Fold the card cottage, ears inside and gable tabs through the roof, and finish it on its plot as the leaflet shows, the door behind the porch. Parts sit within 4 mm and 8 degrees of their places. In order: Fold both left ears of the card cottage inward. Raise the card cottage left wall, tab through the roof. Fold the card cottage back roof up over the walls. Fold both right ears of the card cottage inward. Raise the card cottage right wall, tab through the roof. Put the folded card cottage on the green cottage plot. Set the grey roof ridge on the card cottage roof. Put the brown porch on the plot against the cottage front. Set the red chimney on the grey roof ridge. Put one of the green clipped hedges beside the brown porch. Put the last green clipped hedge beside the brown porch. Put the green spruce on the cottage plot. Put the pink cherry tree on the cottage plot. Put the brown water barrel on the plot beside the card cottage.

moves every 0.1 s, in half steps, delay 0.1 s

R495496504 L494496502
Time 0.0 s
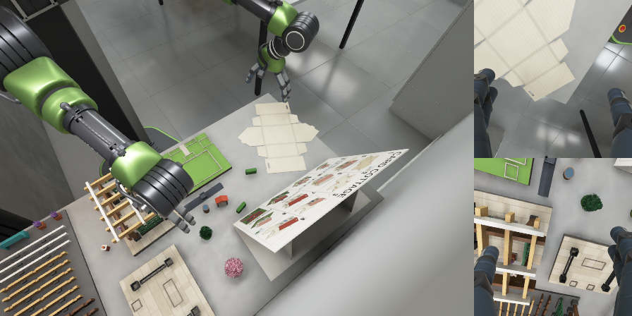C559 R454651300500600500584500446126t500425646i512574647m488574647e403564339 L525651408500600500416500554126t500575645i512426647m488426647e470561438

R503498497496500495500 L490500500497498500500
R515502487491500489500 L481504495494496502500
R534494485487510485500 L461520488485492507500
R552478491486526483500 L443540477478488511500
R557474510489548483500 L423562470466484510500
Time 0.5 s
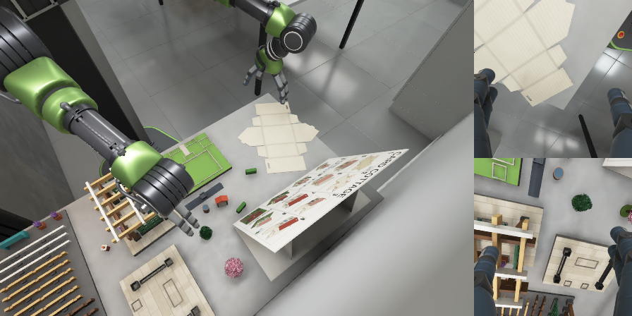C559 R458651298505600495583493444126t500425646i512574647m488574647e403565339 L522653406498600495414501552126t500575645i512426647m488426647e468564439

R548484533491570486500 L411572464455480506500
R530502555495584491500 L397566466448476499500
R514514574499592496500 L384550469442476496500
R506514586503594500500 L372532473442474499500
R506510589504596502500 L367518477444474507500
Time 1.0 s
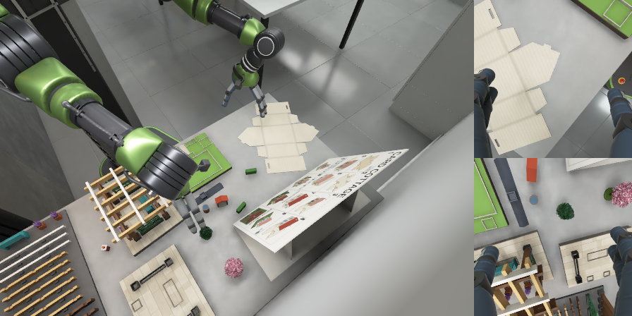C559 R467650306507599486543485411126t500425646i512574647m488574647e400570344 L503666398499593463408513536126t500575645i512426647m488426647e449584450

R514492579502596499500 L369508479447474518500
R524472561498596494500 L370500480449472524500
R514458533497594490500 L371488485452472527500
R485452504499592486500 L370474490453470528500
R444462489505584488500 L378462497455472527500
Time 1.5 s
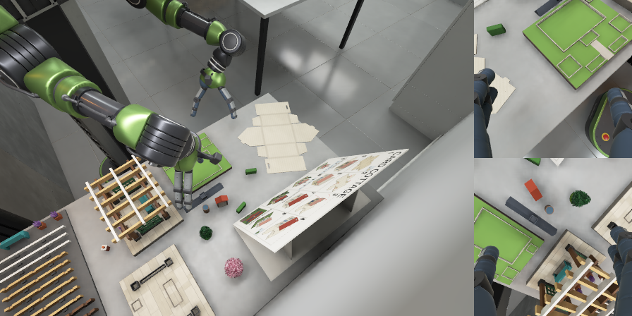C559 R470645319500599484471484406126t500425646i512574647m488574647e390583355 L473665392500572430401509510126t500575645i512426647m488426647e417599468

R410476488514574489500 L390456502459474526500
R399492497518556493500 L411462506465478521500
R405502508520542496500 L434474505474484516500
R424508511517530499500 L461486503483490511500
R441512513516522500500
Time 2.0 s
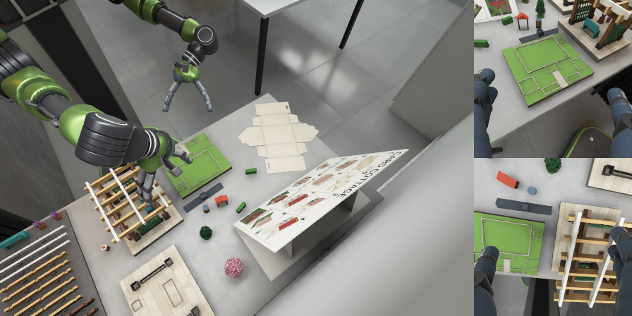C559 R453643318500600494436495423126t500425646i512574647m488574647e375592359 L456658392502555417400496494126t500575645i512426647m488426647e401600476

R461512509510514500500
R477508506
hold
L497498503
hold
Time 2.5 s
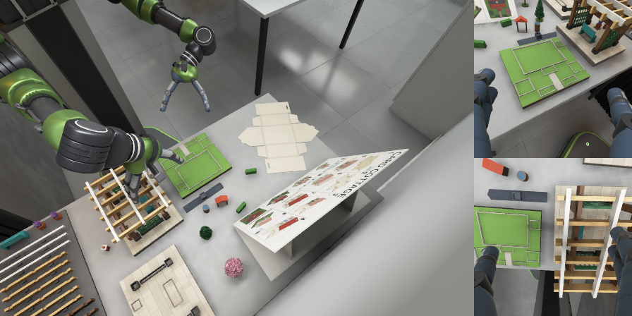C559 R447645320500600499430500429126t500425646i512574647m488574647e368595362 L456658392502553415400493493126t500575645i512426647m488426647e399600477

hold
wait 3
L496500501
hold
hold
L498498501
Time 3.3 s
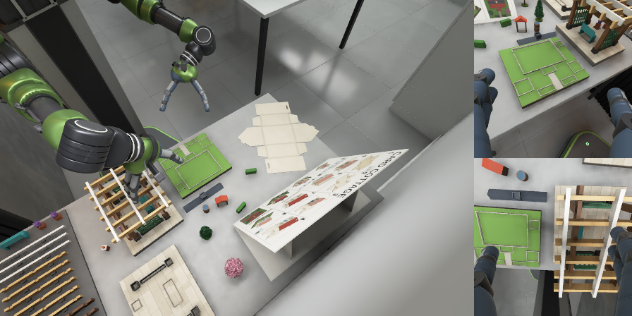C559 R447645320500600499430500428126t500425646i512574647m488574647e368595362 L455658393502553415400494494126t500575645i512426647m488426647e399600477

hold
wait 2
B501503499
B502509496
R500498503 B503515493
B503521491
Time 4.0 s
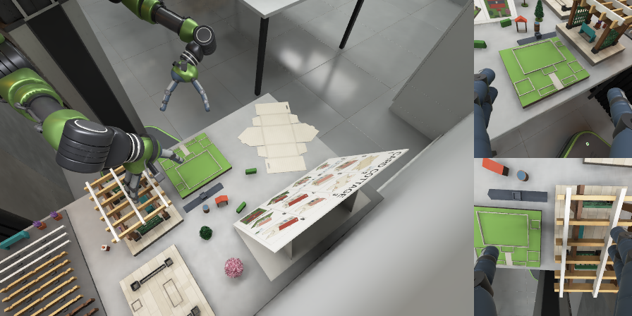C559 R447645320500600500429500429126t500425646i512574647m488574647e369595364 L456658393501553415400494495126t500575645i512426647m488426647e401600479

B504527489
B506534486
B508539483
B508543481
B509548479
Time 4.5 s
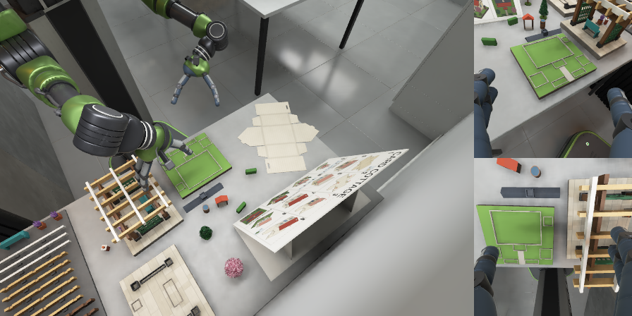C559 R453645328500600499426500432126t500425646i512574647m488574647e375595373 L465658401497553415400494499126t500575645i512426647m488426647e412600487

B510553477
B511557475
B512560473
B513564471
B513567470
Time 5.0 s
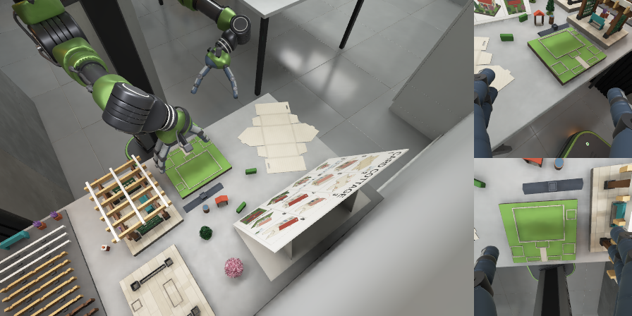C559 R463645341500600499421500439126t500425646i512574647m488574647e389595392 L482658412490553416401494508126t500575645i512426647m488426647e435600502

B513570470
B514572469
B515573468
B515574467
B515575467
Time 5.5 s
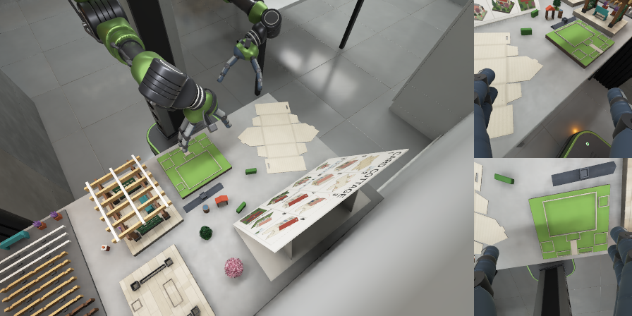C559 R480644357500600499414500450126t500425646i512574647m488574647e415595419 L507658425480553418402494520126t500575645i512426647m488426647e475600521

B515575467
B515574467
B515573468
B515572469
B514570470
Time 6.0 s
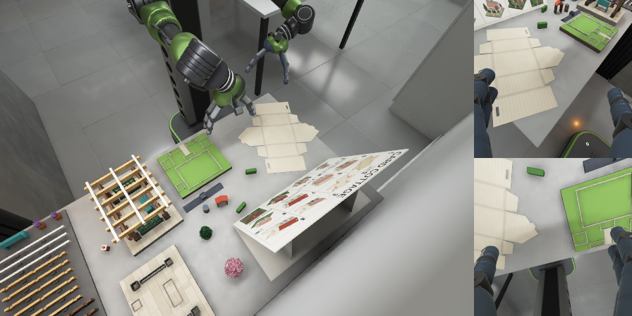C559 R496644369500600499409500459126t500425646i512574647m488574647e435595435 L530658434471553420405494530126t500575645i512426647m488426647e505600532

B513567470
B512564471
B512561473
B511558475
B510553477
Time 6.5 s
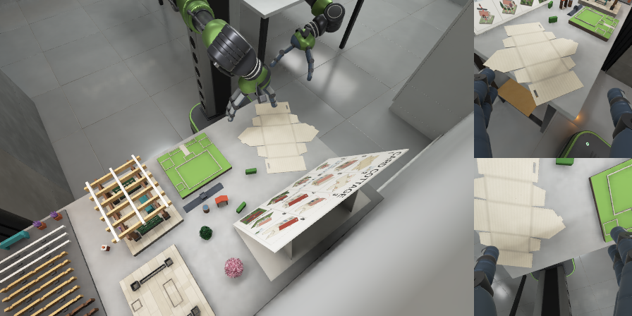C559 R512644379500600499405499469126t500425646i512574647m488574647e459595452 L553658440463553424409494540126t500575645i512426647m488426647e539600540

B509549479
B509544481
B508539483
B506533485
B505527488
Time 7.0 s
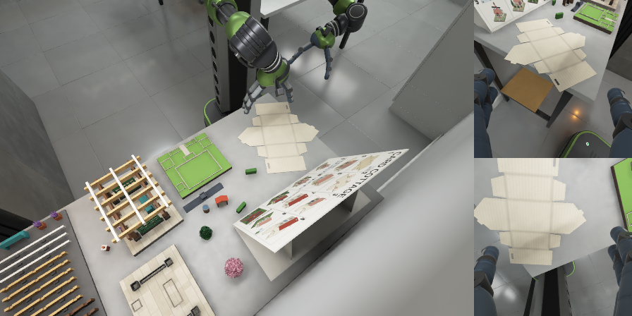C559 R525644385499600499403499475126t500425646i512574647m488574647e477595462 L570658443458553427412493546126t500575645i512426647m488426647e563600544

B504522490
R495498503 B503516493
B501510495
hold
hold
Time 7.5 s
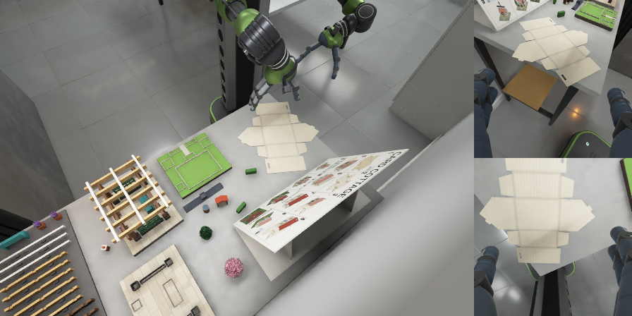C559 R529644387499600499402499478126t500425646i512574647m488574647e485595466 L576658444455553428413493549126t500575645i512426647m488426647e574600545

hold
hold
hold
hold
hold
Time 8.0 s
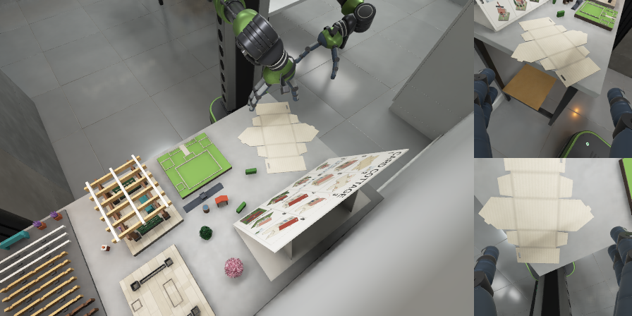C559 R528645387500600499402500478126t500425646i512574647m488574647e485595466 L575658444456553428413494549126t500575645i512426647m488426647e574600545

hold
hold
hold
R499504502 L499504502
R499518502e501518498 L499518502e501518498
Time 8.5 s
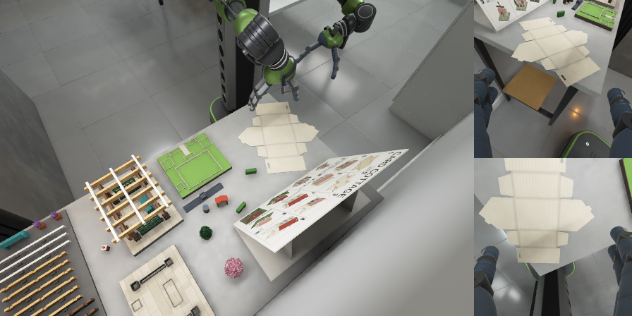C559 R529645387500600499402500478126t500425646i512574647m488574647e485595466 L575658444456553428413494549126t500575645i512426647m488426647e574600545

R499536502e501536498 L499536502e501536498
R499554502e501552498 L499554502e501552496
R499564502e501556498 L499564502e504556495
R499562502e501554498 L500564500e504556495
R499556502e501554498 L499556502e501554496
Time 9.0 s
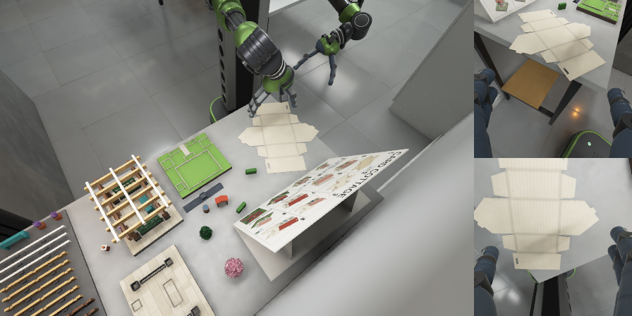C559 R529654387500600499402500478126t500425646i512574647m488574647e485602466 L575667444456553428413494549126t500575645i512426647m488426647e574607545

R499546502e501552498 L499548502e500554500
R499534502e501550498 L499534502e499550504
hold
hold
hold
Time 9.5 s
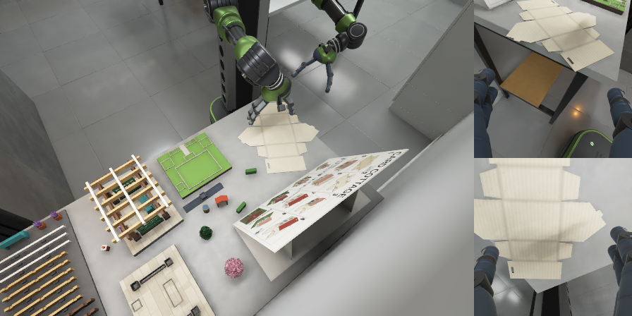C559 R529662387500600499402500478126t500425646i512574647m488574647e485612466 L575675444456553428413494549126t500575645i512426647m488426647e574618545

hold
R499496502500506500500 L497490501500504500500
R501496503500516500500 L494480498500512500500
R503518505500530500500 L482482490500528500500
R503550505500542500500 L470496482500542500500
R504582508502548501500 L461520477499548497500
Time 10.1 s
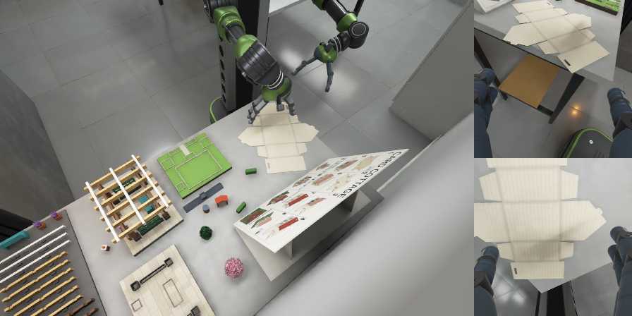C559 R529662387500600499401500485126t500425646i512574647m488574647e485613467 L574673443452553431416494554126t500575645i512426647m488426647e575618544

R502596507500548500500 L461538477497546497500
R503588505500536500500 L471544485498536499500
R501570504498522499500 L484536491501526503500
R499542504498510499500 L494522498
hold
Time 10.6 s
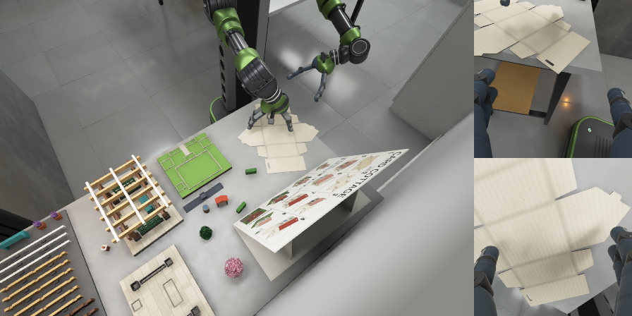C559 R530680388499600501401499515126t500425646i512574647m488574647e484614472 L567680439433553448436494576126t500575645i512426647m488426647e583616526

R499504502
hold
R499498502500500500500
hold
R500504500
R500514500
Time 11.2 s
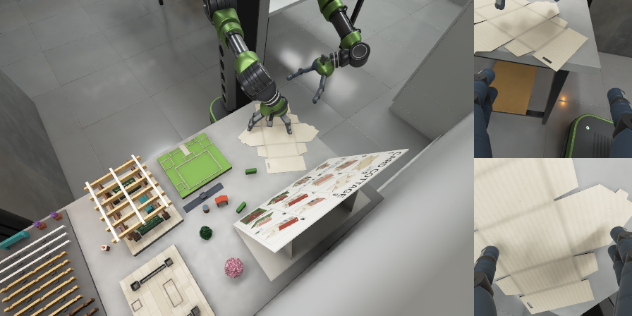C559 R529682388499600500401499516126t500425646i512574647m488574647e484614472 L567681439432553449437494577126t500575645i512426647m488426647e583616526

R502524501
R501532503
R499532502
R499528502
R498520506500498500500
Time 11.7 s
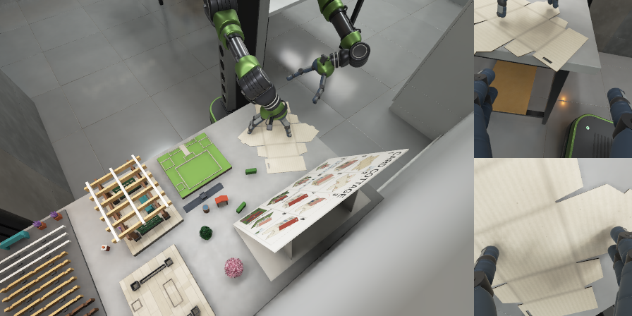C559 R530687388499600500401499516126t500425646i512574647m488574647e484614471 L567681439432553449437494577126t500575645i512426647m488426647e583616526

R498510512500494500500
R498506527500486500500
R498504539500478500500
R498504554500468500500
R497504562500462500500
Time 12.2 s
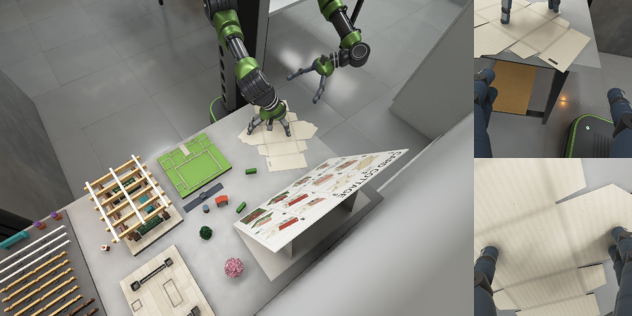C559 R530689390500600500400500510126t500425645i512574647m488574647e484614472 L567681439432553449437494577126t500575645i512426647m488426647e583616526

R497504570502456501500
R498504573502456501500
R498504573502456501500
R500504567502460501500
R499504556502466501500
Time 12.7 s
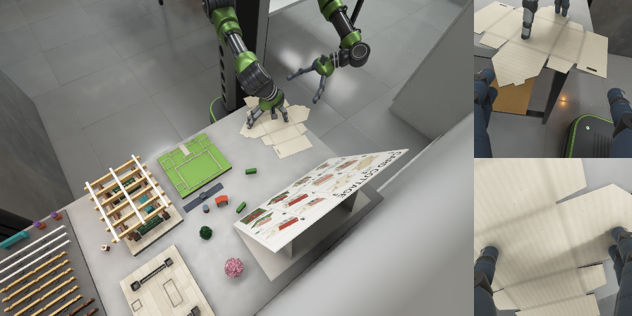C559 R529688403500600500402499481126t500424645i512574646m488574647e482616479 L567681439432553449437494577126t500575645i512426647m488426647e583616525

R501504544502474501500
R500502532500482500500
R500496521
R499488510t500501500
R498476506
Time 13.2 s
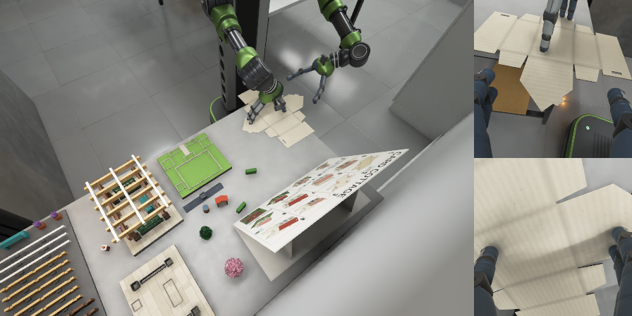C559 R529688411500600499407499464126t500425645i512574646m488574646e481617484 L567681439432553449437494577126t500575645i512426647m488426647e583616525

R499472502
hold
Rt500499500
hold
R499498502
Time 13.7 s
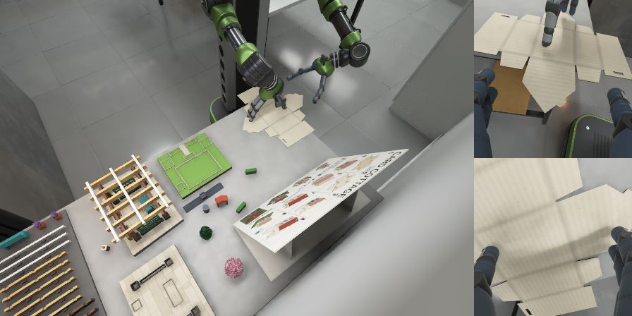C559 R529685412500600500407499464126t500425645i512574646m488574646e480617485 L567681439432553449437494577126t500575645i512426647m488426647e583616526

hold
Rt500505500i500496500m500496500
R499498502503500499500t500512500i500488500m500488500
R499498502504500495500t500512500i500488500m500488500
R500498500507500492500t500511500i500489500m500489500
R501498498509500486500t500511500i500489500m500489500
R501496496512500481500t500511500i500489500m500489500
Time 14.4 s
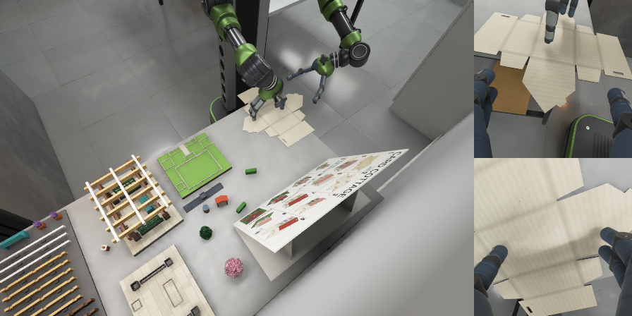C559 R529685412502600502407502464107t500438646i512561647m488561647e480617484 L567681439432553449437494577126t500575645i512426647m488426647e583616526

R501496496514500475500t500511500i500489500m500489500
R503492497517500472500t500511500i500489500m500489500
R503492497520502469500t500511500i500489500m500489500
R504490495521502467500t500511500i500489500m500489500
R504490495522500465500t500511500i500488500m500488500
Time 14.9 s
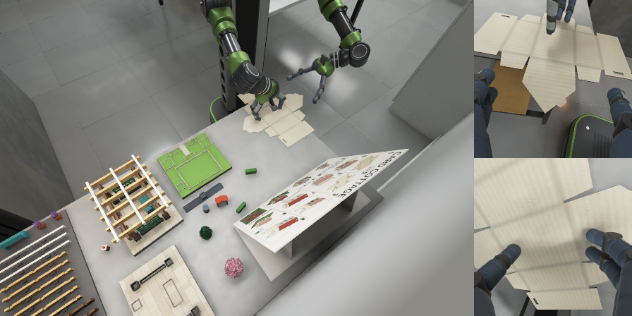C559 R531683411521597514409524466070t500456646i512543647m488543647e480616478 L567681439432553449437494577126t500575645i512426647m488426647e583616526

R504492495522500465500t500512500i500488500m500488500
R504494495522500465500t500512500i500488500m500488500
R504498495520502469500t500512500i500487500m500487500
R504500495520502471500t500503499i500498499m500498499 L497502501
R503504497516500476500t500510497i500492498m500492498 L490514493500502500500
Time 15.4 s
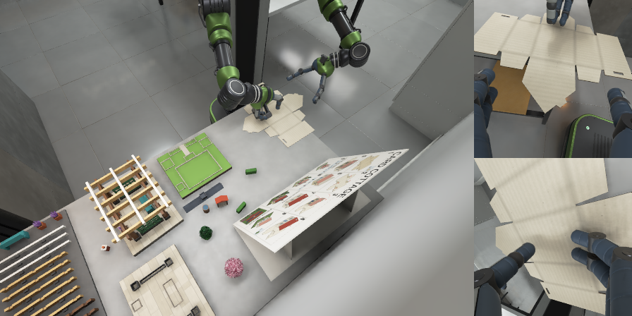C559 R532682410541587527417548471039t500472646i512527647m488527647e480614471 L567681439432553449437494577126t500575645i512426647m488426647e583616526

R503506499513500479500t500503500i500498500m500498500 L482530484
R500506500509500484500t500509498i500492499m500492499 L476550478500504500500
R500506500t500500501i500499501m500499501 L472566476503502499500
R501510503504500495500t500504499i500497499m500497499 L471566478503502497500
R501516503t500510497i500492498m500492498 L471556480504500493500
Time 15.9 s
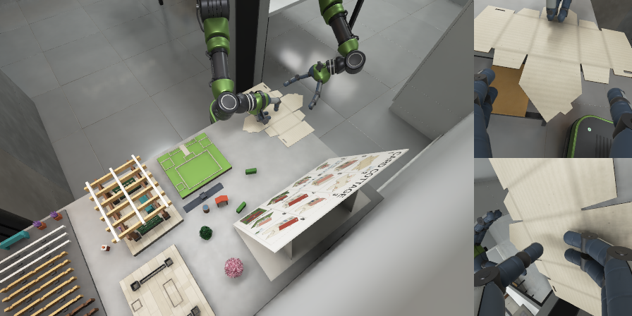C559 R533683409554577534425562477024t500480644i512520646m488520646e480612462 L563690435431553450438493578126t500575645i512426647m488426647e586614515

R501518503t500501500i500498500m500498500 L472528483506500489500
R501516503t500504499i500495499m500495499 L472500483508500488500
Rt500493503i500504502m500504502 L477476486509500486500
R501506504i500505502 L482462490509500486500
R501504504i500508503 L484458491508500488500
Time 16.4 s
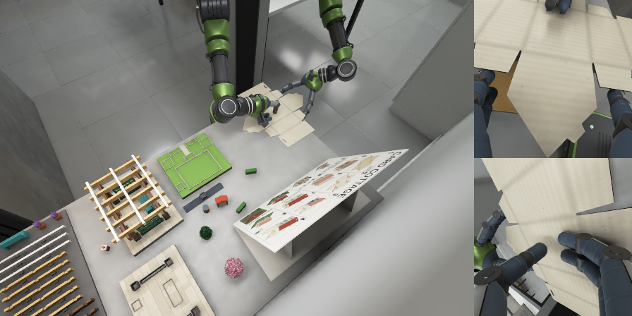C559 R533686409554577535426563477014t500484644i512514645m488516645e480611460 L558694432435560453438494578126t500575645i512426647m488426647e585613513

Ri500509503 L481458488507500492500
Ri500510503m500504501 L476464484507500490500
Ri500512503 L473470481511500485500
Ri500513503m500505501 L471476480516500476500
Ri500514504 L471484480520500471500
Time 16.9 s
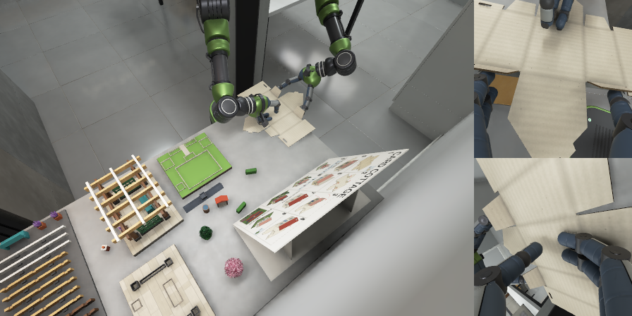C559 R533686409554577535426563477020t500479646i512514645m488517646e480611460 L554687429441568457437494578126t500575645i512426646m488426647e582614517

Ri500515504m500506501 L471490480520500471500
Ri500516504 L473496481519500474500
Ri500516504 L481498488514500483500
Ri500517504
Ri500518504m500505502
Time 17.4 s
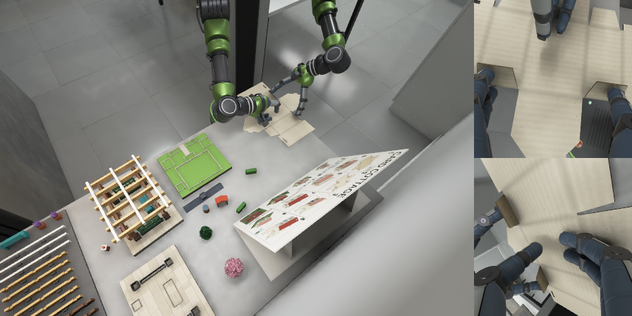C559 R533686409554577535426563477022t500479646i512516645m488519646e480611460 L549685425455583467436496577126t500575645i512426646m488426647e579613512

Ri500519504 Li500501500
Ri500520504
Ri500520504
Ri500521504 Li500501501
Ri500522504 Lt500497500i500504501m500503500
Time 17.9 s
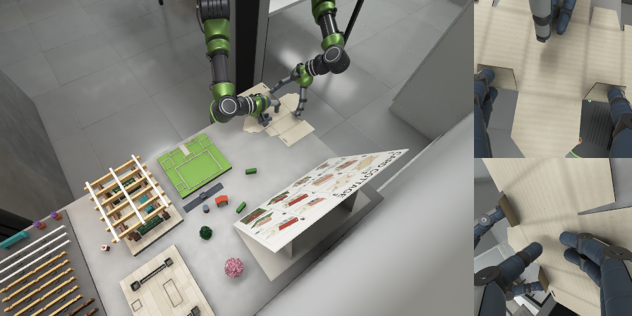C559 R533686409554577535426563477022t500479646i512516646m488520647e480611460 L549685425456584468436496577126t500575645i512426646m488426647e578613512

R499508504 L508500507494500505500t500489500i500512500m500511500
R499510504i500523504 L520498517489498513500t500488500i500512500m500512500
Ri500524504 L541496515481488521500t500488500i500511500m500511500
Ri500525504 L563494507474476523500t500489500i500511500m500511500
Ri500526504 L583496489471460520500t500488500i500512500m500511500
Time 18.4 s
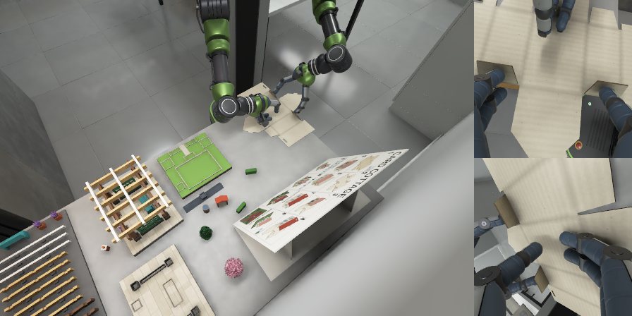C559 R533686409554576535426563477022t500479646i512516646m488520647e480611460 L551685427451579463435496576108t500563646i512438647m488439647e579614515

L595496471470448516500t500489500i500511500m500511500
Ri500527504 L599496458470440514500i500505500m500505500
Ri500528504 L601498452471436512500t500499500i500501500m500501500
Ri500529504 L602502450472434510500t500496500i500503500m500503500
L598508447472436510500t500488500i500510500m500510500
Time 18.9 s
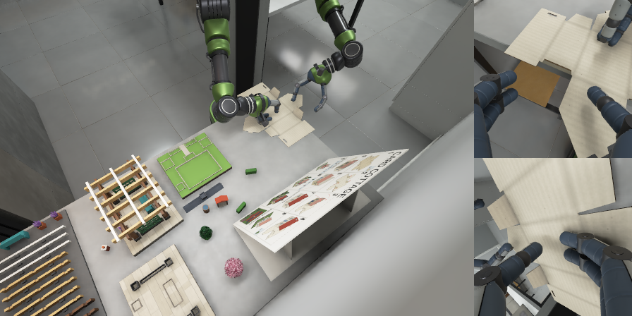C559 R533686409554577535426563477022t500479646i512516646m488520647e480610460 L570683421461563433413500550083t500550646i512450647m488450647e582616525

Ri500530504 L580528448479450508500t500498500i500501500m500501500
Ri500531504 L554554448486466506500t500503500i500499500m500499500
L525566449493482502500
Ri500532504 L498562453
L477540459
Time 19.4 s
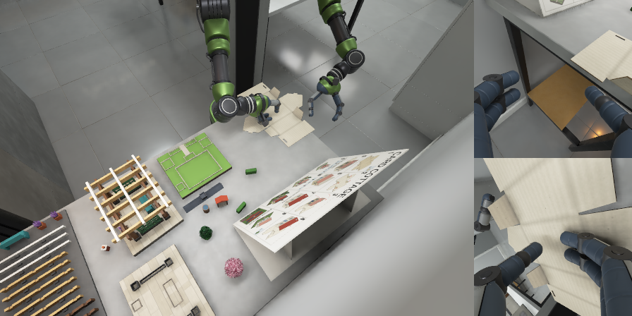C559 R533686409554577535426563477023t500479646i512517646m488520647e480611460 L586692408483550415402499519079t500548646i512453647m488453647e586614516

Ri500533503 L467518464500500500500
Ri500534503 L468494475498504499500
L476474482498510499500
Ri500535503 L484456491496520501500
L488444492493528502500
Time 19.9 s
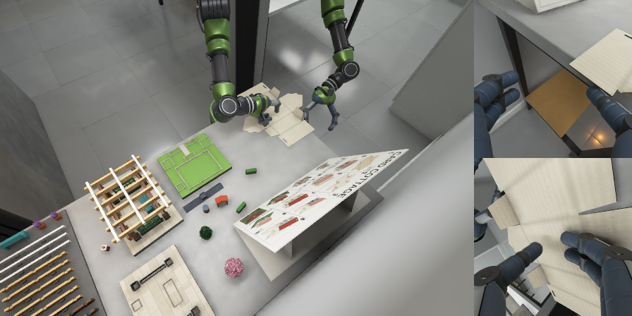C559 R533686409554577535426563477023t500479646i512517646m488521647e480611460 L581694403482549415402500520079t500549646i512453647m488453647e587612510

Ri500535503 L486438498491534503500
Ri500536503m500503501 L482436503490538505500
L476438511490540505500
Ri500536503 L471442518490542505500
Ri500537503m500502500 L468454521492538506500t500502499
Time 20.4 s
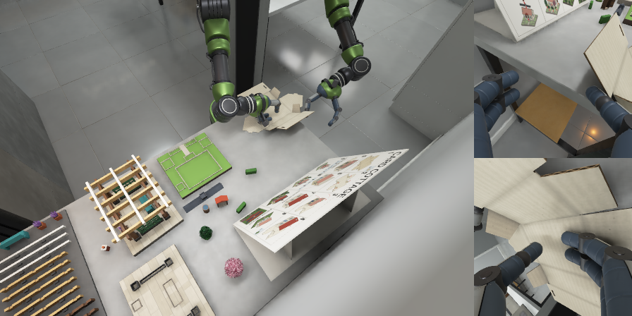C559 R533685409554577534426563476024t500479646i512518646m488521647e480611460 L578682402462544418409500542079t500548646i512453647m488453647e589611508

L470464522492532506500
L486484510497516503500
Ri500538503 L509504499500496500500
Rm500501501 L535526494505478497500
Ri500539503 L552540500508466496500t500501500
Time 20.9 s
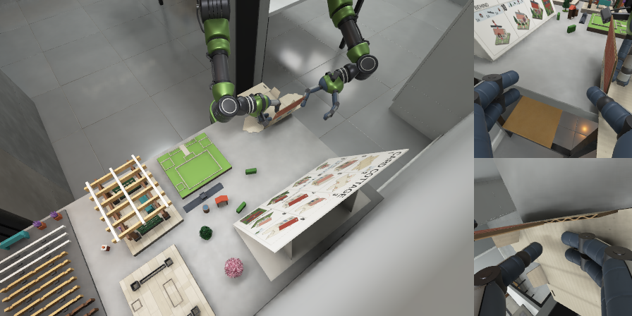C559 R533685409554577534426563476024t500479646i512518646m488521647e480611460 L573675405447539425418500558080t500549645i512452647m488453647e590610506

Rm500501500 L538540531508468502500
Rm500501500 L508528568505474512500
L472516600502484521500t500500501
Ri500540503m500501500 L449504614498490527500
Rm500499500 L437500619496494526500
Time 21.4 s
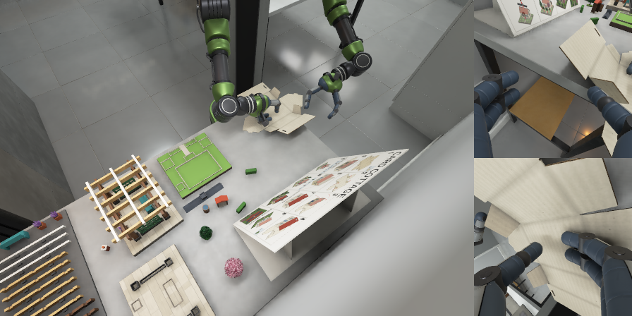C559 R533685409554577534426563476024t500479646i512518646m488521647e480611460 L578682416460540417409492540080t500550645i512452647m488453647e585616523

L431500619496496526500t500499500
L428504616496496520500
L422508614497498516500
L417514610
L416518608
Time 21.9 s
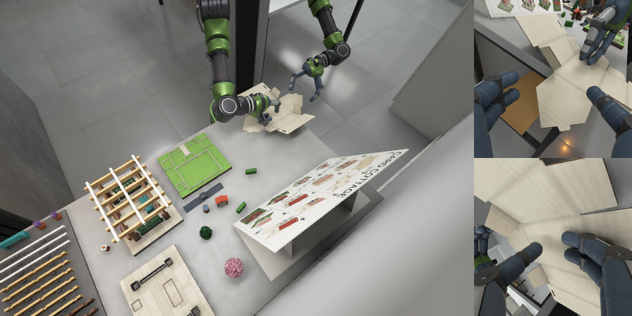C559 R533685409554577534426563476024t500479646i512518646m488520647e480611460 L565682437457532415410480538079t500549646i512452647m488453647e576618542

Ri500541503 L417530596
Ri500541502 L424544581
L439562552
R497514503 L455576522
L469568490
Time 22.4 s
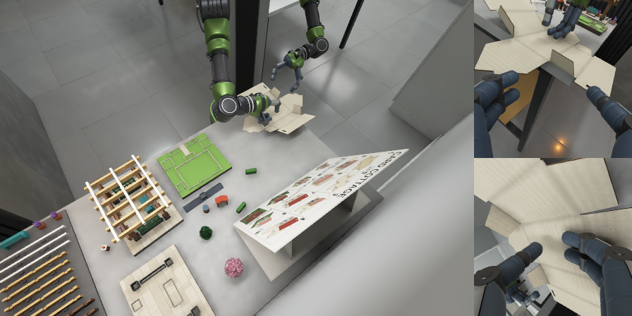C559 R533685409555577534426563476024t500479646i512519646m488520647e480610460 L548691457457531415410479538079t500549646i512452647m488453647e573617555

L478548470
Ri500541502 L485526460
L489510457
L490504457
L492500458
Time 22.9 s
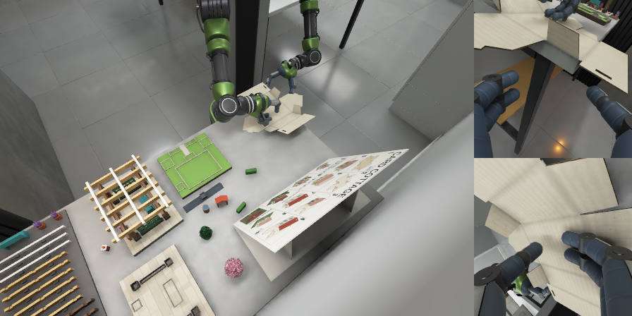C559 R533685409554577534426563476024t500479646i512519646m488520647e480611460 L544699451457531415410479538079t500549646i512452647m488453647e576618543

L493500470
Ri500542502 L495498482
hold
L499500497
hold
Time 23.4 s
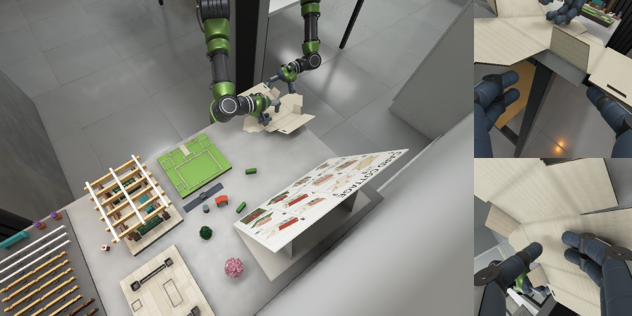C559 R533685409554577534426563476024t500479646i512519646m488520647e480611460 L543699446457531415410479538079t500549646i512452647m488453647e576618539

hold
L498488499503498505500
L498476499504496508500
L498464499506496508500
Ri500543501 L501458498505496504500
L500454494501498496500
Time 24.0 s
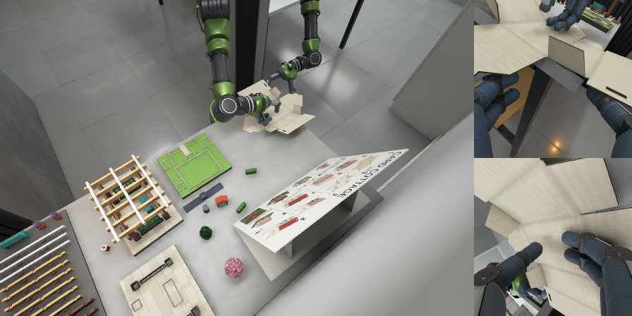C559 R533685409554577534426563476024t500479646i512519646m488520647e480611460 L543695446457531415410475536079t500549646i512452647m488453647e576618542

L501454492497500491500
L499456485497506491500
L499458477498510493500
L499462470503514499500
L501466465505516506500i500499500
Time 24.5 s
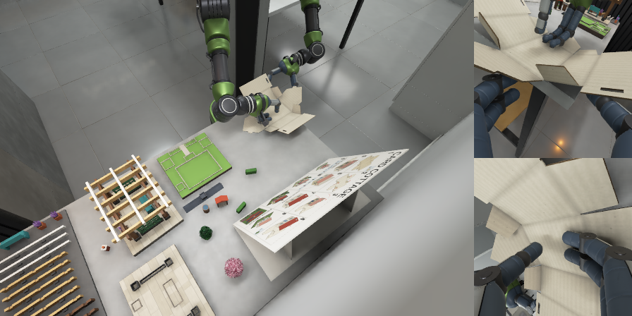C559 R533685409554577534426563476024t500479646i512519646m488520647e480611460 L543686443456533416410479539079t500549646i512452647m488453647e575618550

L502470461509514511500
L504474455511512518500
L504480455514506521500
L504486455516500524500
L504492461515494526500
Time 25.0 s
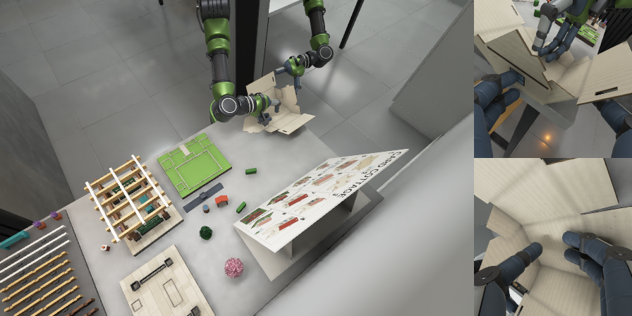C559 R533685409554577534426563476024t500479646i512519646m488520647e480611460 L544681436446533422416468544080t500549646i512451647m488453647e576618541

L502494467516490528500
L500494473520488529500
L499494477526488529500
L500492481535492524500
L500490485540498519500i500501500
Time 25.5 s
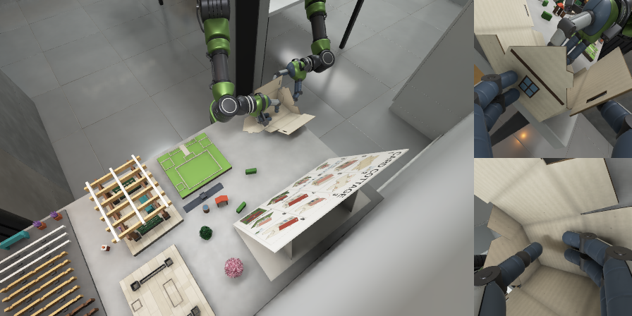C559 R533685409554577534426563476024t500479646i512519646m488520647e480611460 L544679430445535424423444530080t500549646i512451647m488453647e577618534

L501486484545502516500t500500499
Ri500541502 L501488484548502515500
L499488483548502513500i500502500
L499490483544502512500
L499494483539500510500i500503500
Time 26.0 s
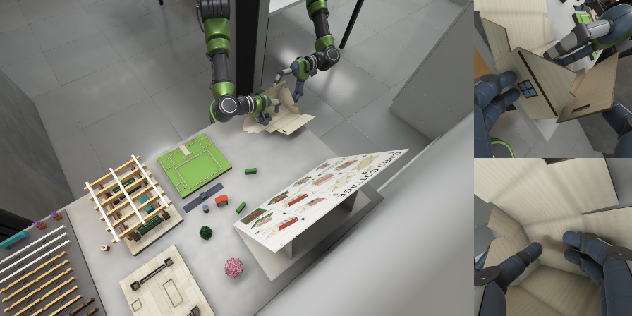C559 R533685409554577534426563476024t500479646i512520646m488520647e480611460 L545677428440550437429430512081t500550645i512450646m488453647e578618533

L500498485529500509500t500499501
L499500489519500506500
Li500504501
Ri500540502
hold
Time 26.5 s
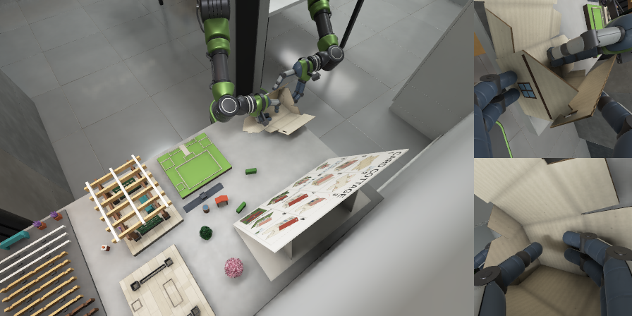C559 R533685409554577534426563476024t500479646i512520646m488520647e480611460 L545677426438556446433426500081t500550645i512451646m488453647e578617531

L497502497t500498501
hold
L497504495501500503500t500498500i500504501
L496506492505498504500
Ri500539502 L497508491507498504500
L495510488511496506500t500498500i500504501
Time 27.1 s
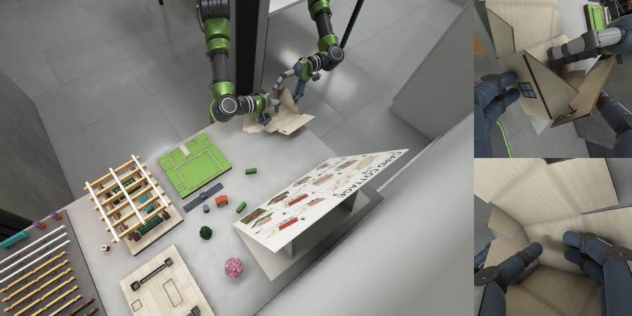C559 R533685409554577534426563476024t500479646i512520646m488520647e480611460 L545677426438556446433425499080t500550646i512451647m488453647e578617530

L497512489510496507500
L497512489510494509500
L498510493508496507500i500505500
Ri500537503 L498508493
hold
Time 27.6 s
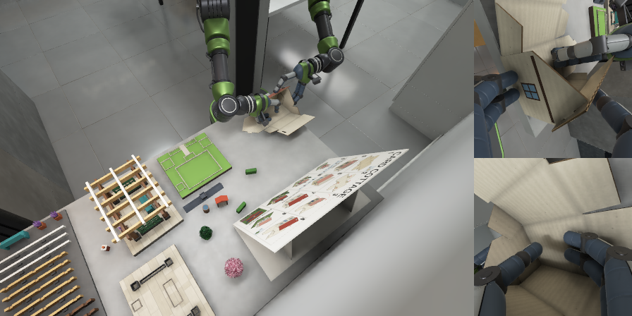C559 R533685409554577534426563476025t500479646i512521646m488520647e480611460 L545678425437557448437423492080t500549645i512452647m488453647e578617529

hold
Lt500497500
Ri500536503
L497502495t500501501i500499501m500495500
Ri500535503 L497494501t500511501i500488501m500487500
L503486509500500500500t500516501i500481501m500483500
L520484523495504496500t500518499i500479499m500485499
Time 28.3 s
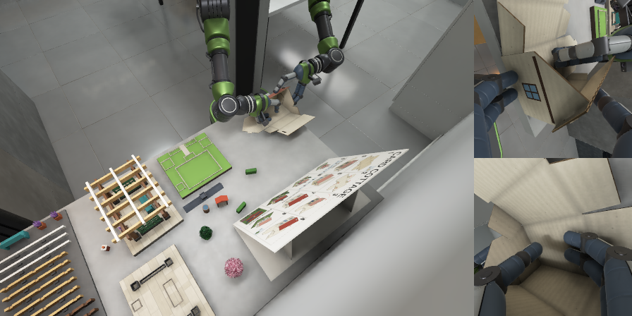C559 R533685409554577534426563476024t500479646i512520646m488520647e480611460 L545678425436557448437423491094t500556646i512446648m488445647e578617529

L544488535490510493500t500510499i500489499
Ri500536503 L571496541483516488500t500503499i500497499
L585504542478522485500
L577512529469530478500i500501500
L558520510463538471500
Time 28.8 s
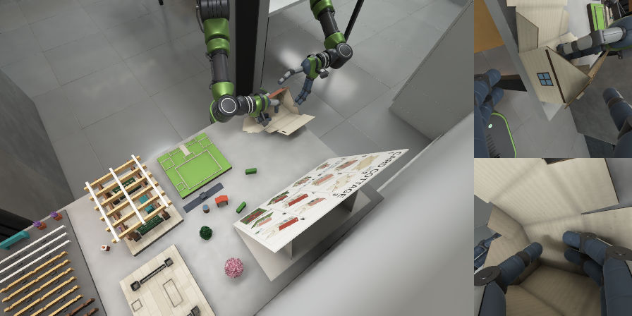C559 R533685409554577534426563476024t500479646i512520646m488520647e480611460 L555676431436556448433426502119t500569645i512432647m488433646e579617532

L534524492458542468500
L521526481456544465500
L514526475456544465500
L510526474455546465500
L508526473454546467500
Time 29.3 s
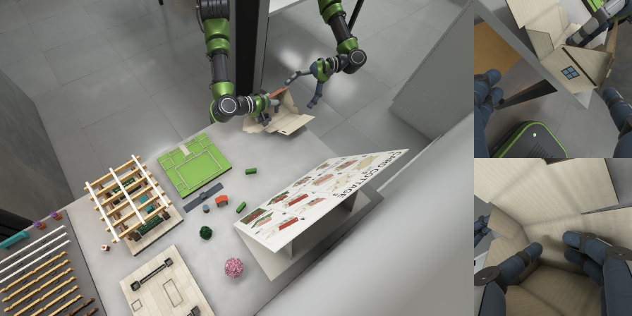C559 R533685409554577534426563476024t500479646i512519646m488520647e480611460 L563681430434556450425448541118t500568645i512433647m488433646e585615520

L508526475454546467500
L508526475456544465500
L506524475458542466500
L491518468465536472500
L474510464474530481500
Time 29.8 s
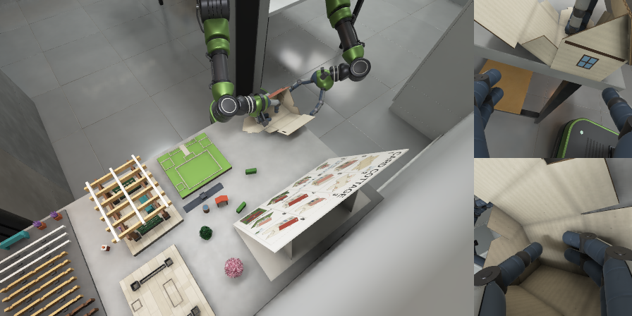C559 R533685409554577534426563476024t500479646i512520646m488520647e480611460 L565686425432557453436485575118t500568645i512433647m488433646e589610505

L460496468485520489500
L456484480494512494500
L461472498
L464466514
L463472524500498500500
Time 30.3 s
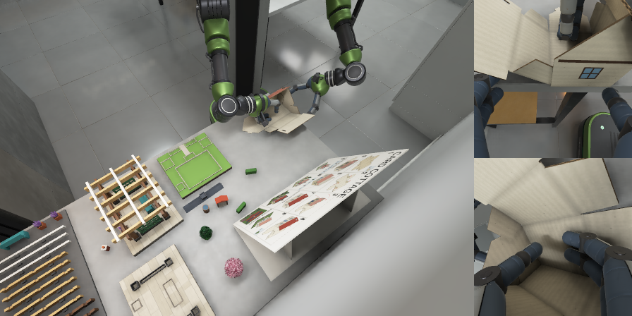C559 R533685409554577534426563476024t500479646i512519646m488520647e480611460 L558685420431558457447500585118t500568645i512432647m488433646e586609502

L459480523499494502500i500501500
L453490515499488502500
L456496507499484502500i500502500
L468498502
hold
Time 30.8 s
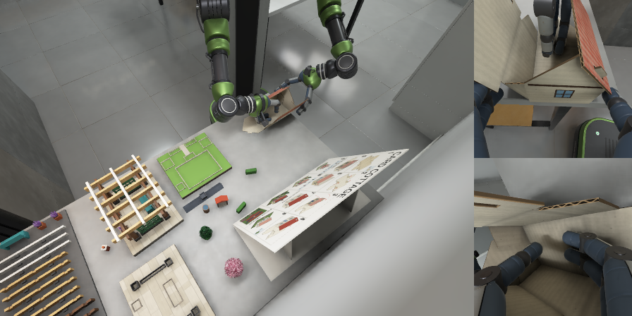C559 R533685409554577534426563476024t500479646i512520646m488520647e480611460 L550682423433557453442500582119t500568645i512432646m488433646e582613512

Ri500535503 L494500500500498500500
hold
hold
Li500502501
L494500498t500491500m500509500
L489502496t500487500m500513500
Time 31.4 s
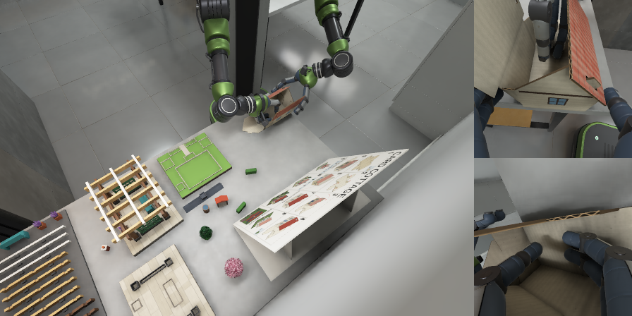C559 R533685409554577534426563476024t500479646i512519646m488520647e480611460 L548682423434557451440500580118t500568645i512433646m488433646e581614514

L481504494t500488500i500501500m500513500
L479504493t500488500m500513500
L477504493t500488500m500513500
L477504493t500498501i500504501m500503501
L480504491t500494501i500507502m500506501
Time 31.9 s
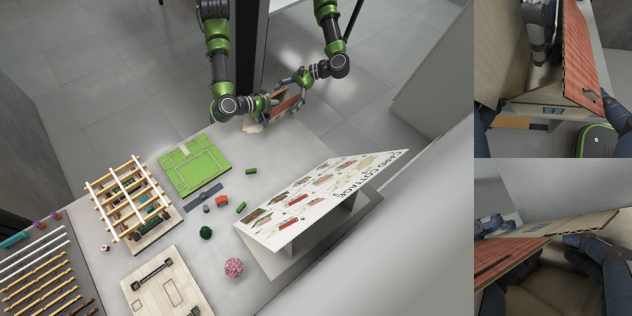C559 R533685409554577534426563476024t500479646i512520646m488520647e480611460 L545682422434557451440500580094t500552645i512434646m488449646e581613513

Lt500490501i500511503m500509501
Lt500488500i500510502m500512501
L498500499t500487499i500509500m500514500
Lt500487499i500505500m500515500
Lt500487499i500502499m500516499
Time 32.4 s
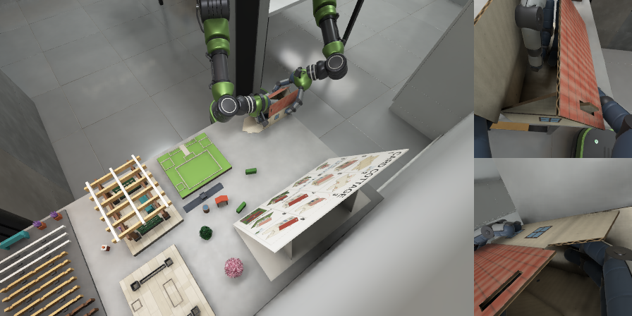C559 R533685409554577534426563476024t500479646i512520646m488520647e480611460 L543683422434557451440500580085t500549646i512446648m488449647e580613512

hold
Lm500516500
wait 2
R501500504
R496486501
R478480495504496501500i500534503
R454480486502494501500i500530502
R433480474i500523501 L500500500499500502500
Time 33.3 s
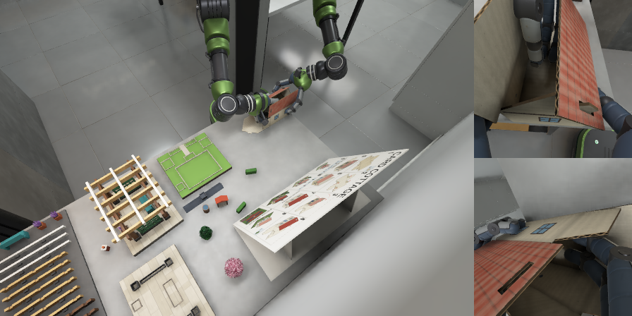C559 R532683408554577535426563476030t500479646i512532649m488520647e480611461 L543683421434557451440500580084t500549645i512446648m488449646e580613512

R421474465502498501500i500516500 L498498499497500503500
R415460456504502499500i500509500 L498496499493500510500
R417448457508506502500i500501500 L496494499489500513500
R439448468515520513500i500481498 L499494502488500519500
R465456485522534524500i500476497 L501496504486500519500
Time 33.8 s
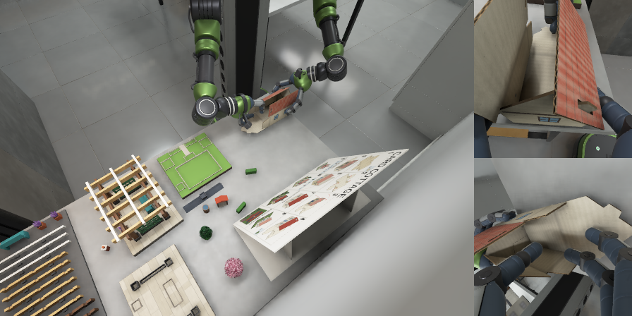C559 R516675400554576536426563478037t500479646i512545650m488520647e475609455 L542682420431552449440500580084t500549645i512446648m488448646e580613511

R488466498530546532500i500479497 L504498508486500519500
R499470504533552536500i500488498 L504498508486500517500
R503472503533554536500 L506498506486500517500
R503476503532552533500 L507498504489500515500
R503480503525544527500 L505500504489500513500
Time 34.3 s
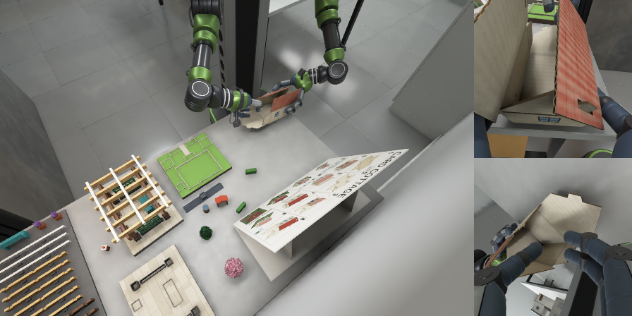C559 R513669399548580536412545517025t500479646i512521647m488520647e474613465 L542681421426537444440500580084t500549645i512446648m488448646e582612509

R501484503521534521500 L503498503493500510500
hold
hold
hold
hold
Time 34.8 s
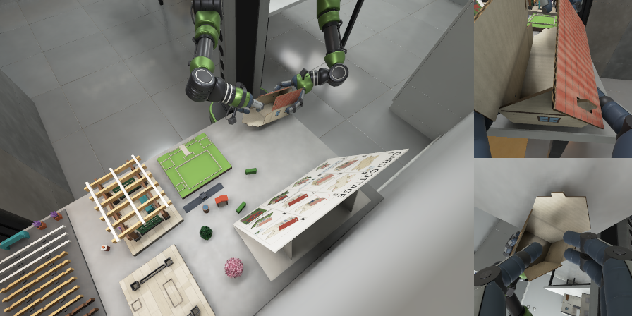C559 R513667399545581537413531537025t500479646i512520647m488520647e475614471 L543681421424531443440500580084t500548645i512446648m488448646e583611506

R501502503506508502500t500496500i500503500m500503500
R501506504511516504500t500488500i500512500m500512500
R501510504521528507500t500480500i500520500m500520500
R499514502528536511500t500475500i500525500m500525500
R499516502534544513500t500474499i500526499m500526499
R499518502536548513500t500482499i500519499m500519499
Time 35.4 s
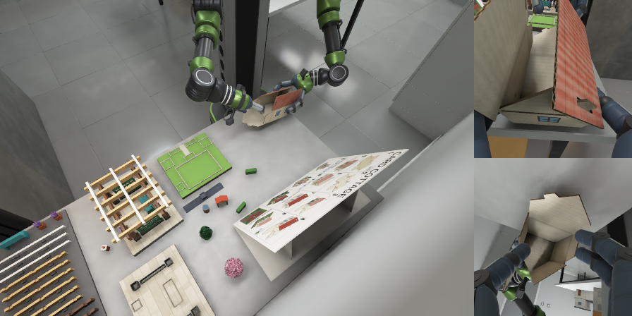C559 R513668399547579539417524551061t500460646i512538647m488538647e475615472 L543681421424531443440500580084t500548645i512446648m488448646e583611506

R501518504536550511500
R503518505534546511500
R515520513525534508500t500499500
R526522525515520507500
R526522536
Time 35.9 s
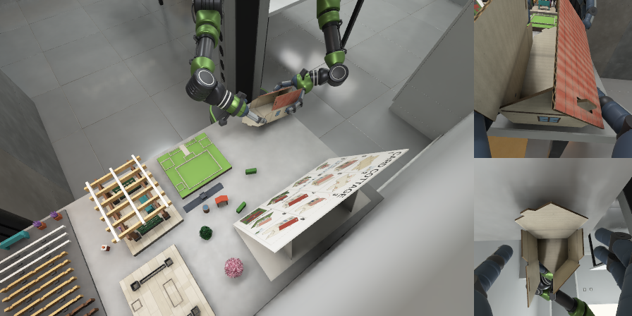C559 R514672399554573542438502578097t500443645i512556647m488556646e475616475 L543681421424531443440500580084t500548645i512446648m488448646e583611506

R518516543
R501510549
R492506552
R494506553
R505508550
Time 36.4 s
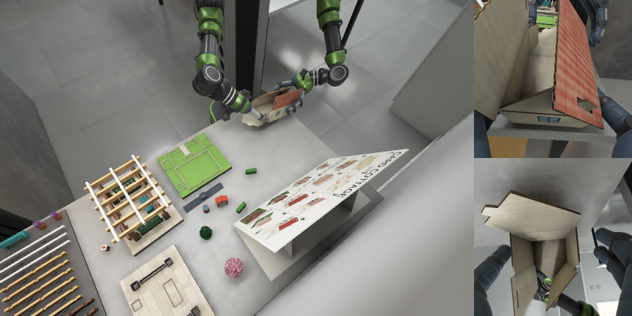C559 R516675409554573541441499581098t500442645i512556647m488556646e475617486 L543681421424531443440500580084t500548645i512446648m488448646e583611506

R520510542
R529510534
R535510524t500502501
R529506513
R508500502
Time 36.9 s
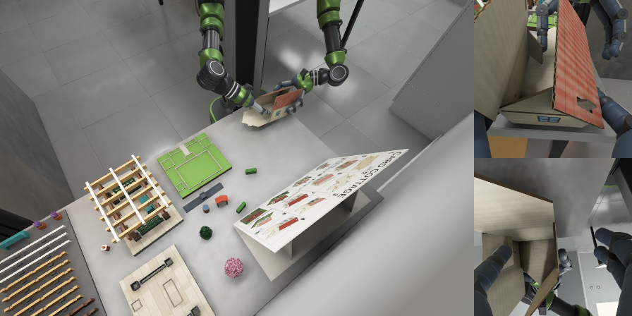C559 R520677415554573541441499580097t500442645i512556647m488556646e476618491 L543681421424531443440500580084t500548645i512446648m488448646e583611506

R482494492 L499500504
R464488476
R462484461
R480484445
R501488437
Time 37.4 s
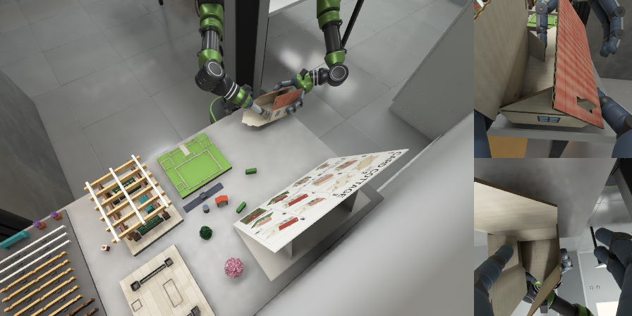C559 R517676413554573541441499580096t500443646i512556647m488556646e476618489 L543681422424531443440500580084t500548645i512446648m488448646e583611506

R518492436500498500500t500499499
R528496444502496501500
R537500455502492501500 Lt500489500i500504501m500516500
R542502467502490501500
R548506482501490503500
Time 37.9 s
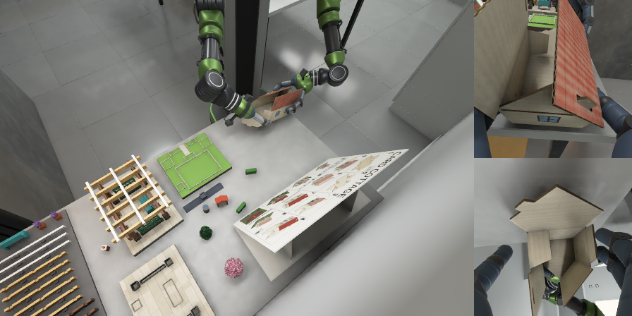C559 R520675401553573543439498579098t500442645i512556646m488557646e476616475 L543681421424531443440500580084t500548645i512447648m488448646e583611506

R548508494501490503500
R546510508501490503500m500496501
R540508519502490501500
R531508527502492501500m500495501
R523506526500494500500m500496501
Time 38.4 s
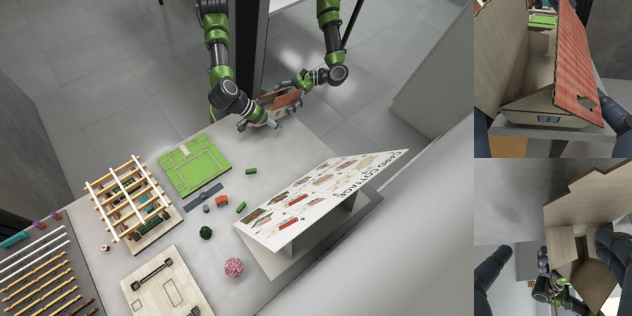C559 R529677399549573549433496574098t500442645i512556646m488558646e479614468 L543681422424531443440500580083t500548645i512448648m488448646e583611506

R512504521500496500500
R507502513
hold
Rm500501500
hold
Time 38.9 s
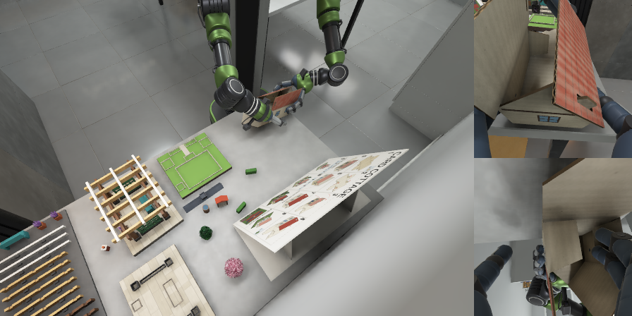C559 R532678402547572550431495572096t500442645i512556646m488554647e480614470 L543681422424531443440500580083t500548645i512448648m488448646e583611506

Rm500502500
hold
Rm500503499
hold
Rm500503499
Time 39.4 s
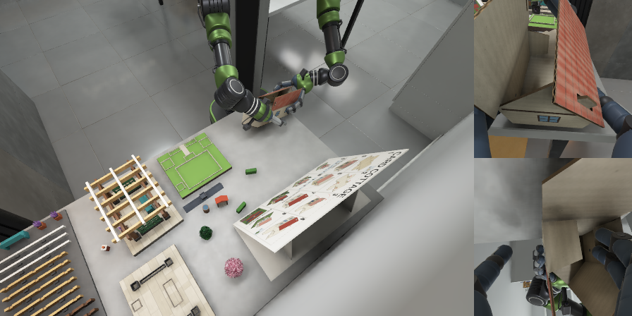C559 R532678403547572550431495572096t500442645i512556646m488555647e480614470 L543681422424531443440500580083t500549645i512448648m488448646e583611506

R497498497t500507500i500494500m500495500
R488496486501502498500t500513500i500488500m500488500
R472492474501506496500t500513500i500488500m500488500
R451482468500510494500t500513500i500488500m500488500
R433474473496508492500t500513500i500488500m500488500
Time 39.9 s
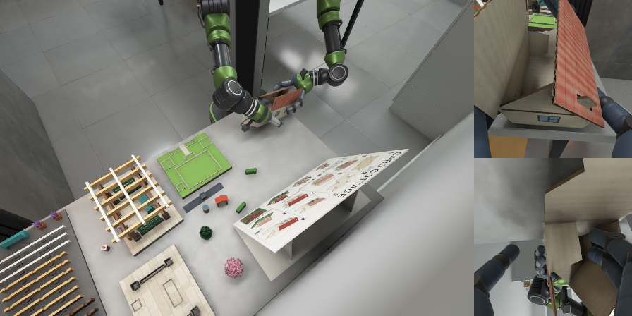C559 R531678401548572550431496572077t500453645i512547646m488546646e480614468 L543681422424531443440500580083t500549645i512448648m488448646e583611506

R428470483486496491500t500501500i500499500m500499500
R433472500476480490500t500505500i500496500m500496500
R448478511464466487500t500504500i500495500m500495500
R461484517459458485500i500495500m500495500
R469488519455454482500i500495500m500496500
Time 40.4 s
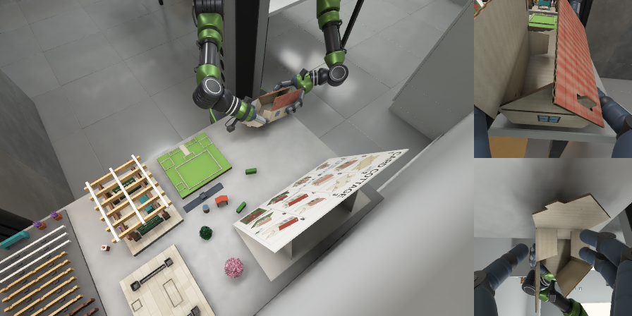C559 R517673397550574544426511566055t500464645i512537647m488536647e475614469 L543681422424531443440500580083t500548645i512448648m488448646e583611506

R471490518455454482500t500505500i500496500m500496500
R471490518455454482500t500501500i500499500m500499500
R471490520455454482500t500499500i500499500
R471490520455452484500t500498500
R473498519459456485500
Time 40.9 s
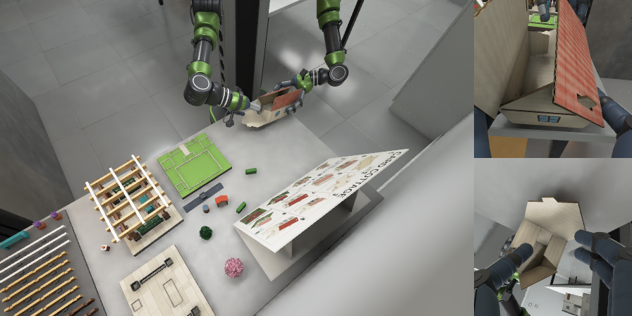C559 R511671400547580536413536535049t500467645i512533647m488533647e474615471 L543681421424531443440500580083t500548645i512448648m488448646e583611506

R472524510468466488500
R477550501482478492500
R488560486
R503554471496496499500
R520532456
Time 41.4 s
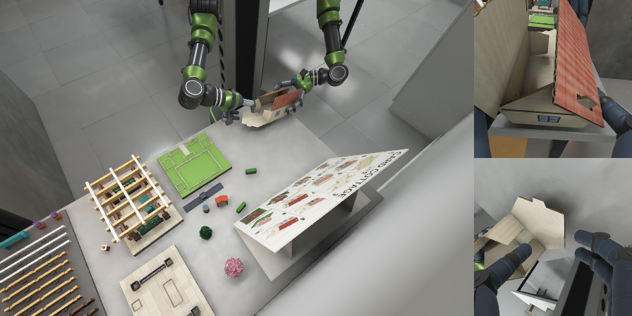C559 R506677401547583530412547506050t500466645i512533647m488533647e473614469 L543681422424531443440500580083t500548645i512448648m488448646e583611506

R533514450
R538500447
R535496456
R524496472
hold
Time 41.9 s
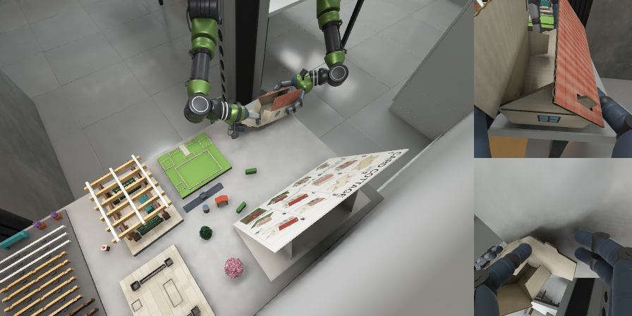C559 R511681392547583529412547505050t500466645i512533647m488533647e473609456 L543681421424531443440500580083t500548645i512448648m488448646e583611506

hold
hold
R508482502497500503500 L503498505497500503500
R515468500494500506500 L503500505494500506500
R520458502497500503500 L501500504497500503500
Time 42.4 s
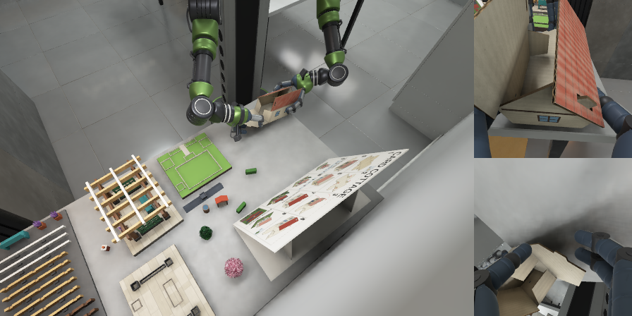C559 R513681390547584529412547505050t500466645i512533647m488533647e474608454 L543681422424531443440500580083t500548645i512448648m488448646e583611506

R521460507502500494500 L499500502502500494500
R522470509512500483500 L494502498512500483500
R521484513519500474500 L489504494519500474500
R524492518522500471500m500499500 L487504494522500471500
R529496522519500473500 L487504494519500473500t500488500i500501500
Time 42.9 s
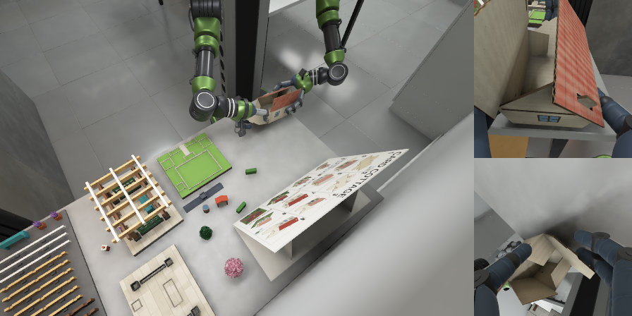C559 R517674391551580531414551507051t500466645i512533647m488534647e475609456 L542682421425536444440501580083t500548645i512448648m488448646e582612508

R537492530513500479500 L490504497515500480500
R542490534508500488500m500497500 Lt500486500i500505500m500518500
R539488537504502493500 L499502502504500495500
R530490537504504493500
R517496533500506487500
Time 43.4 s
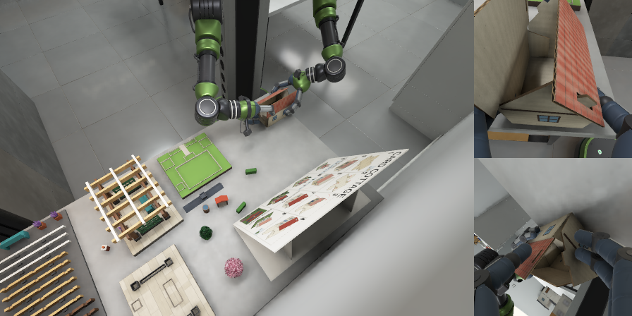C559 R524672396561569539422562512050t500466645i512533647m488533647e476609456 L541683420431551448440501580083t500548645i512448648m488448646e580613510

R504500527497506482500
R495504523493504477500
R492508525493502477500
R490512526490498478500 L498500499
R489514528490496480500
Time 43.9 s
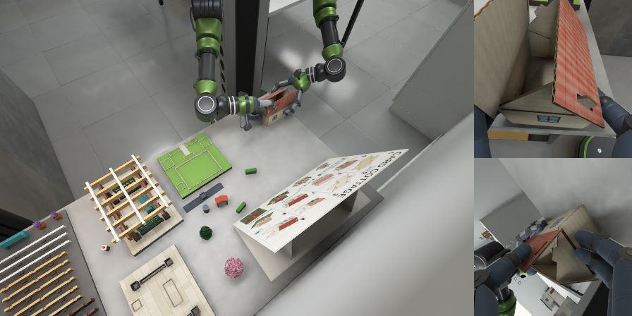C559 R525672401571562535431572512050t500465645i512533647m488532646e475611461 L541683421431552449441501581083t500548645i512448648m488448646e580613510

R490516526489494482500
R492514525490494484500
R493514523492494487500t500502500
R495514522493496489500t500503500m500500501
R496512518497496491500
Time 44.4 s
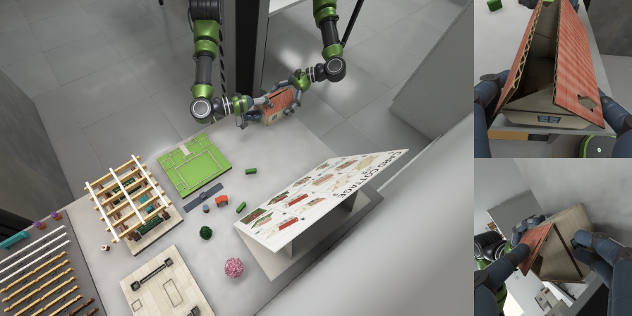C559 R523674404576556533439579505052t500464646i512533647m488532646e474611460 L541683421431552449441501581084t500549645i512448648m488448646e580613510

R497512516498498493500t500504500
R497512516499498496500m500501501
R499512516499498497500
R500508513t500505500
Rt500506499
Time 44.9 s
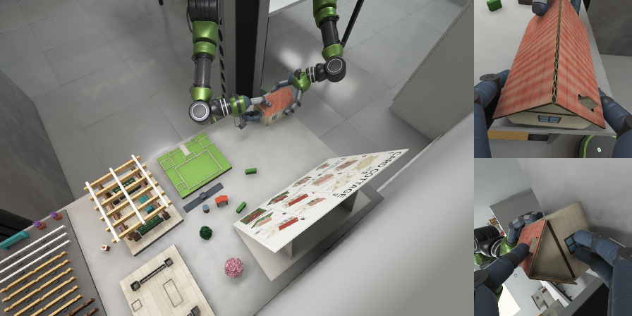C559 R522676405578554533443582502053t500464646i512533647m488533647e473610458 L541683421431552449441501581084t500549645i512448648m488448646e580613510

Rt500504499i500499500m500499500
Rt500506499i500497500m500497500
Rt500508498i500495499m500495499
Rt500510498i500495499m500494499
R502502507
R500496500t500508499m500495500
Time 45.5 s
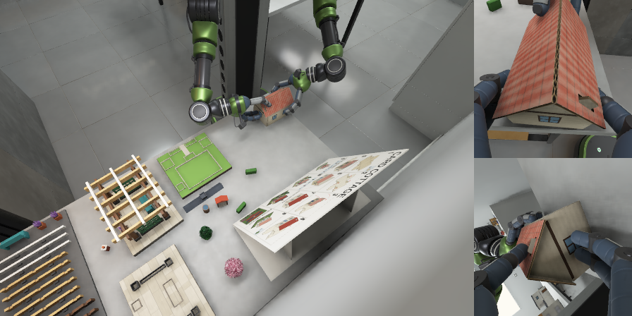C559 R522676405578554533443582501051t500463645i512528646m488533646e473610457 L541683421431552450441501581084t500549645i512448648m488448646e580613510

R499488491
R499480483t500507499i500501500
R491472474t500504500m500496500
R480468464t500503500i500500501m500496499
R472468462t500497501i500505501m500504500
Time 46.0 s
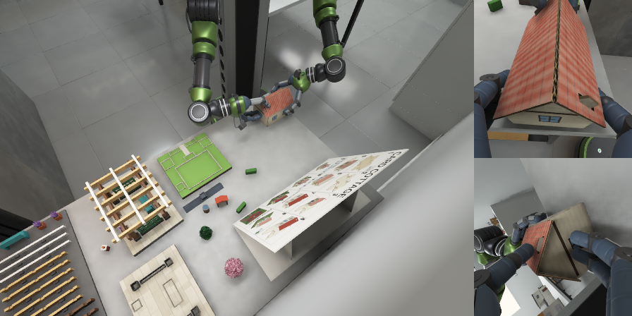C559 R522673402578554533443582501043t500469645i512528646m488529646e473609456 L541683420431552449441501581084t500549645i512448648m488448646e580613510

R469472465
R476480476
hold
hold
R499498502
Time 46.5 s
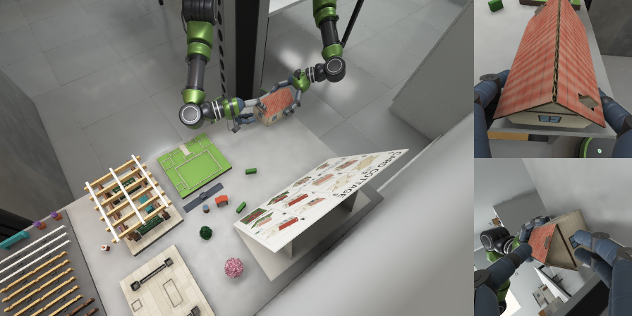C559 R517669396578554533443582501050t500466645i512533647m488533646e471606450 L541683420431552449441501580084t500549645i512448648m488448646e580613510

hold
hold
L501498503
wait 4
R506500508
R511504512
R514506515
R512504514
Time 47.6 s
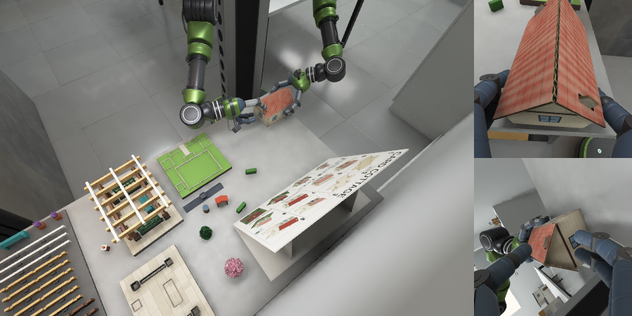C559 R517669397578554533443582501050t500466645i512533647m488533646e471606451 L541683420431552449440501580084t500549645i512448648m488448646e580613510

R501498503
R490490493
R487488488
R490492493
hold
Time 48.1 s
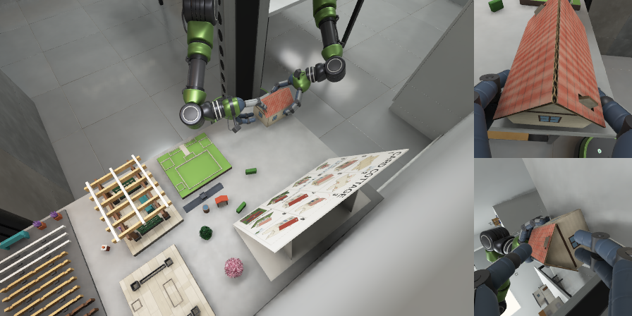C559 R517669396578554533443582501050t500466645i512533647m488533646e471606450 L541683420431552449440501580084t500549645i512448648m488448646e580613510

hold
hold
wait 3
R503496505
hold
hold
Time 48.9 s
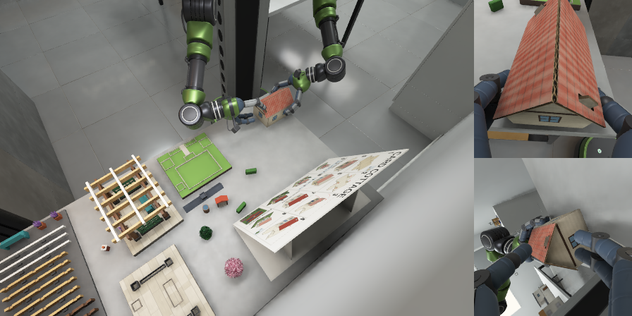C559 R517669396578554533443582501050t500466645i512533647m488533646e471606450 L541683420431552449440501580084t500549645i512448648m488448646e580613510

R501498503
hold
hold
Rt500496500i500504500m500504500 Lt500489500i500504500m500513500
Rt500487500i500513500m500512500 Lt500496500i500501500m500504500
Rt500479500i500521500m500520500 Lt500501500i500499500m500499500
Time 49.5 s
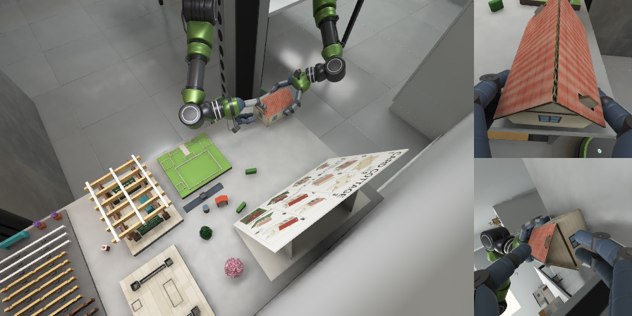C559 R517669396578554533443582501054t500464645i512535647m488535646e471606450 L541683420431552449440501580084t500549645i512448648m488448646e580613510

Rt500475500i500525500m500524500 Lt500502500i500498500m500498500
Rt500481500i500519500m500520500 Lt500503500i500497500m500497500
Lt500504500i500496500m500496500
Lt500512500i500490500m500491500
Li500492499m500493500
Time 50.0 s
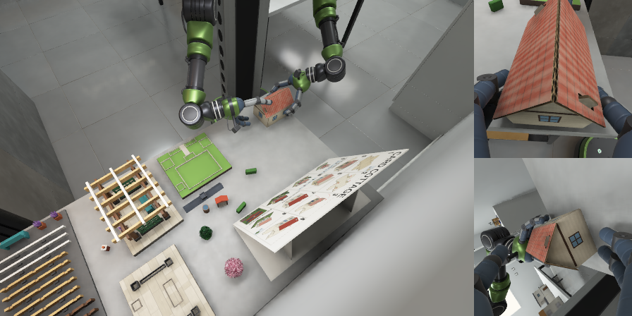C559 R517669396578554533443582501108t500437646i512562647m488562647e471606450 L541683420431552449440501580093t500554645i512443648m488444646e580613510

Li500496499m500496500
Li500500499
R501496503 L501498503
R503484505494504505500 L512492510
R504468508486506510500 L523486520
R507456513465502518500 L535480530
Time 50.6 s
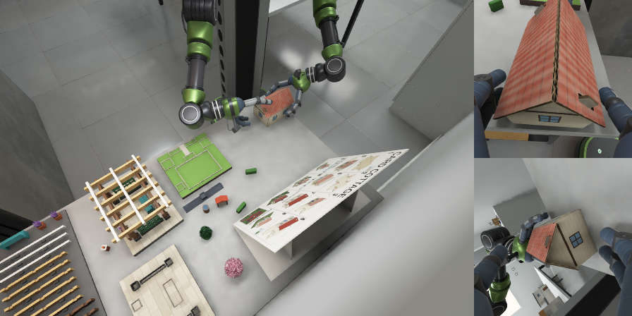C559 R517668396578554533443582501110t500436646i512562647m488563647e471607451 L541682420431552449441501580108t500563645i512438647m488438646e580613511

R512452516444494524500 L542478534
R515454519428486528500 L547474536500498500500
R517460520418480527500 L555472532501494503500
R517466518414476525500 L571462529507484504500
R517470520413474523500 L585454523510474507500
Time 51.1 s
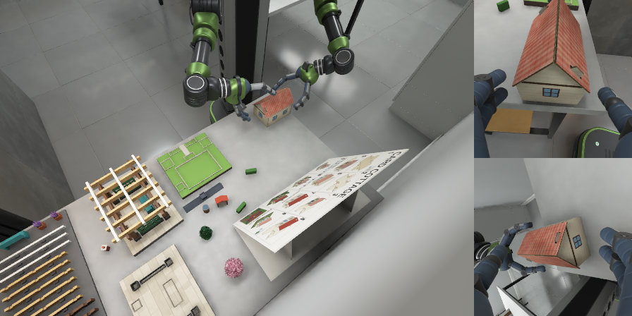C559 R518660398566574511431566470110t500436646i512562647m488563647e474615472 L550678427432552448440501580108t500563645i512438647m488438646e581615519

R517474520416470522500 L601446517514466509500
R514478521416464522500 L610442510515460511500
R515480519418458520500 L616440505515458511500
R513484519420454521500 L617444501517456512500
R514486517424450520500 L619448496517454512500
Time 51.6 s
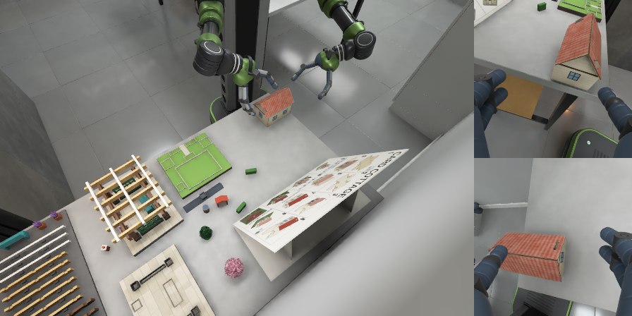C559 R521656401555580476436522426110t500436646i512562647m488563647e476618488 L570668429442553438423489563108t500563645i512438647m488438646e582617528

R512488516426446521500 L618452493519452514500
R512488516428442521500 L612464491517452514500
R510490516432440523500 L601480492517454512500
R510490516436436524500 L573506494512466508500
R510492514440434525500 L545522496507478504500
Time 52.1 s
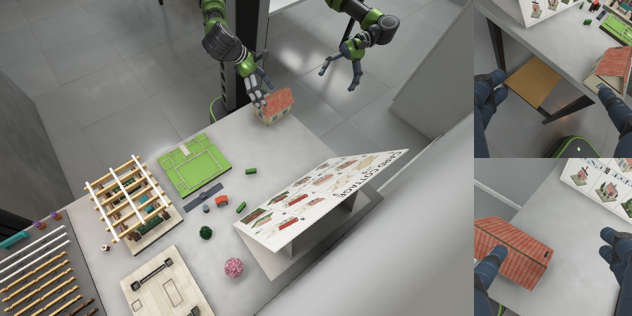C559 R524653404558569456474465410110t500436646i512562647m488563647e475618498 L596659427461558428408474530108t500563645i512438647m488438646e584617531

R511492512443430528500 L520524498
R509494511447428529500 L506514500502496501500
R509492511449426530500
R509492511455424530500
R511492512457422530500 L499498502
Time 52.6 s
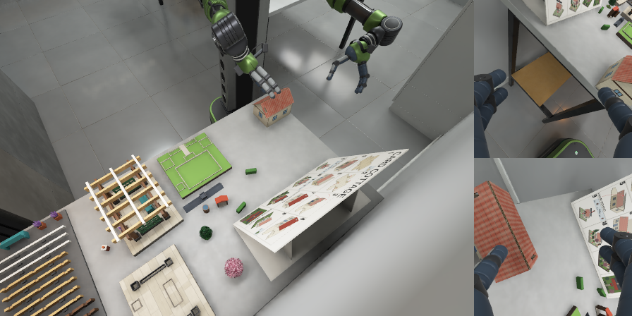C559 R526652406566564460521434428110t500436646i512562647m488563647e475618499 L601662427464559427407472523108t500563645i512438647m488438646e585617530

R512492510461420532500
R512494510464420533500
R512494510468418534500
R513494511472418535500
R513494511476416536500
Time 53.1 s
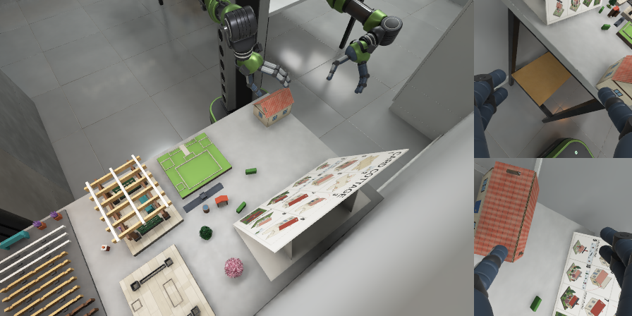C559 R529650408568571480566430474110t500436646i512562647m488563647e476618494 L601662427464559427407472523108t500563645i512438647m488438646e585617530

R513494511480416538500
R513496511484416539500
R515496511489416541500
R517498512493416542500
R519500512499416544500
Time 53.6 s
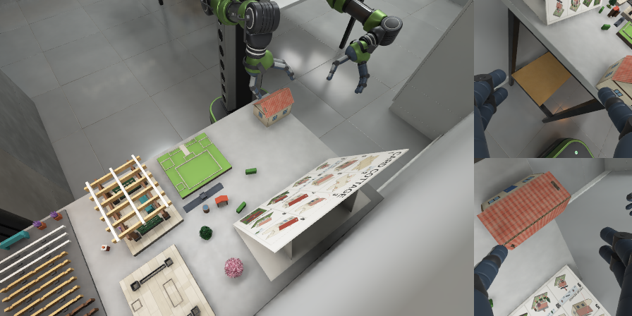C559 R532650411547588508581453534110t500436646i512562647m488563647e482617485 L601662427464559427407472523108t500563645i512438647m488438646e585617530

R519502512503418545500
R519502512504420547500
R519504514506420548500
R520506515502418547500
R520508517498418546500
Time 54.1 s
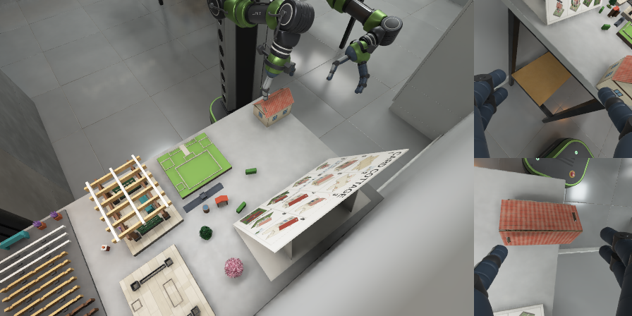C559 R535651413510596526563474573110t500436646i512562647m488563647e489615478 L601662427464559427407472523108t500563645i512438647m488438646e585617530

R519512519492418544500
R517514518489418543500
R517518518486418544500
R515522519484420545500
R515526519481422546500
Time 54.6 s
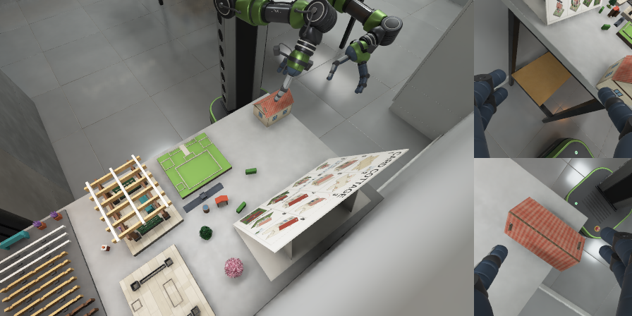C559 R538654416466593514516491598110t500436646i512562647m488563647e494615481 L601662427464559427407472523108t500563645i512438647m488438646e585617530

R515530519480424550500
R515536519479426552500
R512544521477428553500
R509556518478436550500
R506566514480448542500
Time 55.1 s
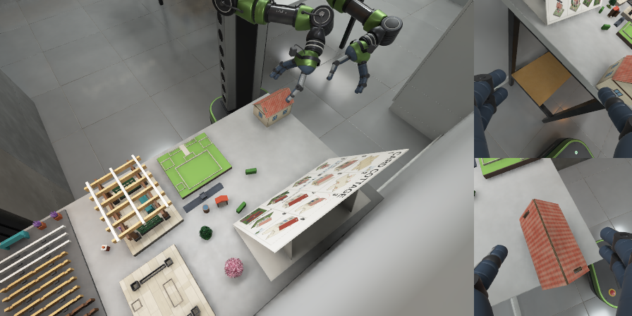C559 R540660419437574474463501593110t500436646i512562647m488563647e491616488 L601662427464559427407472523108t500563645i512438647m488438646e585617530

R503566509487468527500
R502558507
R501538503
R499520502
hold
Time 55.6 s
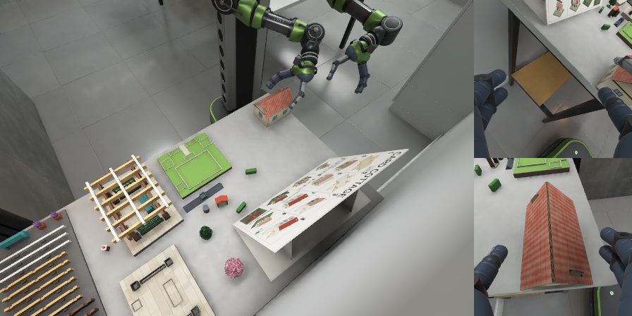C559 R541672420433557453443500582110t500436646i512562647m488563647e491616490 L601662427464559427407472523108t500563645i512438647m488438646e585617530

hold
hold
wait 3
R496500499
hold
hold
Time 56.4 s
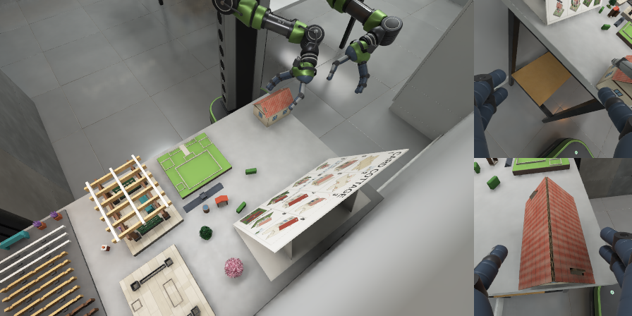C559 R541673420433558453443500582110t500436646i512562647m488563647e491616490 L601662427464559427407472523108t500563645i512438647m488438646e585617530

hold
hold
R497514501500498500500t500501500m500499500
R496528501500496500500t500505501i500497501m500496501
R496538501t500501500i500500499m500499500
R496540501t500504500i500497500m500496500
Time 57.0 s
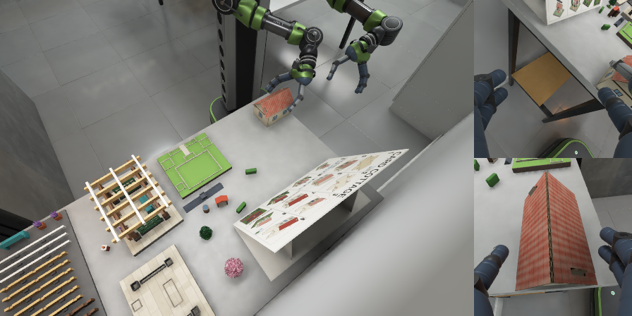C559 R541675420433557452442500581106t500438646i512561647m488561647e491616490 L601662427464559427407472523108t500563645i512438647m488438646e585617530

R497538501t500498499i500501499m500501499
R497534501
hold
R497510501
Rm500501500
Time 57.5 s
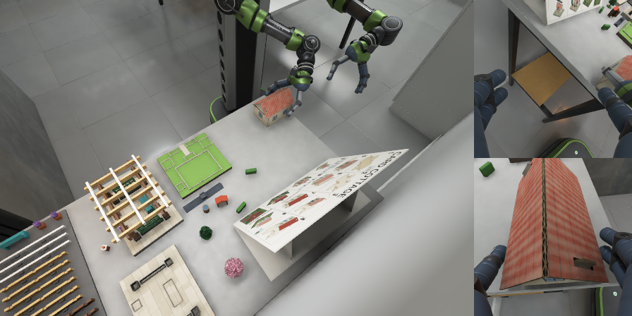C559 R541682420434557452441500581108t500437645i512562647m488561646e493616489 L601662427464559427407472523108t500563645i512438647m488438646e585617530

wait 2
Rt500509500i500491500m500490500
Rt500512500i500488500m500487500
Rt500512500i500488500m500487500
Rt500512500i500488500m500487500
Rt500500501i500488500m500499500
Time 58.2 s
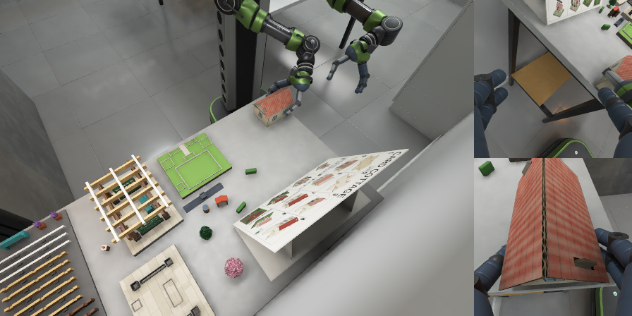C559 R541682420434558452441500581087t500447645i512552646m488551646e493616489 L601662427464559427407472523108t500563645i512438647m488438646e585617530

Rt500505500i500497500m500496500
Rt500512500i500495500m500493500
R499500502t500518499i500493500m500489500
R499490502t500516500i500490501
R499474502t500516500i500488500m500487500
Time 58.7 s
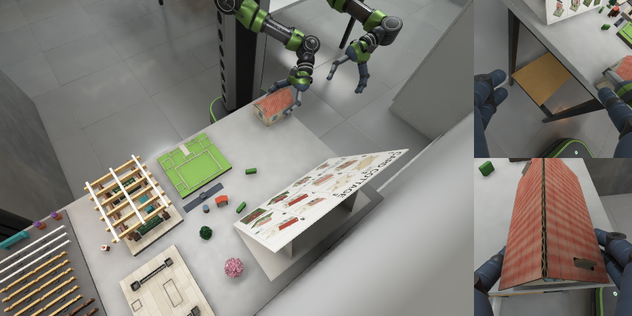C559 R541682420434557452441500581084t500449645i512550646m488550646e493616489 L601662427464559427407472523108t500563645i512438647m488438646e585617530

R498452506
R494432513498498499500
R488422538500494500500
R477424572500490500500
R469438605499488502500
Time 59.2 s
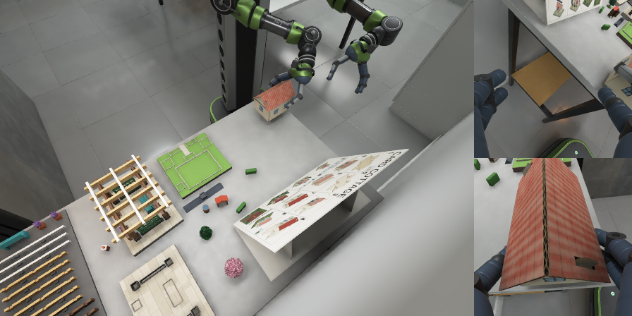C559 R540671423435558451440500580084t500449645i512550647m488550646e485617493 L601662427464559427407472523108t500563645i512438647m488438646e585617530

R462454626499488502500
R459468636499488502500
R458482640500488500500
R459500636500488500500
R462516626500488500500
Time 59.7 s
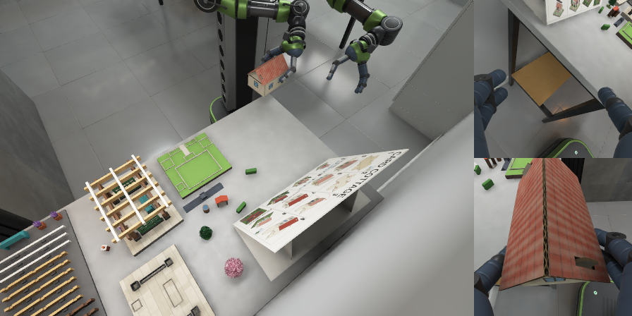C559 R534663446439557445433500574084t500449645i512550647m488550646e471618496 L601662427464559427407472523108t500563645i512438647m488438646e585617530

R467532603499490502500
R478542571
R486540538
R495528517502500501500
hold
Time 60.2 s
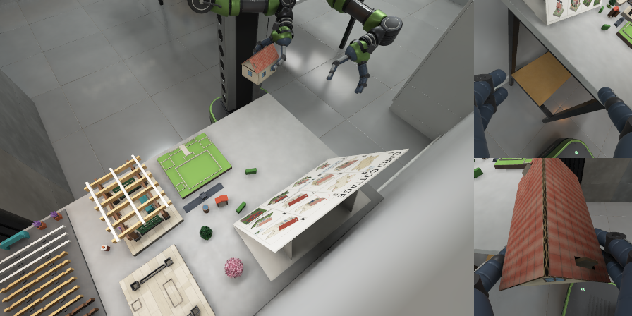C559 R528669465443557441428500569084t500449645i512550647m488550646e465617494 L601662427464559427407472523108t500563645i512438647m488438646e585617530

hold
hold
hold
hold
B501495501
B503485504
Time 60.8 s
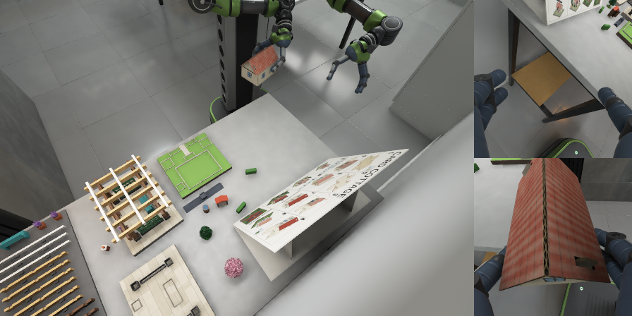C559 R528671466443557441428500569084t500449645i512550647m488550646e465617493 L601662427464559427407472523108t500563645i512438647m488438646e585617530

B506473507
B508463509
B510453511
B511445513
B513439515
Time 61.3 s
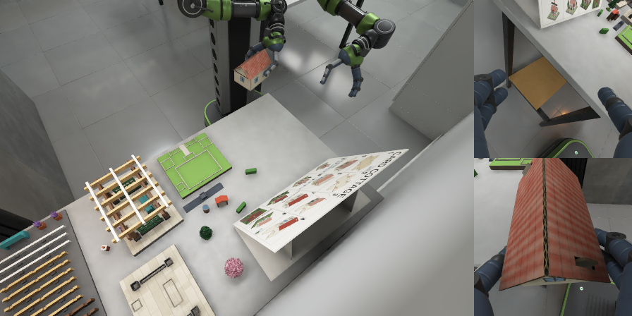C559 R518671457444557440426500568084t500449645i512550647m488550646e454617484 L592662420466559426406472521108t500563645i512438647m488438646e573617523

B514435516
B515432517
B515431518
B514432517
B514435516
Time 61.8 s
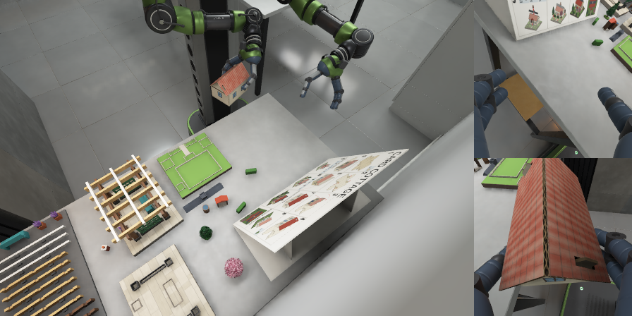C559 R495671437448557437422500563084t500449645i512550647m488550646e430617459 L571662404470559425405472515108t500563645i512438647m488438646e547617505

B513440515
B512446514
B509454512
R503498503 B508463509
B506474506
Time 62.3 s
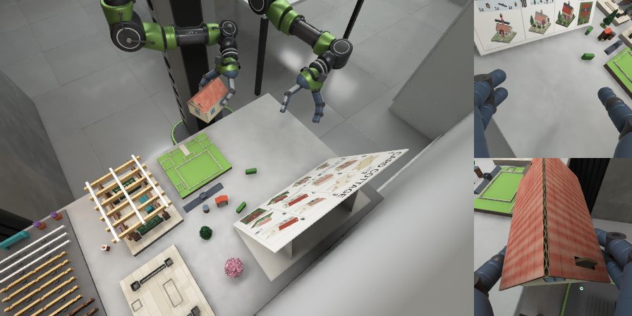C559 R475671417452558434419500559084t500449645i512550647m488550646e410617437 L553662388475559423404472510108t500563645i512438647m488438646e524617489

B503484504
B502492502
B506490503
B515480505
B523466508
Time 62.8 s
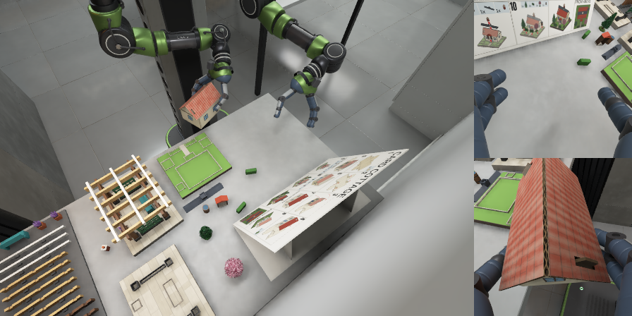C559 R471670411452557433418500558084t500449645i512550647m488550646e404617429 L548662384476559423404472509108t500563645i512438647m488438646e517617483

B530456510
B534450512
B535449513
B533452512
B528459510
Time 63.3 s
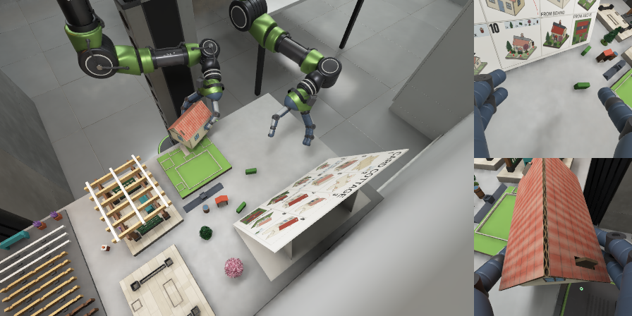C559 R462671386455558432416500555084t500449645i512550647m488550646e396617403 L541662362479559422404472505108t500563645i512438647m488438646e507617461

B521470508
B512482505
hold
hold
hold
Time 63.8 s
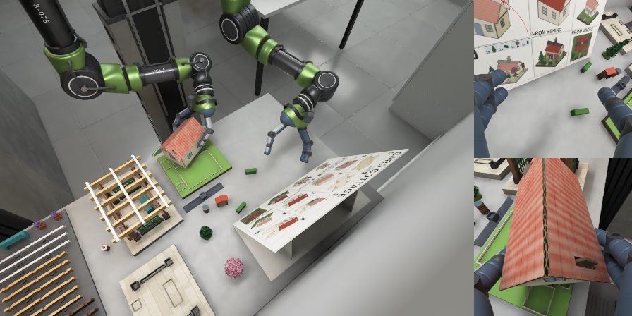C559 R459671371457558431415500553084t500449645i512550647m488550646e392617386 L538663349481559422404472503108t500563645i512438647m488438646e501617447

hold
hold
hold
hold
hold
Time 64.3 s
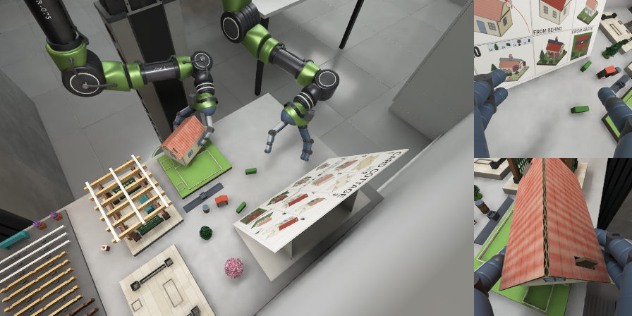C559 R459671372457557431415500553084t500449645i512550647m488550646e392617387 L539662350480559422404472503108t500563645i512438647m488438646e501617447

hold
hold
hold
hold
hold
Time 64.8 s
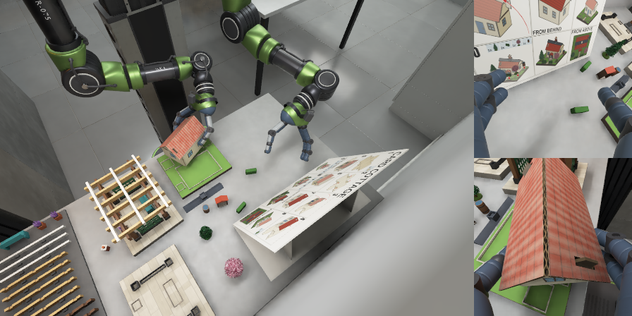C559 R459670372457557430415500553084t500449645i512550647m488550646e392617387 L538662350480559421404472503108t500563645i512438647m488438646e501617447

L494480499501502498500t500493500i500506500m500507500
L486462497500506496500t500488500i500511500m500512500
L461446487498522487500t500488500i500511500m500512500
L431444476498540480500t500488500i500511500m500512500
L400456461495552472500t500488500i500511500m500512500
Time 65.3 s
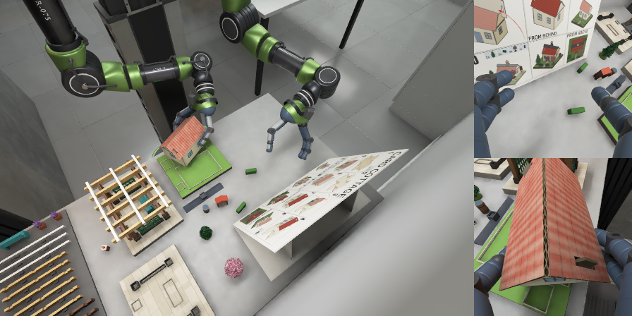C559 R459671372457557430415500553084t500449645i512550647m488550646e392617387 L537658349479559422404474506088t500553645i512447647m488448646e501617447

L381474455496558468500t500488500i500511500m500512500
L369494451495556465500t500488500i500512500m500512500
L366508451492556466500t500488500i500512500m500512500
L366518452492556466500t500488500i500512500m500512500
L368526452494556467500t500488500i500512500m500512500
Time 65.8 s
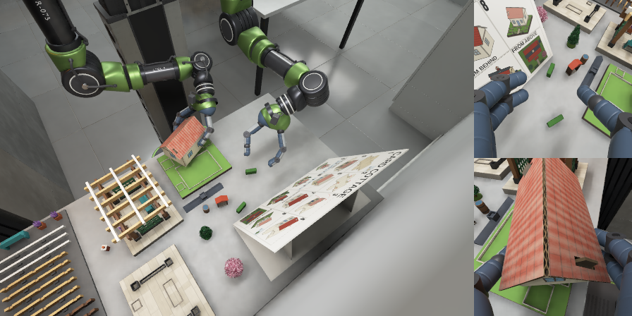C559 R459671372457557430415500553084t500449645i512550647m488550646e392617387 L513653340465564431410496543054t500536646i512463647m488465647e500616442

L371536452496558468500t500489500i500513500m500512500
L373544453497558468500t500497499i500503499m500502499
L377554453501560470500t500493498i500506499m500505499
L384562457502562471500t500499500i500501500m500501500
L400572461503556474500t500495499i500505499m500505499
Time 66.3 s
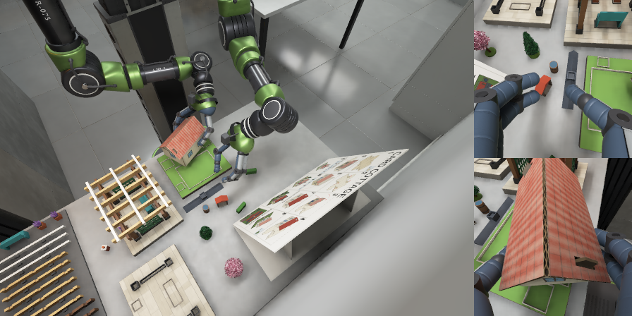C559 R459671372457557430415500553084t500449645i512550647m488550646e392617387 L487661330455571446436517575029t500523645i512476646m488477646e498614429

L418576470503548479500t500492498i500507498m500507499
L445572483503532486500t500500501i500501500m500500501
L470560492t500497500i500503500m500502500
L488538500t500504502i500499501m500498501
Lt500503501i500499501
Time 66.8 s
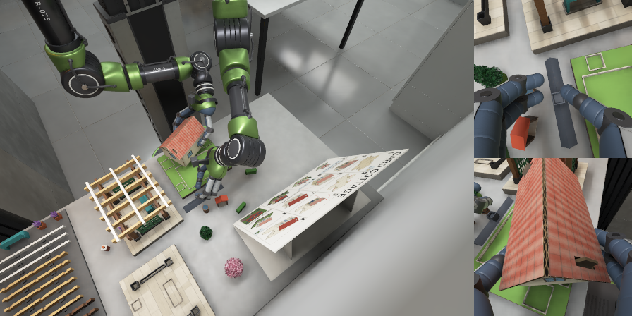C559 R459671372457557431415500553084t500449645i512550647m488550646e392617387 L471677324451579463465521591019t500518645i512481646m488482646e495607412

hold
hold
hold
hold
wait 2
L502498501
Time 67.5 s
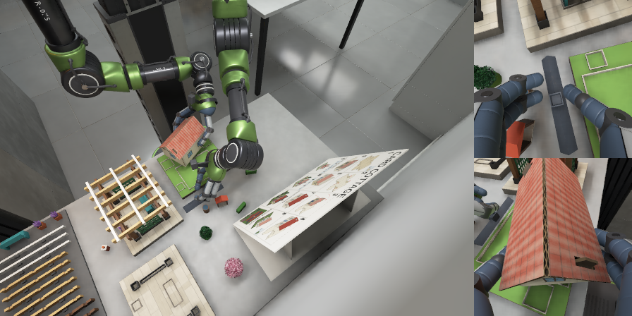C559 R459671372457557431415500553084t500449645i512550647m488550646e392617387 L470679324451579463465521591023t500521645i512481647m488481646e495606411

hold
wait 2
L499510502
L498522503498500499500
L500530504
L500532504
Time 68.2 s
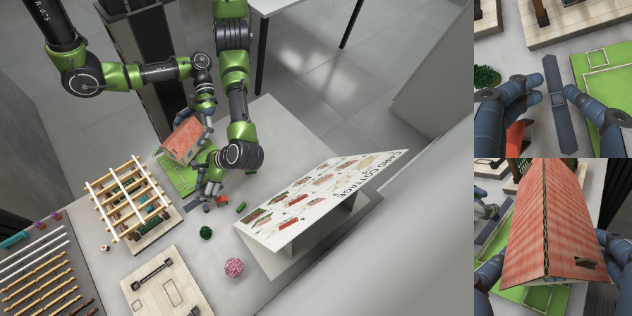C559 R459671372457557431415500553084t500449645i512550647m488550646e392617387 L470681324451579463465522591023t500521645i512480647m488481646e495606410

L501528503
L499524502
hold
hold
hold
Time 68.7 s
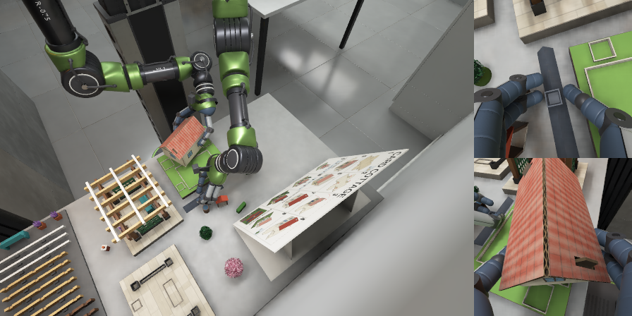C559 R459671372457557431415500553084t500449645i512550647m488550646e392617387 L471686324451579462465522591022t500520645i512480647m488481646e495605408

hold
Lt500495500i500505500m500505500
hold
Lt500495500i500505500m500505500
Lt500495500i500505500m500505500
Lt500498499i500502499m500502499
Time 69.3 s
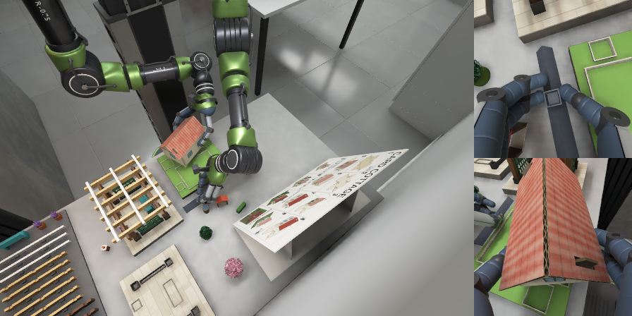C559 R459671372457557431415500553084t500449645i512550647m488550646e392617387 L470686324451579462465522591013t500515646i512486647m488485647e495605408

Lt500495498i500503499m500505498
Lt500493497i500504498m500507497
hold
L499492502t500493497i500504498m500509497
L499478502
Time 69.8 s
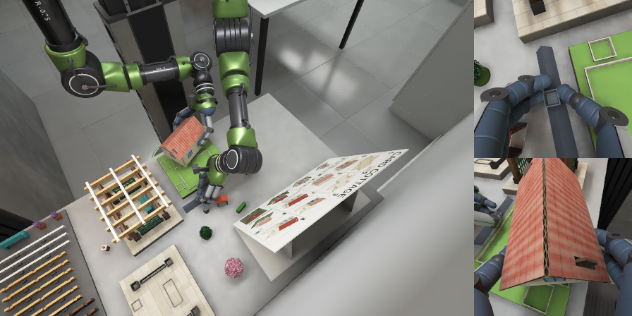C559 R459671372457557431415500553084t500449645i512550647m488550646e392617387 L470686324451579462465522591009t500513645i512490645m488484647e495605408

L499462502t500494498i500502500
L500448504
L498434508500490500500
L496418516500478500500
L492396526500462500500
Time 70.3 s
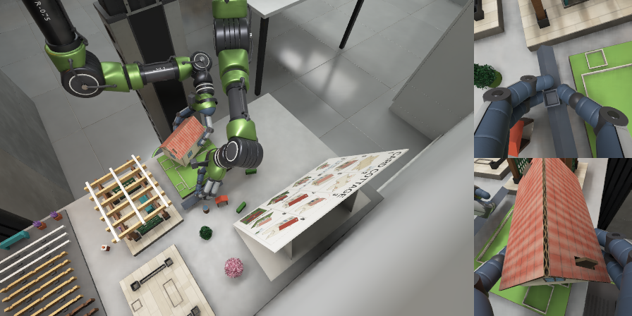C559 R459671372457557431415500553084t500449645i512550647m488550646e392617387 L470677325453579461463522590007t500513645i512492645m488484647e495607412

L487378539500448500500
L484368548500438500500
L482364556499430502500
L480362560499426502500
L477364565499424502500
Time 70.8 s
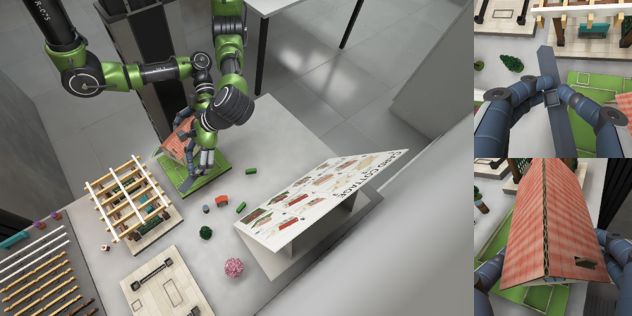C559 R459671372457557431415500553084t500449645i512550647m488550646e392617387 L468650334474579445428522565007t500513645i512493645m488484647e491616438

L476366567499422502500
L475368568499418502500
L474372570497414501500
L472378574497410501500
L475398573499408502500
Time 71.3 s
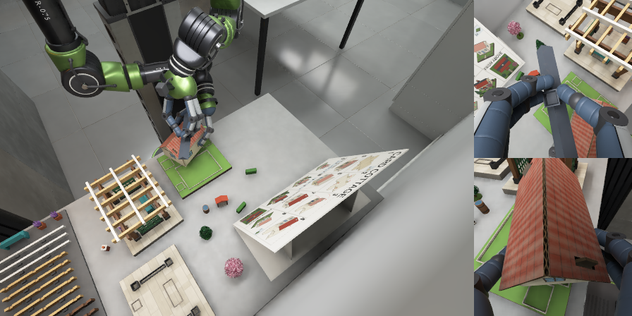C559 R459671372457557431415500553084t500449645i512550647m488550646e392617387 L464625346506579439405523521007t500513645i512493645m488484647e490618450

L475424568499408502500
L480462555499424502500t500495498m500510496
L485502538499448502500
L493524521499472502500
hold
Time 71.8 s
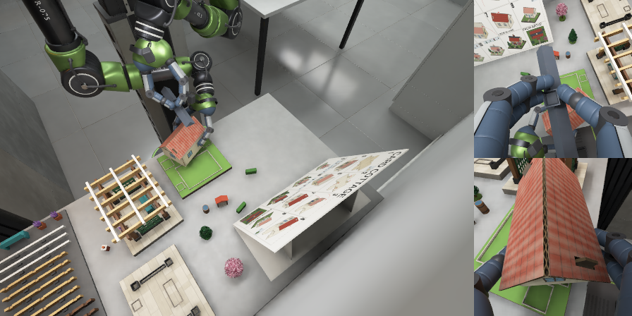C559 R459671372457557431415500553084t500449645i512550647m488550646e392617387 L461615357536579450407522469007t500513645i512493645m488485647e488618452

hold
hold
hold
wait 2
R507488492500506500500
R516478479500516500500
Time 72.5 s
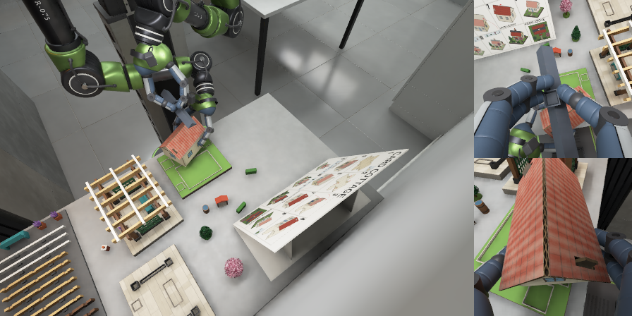C559 R459671372457557431415500553084t500449645i512550647m488550646e392617387 L461617358537579451408522466007t500513645i512493645m488485647e489618454

R537478452500530500500
R553486427497542501500
R562500416497548501500
R560512419497544501500
R546524436497534501500
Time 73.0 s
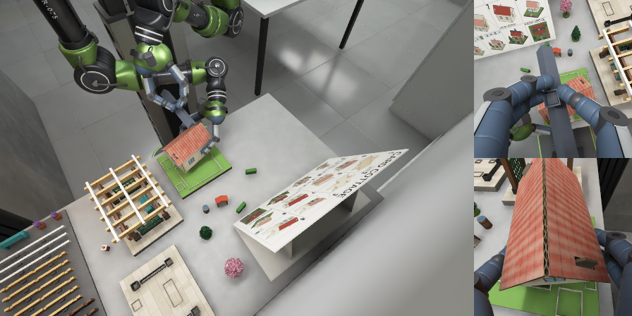C559 R467668361441557443430500572084t500449645i512550647m488550646e407618392 L461617358537579451408522466007t500513645i512493645m488485647e489618454

R530532455500524500500 L499500502
R516536477500514500500
R505536491
R500526500
R499514502
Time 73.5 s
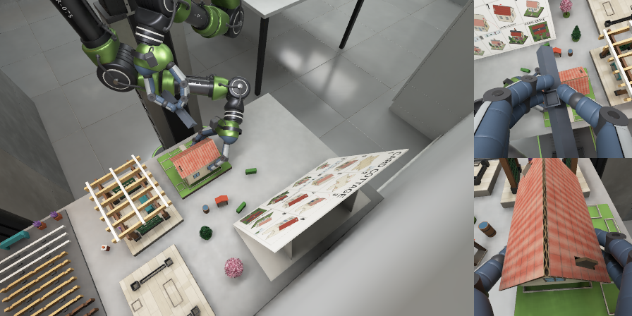C559 R472675353433556452442499581084t500449645i512550647m488550646e418617392 L461617358537579451408522466007t500513645i512493645m488485647e489618454

hold
hold
hold
R499502502
R498504503498500499500
R498506503
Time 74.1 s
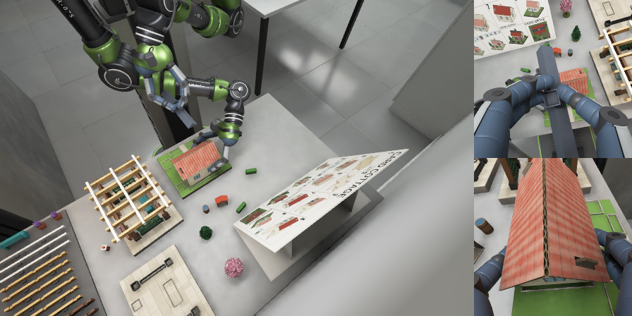C559 R472676353433556452441500581084t500449645i512550647m488550646e418616392 L461617358537579451408522466007t500513645i512493645m488485647e489618454

R500506504
R501508503
R499508502
R499506502 Lt500495499m500511496
R497506501
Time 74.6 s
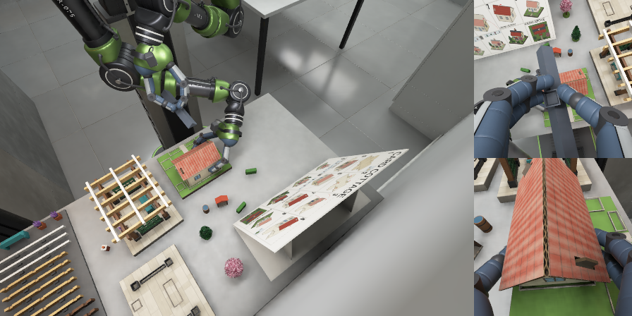C559 R473678354433556451441500581084t500449645i512550647m488550646e419616392 L461617358537579451408522466007t500513645i512493645m488485647e489618454

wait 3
Rt500508500i500494500m500493500
Rt500501500i500500501m500500501
Rt500499500i500502500m500502500
Rt500497500i500503500m500503500
Rt500496500i500503500m500503500
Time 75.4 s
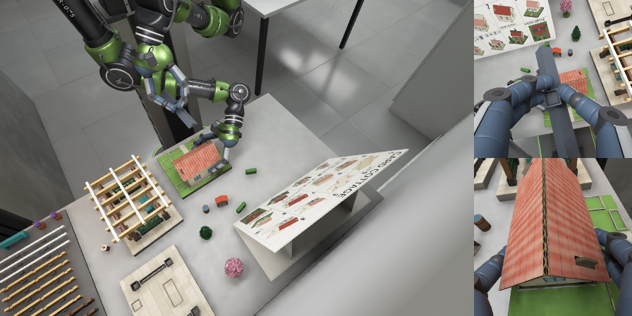C559 R473679354433556452442500581088t500447645i512552647m488552646e419616392 L461617358537579451408522466008t500514645i512493645m488485647e489618454

Rt500492500i500507500m500507500
Rt500490500i500509500m500509500
Rt500493500
hold
hold
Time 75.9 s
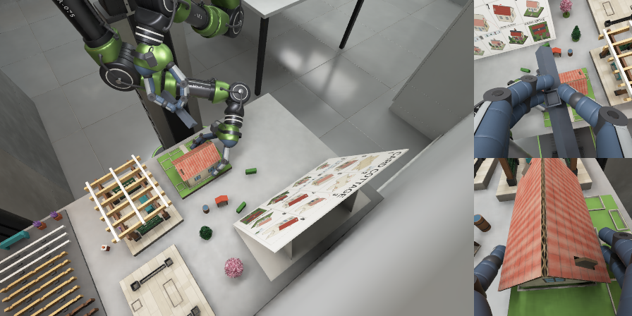C559 R472679354433556451441500581107t500437645i512561647m488561646e419616392 L461617358537579451408522466008t500514645i512493645m488485647e489618454

R506494506 L505500496501508494500
R517488514 L514500487503520486500
R528480523 L526502475504536477500
R534474529499500497500 L535502467502548471500
R532470529497500494500 L541506464498558467500
R521466528493502489500 L549508463492564461500
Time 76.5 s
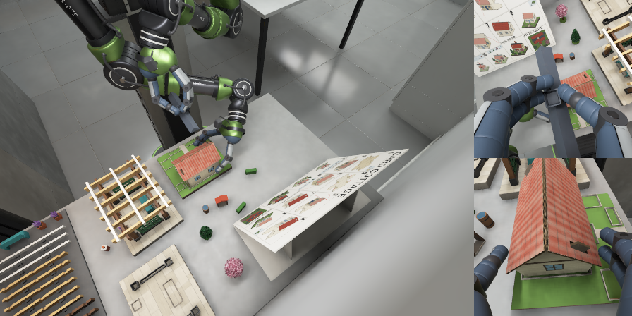C559 R476676356433556451441501581108t500437645i512562647m488562646e422616392 L464617354536576446407532482008t500514645i512493645m488485647e489618453

R502462522487502483500 L550510464488568461500
R483458513482504476500 L550512464486572460500
R465458505479506468500 L547512467486576460500
R451456497479508460500 L543514469484578459500
R439454493479510456500 L538512473483578461500
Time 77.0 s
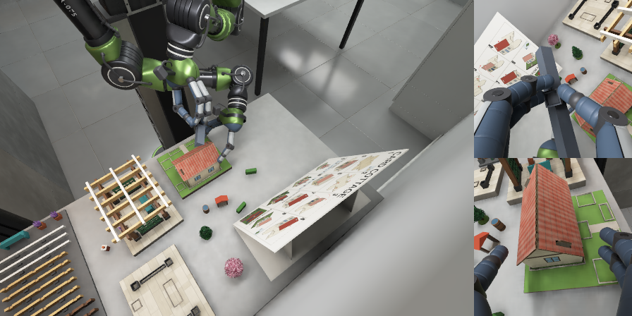C559 R477669360440560447444516581108t500437645i512562647m488562646e417617393 L475619346524563426420556522008t500514645i512493645m488485647e490618456

R432450486481514452500 L531510478483578461500
R428450482481518448500 L523508483483578461500
R427450479483524444500 L517508487483578461500
R429452476485528441500 L511506488484578459500
R433454473487530437500 L508506491485578457500
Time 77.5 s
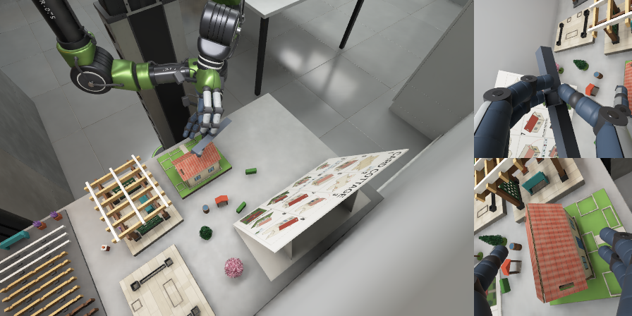C559 R463658357460573444467545583108t500437645i512562647m488562646e392617390 L481622341491549414465580549008t500514645i512493645m488485647e490618457

R435456468488534436500 L505508491486578455500
R442458465488536436500 L503510495487576454500
R450460462488538436500 L499514497491576451500
R457464459487538437500 L498516499492574449500
R463470456487540442500 L497520501496574447500
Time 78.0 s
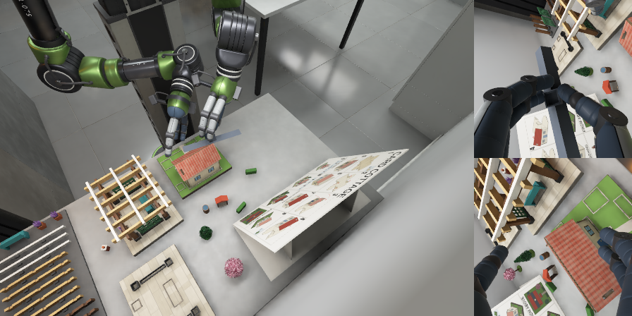C559 R452651350481582445507557582108t500437645i512562647m488562646e378615389 L481623339463549421514587547008t500514645i512493645m488485647e491618452

R468476452488540445500 L495522501498574446500
R471480446489542447500 L494522503503574446500
R471484442490544448500 L493522505505572447500
R470484439494546450500 L493522508507572451500
R468486438498548451500 L491522508509574452500
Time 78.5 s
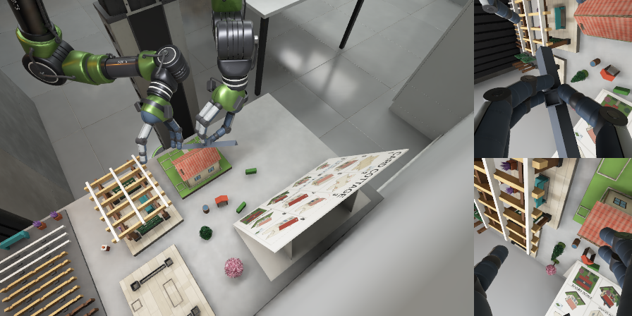C559 R446646340498582442552550569108t500437645i512562647m488562646e371613395 L480628339449566445565572525008t500514645i512493645m488485647e491617443

R465484436504548449500 L491520508511576456500
R461480434507550447500 L487520511514576460500
R460472433509550443500 L486520513516578463500
R459466435510550441500 L483522513520578465500t500493498i500501500m500511496
R461462436511548440500 L480524514522578466500
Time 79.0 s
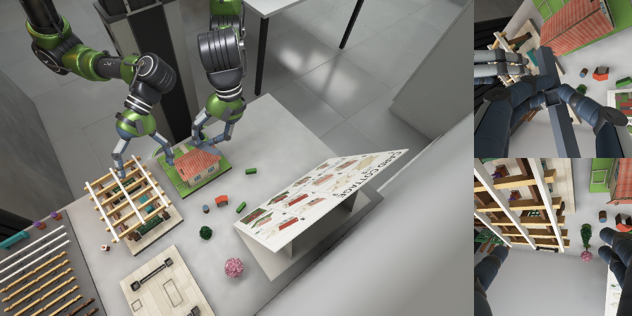C559 R439642326508582444586522545108t500437645i512562647m488562646e374613405 L478634342451585479587547487008t500514645i512493645m488485647e490615434

R462460437511546440500 L479526516523576465500
R464458438510542441500 L477528517524576463500
R467460440508540445500 L476530518525574461500
R472462440507538447500 L474528517526574459500
R474466441508534449500 L475528516527572458500
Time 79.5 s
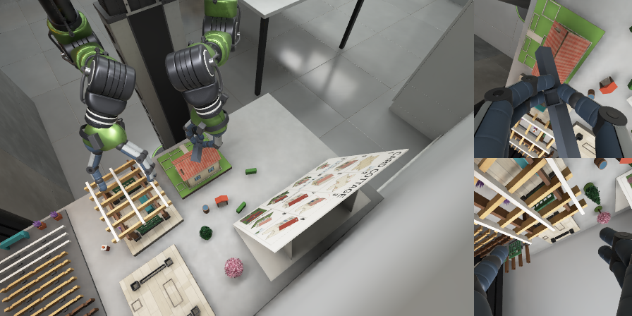C559 R432635312526580446597479515108t500437645i512562647m488562646e387615411 L474640345474595516579531447007t500514646i512493645m488485647e486613425

R474470444510532450500 L475524516527570453500
R474472444510530450500 L473522515526568450500t500494498i500499500m500510497
R474476448512528447500 L472520512523564451500
R474480453514526443500 L472520512522560453500t500495498m500510496
R474482460514526439500 L476526509519552458500
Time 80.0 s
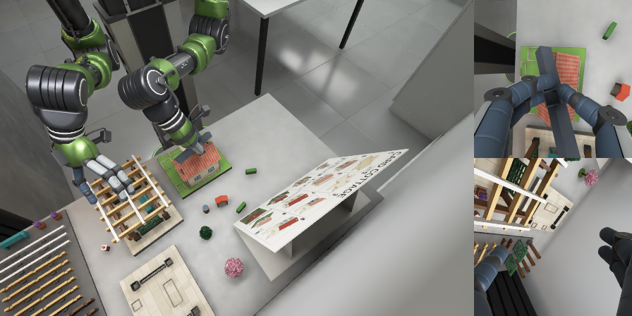C559 R427629300541572443583445491108t500437645i512562647m488562646e398617404 L470645348519591537553522418007t500514646i512493645m488485647e478610422

R475486467515526437500 L480534507514542467500
R478488478513524445500 L488540505510528478500
R485490487508522461500 L493542505505516487500t500493497m500510496
R494494494504516477500 L497536505i500501499
R498496499
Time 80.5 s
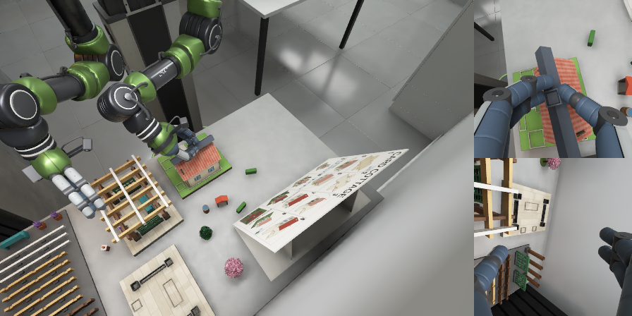C559 R422625292557557440550419471108t500437645i512562647m488562646e402618398 L467653349550579536533522408008t500514645i512493645m488485647e473610422

Lm500511496
L501502503t500494498
hold
hold
hold
hold
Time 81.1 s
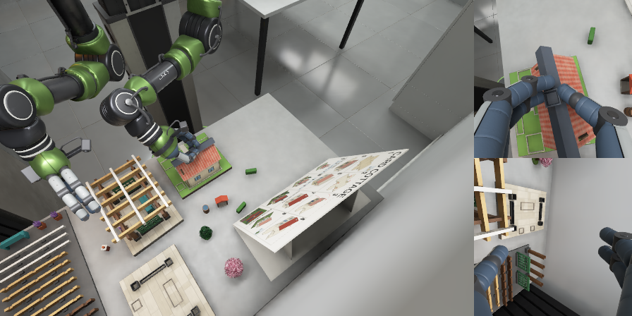C559 R422625292557555439547417469108t500437645i512562647m488562646e402618398 L467655349550579536532521408007t500513645i512494644m488485647e473610422

R502498504
R503496506
L501498503
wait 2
L503500499502502504500
L505500499505506507500
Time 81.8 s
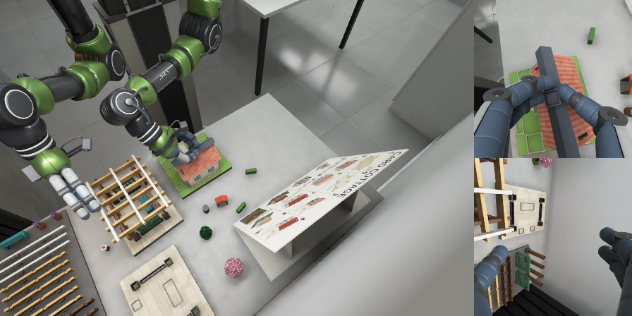C559 R422625292557555439547417469108t500437645i512562647m488562646e402618399 L467655349550579536532521408007t500513645i512494644m488485647e473610422

L505504499505506507500
L503506502
L501510503
L501510503
L501510503
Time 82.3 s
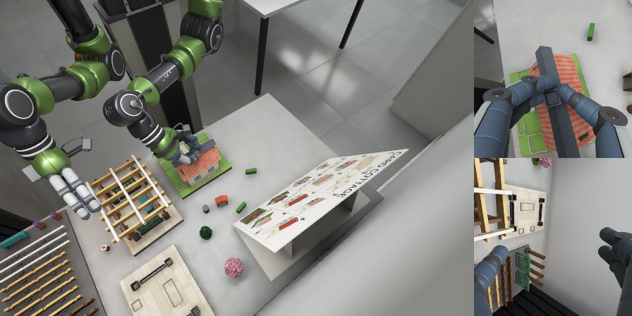C559 R422625292557555439547417469108t500437645i512562647m488562646e402618399 L468656349548579537529525408007t500513645i512494644m488485647e473610422

L501508503
L501508503
L501508503
L501506503
hold
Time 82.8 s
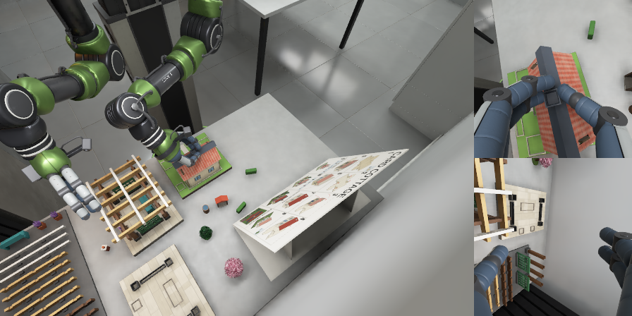C559 R422625292557555439547417469108t500437645i512562647m488562646e402618399 L468658349548579537529525408007t500513645i512494644m488485647e474610422

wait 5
L500500504
hold
hold
Rt500509500i500492500m500491500 Lt500497499m500506498
Rt500513500i500489500m500487500 L501498503t500500499m500501500
Rt500513500i500489500m500487500 Lt500502500i500498500m500498500
Rt500513500i500489500m500487500 Lt500503500i500497500m500497500
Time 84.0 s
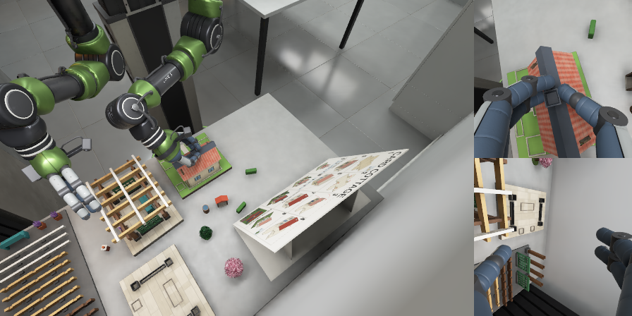C559 R422625292557555439547417469094t500444645i512555647m488555646e402618399 L468659349548579537529525408008t500514645i512494644m488485647e474610422

Rt500513500i500488500m500487500 Lt500503500i500495500m500496499
Rt500513500i500488500m500488500 Lt500508500i500490501m500492500
Rt500512500i500488500m500488500 Lt500509500i500486502
Rt500511500i500488500m500488500 Li500488502
Rt500505500i500489500m500495500 Lt500504500i500491502
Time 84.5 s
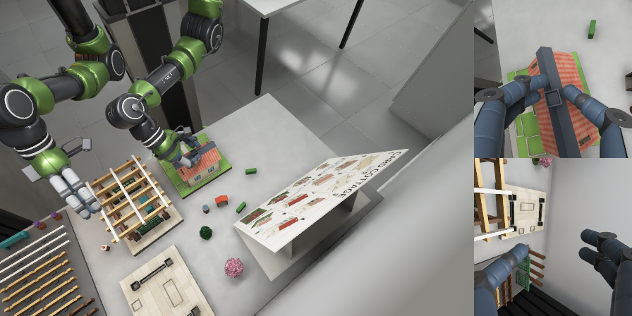C559 R422625292557555439547417469058t500463645i512539647m488537646e402618399 L468659349548579537529525408024t500522645i512484645m488477647e474610422

Rt500504500i500495500m500495500
Rt500501500i500499500m500499500
Rt500506499i500497499m500495499
Rt500502500m500499500
Rt500506499i500494499m500496499
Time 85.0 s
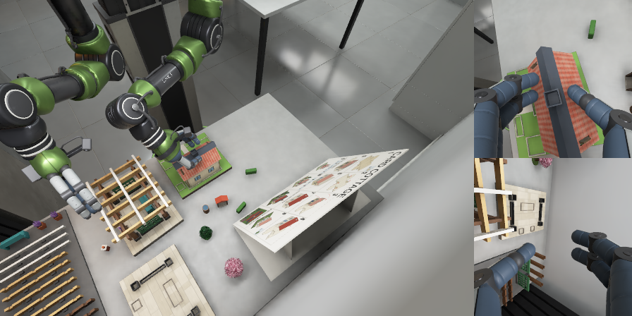C559 R422625292557555439547417469039t500472645i512528646m488528646e402618399 L468659349548579537529525408033t500526645i512476646m488475647e474610422

R502490504498504499500t500499501i500500501m500500501 L501490503
R506474506495508497500i500501501 L501476503
R521466512495522488500 L504458505499498502500
R540468523500540472500i500501500 L510444506495498501500
R560482532511558460500t500499500 L531436511486494504500
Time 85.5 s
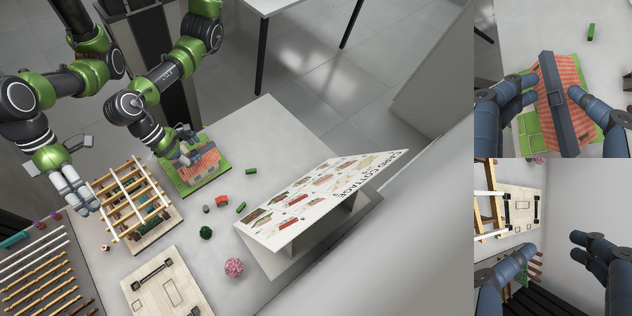C559 R424622293554552434542415467039t500472646i512528647m488528647e402618400 L468654349548580537529525408033t500526645i512476646m488475647e474610422

R575500538523566451500 L557434517476492505500
R583516540537568452500 L585436525468488507500
R587530541549566454500 L607440531464486507500
R590540540558564459500 L617446532459486507500
R592548541562564464500 L624454534459486507500
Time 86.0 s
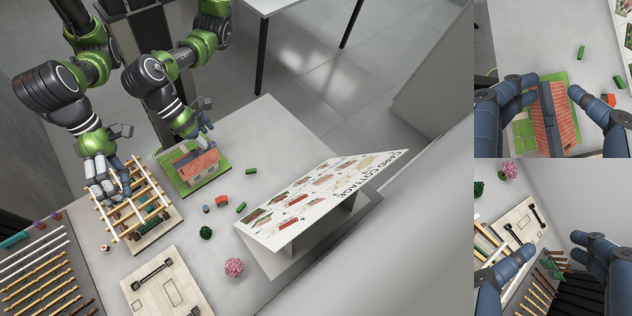C559 R439623300537553424494420441040t500471646i512528647m488528647e397616407 L482642352542588524535508407033t500526645i512476646m488475647e481614432

R595556540561566466500 L625460535458484508500
R597564544555570464500 L624466536458484508500
R599570545550574462500 L626472537457484507500
R600578548545576461500 L628478538458486506500
R598584547543578460500 L622488537458486506500
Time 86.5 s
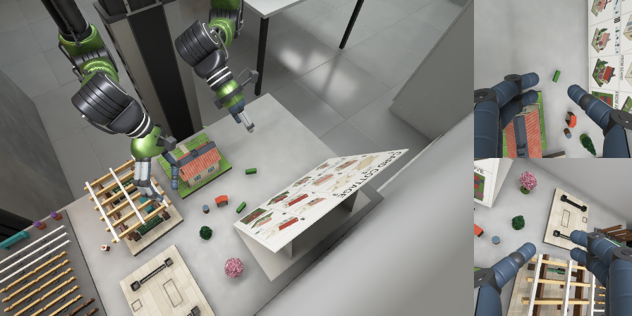C559 R459636308518575436444455431040t500471646i512528647m488528647e396617400 L508635358535594500545483412034t500526645i512475646m488475647e490618451

R599590545543578460500 L612500534459486507500
R596594541542578459500 L589514525467488506500
R591600538542576459500 L559528518477492503500
R581604532538570462500 L532530509488496500500
R565604528533562466500
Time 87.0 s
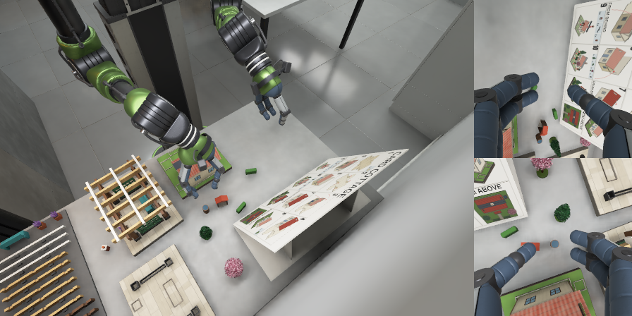C559 R479656317509588454406492466040t500471646i512528647m488528647e396618397 L527636363531593481554466423034t500526645i512475646m488475647e489617468

R548594521524546474500
R528578511514528483500
R512556507
R502530504502504497500
R499512502
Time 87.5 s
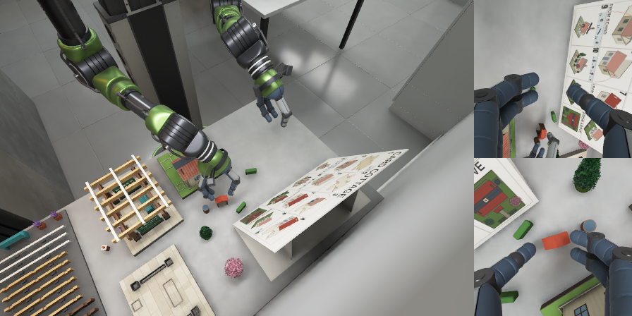C559 R487674321512593464401509491040t500471646i512528647m488528647e397618395 L528638364531593480554465423034t500526645i512475646m488475647e488617470

hold
L499500502
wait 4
R497500501 L497498501
hold
hold
hold
R497510501500502500500
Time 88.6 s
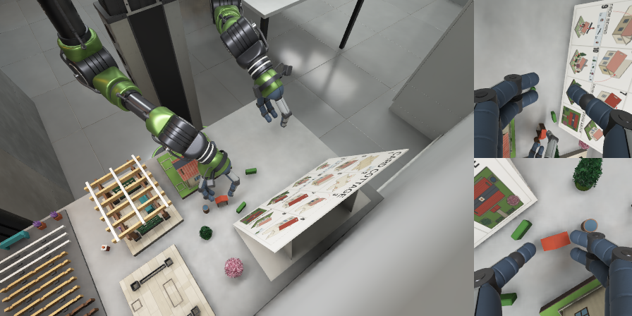C559 R487674321512593464401509491040t500471646i512528647m488528647e397618395 L528638364531593480554465423034t500526645i512475646m488475647e488617470

R497522501
R499534502
R499536502
R499534502
R499530502 L499500502
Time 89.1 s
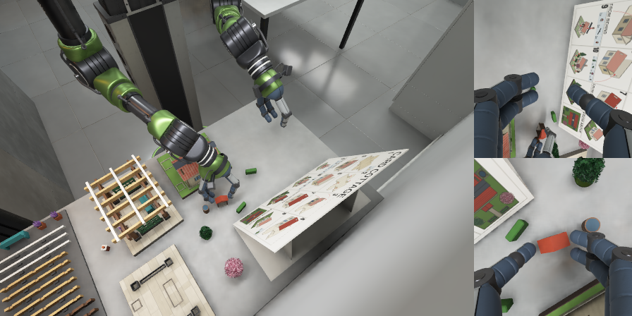C559 R487679321511593464401509492040t500471646i512528647m488528647e397618394 L528638364531593480554465423034t500526645i512475646m488475647e488617470

R499526502
R499522502
hold
hold
hold
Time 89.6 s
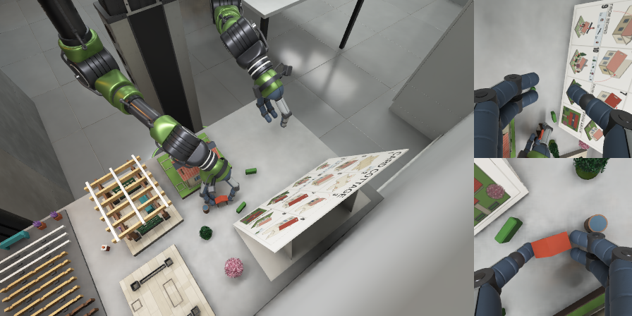C559 R487684321511593465401509492040t500471646i512528647m488528647e398618394 L528638364531593480554465423034t500526645i512475646m488475647e488617470

hold
Rt500506500i500494500m500494500
hold
Rt500506500m500494500
Rt500501500i500499500m500498500
Rt500504499i500497499m500497499
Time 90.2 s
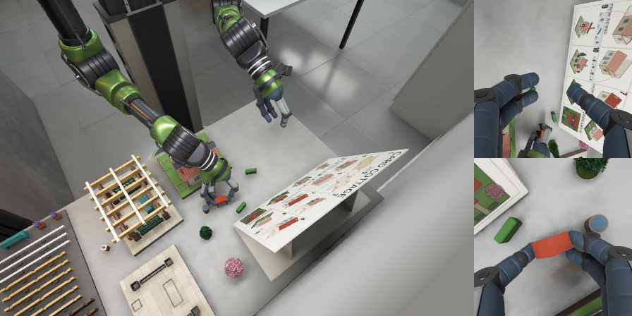C559 R487684321511593464401509492030t500476646i512524647m488522647e398618394 L528638364531593480554465423034t500526645i512475646m488475647e488617470

Rt500507497i500494498m500495498
Rt500509497i500492498m500494498
hold
R499490502i500490497m500497499
R499476502
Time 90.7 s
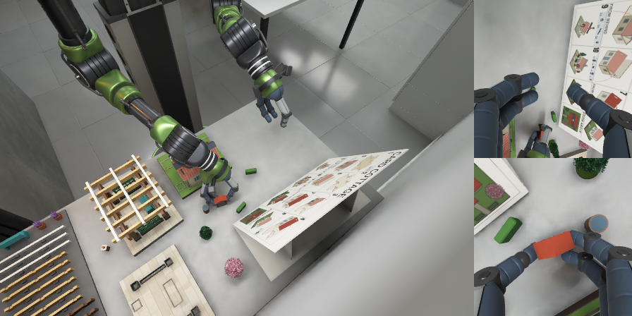C559 R487684321511593464401509492024t500479645i512524647m488516645e398618394 L528638364531593480554465423034t500526645i512475646m488475647e488617470

R499452506
R500432512
R503410527500496500500
R504398546500494500500
R503392568500490500500
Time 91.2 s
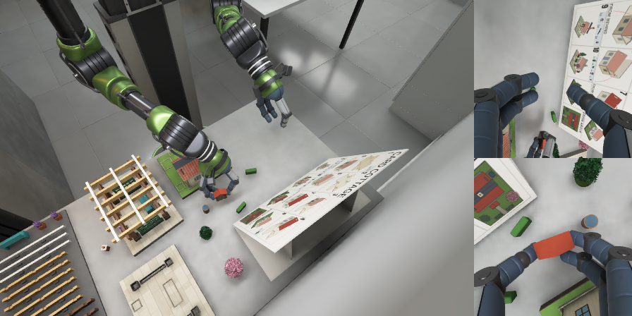C559 R487673323512593464401509491024t500479645i512524647m488515645e396618395 L528638363531593480554465423034t500526645i512475646m488475647e488617470

R499396587500490500500
R490408602500488500500
R481422614500486500500
R466438616500484500500
R450456619500482500500
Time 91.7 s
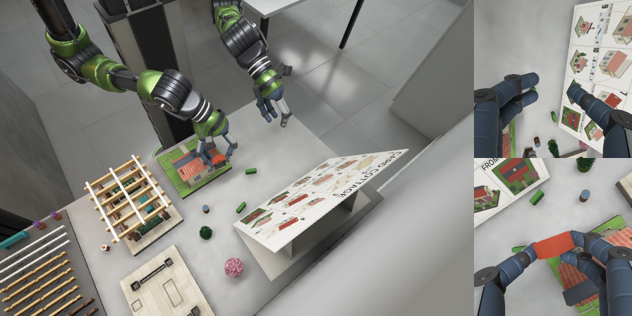C559 R486653342515593465402509483024t500479645i512524647m488515645e387616399 L528638364531593480554465423034t500526645i512475646m488475647e488617470

R431478613502482501500
R413500605502480501500
R400526586502480501500
R394550564500480500500
R401572540500484500500
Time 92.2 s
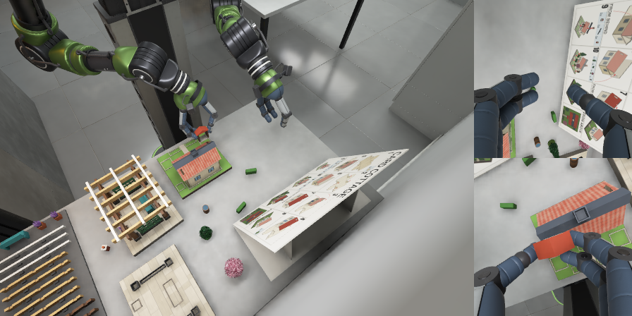C559 R470651363519593468405509469024t500479645i512524647m488515645e365610404 L528638364531593480554465423034t500526645i512475646m488475647e488617470

R414588518500486500500
R437592501500490500500
R459586491
R479572488500496500500
R494556487
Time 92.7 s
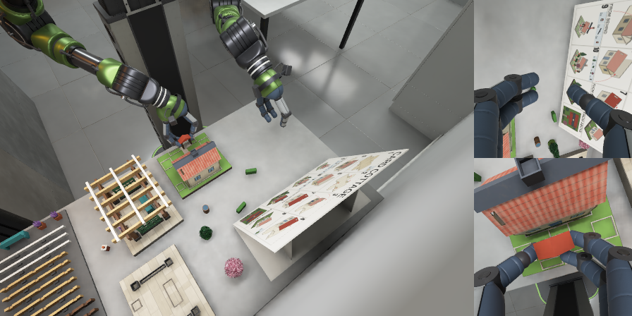C559 R456669366522593469408509462024t500479645i512524647m488515645e354601417 L528638364532593480554465423034t500526645i512475646m488475647e488617470

R500544488
R503538490
R502530492
hold
hold
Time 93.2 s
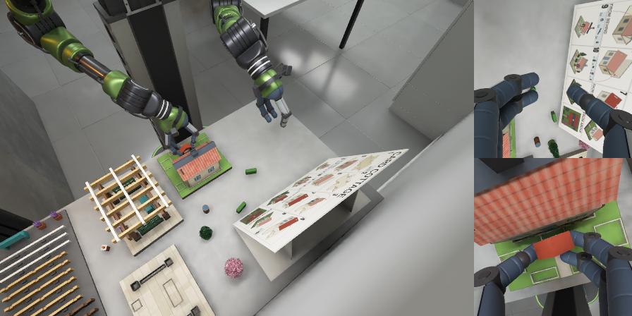C559 R456678363522593470408509461024t500479645i512524647m488515645e358602420 L528638364532593480554465423034t500526645i512475646m488475647e488617470

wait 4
R502500501
hold
hold
Rt500505499i500489497
hold
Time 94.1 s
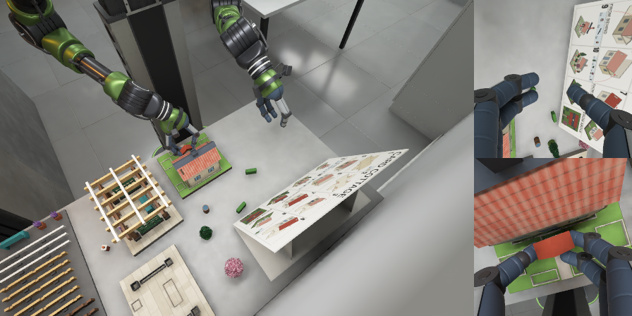C559 R456678363522593470408509461024t500479645i512524647m488515645e359603419 L528638364532593480554465423034t500526645i512475646m488475647e488617470

hold
R503504499497504505500
R507508499495508509500
R510508499493508508500
R507508499495504504500
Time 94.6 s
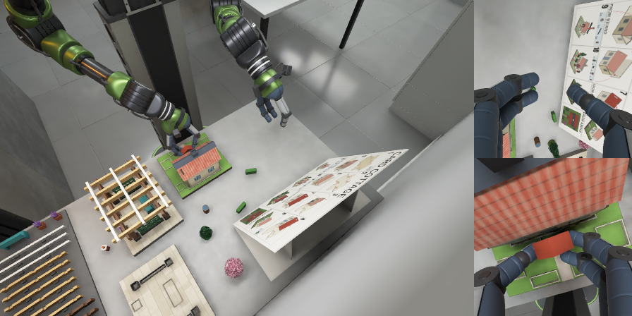C559 R457679363518593467407505464024t500478645i512524647m488515645e358604415 L528638364532593480554465423034t500526645i512475646m488475647e488617470

R503506499
R500506500
R499506502
R499508502
hold
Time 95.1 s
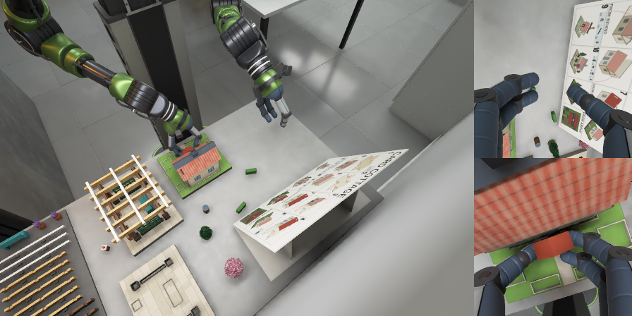C559 R457680363517592466407504464024t500478645i512523647m488515645e358604413 L528638364532593480554465423034t500526645i512475646m488475647e488617470

hold
hold
Rt500503499i500494498
Rt500500501i500499500
Rt500498500i500501500m500502500
Rt500497500i500503500m500503500
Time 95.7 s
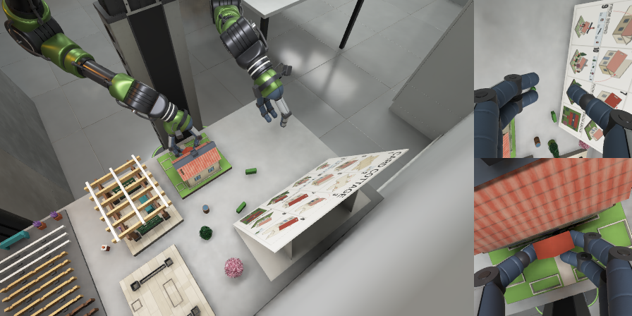C559 R457681363517592466407504464025t500478645i512525647m488515645e358604413 L528638364532593480554465423034t500526645i512475646m488475647e488617470

Rt500496500i500504500m500505501
Rt500495500i500505500m500509501
Rt500495500i500502500m500509501
Rm500507501
Rm500505501
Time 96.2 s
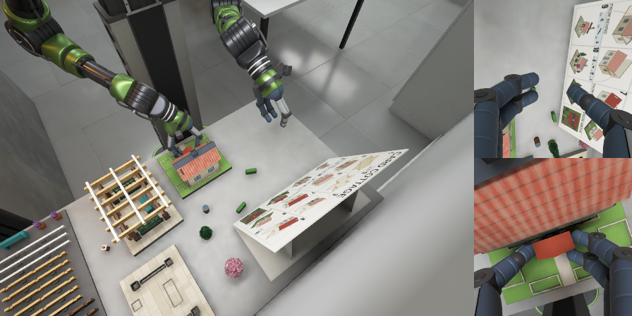C559 R457681363517592466407504464038t500472645i512529647m488525646e358604413 L528638364532593480554465423034t500526645i512475646m488475647e488617470

hold
R501490503
R498474503
R492454509501498503500
R480438519502494504500
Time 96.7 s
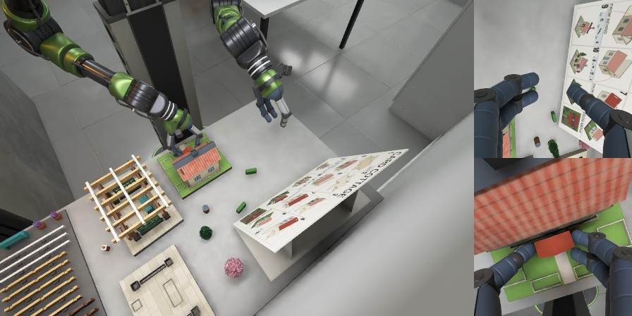C559 R457679363517592466407504464041t500470645i512529647m488528646e358604413 L528638364532593480554465423034t500526645i512475646m488475647e488617470

R468422512498492508500
R458406492488490514500
R459402458477492519500
R465408425469498522500
R468422399466506524500
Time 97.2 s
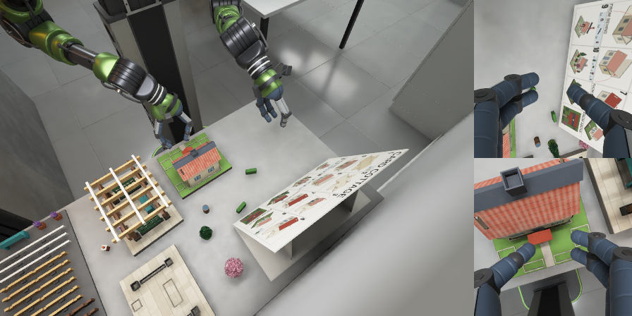C559 R449660359510590458409491459041t500470645i512529647m488528646e354600419 L528638364532593480554465423034t500526645i512475646m488475647e488617470

R471432382466512524500
R467442375467518525500
R462448373467524525500
R455452373472528525500
R451456373474532525500
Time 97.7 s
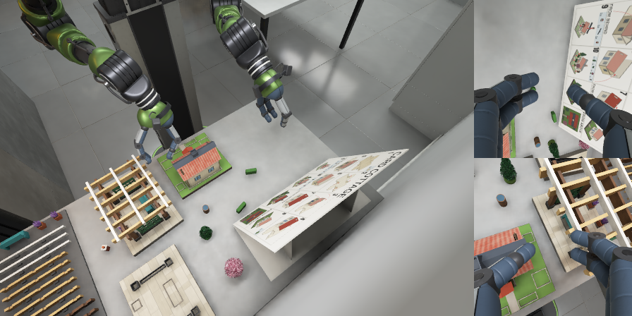C559 R443648336492580440409470472041t500470645i512529647m488528646e365605422 L528638364531593480554465423034t500526645i512475646m488475647e488617470

R443458373479536525500
R437462377484540523500
R430466380488544521500
R424470383492548518500
R416478385498550515500
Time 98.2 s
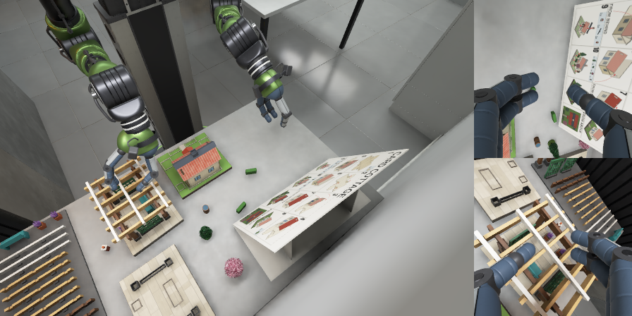C559 R430640311463569437411454501041t500470645i512529647m488528646e383613414 L528638364531593480554465423034t500526645i512475646m488475647e488617470

R409484388505554512500
R403496392513554505500
R398510396520556498500
R399534406527552485500
R404560418534548473500
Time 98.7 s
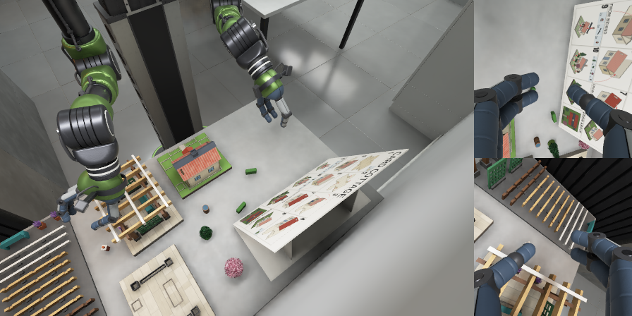C559 R410639288440570461420448530041t500470645i512529647m488528646e400618395 L528638363531593480554465423034t500526645i512475646m488475647e488617470

R421588441538538457500
R444612466539528444500
R471622490532518435500
R497620510524512433500
R515606522515508437500
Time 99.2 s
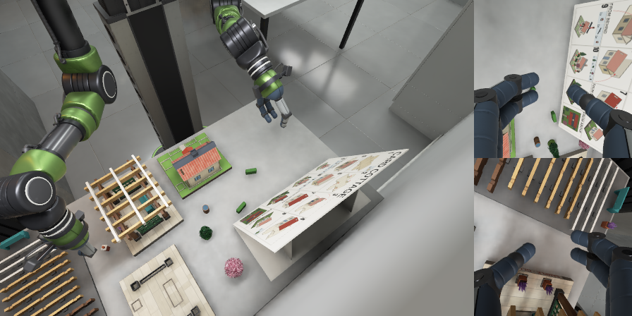C559 R398662280467594497412470537041t500470645i512529647m488528646e401616374 L528638363532593480554465423034t500526645i512475646m488475647e488617470

R524588527506508446500
R524570527501506454500
R521558524497506464500
R515542518498504476500
R510526510
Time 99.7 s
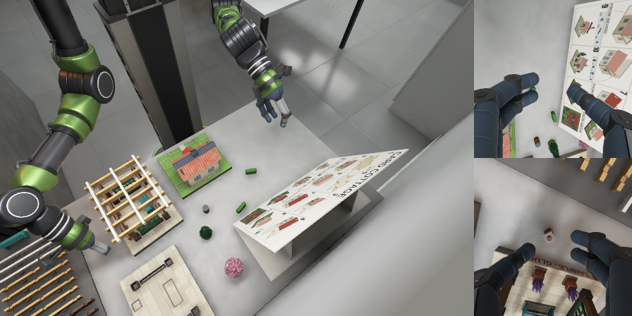C559 R403678284498600500409498541041t500470645i512529647m488528646e400617377 L528638363531593480554465423034t500526645i512475646m488475647e488617470

hold
hold
R499498502
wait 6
R500508504500504500500t500505500i500494500m500495500
R500518504500508500500
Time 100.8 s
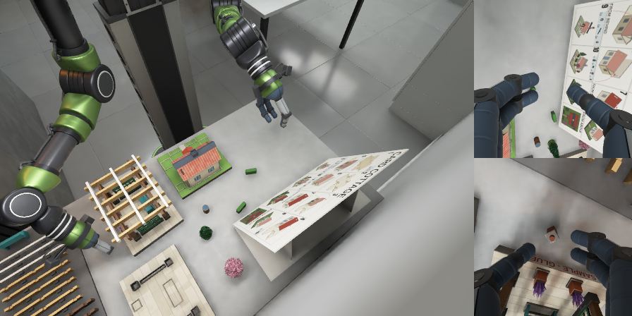C559 R404679285500600500409500541041t500471645i512529647m488528646e400617377 L528638363532593480554465423034t500526645i512475646m488475647e488617470

R500530504500510500500i500494500
R500532504500508500500i500498499m500499500
R501530503t500505499i500496499m500497499
R501524503t500501500i500498500m500499500
R501514503t500504499i500496499m500497499
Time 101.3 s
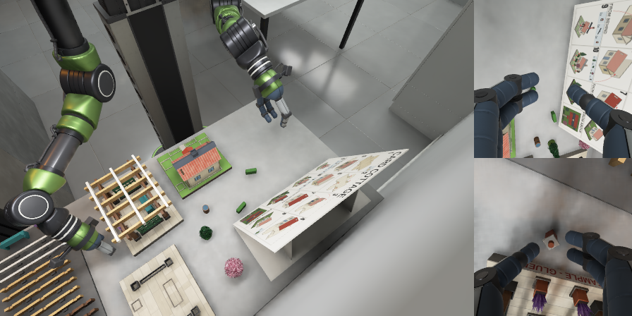C559 R403685285500600500411500546030t500476645i512522646m488523646e400617378 L528638363532593480554465423034t500526645i512475646m488475647e488617470

Rt500499501i500501501m500500501
R499500502
Rm500500501
Ri500501500
hold
Rt500506500i500494500m500494500
Ri500494500
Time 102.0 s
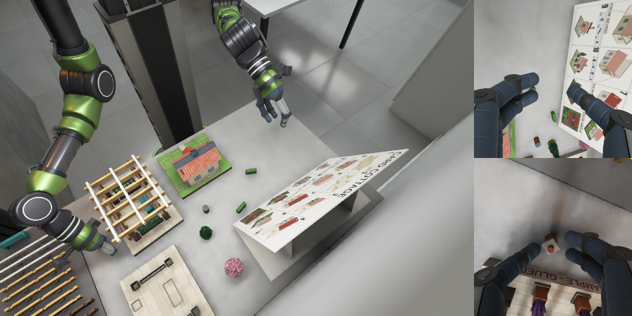C559 R403687285500600500411500546028t500477646i512522647m488522647e400617378 L528638363532593480554465423034t500526645i512475646m488475647e488617470

Rt500506500i500494500m500494500
Rt500506500i500494500m500494500
Rt500506500i500494500m500494500
Rt500506500i500494500m500494500
Rt500506500i500494500m500494500
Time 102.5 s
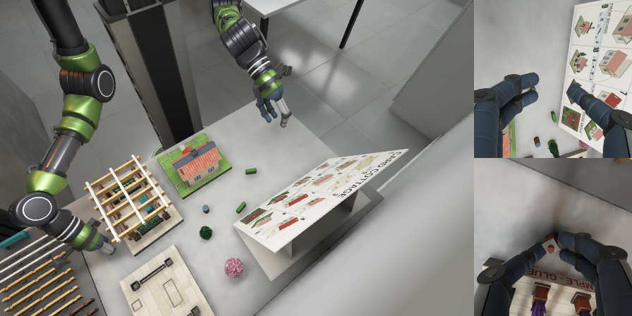C559 R403687285500600500411500546011t500486646i512513647m488513647e400617378 L528638363532593480554465423034t500526645i512475646m488475647e488617470

Rt500501499i500498499m500494499
Rt500500499i500499499m500494499
Rt500505498i500495498m500498499
Rt500509497i500492497m500497498
hold
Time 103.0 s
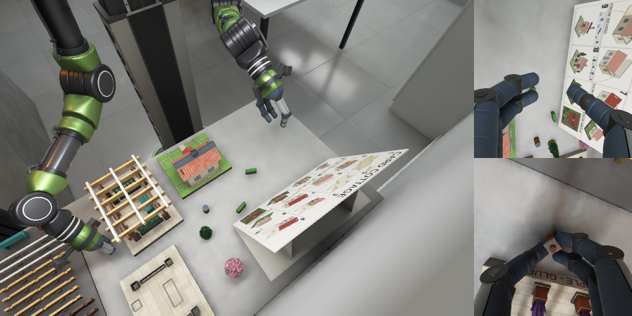C559 R403687285500600500411500546004t500488646i512512647m488506646e400617378 L528638363532593480554465423034t500526645i512475646m488475647e488617470

R500490500498500499500i500491497
R498474499497500498500t500506498
R493448489489502499500t500505498
R486422476479504497500
R490396469468504496500
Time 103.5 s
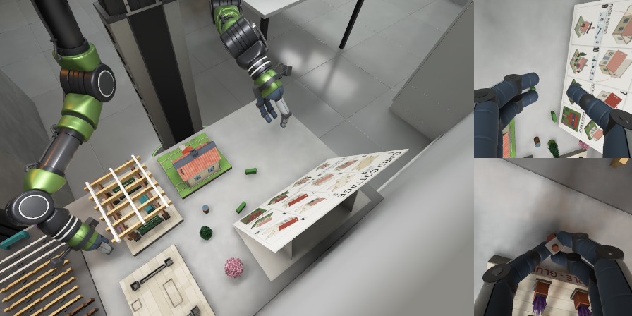C559 R403682284500600497411502546000t500491645i512512648m488504645e400617379 L528638363532593480554465423034t500526645i512475646m488475647e488617470

R500378472464498495500
R521370487464490495500
R547372506470478497500
R571384529477468496500
R587402550486460497500
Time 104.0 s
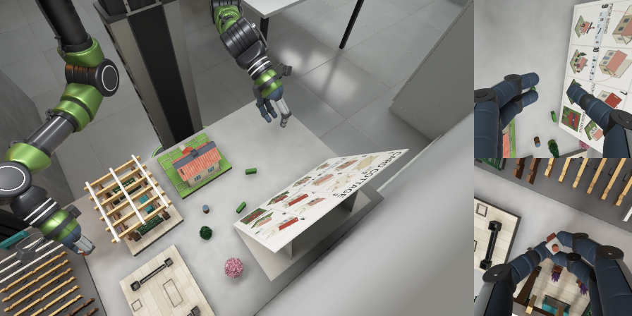C559 R405660279504597475410514541000t500491645i512512648m488504645e400618385 L528638363532593480554465423034t500526645i512475646m488475647e488617470

R595420568494456499500
R599438582502454501500
R594452593507452504500
R589466606513452505500
R579476616520452509500
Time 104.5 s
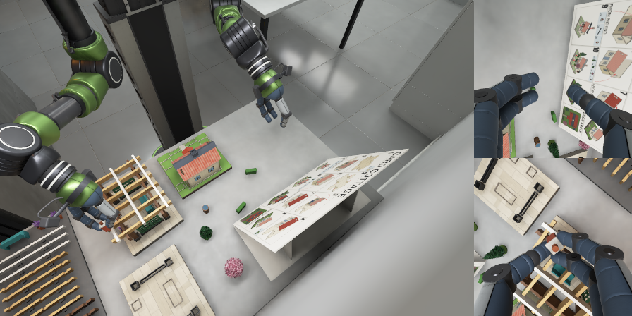C559 R424643292512596473402516512000t500491645i512512648m488504645e401618392 L528638363532593480554465423034t500526645i512475646m488475647e488617470

R568486626525456512500
R555494633530466517500
R546504637534478522500
R548514633531496522500
R563526619523512520500
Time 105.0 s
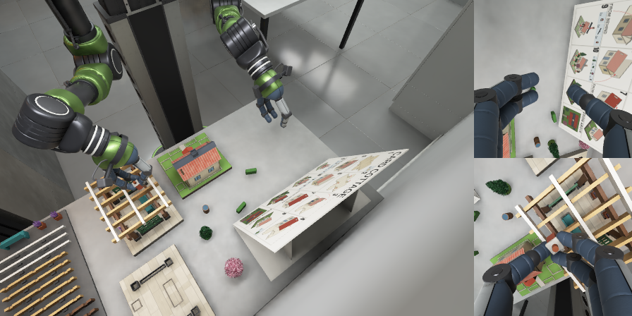C559 R438640318508599492401506486000t500491645i512512648m488504645e400618399 L528638363531593480554465423034t500526645i512475646m488475647e488617470

R581534604514518512500i500490496
R593538587504512505500
R587534573498502499500
R571526557496494495500
R552520546498492496500
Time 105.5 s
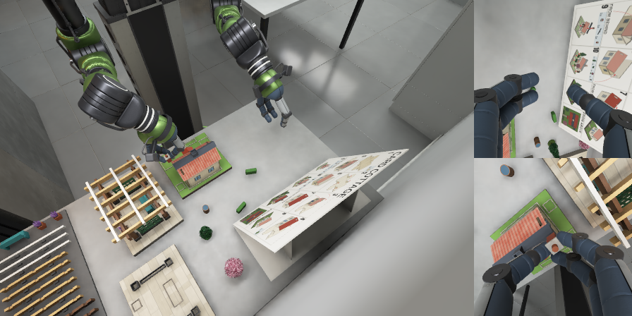C559 R453647339498600501400498493000t500491645i512512648m488504645e392616406 L528638364531593480554465423034t500526645i512475646m488475647e488617470

R537514535498490496500
R531512531498490496500
R526510531498490496500
R524512530499492497500
R521514528499492497500
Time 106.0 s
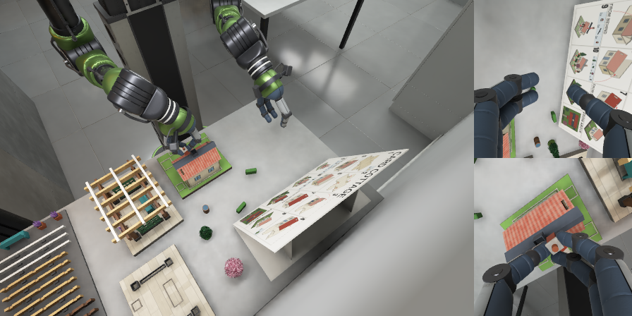C559 R462650347500600499401500486000t500491645i512512647m488504645e388616406 L528638363531593480554465423034t500526645i512475646m488475647e488617470

R518514522
hold
hold
hold
hold
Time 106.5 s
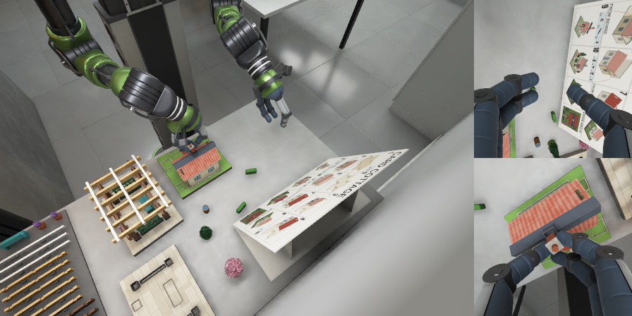C559 R466652350501600499402501483000t500491645i512512647m488504645e386616405 L528638364531593480554465423034t500526645i512475646m488475647e488617470

R503502502495508509500
R508504502492514518500
R510506503493514517500
R506508501
R501510503498500503500t500504499i500489496
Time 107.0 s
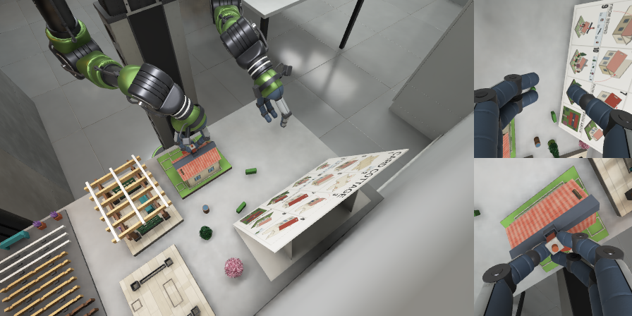C559 R467653351493600496401493489000t500491645i512512647m488504645e386616403 L528638364531593480554465423034t500526645i512475646m488475647e488617470

R499508502497492501500
R496508502498486499500
R497508501500484500500
hold
R499502502500494500500
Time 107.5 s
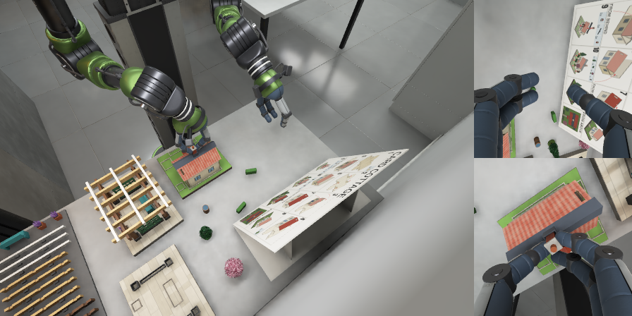C559 R466655351493600494402492482001t500489646i512511647m488504645e386616403 L528638364531593480554465423034t500526645i512475646m488475647e488617470

R499500502
hold
hold
Rt500503499i500495498
Rt500501500i500499500
Rt500498500i500502500m500502500
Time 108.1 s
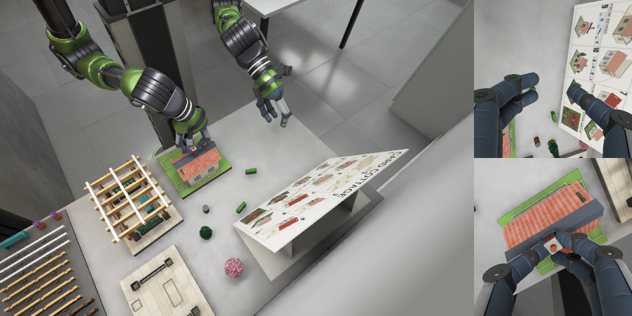C559 R466655351493600494402492481002t500489646i512512647m488504645e387616402 L528638364531593480554465423034t500526645i512475646m488475647e488617470

Rt500497500i500503500m500503500
Rt500496499i500503499m500505500
Rt500492500i500507500m500510501
Rt500485500i500514500m500518502
Rt500479500i500520500m500522502
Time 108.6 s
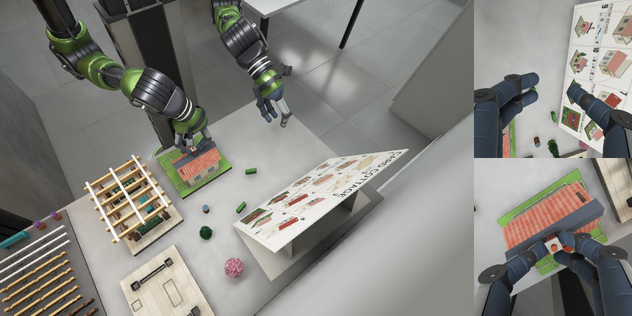C559 R467656351493600494402492481011t500485646i512516647m488509645e387616402 L528638364531593480554465423034t500526645i512475646m488475647e488617470

Ri500515499m500520501
Rt500491499
Rm500507500
hold
R499490502
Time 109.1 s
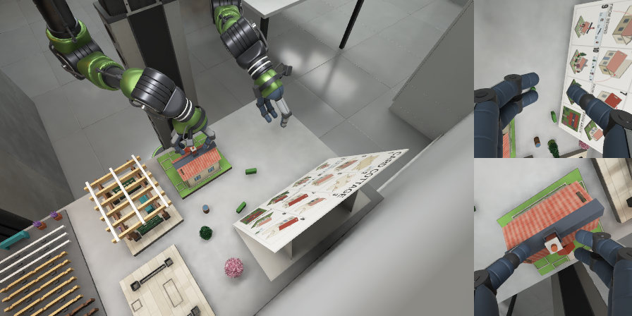C559 R467656351493600494402492481052t500465645i512534647m488533647e387616402 L528638364531593480554465423034t500526645i512475646m488475647e488617470

R499476502
R508460502500502500500
R522450501501504498500
R549460498502508497500
R580480497503514495500
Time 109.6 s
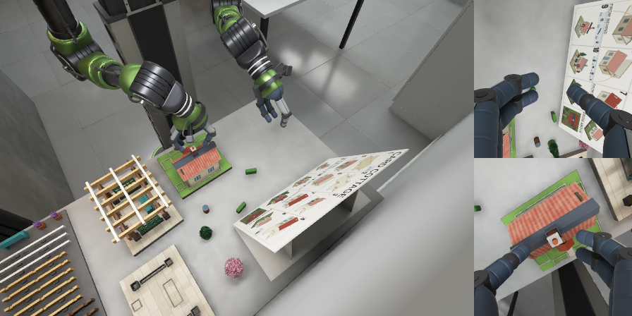C559 R468650351493600494402492482053t500464645i512535647m488534647e388616401 L528638364531593480554465423034t500526645i512475646m488475647e488617470

R606506496503518495500
R619530497503518495500
R622548496503518495500
R618562498504516493500
R609574498504516493500
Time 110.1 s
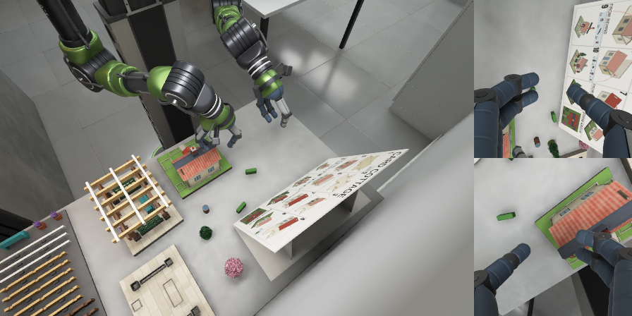C559 R488652350495600497400495493053t500464645i512535647m488534647e401618391 L528638363531593480554465423034t500526645i512475646m488475647e488617470

R599584499504516493500
R584592497501514494500
R565596498501510494500
R542590499500506496500
R521576500
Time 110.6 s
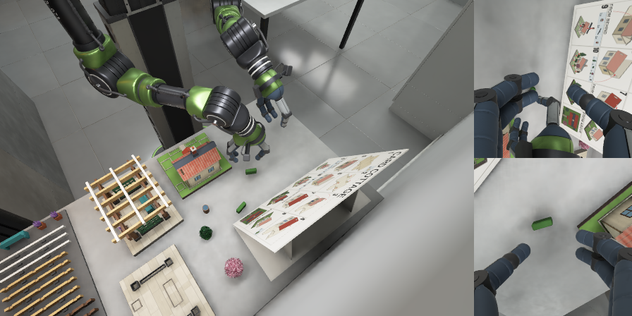C559 R509669349498600500400499503053t500464645i512535647m488534647e413617386 L528638364531593480554465423034t500526645i512475646m488475647e488617470

R507552499499502497500
hold
R499510502
hold
hold
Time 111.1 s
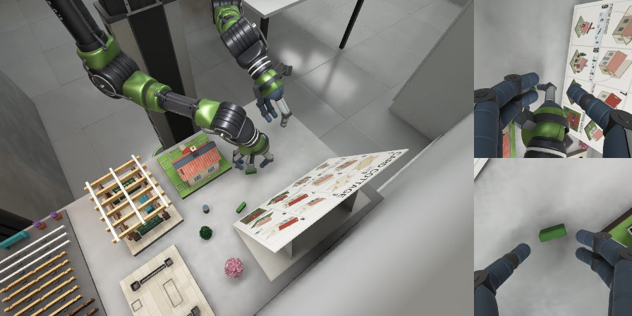C559 R512679349500600500400500505053t500464645i512535647m488534647e415617385 L528638364531593480554465423034t500526645i512475646m488475647e488617470

hold
R497510501
R497520501500502500500
R497530501
R497530501
R497526501
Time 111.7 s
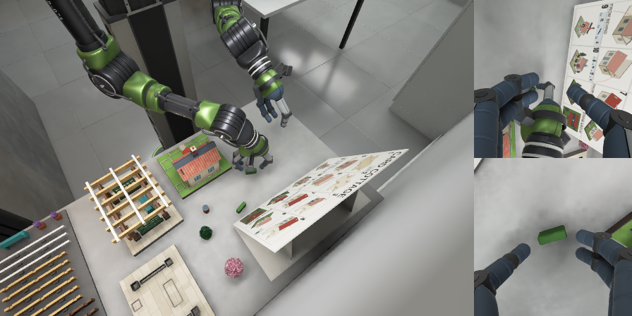C559 R511682349500600500400500505053t500464645i512535647m488534647e415617385 L528638364531593480554465423034t500526645i512475646m488475647e488617470

R497522501
hold
hold
R500500500
hold
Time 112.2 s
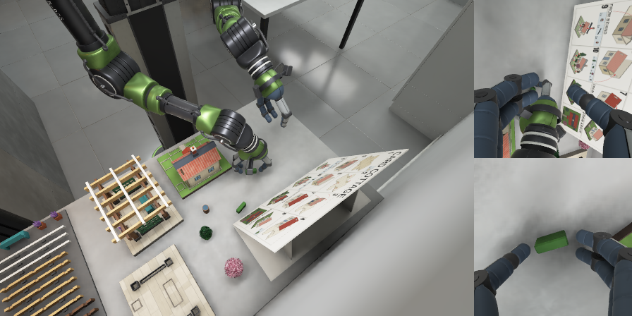C559 R511687349500600500400500505053t500464645i512535647m488534647e416617385 L528638364531593480554465423034t500526645i512475646m488475647e488617470

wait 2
Rt500508500i500492500m500492500
Rt500512500i500488500m500488500
Rt500512500i500488500m500489500
Rt500503499i500497499m500497499
Rt500505499i500496499m500496499
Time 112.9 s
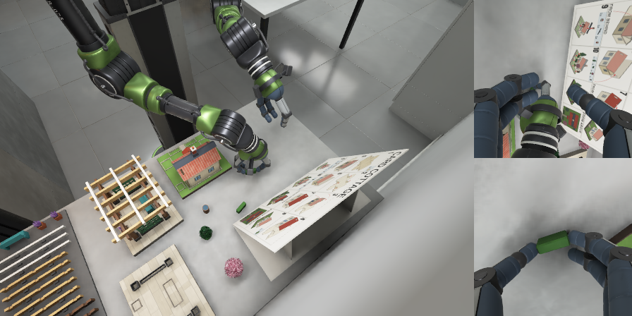C559 R511687349500600500400500505033t500475645i512526647m488524647e416617384 L528638364531593480554465423034t500526645i512475646m488475647e488617470

Ri500495499
R499492502t500505499i500494499m500496499
R498480503t500505499i500493498
R494466515500496500500i500492498m500497499
R488458533500494500500m500498500
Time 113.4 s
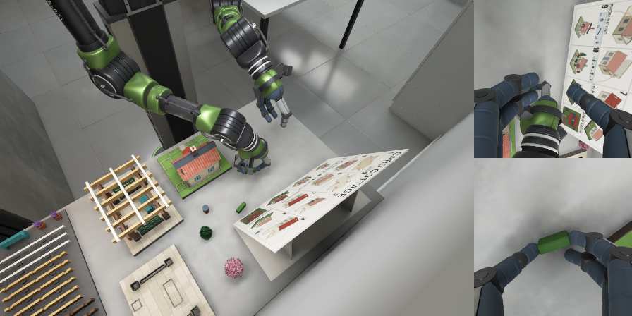C559 R512685349500600500400500505030t500476645i512526647m488520645e416617385 L528638364531593480554465423034t500526645i512475646m488475647e488617470

R477456556500488500500
R463458580500484500500
R446462596500480500500
R430468603500478500500
R414474598500476500500
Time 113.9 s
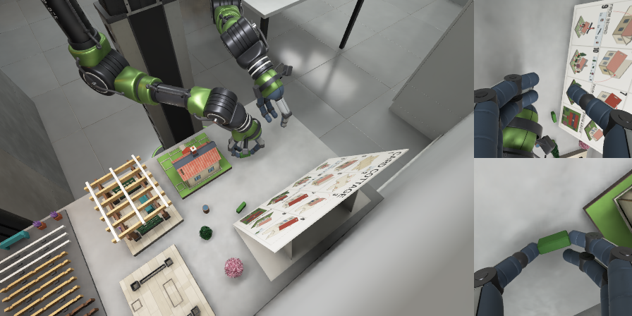C559 R504676365500600499400500494029t500476645i512526647m488519645e404618390 L528638364531593480554465423034t500526645i512475646m488475647e488617470

R401480589502474501500
R389484573502474501500
R379490558502474501500
R373496541500474500500
R372504523500476500500
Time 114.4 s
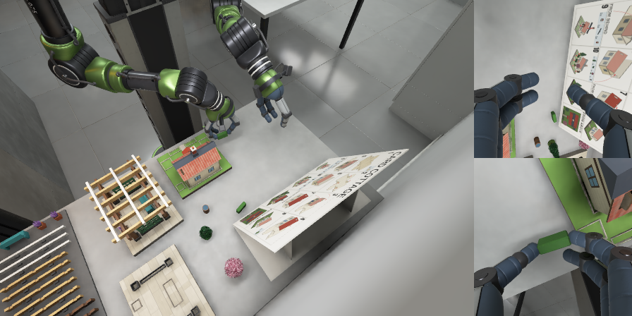C559 R481673379500600499403500476029t500476645i512526647m488519645e380615396 L528638364531593480554465423034t500526645i512475646m488475647e488617470

R378508509500478500500
R394514497502482501500
R413518492502484501500
R432522486502488501500
R451526488500492500500
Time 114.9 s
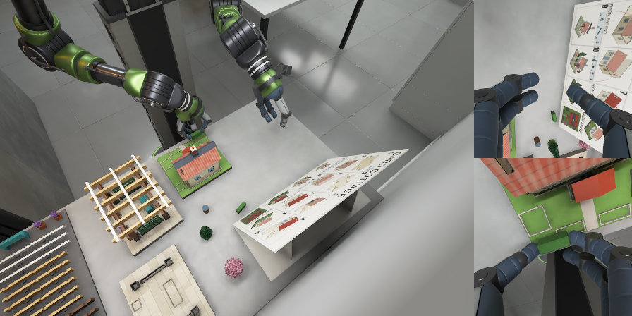C559 R460676379500600500407501463029t500476645i512526647m488519645e365609407 L528638364532593480554465423034t500526645i512475646m488475647e488617470

R468530491
R482526495499498502500
hold
hold
hold
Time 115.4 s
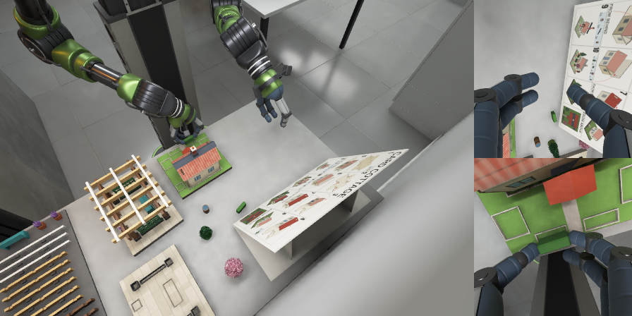C559 R456680377500600500408500461029t500476645i512526647m488519645e365608411 L528638364532593480554465423034t500526645i512475646m488475647e488617470

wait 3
R500500500
hold
hold
R503502502497502501500
R505504503497504501500
R505506503496504502500
R502508501
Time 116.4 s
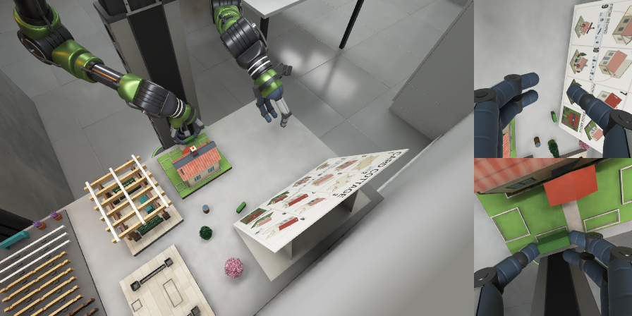C559 R456681377499600499408499462029t500476645i512526647m488519645e365608410 L528638364531593480554465423034t500526645i512475646m488475647e488617470

hold
R499508502
R499506502
R499506502
R500504500
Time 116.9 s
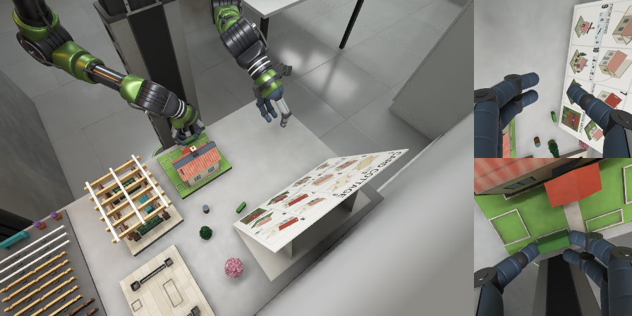C559 R456682378498600498407498463029t500476645i512526647m488519645e365609409 L528638364531593480554465423034t500526645i512475646m488475647e488617470

hold
hold
hold
Rt500504499i500494499
Rt500501500i500498500
Rt500499500i500501500m500501500
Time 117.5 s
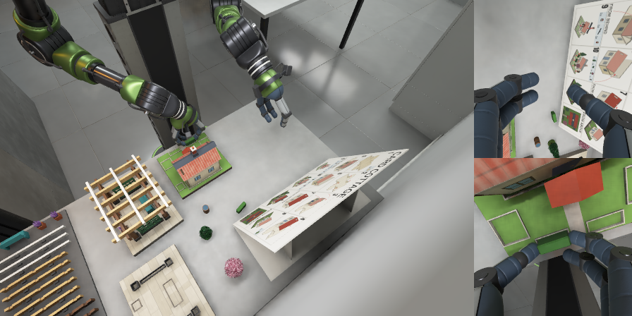C559 R456683377498600498407498463029t500476645i512526647m488519645e365609409 L528638364532593480554465423034t500526645i512475646m488475647e488617470

Rt500498500i500502500m500502500
Rt500496500i500503500m500504500
Rt500495500i500504500m500505500
Rt500491500i500507500m500513501
Rm500512501
hold
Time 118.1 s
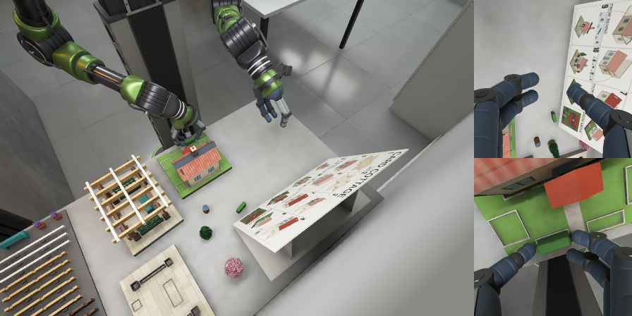C559 R456683377498600498407498463045t500468645i512532647m488527646e365609409 L528638364531593480554465423034t500526645i512475646m488475647e488617470

hold
R499496502
R499482502
R502462501
R513436498500498500500
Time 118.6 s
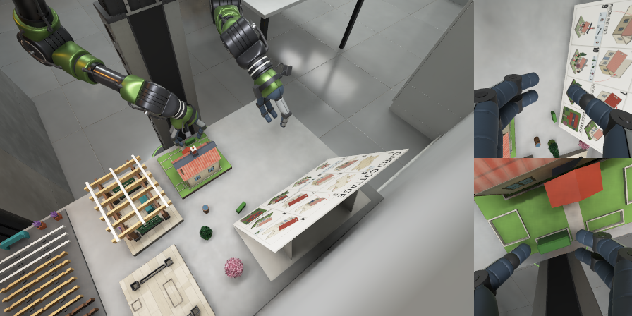C559 R456682377498600498407498463052t500465645i512535647m488533646e365609409 L528638364531593480554465423034t500526645i512475646m488475647e488617470

R526418494m500501501
R553408484500494500500
R578408476501492503500m500501500
R599418460501490503500
R610430448501490503500
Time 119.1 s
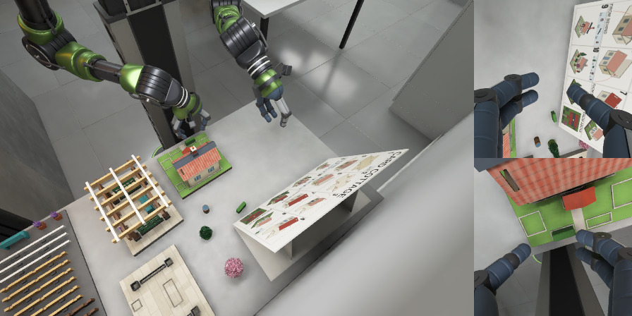C559 R463667375499600498408498461053t500465645i512535647m488535647e370611405 L528638364532593480554465423034t500526645i512475646m488475647e488617470

R611448430501488503500
R608460419501488503500
R600476405500486500500
R593486394500486500500
R580500384501486498500
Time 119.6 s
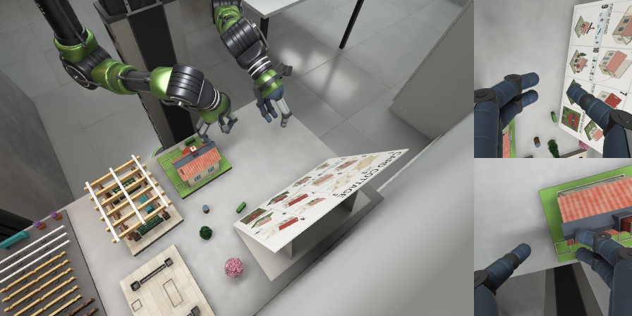C559 R486656361497600499412496453053t500465645i512535647m488535647e397618393 L528638364531593480554465423034t500526645i512475646m488475647e488617470

R569510378501488498500
R553524374502488497500
R540538373500488496500
R525554376500488496500
R514568383500488496500
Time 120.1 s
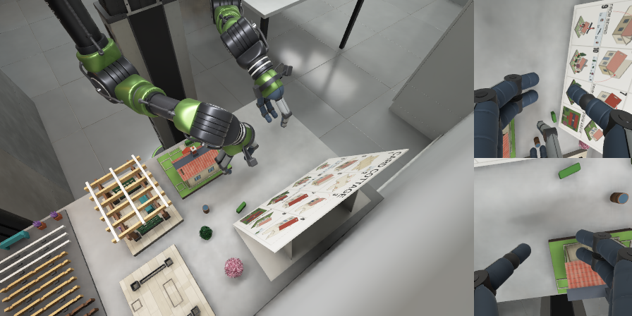C559 R500659336498600500417498445053t500465645i512535647m488535647e418615378 L528638364531593480554465423034t500526645i512475646m488475647e488617470

R504578403499490497500
R498582427499492497500
R497574457
R496562479
R497538494
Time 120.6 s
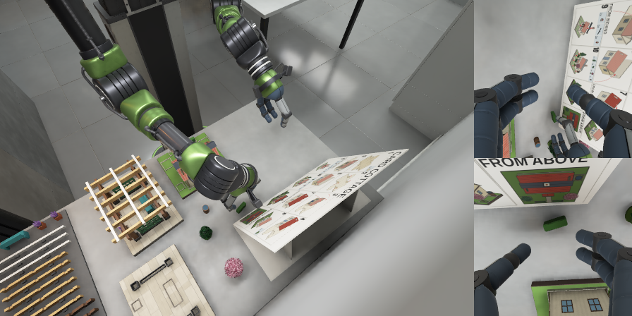C559 R502676316500600501421500439053t500465645i512535647m488535647e427611366 L528638363531593480554465423034t500526645i512475646m488475647e488617470

hold
R499504502
hold
hold
hold
R499508502
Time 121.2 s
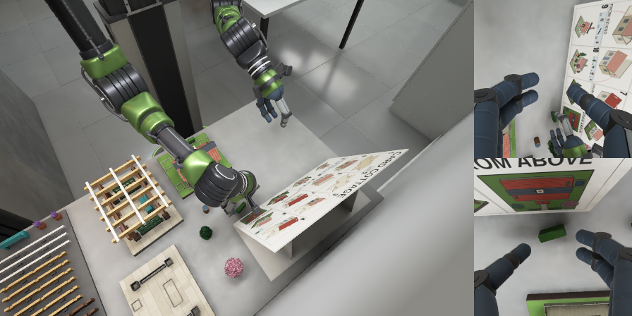C559 R502680316500600500421500439053t500465645i512535647m488535647e427611365 L528638364531593480554465423034t500526645i512475646m488475647e488617470

R499520502
R499528502
R500530500
R500526500
R499520502
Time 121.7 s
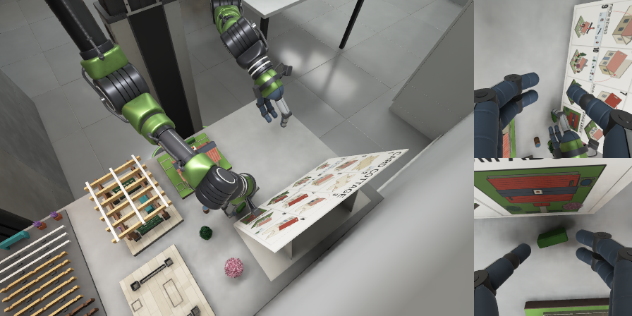C559 R502685316500600500421500439053t500465645i512535647m488535647e428610365 L528638364531593480554465423034t500526645i512475646m488475647e488617470

R497512501
hold
hold
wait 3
Rt500508501i500491500m500492500
Rt500511501i500488500m500488500
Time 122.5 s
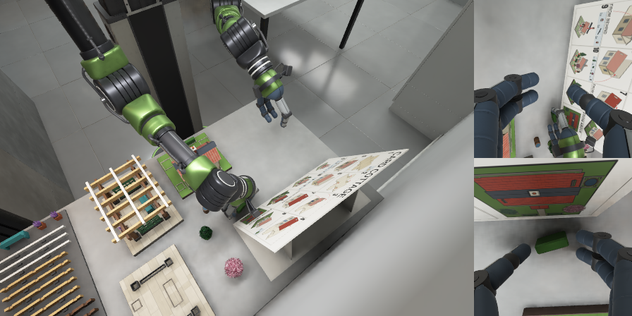C559 R502687316500600500421500439053t500465645i512535647m488535647e428610364 L528638364531593480554465423034t500526645i512475646m488475647e488617470

Rt500511500i500488500m500488500
Rt500503499i500497499m500497499
Rt500506498i500495498m500496499
hold
R499490502i500494499
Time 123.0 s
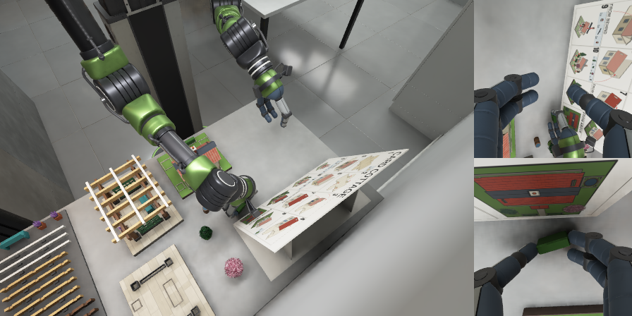C559 R502687316500600500421500439033t500475645i512526647m488524646e428610364 L528638364531593480554465423034t500526645i512475646m488475647e488617470

R499472502t500505499i500493499m500498500
R492448502500502500500m500498500
R485426503i500492498
R468406503500504500500t500505499
R447394504500504500500
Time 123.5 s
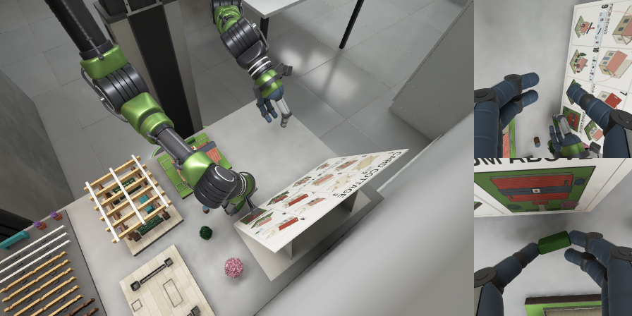C559 R501678316500600500420500440030t500476645i512526647m488520646e425612367 L528638364531593480554465423034t500526645i512475646m488475647e488617470

R422392511500506500500
R402398518500508500500
R388410531500510500500
R382424541502510501500
R377440554502510501500
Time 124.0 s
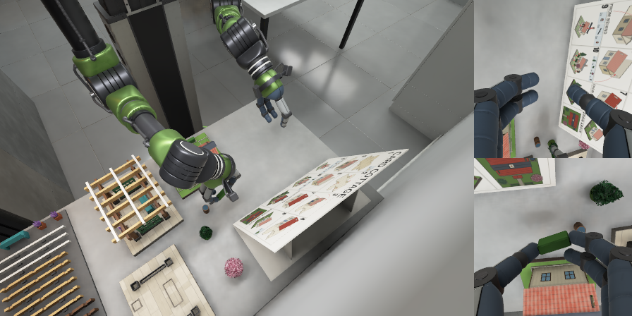C559 R486659318501600499418500443030t500476645i512526647m488520646e416615374 L528638364531593480554465423034t500526645i512475646m488475647e488617470

R379456567501510503500
R382472582501512503500
R388486595501512503500
R398504606502512501500
R409518611500512500500
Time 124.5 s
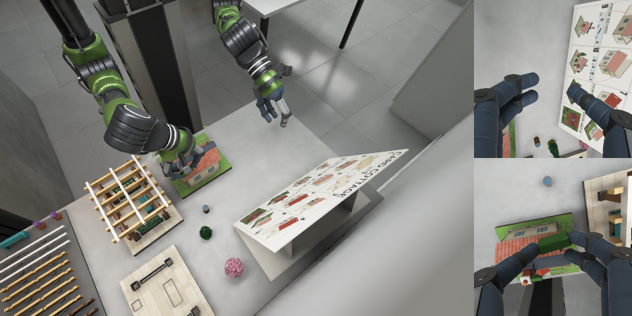C559 R462650332500600500413500450030t500476645i512526647m488520646e400618392 L528638363531593480554465423034t500526645i512475646m488475647e488617470

R422536617500510500500
R435552617500510500500
R450570612502510501500
R463584601502508501500
R476588583500506500500
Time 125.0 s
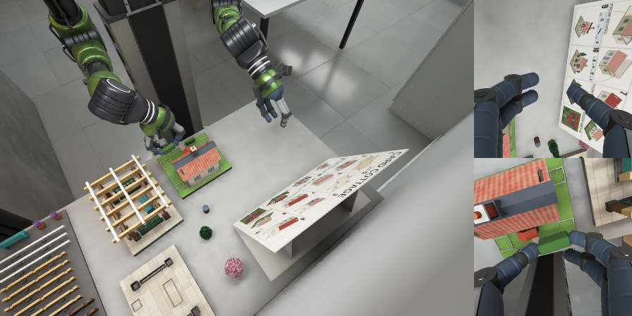C559 R446658355501600500410500457030t500476645i512526647m488520646e383612419 L528638364531593480554465423034t500526645i512475646m488475647e488617470

R484584560500504500500
R492572539
R497558521500502500500
R500548512
R499542506
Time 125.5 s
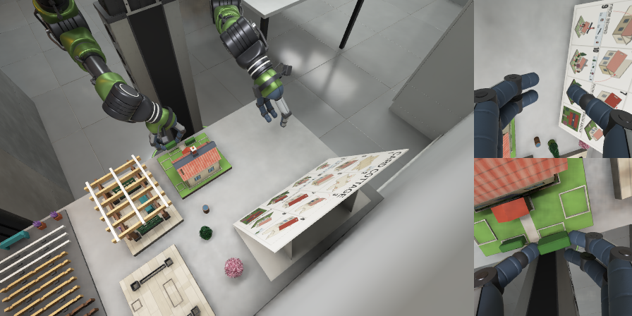C559 R442674367500600500408500460030t500476645i512526647m488520646e373606427 L528638364532593480554465423034t500526645i512475646m488475647e488617470

R500532504
hold
hold
hold
hold
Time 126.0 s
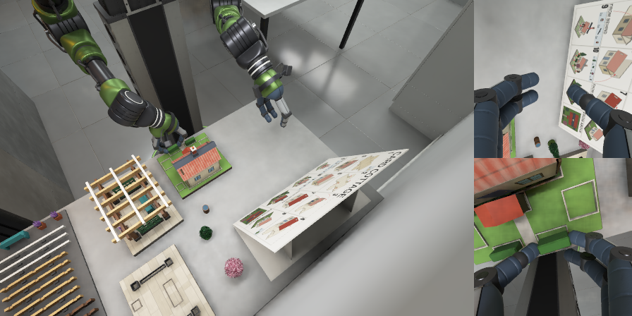C559 R442680368500600500408500460030t500476645i512526647m488520646e373606426 L528638364532593480554465423034t500526645i512475646m488475647e488617470

R502502501498502503500
R503506502494504506500
R503508502
R502508501
R500506500
R500506500
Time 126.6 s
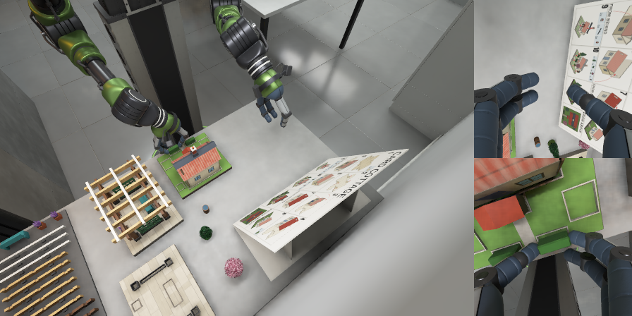C559 R443681368498600498408497462030t500476645i512526647m488520646e371606424 L528638364531593480554465423034t500526645i512475646m488475647e488617470

R500506500
R500506500
hold
R499502502
hold
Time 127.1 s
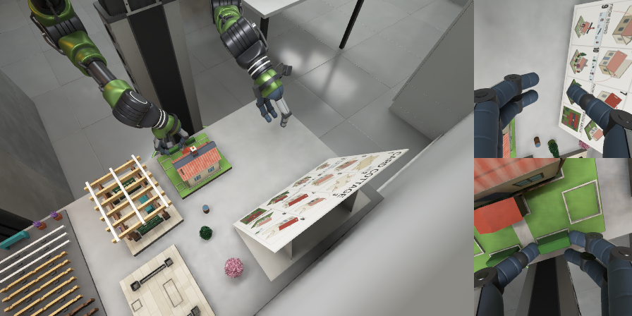C559 R443683368498600498408497462030t500476645i512526647m488520646e371607424 L528638364531593480554465423034t500526645i512475646m488475647e488617470

hold
hold
Rt500503500i500493499
Rt500501500i500498500
Rt500499500i500501500m500501500
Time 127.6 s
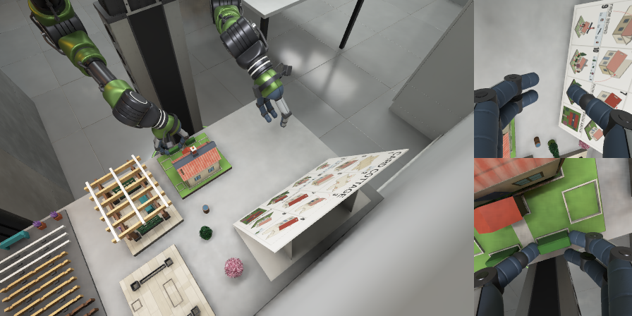C559 R443683368498600498408497462030t500476645i512526647m488520646e371607424 L528638364532593480554465423034t500526645i512475646m488475647e488617470

Rt500498500i500502500m500503500
Rt500497500i500503500m500504500
Rt500496500i500504500m500505500
Rt500494500i500504500m500508501
Rm500507501
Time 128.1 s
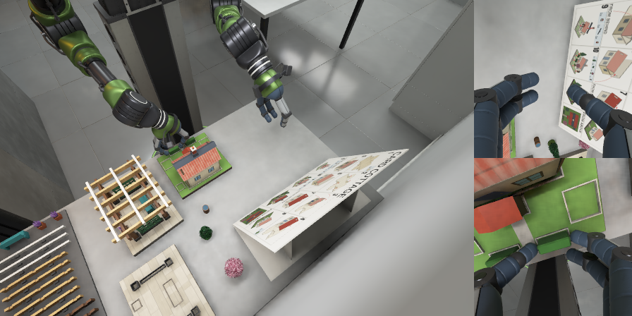C559 R443683368498600498408497462037t500473645i512529647m488524646e371607424 L528638364531593480554465423034t500526645i512475646m488475647e488617470

hold
Rm500503500
R500496500t500499500
R500482500
R500462500
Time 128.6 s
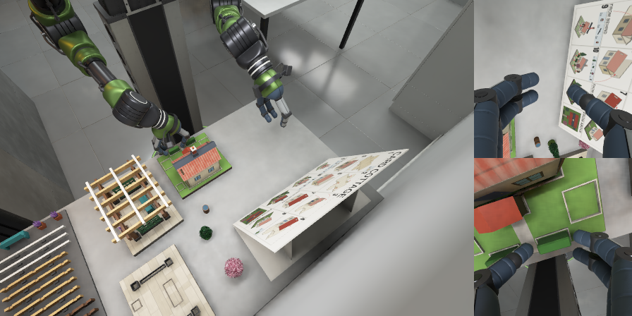C559 R443683368498600498408497462047t500468645i512532647m488531647e371607424 L528638364532593480554465423034t500526645i512475646m488475647e488617470

R502434497
R505410487
R512392470
R522384450
R531390430500498500500
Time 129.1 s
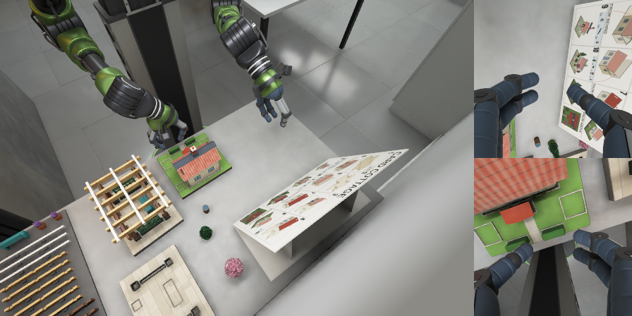C559 R444667365498600498408497462047t500468645i512532647m488531647e371606424 L528638364532593480554465423034t500526645i512475646m488475647e488617470

R541400413
R547418398503496499500
R551434386
R552452380
R555466375500498500500
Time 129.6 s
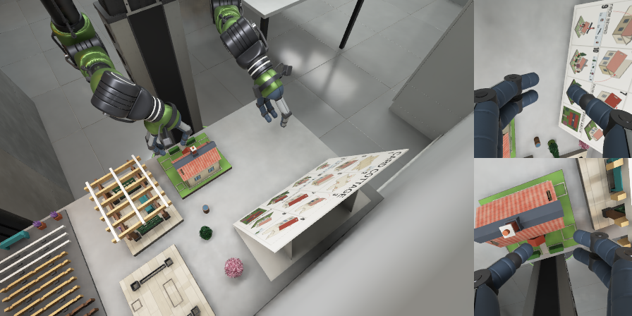C559 R453649346499600499408498460047t500468645i512532647m488531647e388615410 L528638364532593480554465423034t500526645i512475646m488475647e488617470

R556480373500498500500
R557494371501496498500
R556510373
R555526375501496498500
R551546382
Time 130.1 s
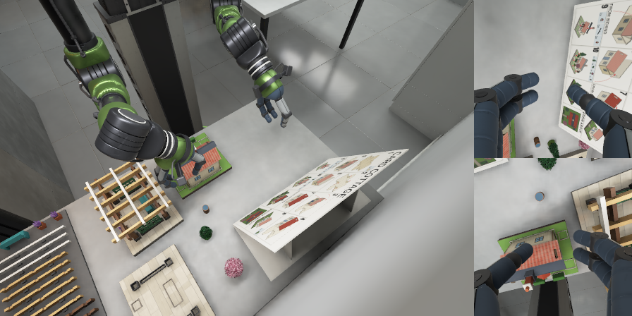C559 R465647319499600500409499458047t500468645i512532647m488531647e406618384 L528638363531593480554465423034t500526645i512475646m488475647e488617470

R549562390499498497500
R543582405499498497500
R535596419
R524600442498498499500
R515596462
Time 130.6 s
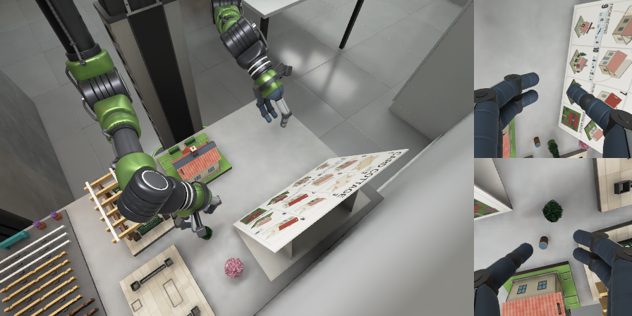C559 R475662298500600501410500457047t500468645i512532647m488531647e416613366 L528638363532593480554465423034t500526645i512475646m488475647e488617470

R507582483
R503566495
R500540500
hold
hold
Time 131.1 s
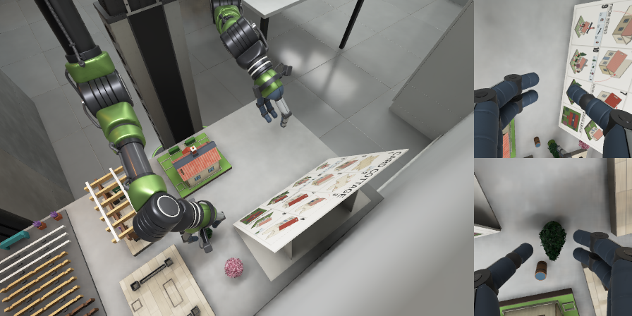C559 R476676294500600500410500456047t500468645i512532647m488531647e418612361 L528638364531593480554465423034t500526645i512475646m488475647e488617470

hold
hold
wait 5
R501512503
R501524503
R501536503
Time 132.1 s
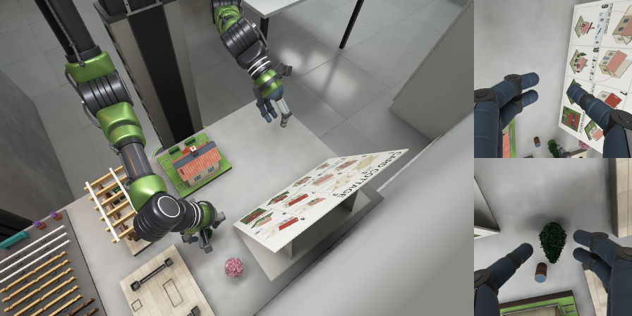C559 R476678294500600500410500456047t500468645i512532647m488531647e418612361 L528638363531593480554465423034t500526645i512475646m488475647e488617470

R501540503
R499538502
R499534502
R499526502
R499522502
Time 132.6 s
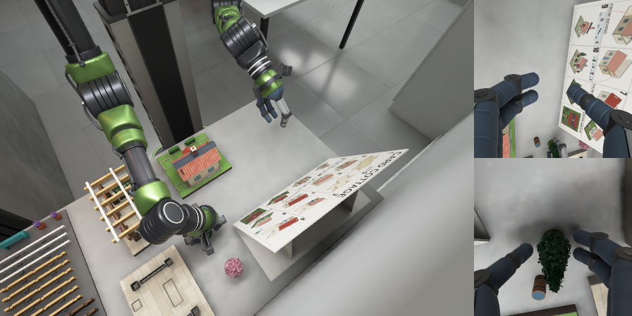C559 R476686294500600500410500456047t500468645i512532647m488531647e419611360 L528638363531593480554465423034t500526645i512475646m488475647e488617470

hold
R499506502
hold
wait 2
Rt500508500i500491499m500492500
Rt500512500i500487499m500488500
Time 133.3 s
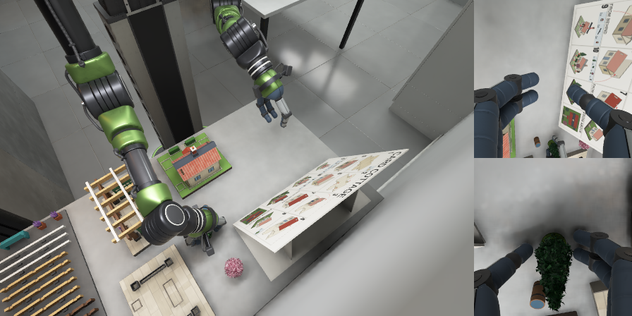C559 R476688294500600500410500456047t500468645i512532647m488531647e419611359 L528638363531593480554465423034t500526645i512475646m488475647e488617470

Rt500512500i500487500m500488500
Rt500505500i500496500m500496500
Rt500504499i500497499m500497499
Rt500505498i500496498m500496498
R499490502i500496499m500496499
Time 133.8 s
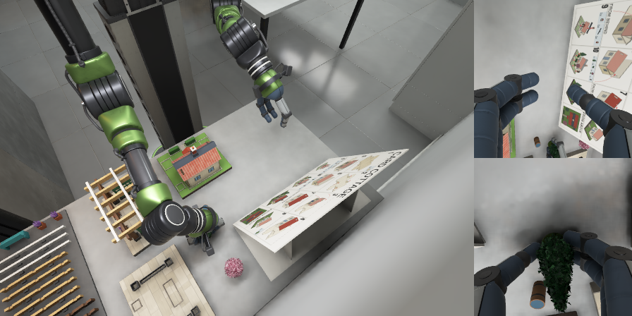C559 R476688294500600500410500456024t500479645i512520646m488520646e419611360 L528638363531593480554465423034t500526645i512475646m488475647e488617470

R499474502m500496499
R500450504
R500428509500498500500
R499406518
R497388530500494500500
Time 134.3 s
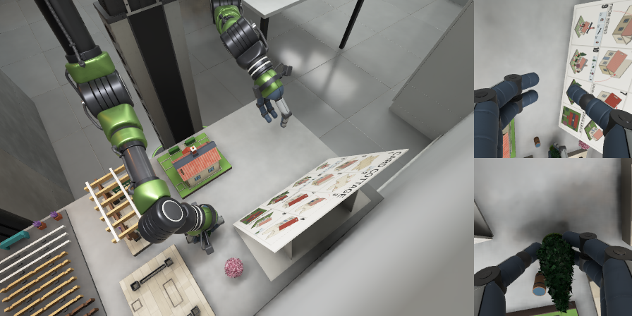C559 R476682295500600500410500456022t500480645i512519646m488519646e418611361 L528638363531593480554465423034t500526645i512475646m488475647e488617470

R495378545500492500500
R494378563500490500500
R494386579500490500500
R494398596502488501500
R491412608502488501500
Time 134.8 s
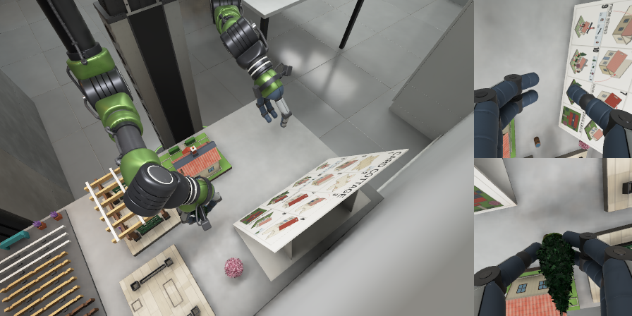C559 R476656306500600499413500451022t500480645i512519646m488519646e414615371 L528638363531593480554465423034t500526645i512475646m488475647e488617470

R492426620502486501500
R489442628502486501500
R490460635502484501500
R489476636502484501500
R490494639502484501500
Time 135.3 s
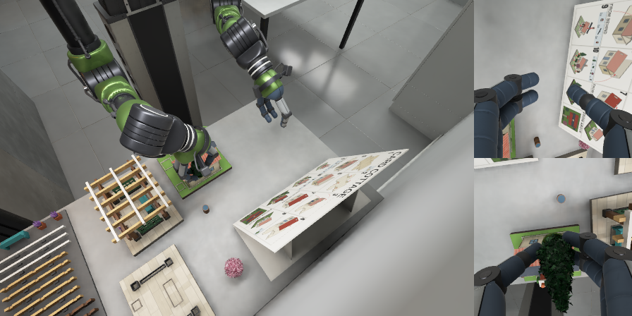C559 R474643328500600499417500444022t500480645i512519646m488519646e409617382 L528638364531593480554465423034t500526645i512475646m488475647e488617470

R489510636501484498500
R490528635501484498500
R488546629501486498500
R491564621502486501500
R491582608502488501500
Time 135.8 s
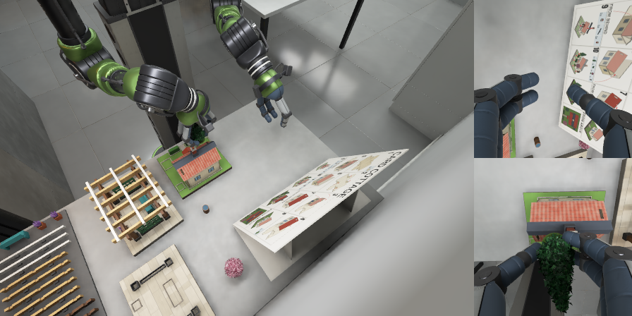C559 R472646356500600499424500435022t500480645i512519646m488519646e395618396 L528638364531593480554465423034t500526645i512475646m488475647e488617470

R491598592503488499500
R492606574501490498500
R493602553
R495588536500496500500
R497572521
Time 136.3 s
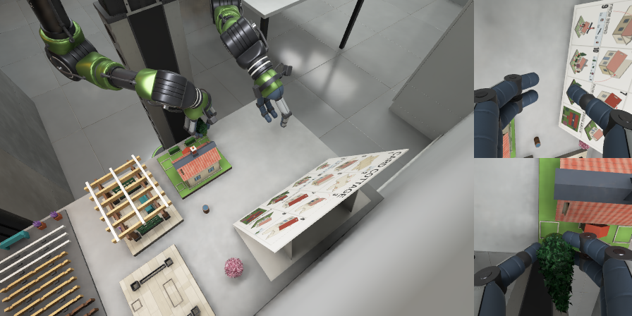C559 R471665374500600500430500429022t500480645i512519646m488519646e382615401 L528638364531593480554465423034t500526645i512475646m488475647e488617470

R499558513500498500500
R498548508
R499540506
R498536503
R499528502
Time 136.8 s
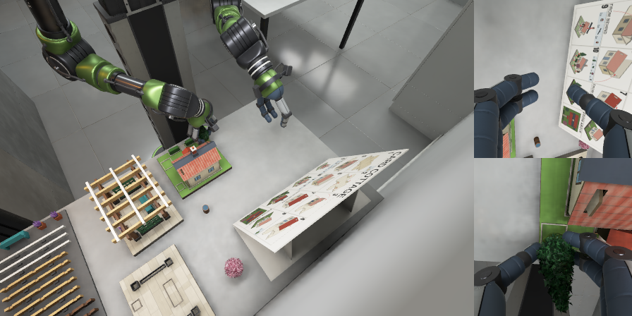C559 R470678377499600500431499428022t500480645i512519646m488519646e381615401 L528638364531593480554465423034t500526645i512475646m488475647e488617470

R499518502
hold
hold
hold
R498500503
hold
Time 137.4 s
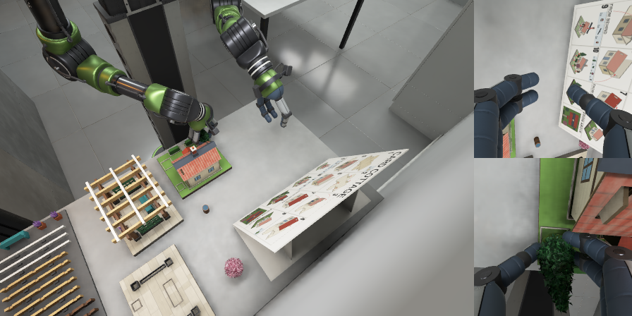C559 R470682377500600500431500428022t500480645i512519646m488519646e381615401 L528638364531593480554465423034t500526645i512475646m488475647e488617470

R498502503
R499504502i500496499
R499506502501500498500
R499506502
R499506502
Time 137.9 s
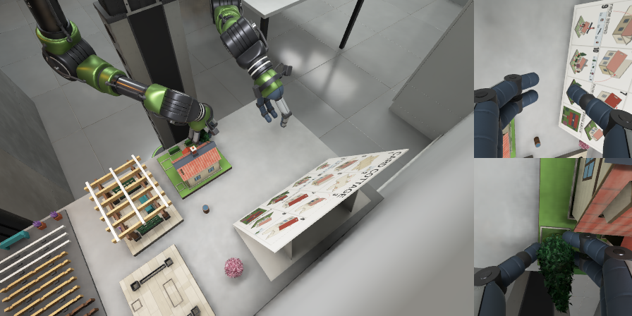C559 R470683377500600500431500428022t500480645i512519646m488519646e381615401 L528638364531593480554465423034t500526645i512475646m488475647e488617470

R499506502
hold
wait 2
R500500500
R501500498
hold
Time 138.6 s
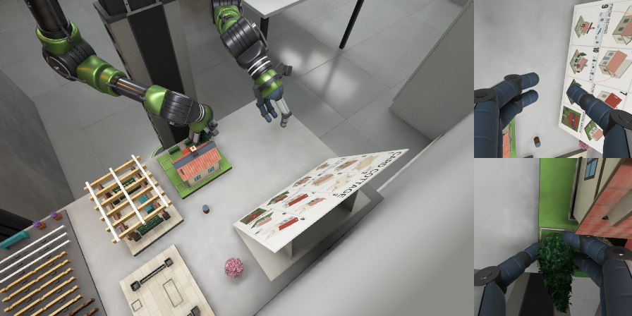C559 R470684377500600500431500428022t500480645i512519646m488519646e381615401 L528638364531593480554465423034t500526645i512475646m488475647e488617470

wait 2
R500502500t500502500i500498500m500499500
Rt500501500i500500501m500500501
Rt500499500i500502500m500502500
Rt500497500i500503500m500503500
Rt500496500i500505500m500505500
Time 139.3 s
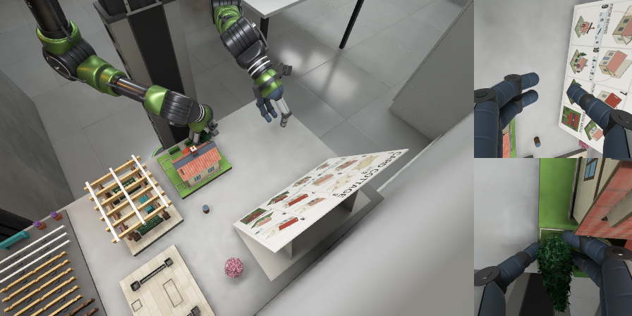C559 R470684377500600500431500428023t500479645i512519646m488519646e381615401 L528638364532593480554465423034t500526645i512475646m488475647e488617470

Rt500492500i500510501m500510501
Rt500493500i500512501m500512501
R498500499i500514501m500513501
Ri500514501m500506500
Rm500501500
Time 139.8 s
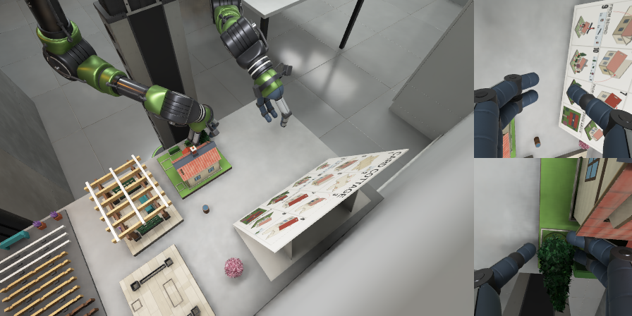C559 R471684377500600500431500428040t500471645i512526646m488530646e381615401 L528638364531593480554465423034t500526645i512475646m488475647e488617470

R499490502i500500501m500498500
R499474502i500496500
R499456502i500495500
R499446502
R500436500
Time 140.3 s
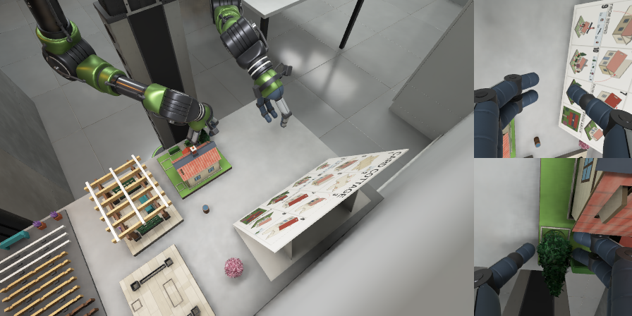C559 R470679377500600500431500428044t500470645i512531647m488530646e380615401 L528638364531593480554465423034t500526645i512475646m488475647e488617470

R499430497
R501418489498500499500
R504404477497500498500
R511394456495498497500
R516394435494498494500
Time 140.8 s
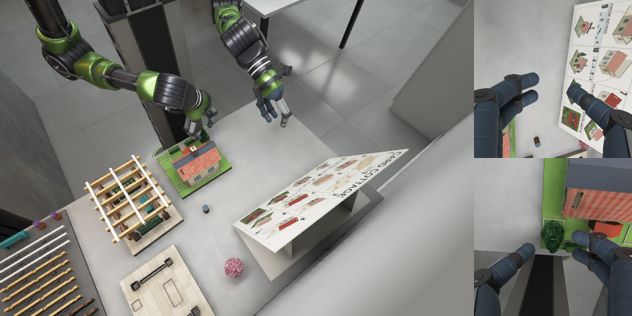C559 R471663375501600499431500428043t500470645i512530647m488530646e382615401 L528638364531593480554465423034t500526645i512475646m488475647e488617470

R522404413494498494500
R523416398492498493500
R526428386492498493500
R527440380491496492500
R528452373492496491500
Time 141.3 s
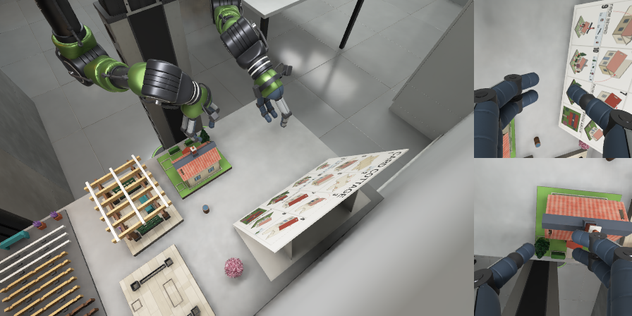C559 R476645355506600495432501427043t500470645i512530647m488530646e398618394 L528638364531593480554465423034t500526645i512475646m488475647e488617470

R529464372492498491500
R530472370492498491500
R531480368490498490500
R531486368490498490500
R532494367491498492500
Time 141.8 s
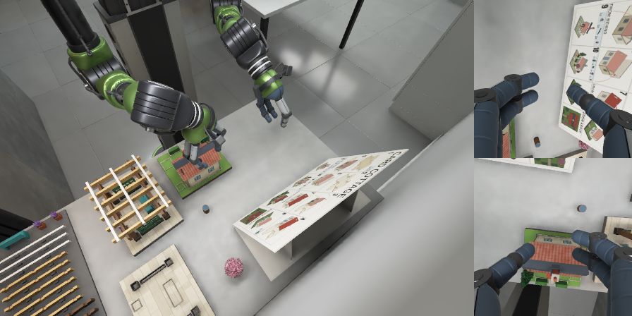C559 R483638328513599489434501425043t500470645i512530647m488530646e412617379 L528638364531593480554465423034t500526645i512475646m488475647e488617470

R532502367491496492500
R531510368492496493500
R530518370491496492500
R529528372491498492500
R528540373491498492500
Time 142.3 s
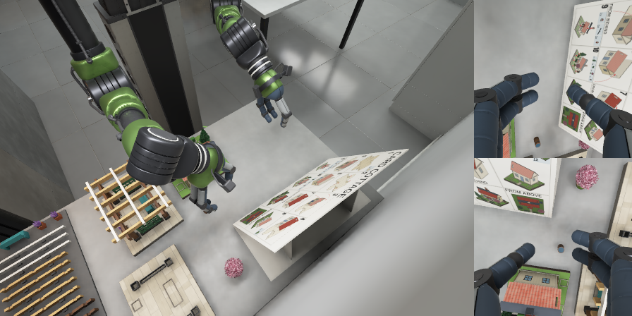C559 R490640300519597485436501424043t500470645i512530647m488530646e421611362 L528638363531593480554465423034t500526645i512475646m488475647e488617470

R528552378492498491500
R525566388492498491500
R522580400492498491500
R518590420492498493500
R513590445
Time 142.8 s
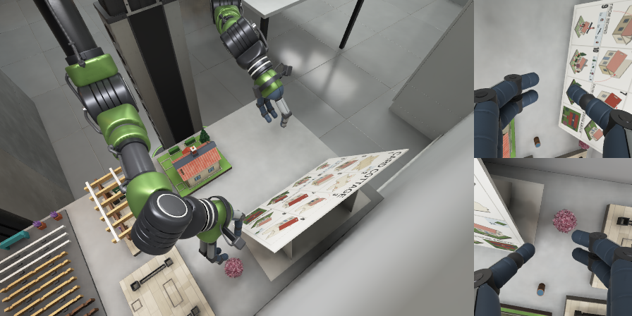C559 R496653276525595480437501422043t500470645i512530647m488530646e427603347 L528638363531593480554465423034t500526645i512475646m488475647e488617470

R508582470495500497500
R503570486
R500550496
R500528500
hold
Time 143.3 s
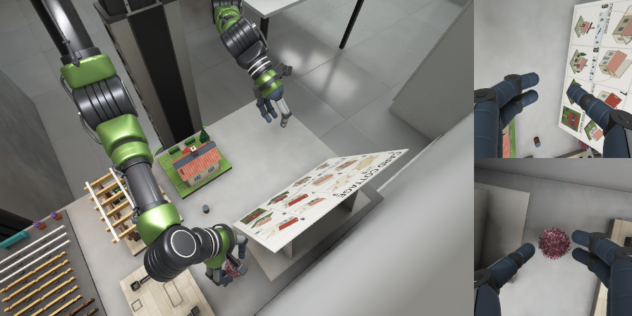C559 R497667270527594478437500422043t500470645i512530647m488530646e429600342 L528638363531593480554465423034t500526645i512475646m488475647e488617471

hold
hold
R498512503t500495500i500504500m500504500
R497526505t500490500i500509500m500509500
R497538505
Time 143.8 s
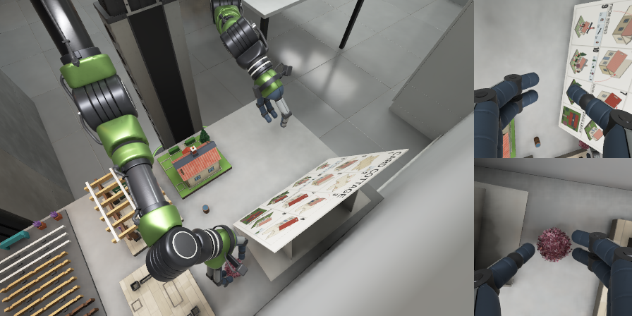C559 R497670270527594478437500422047t500468645i512532647m488531646e429599342 L528638364531593480554465423034t500526645i512475646m488475647e488617470

R498540503
R499534502
R499526502
hold
R498506503
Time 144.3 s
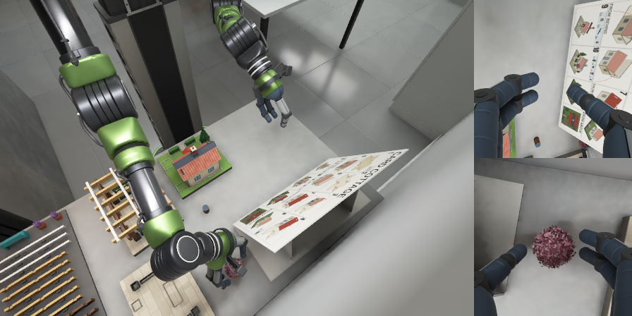C559 R497677270527594478437500422061t500460645i512539647m488538646e430598340 L528638363531593480554465423034t500526645i512475646m488475647e488617470

hold
hold
Rt500508500i500492500m500492500
R499498502t500512500i500488500m500488500
Rt500512500i500488500m500488500
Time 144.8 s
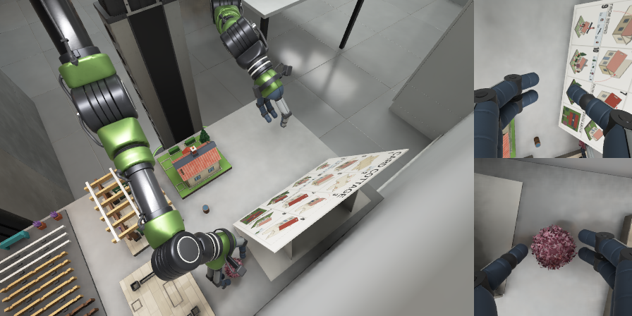C559 R497678270527594478437500422050t500466645i512533647m488533646e430598340 L528638363531593480554465423034t500526645i512475646m488475647e488617470

Rt500501500i500499500m500499500
Rt500503499i500498499m500499499
Rt500505499i500497499m500497499
R499490502t500506499i500495499
R498474503m500496500
R497448505
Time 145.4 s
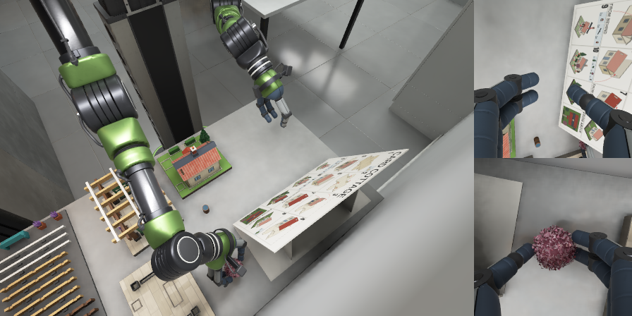C559 R497677270527594478437500422043t500470645i512530647m488530646e430598341 L528638363531593480554465423034t500526645i512475646m488475647e488617470

R494424510500502500500
R489400519500506500500
R479386532500510500500
R469380547500514500500
R458382561500518500500
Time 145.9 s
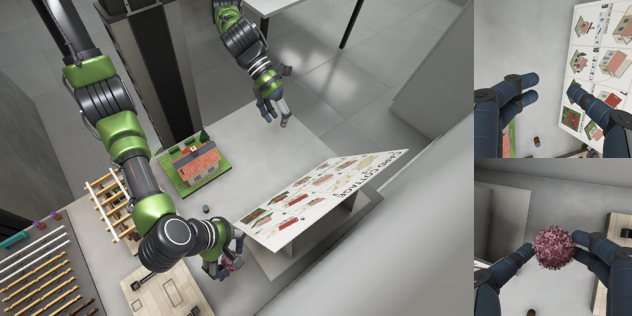C559 R495660273526594477434500425043t500470645i512530647m488530647e427603347 L528638363531593480554465423034t500526645i512475646m488475647e488617470

R449392577500522500500
R440404590500524500500
R435418599502526501500
R428430606502528501500
R426444610502528501500
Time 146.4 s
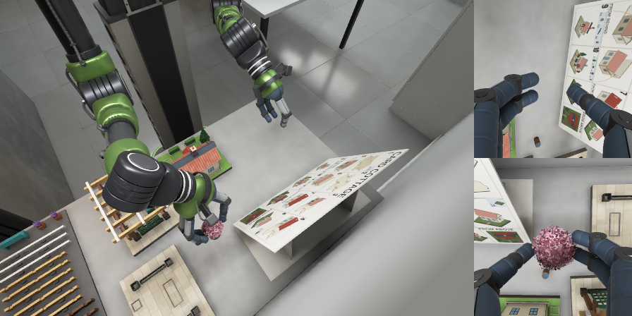C559 R484639289522594473423500436043t500470645i512530647m488530647e418612363 L528638364531593480554465423034t500526645i512475646m488475647e488617470

R423458615500528500500
R422470617500528500500
R420482620500530500500
R420494620500530500500
R420506620502530501500
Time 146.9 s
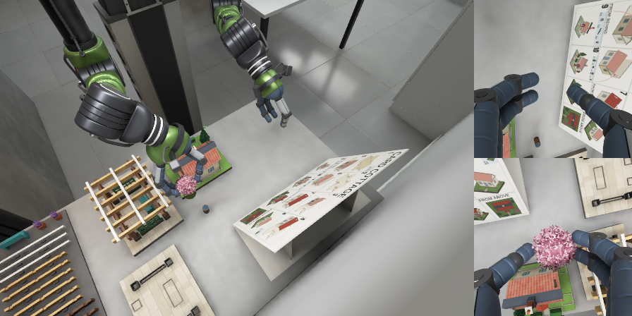C559 R466632315515594469411500455043t500470645i512530647m488530647e401618391 L528638364531593480554465423034t500526645i512475646m488475647e488617470

R420518616502528501500
R421530614500528500500
R425546611500528500500
R428560606500526500500
R433576598500526500500
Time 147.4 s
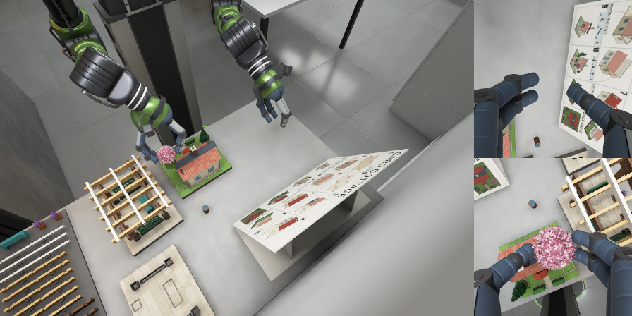C559 R450639338509594467403500474043t500470645i512530647m488530647e381611421 L528638364531593480554465423034t500526645i512475646m488475647e488617470

R439590587500524500500
R449600572500520500500
R462600554500516500500
R475590536500510500500
R484576523500506500500
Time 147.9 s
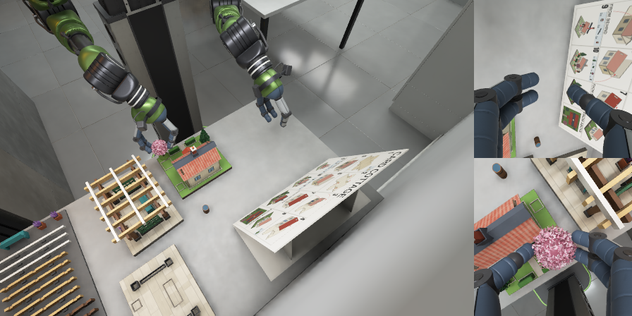C559 R440656352504594466401500487043t500470645i512530647m488530647e366600434 L528638364532593480554465423034t500526645i512475646m488475647e488617470

R490560513
R495550509
R497542505
R500538504
R499530502
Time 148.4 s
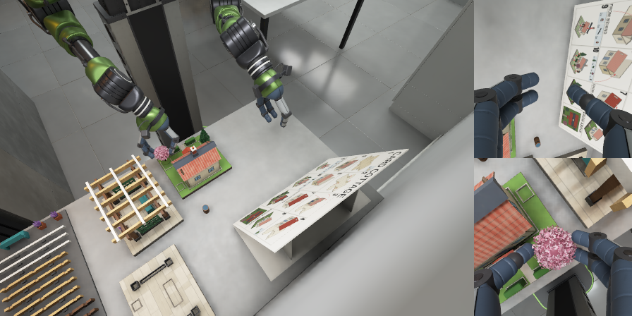C559 R439668354504594466401500489043t500470645i512530647m488530647e363598434 L528638364532593480554465423034t500526645i512475646m488475647e488617470

R500518500
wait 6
R500500500
hold
hold
R502502501503500499500
R502504501506500497500
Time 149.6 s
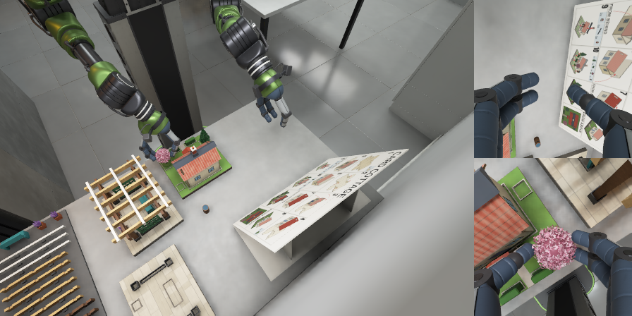C559 R439672354504594466401500489043t500470645i512530647m488530647e363599434 L528638364532593480554465423034t500526645i512475646m488475647e488617470

R502506501
R500506500
R500506500
R500506500
R500506500
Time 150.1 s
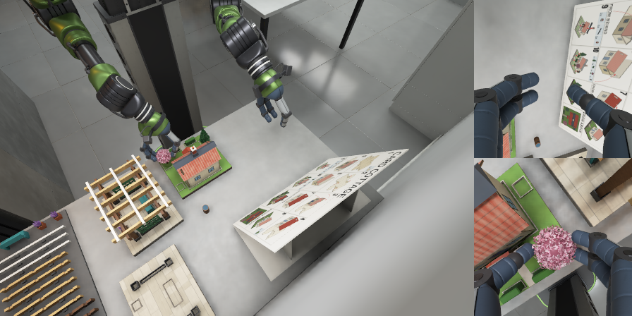C559 R439673354505595469401501489043t500470645i512530647m488530647e366599435 L528638364531593480554465423034t500526645i512475646m488475647e488617470

R500506500
hold
hold
hold
R499500502m500495499
R499498502499500502500
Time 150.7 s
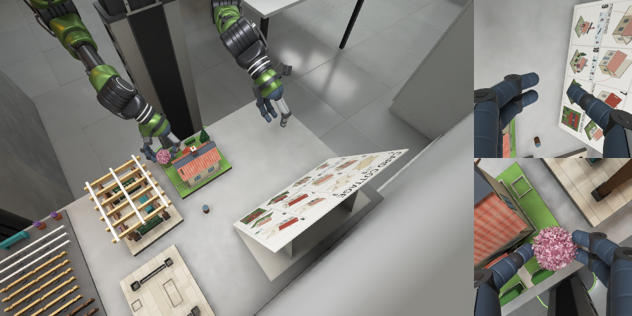C559 R439674354505595468401502489042t500470645i512530647m488530646e366599435 L528638364532593480554465423034t500526645i512475646m488475647e488617470

R499500502497500505500
R502500501496500507500
R502502501
R500504500498500503500
R497506501
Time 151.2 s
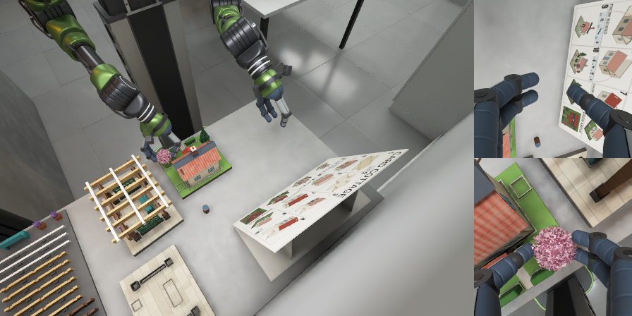C559 R439674354502594467401498489042t500470645i512530647m488529646e364599432 L528638364531593480554465423034t500526645i512475646m488475647e488617470

R499506502
hold
hold
hold
R498500499
hold
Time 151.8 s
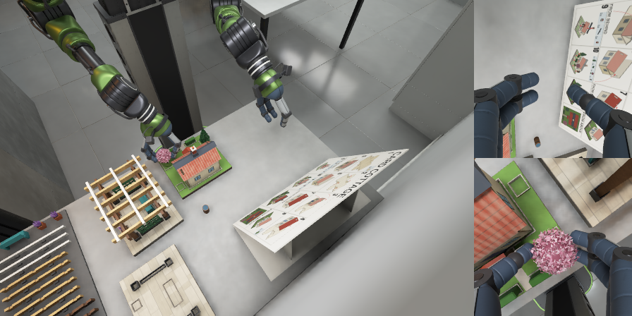C559 R439675354502594467401498489041t500471645i512528646m488529646e363600432 L528638364532593480554465423034t500526645i512475646m488475647e488617470

R499502497
hold
R498504499
hold
R499504502
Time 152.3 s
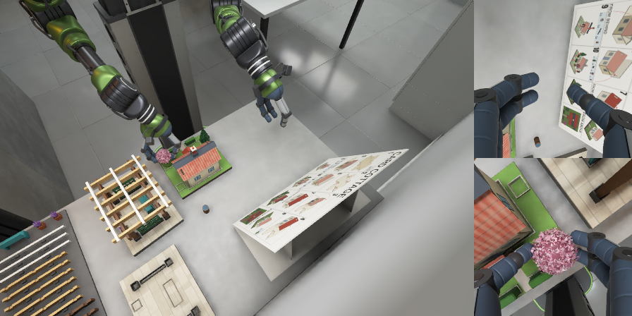C559 R438675354502594467401498489041t500471645i512528646m488529646e364600432 L528638364532593480554465423034t500526645i512475646m488475647e488617470

hold
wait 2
Rt500505499i500498500m500494499
R500500500
R500498500
R500494500
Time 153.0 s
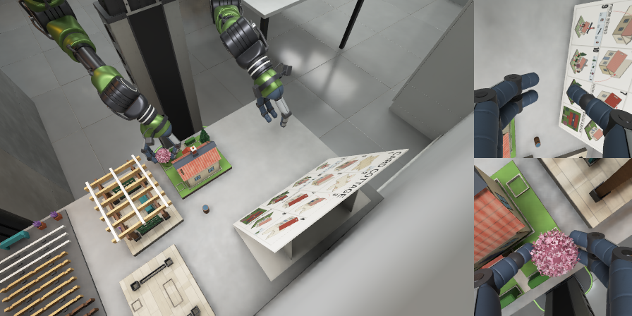C559 R438675354502594467401498489040t500471645i512527646m488529646e364600432 L528638364532593480554465423034t500526645i512475646m488475647e488617470

R501492498501500503500
R502492497503500506500
R505494496506500510500
R505496496507500511500
R504498498506500510500
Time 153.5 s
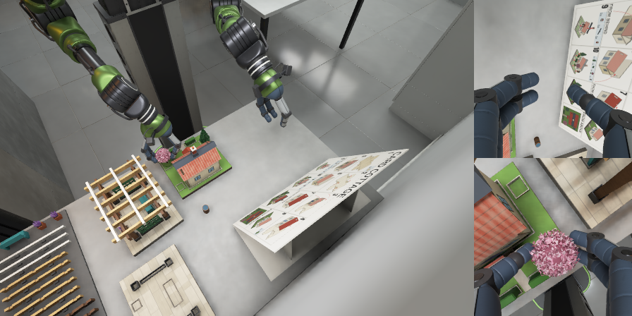C559 R439674353499595468401495489040t500471645i512527646m488529646e364601430 L528638364532593480554465423034t500526645i512475646m488475647e488617470

hold
R500498500
hold
hold
hold
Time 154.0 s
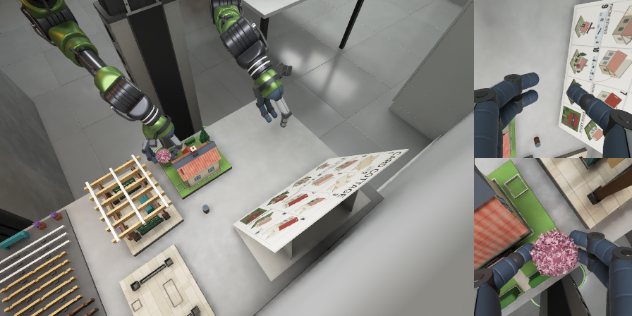C559 R439674353495595470401491489040t500471645i512527646m488529646e365602428 L528638364532593480554465423034t500526645i512475646m488475647e488617470

R499502502
R499504502
R499506502
R499506502
R500506500
R500506500
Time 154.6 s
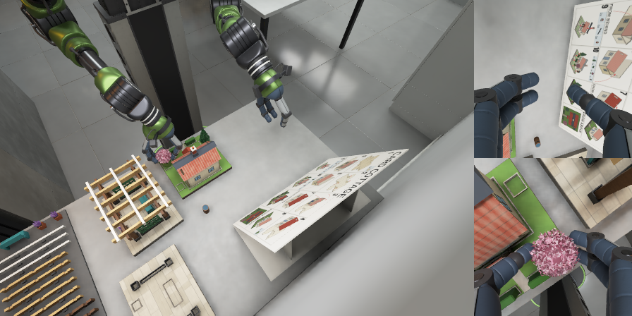C559 R439675353495595470401491489040t500471645i512527646m488529646e365602428 L528638364532593480554465423034t500526645i512475646m488475647e488617470

R500506500
R500506500
hold
hold
hold
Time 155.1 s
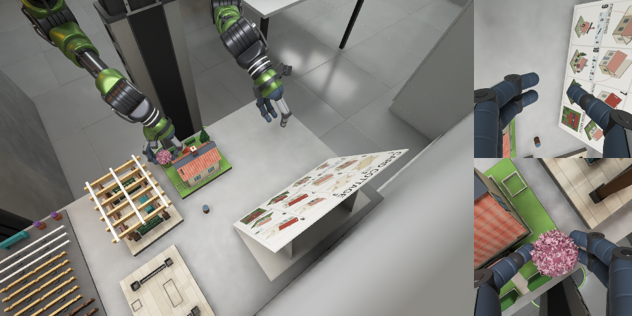C559 R439676353495595470401491489040t500471645i512527647m488529646e365603427 L528638364532593480554465423034t500526645i512475646m488475647e488617470

Rt500503500i500499500m500496499
Rt500501500m500498500
Rt500499500i500501500m500501500
Rt500498500i500502500m500502500
Rt500497500i500504500m500504500
Rt500496500i500505500m500505500
Rt500495500i500507500
Rt500495500m500503500
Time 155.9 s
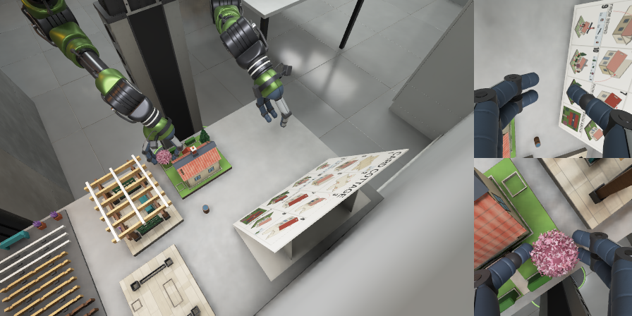C559 R439676353495595470401491489049t500467645i512532647m488533646e365603427 L528638364532593480554465423034t500526645i512475646m488475647e488617470

hold
hold
R501496503
R499482502
R499464502 L500496500
R500448500 L497482498
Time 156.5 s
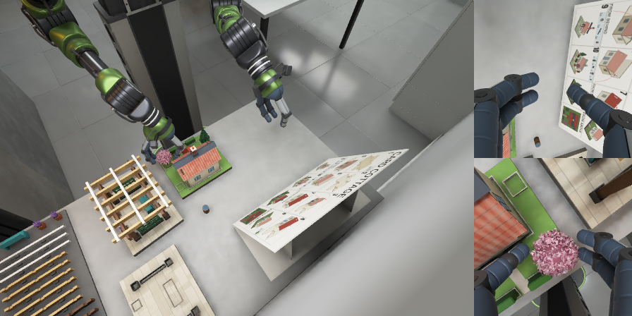C559 R439675353495595470401491489056t500463645i512536647m488535646e365603427 L528638364532593480554465423034t500526645i512475646m488475647e488617470

R504438498 L491466492501500503500
R518430485499500497500 L469460473504502505500
R537422468498498492500 L446466449509506508500
R557420445498498487500 L423488426511508509500
R569422427497498482500 L409510414513510510500
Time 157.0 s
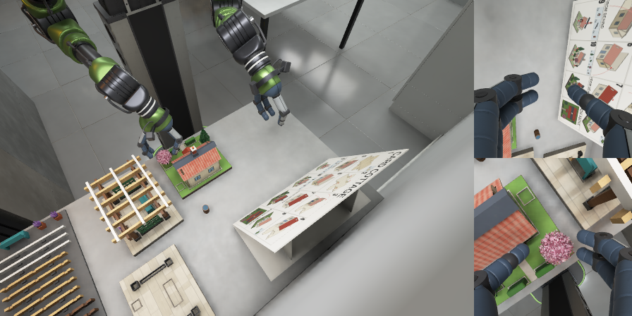C559 R441663351496595470401493488056t500463645i512536647m488535646e366603427 L524633360529594481554467422034t500526645i512475646m488475647e490618464

R571426412496498479500 L404532411513508510500
R569430403495498476500 L404542411513508510500
R556430394494496474500 L404552413512508511500
R538432388494496471500 L405556416512508511500
R505434386493494468500 L408562420510508510500
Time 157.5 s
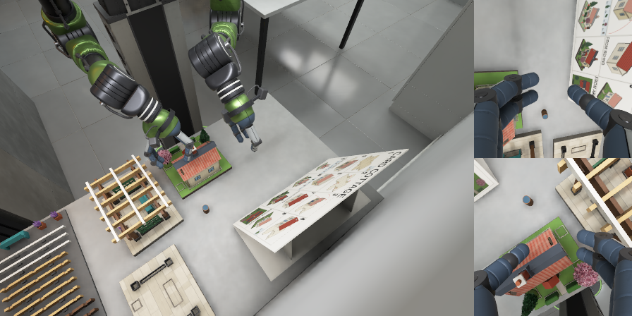C559 R457646331513594467401509486056t500463645i512536647m488535646e385613415 L503640340522597489550480416034t500526645i512475646m488475647e489617440

R470440391492496466500 L411568422511508509500
R430450405492496466500 L413574423509508508500
R398460424493496468500 L415578424508508509500
R378472444494496471500 L419582428508508509500
R368484461493496475500 L425588434508508509500
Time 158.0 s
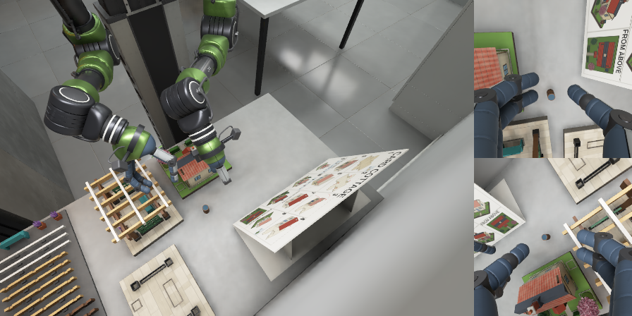C559 R447635310535586464407531482056t500463645i512536647m488535646e400616409 L485655323515599496546490412034t500526645i512475646m488475647e484612423

R370496477494498478500 L438590444507506508500
R382508488496498484500 L451588456506504506500
R411522498497500489500 L469576473
R441528503499500495500 L482562487501502503500
R469524505 L492538498
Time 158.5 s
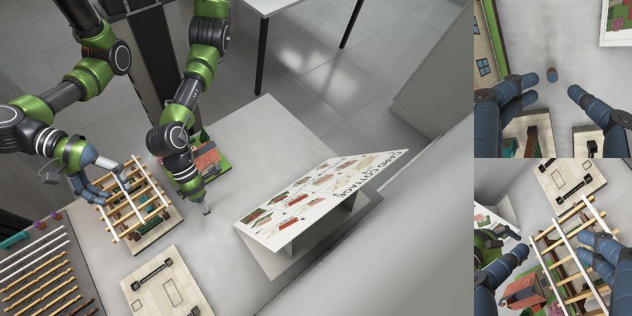C559 R425635305548579462412543479056t500463645i512536647m488535646e405617405 L474672313511599501544496410034t500526645i512475646m488475647e480606412

hold
R498504503500500500500
hold
hold
hold
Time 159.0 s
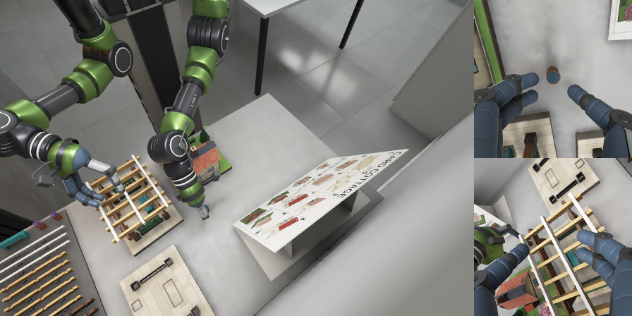C559 R421638306549579462413544479056t500463645i512536647m488535646e406617404 L473677313510599501543496410034t500526645i512475646m488475647e479605410

L502512501
L503524502
L503534502
L501534503
L501530503
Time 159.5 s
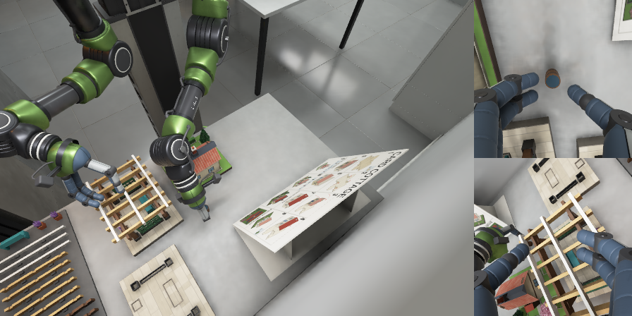C559 R421638306548579462413544479056t500463645i512536647m488535646e406617404 L473681312510599501543496410034t500526645i512475646m488475647e479604409

L501524503
L501514503
hold
hold
hold
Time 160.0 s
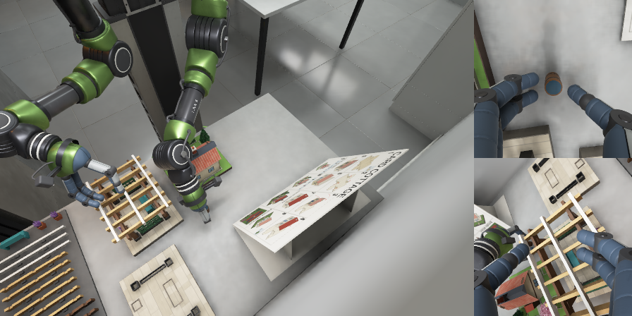C559 R421638306548579462413544479056t500463645i512536647m488535646e406617404 L473685312511599501543496410034t500526645i512475646m488475647e479604408

Lt500496500i500504500m500505500
Lt500488500i500512500m500512500
Lt500488500m500512500
Lt500497499i500502499m500503499
Lt500495498i500504498m500505498
Lt500494497i500505498m500504498
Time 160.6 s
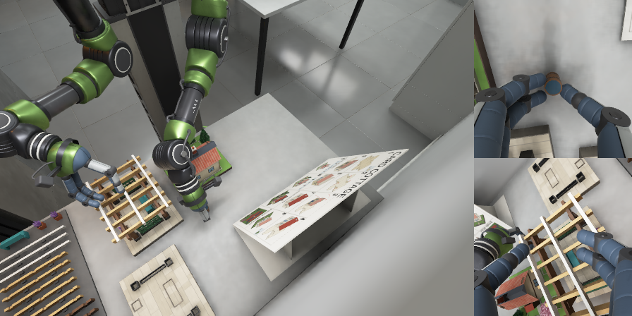C559 R421638306548579462413544479056t500463645i512536647m488535646e406617404 L473685312510599501543496410016t500517645i512483646m488485646e479604408

L501496503t500494498
L501484503t500496499
L499468502i500506498
L498448503i500507498
L494430506500498500500
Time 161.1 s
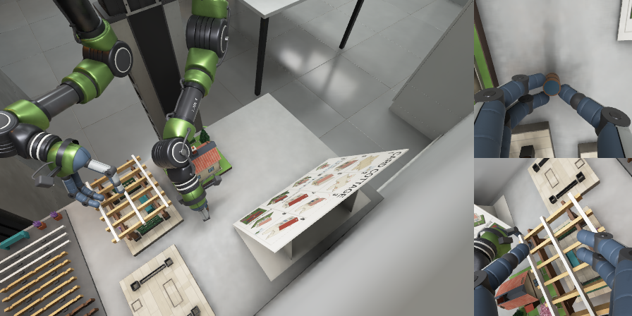C559 R421638306548579462413544479056t500463645i512536647m488535646e406617404 L473681312510599501543496410011t500515644i512483646m488489645e479605409

L483412513500492500500
L469400522500486500500
L445410536500476500500
L425434551500470500500
L411478562502466501500
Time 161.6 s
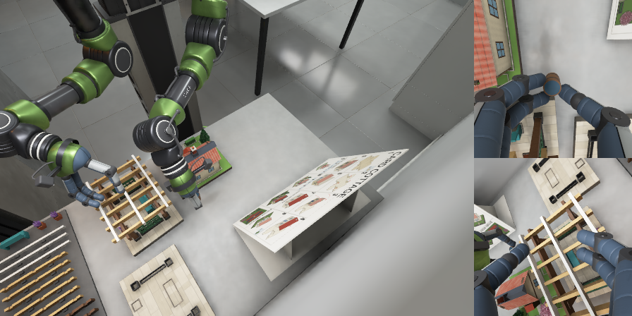C559 R421638306548579462413544479056t500463645i512536647m488535646e406617404 L465663317510599502553496415011t500515644i512484646m488489645e477607414

L410516566502464501500
L427546560503468499500
L447558548501474498500
L469560535500482500500
L483554525
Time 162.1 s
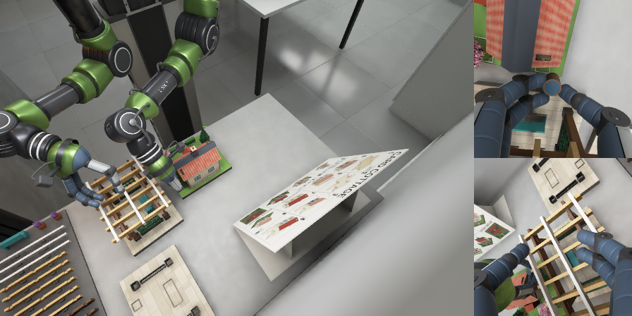C559 R421638306548579462413544479056t500463645i512536647m488535646e406617404 L452670327510599504569496428011t500515644i512484646m488489645e471606415

L496546519500494500500
L502536513500498500500
L504522509
L501510505
hold
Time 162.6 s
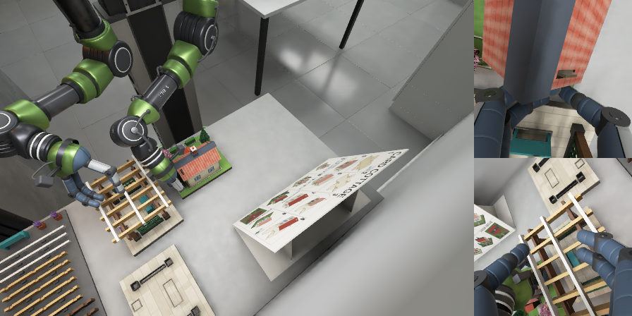C559 R421638306548579462413544479056t500463645i512536647m488535646e406617404 L451678330510599505571496430011t500515644i512484646m488489645e470606416

L501500503
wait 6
L505500503499500502500
L509502505
L509504505
L506506506499500502500
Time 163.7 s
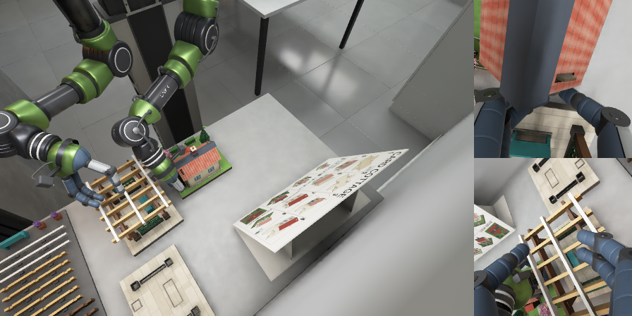C559 R421638306549579462413544479056t500463645i512536647m488535646e406617404 L451678330509600504571497430011t500515644i512484646m488489645e471607417

L502506504
L501508503
L501506503
L501506503
hold
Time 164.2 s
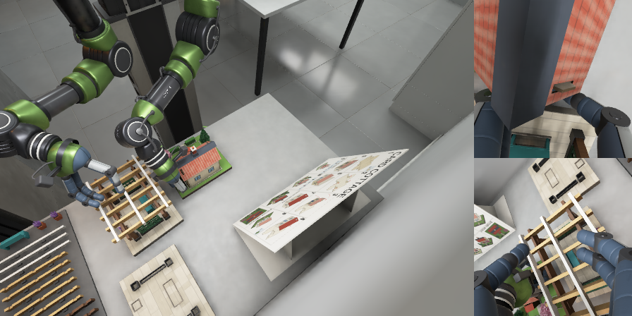C559 R421638306548579462413544479056t500463645i512536647m488535646e406617404 L452680331508600504571497430011t500515644i512484646m488489645e471607417

L501502503
hold
hold
Lt500498499i500505498
Lt500499500i500502500
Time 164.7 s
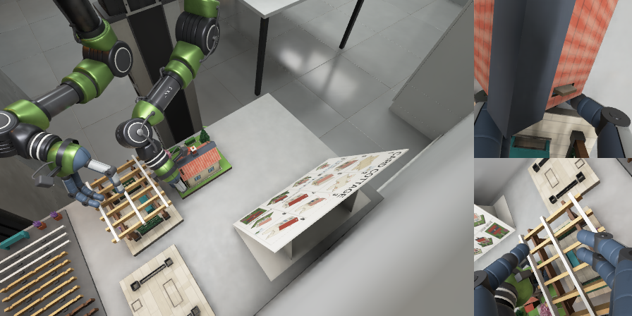C559 R421638306548579462413544479056t500463645i512536647m488535646e406617404 L452681331508600504571497430011t500515644i512484646m488489645e471607417

Lt500501500i500499500m500499500
Lt500502500i500498500m500498500
Lt500503500i500497500m500496500
Lt500504500i500496500m500495500
Lt500512500i500488500m500485501
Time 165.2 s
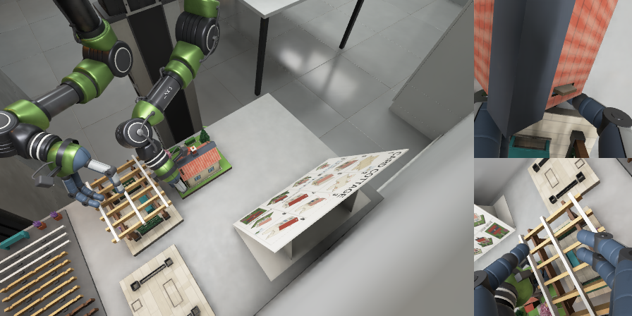C559 R421638306548579462413544479056t500463645i512536647m488535646e406617404 L452681331508600504571497430016t500517645i512481647m488487645e471607417

Lt500520501i500481500m500477502
Lt500526501i500475500m500473502
Lt500521501m500477501
Lt500513500i500488500
hold
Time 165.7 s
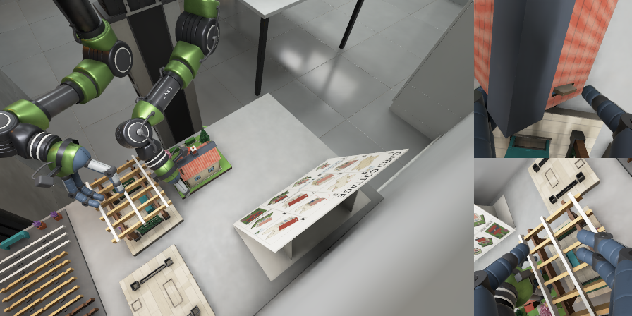C559 R421638306548579462413544479056t500463645i512536647m488535646e406617404 L452681331508600504571497430072t500545646i512455647m488457647e471607417

hold
hold
L501496503
L499482502
L497466498
L497444494500498500500
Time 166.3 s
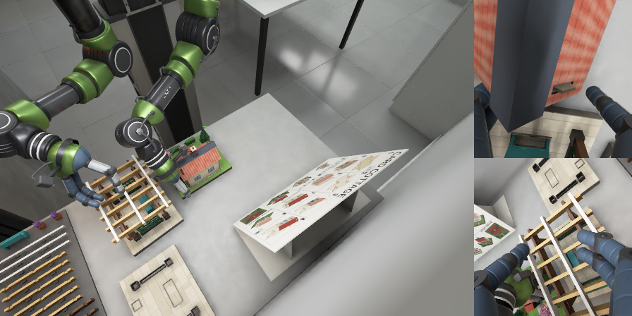C559 R421638306548579462413544479056t500463645i512536647m488535646e406617404 L452679331508600504571497430079t500549646i512452647m488453647e471607417

L501426489497496501500
L517408478497492501500
L537400468495488501500
L560402456495484501500
L576414447494482503500
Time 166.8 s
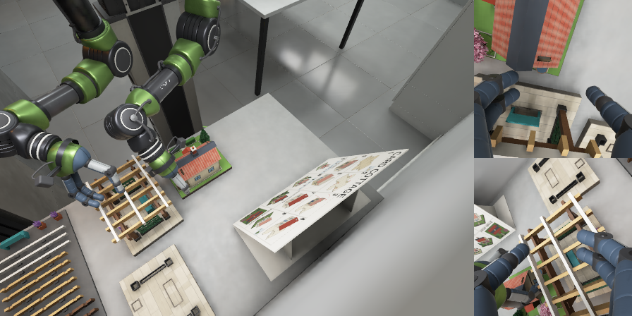C559 R421638306549579462413544479056t500463645i512536647m488535646e406617404 L455663326507600502575496434079t500549646i512452647m488453647e472607416

L594432441492478502500
L602450438491478504500
L600476442492478502500
L591500449492480502500
L566524464493484501500
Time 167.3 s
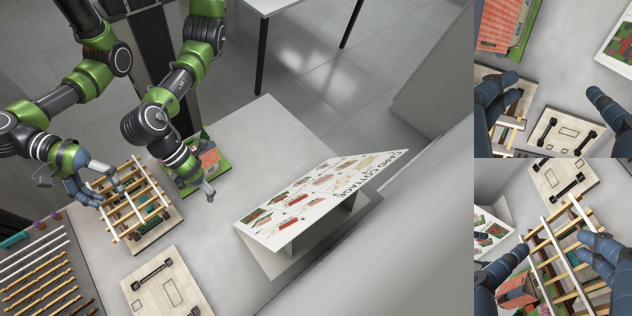C559 R421638306548579462413544479056t500463645i512536647m488535646e406617404 L474652314505600498584495446079t500549646i512452647m488453647e477604409

L540534479
L516528493
L504514500
hold
hold
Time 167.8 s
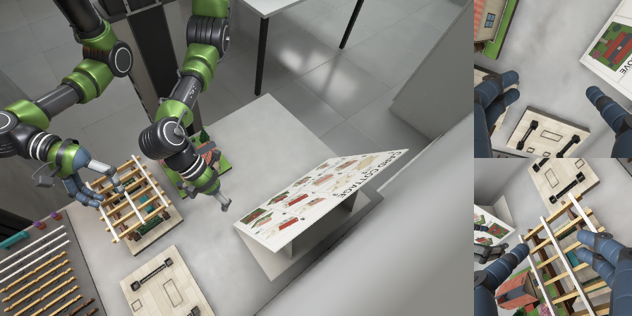C559 R421638306549579462413544479056t500463645i512536647m488535646e406617404 L480657309505600496587494451079t500549646i512452647m488453647e480602405

hold
hold
hold
hold
hold
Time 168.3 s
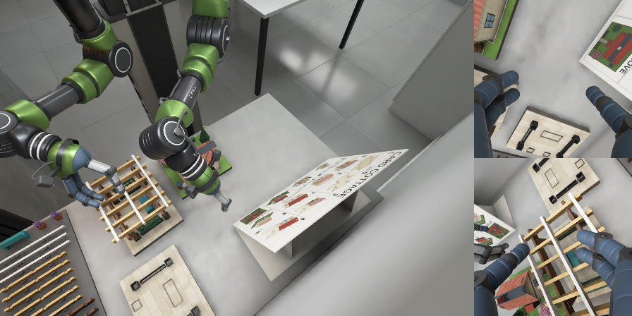C559 R421638306548579462413544479056t500463645i512536647m488535646e406617404 L481657309505600496587494451079t500549646i512452647m488453647e480602405

hold
hold
hold
hold
hold
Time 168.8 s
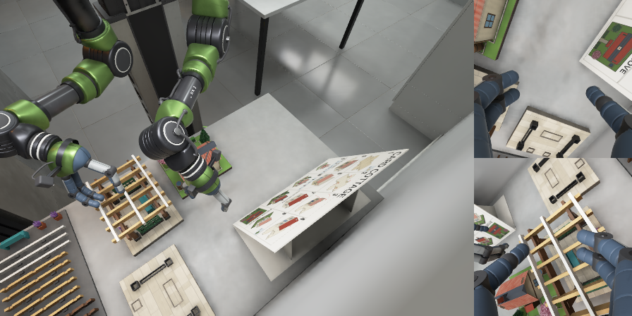C559 R421638306548579462413544479056t500463645i512536647m488535646e406617404 L481657310505600496587494451079t500549646i512452647m488453647e480602405

done
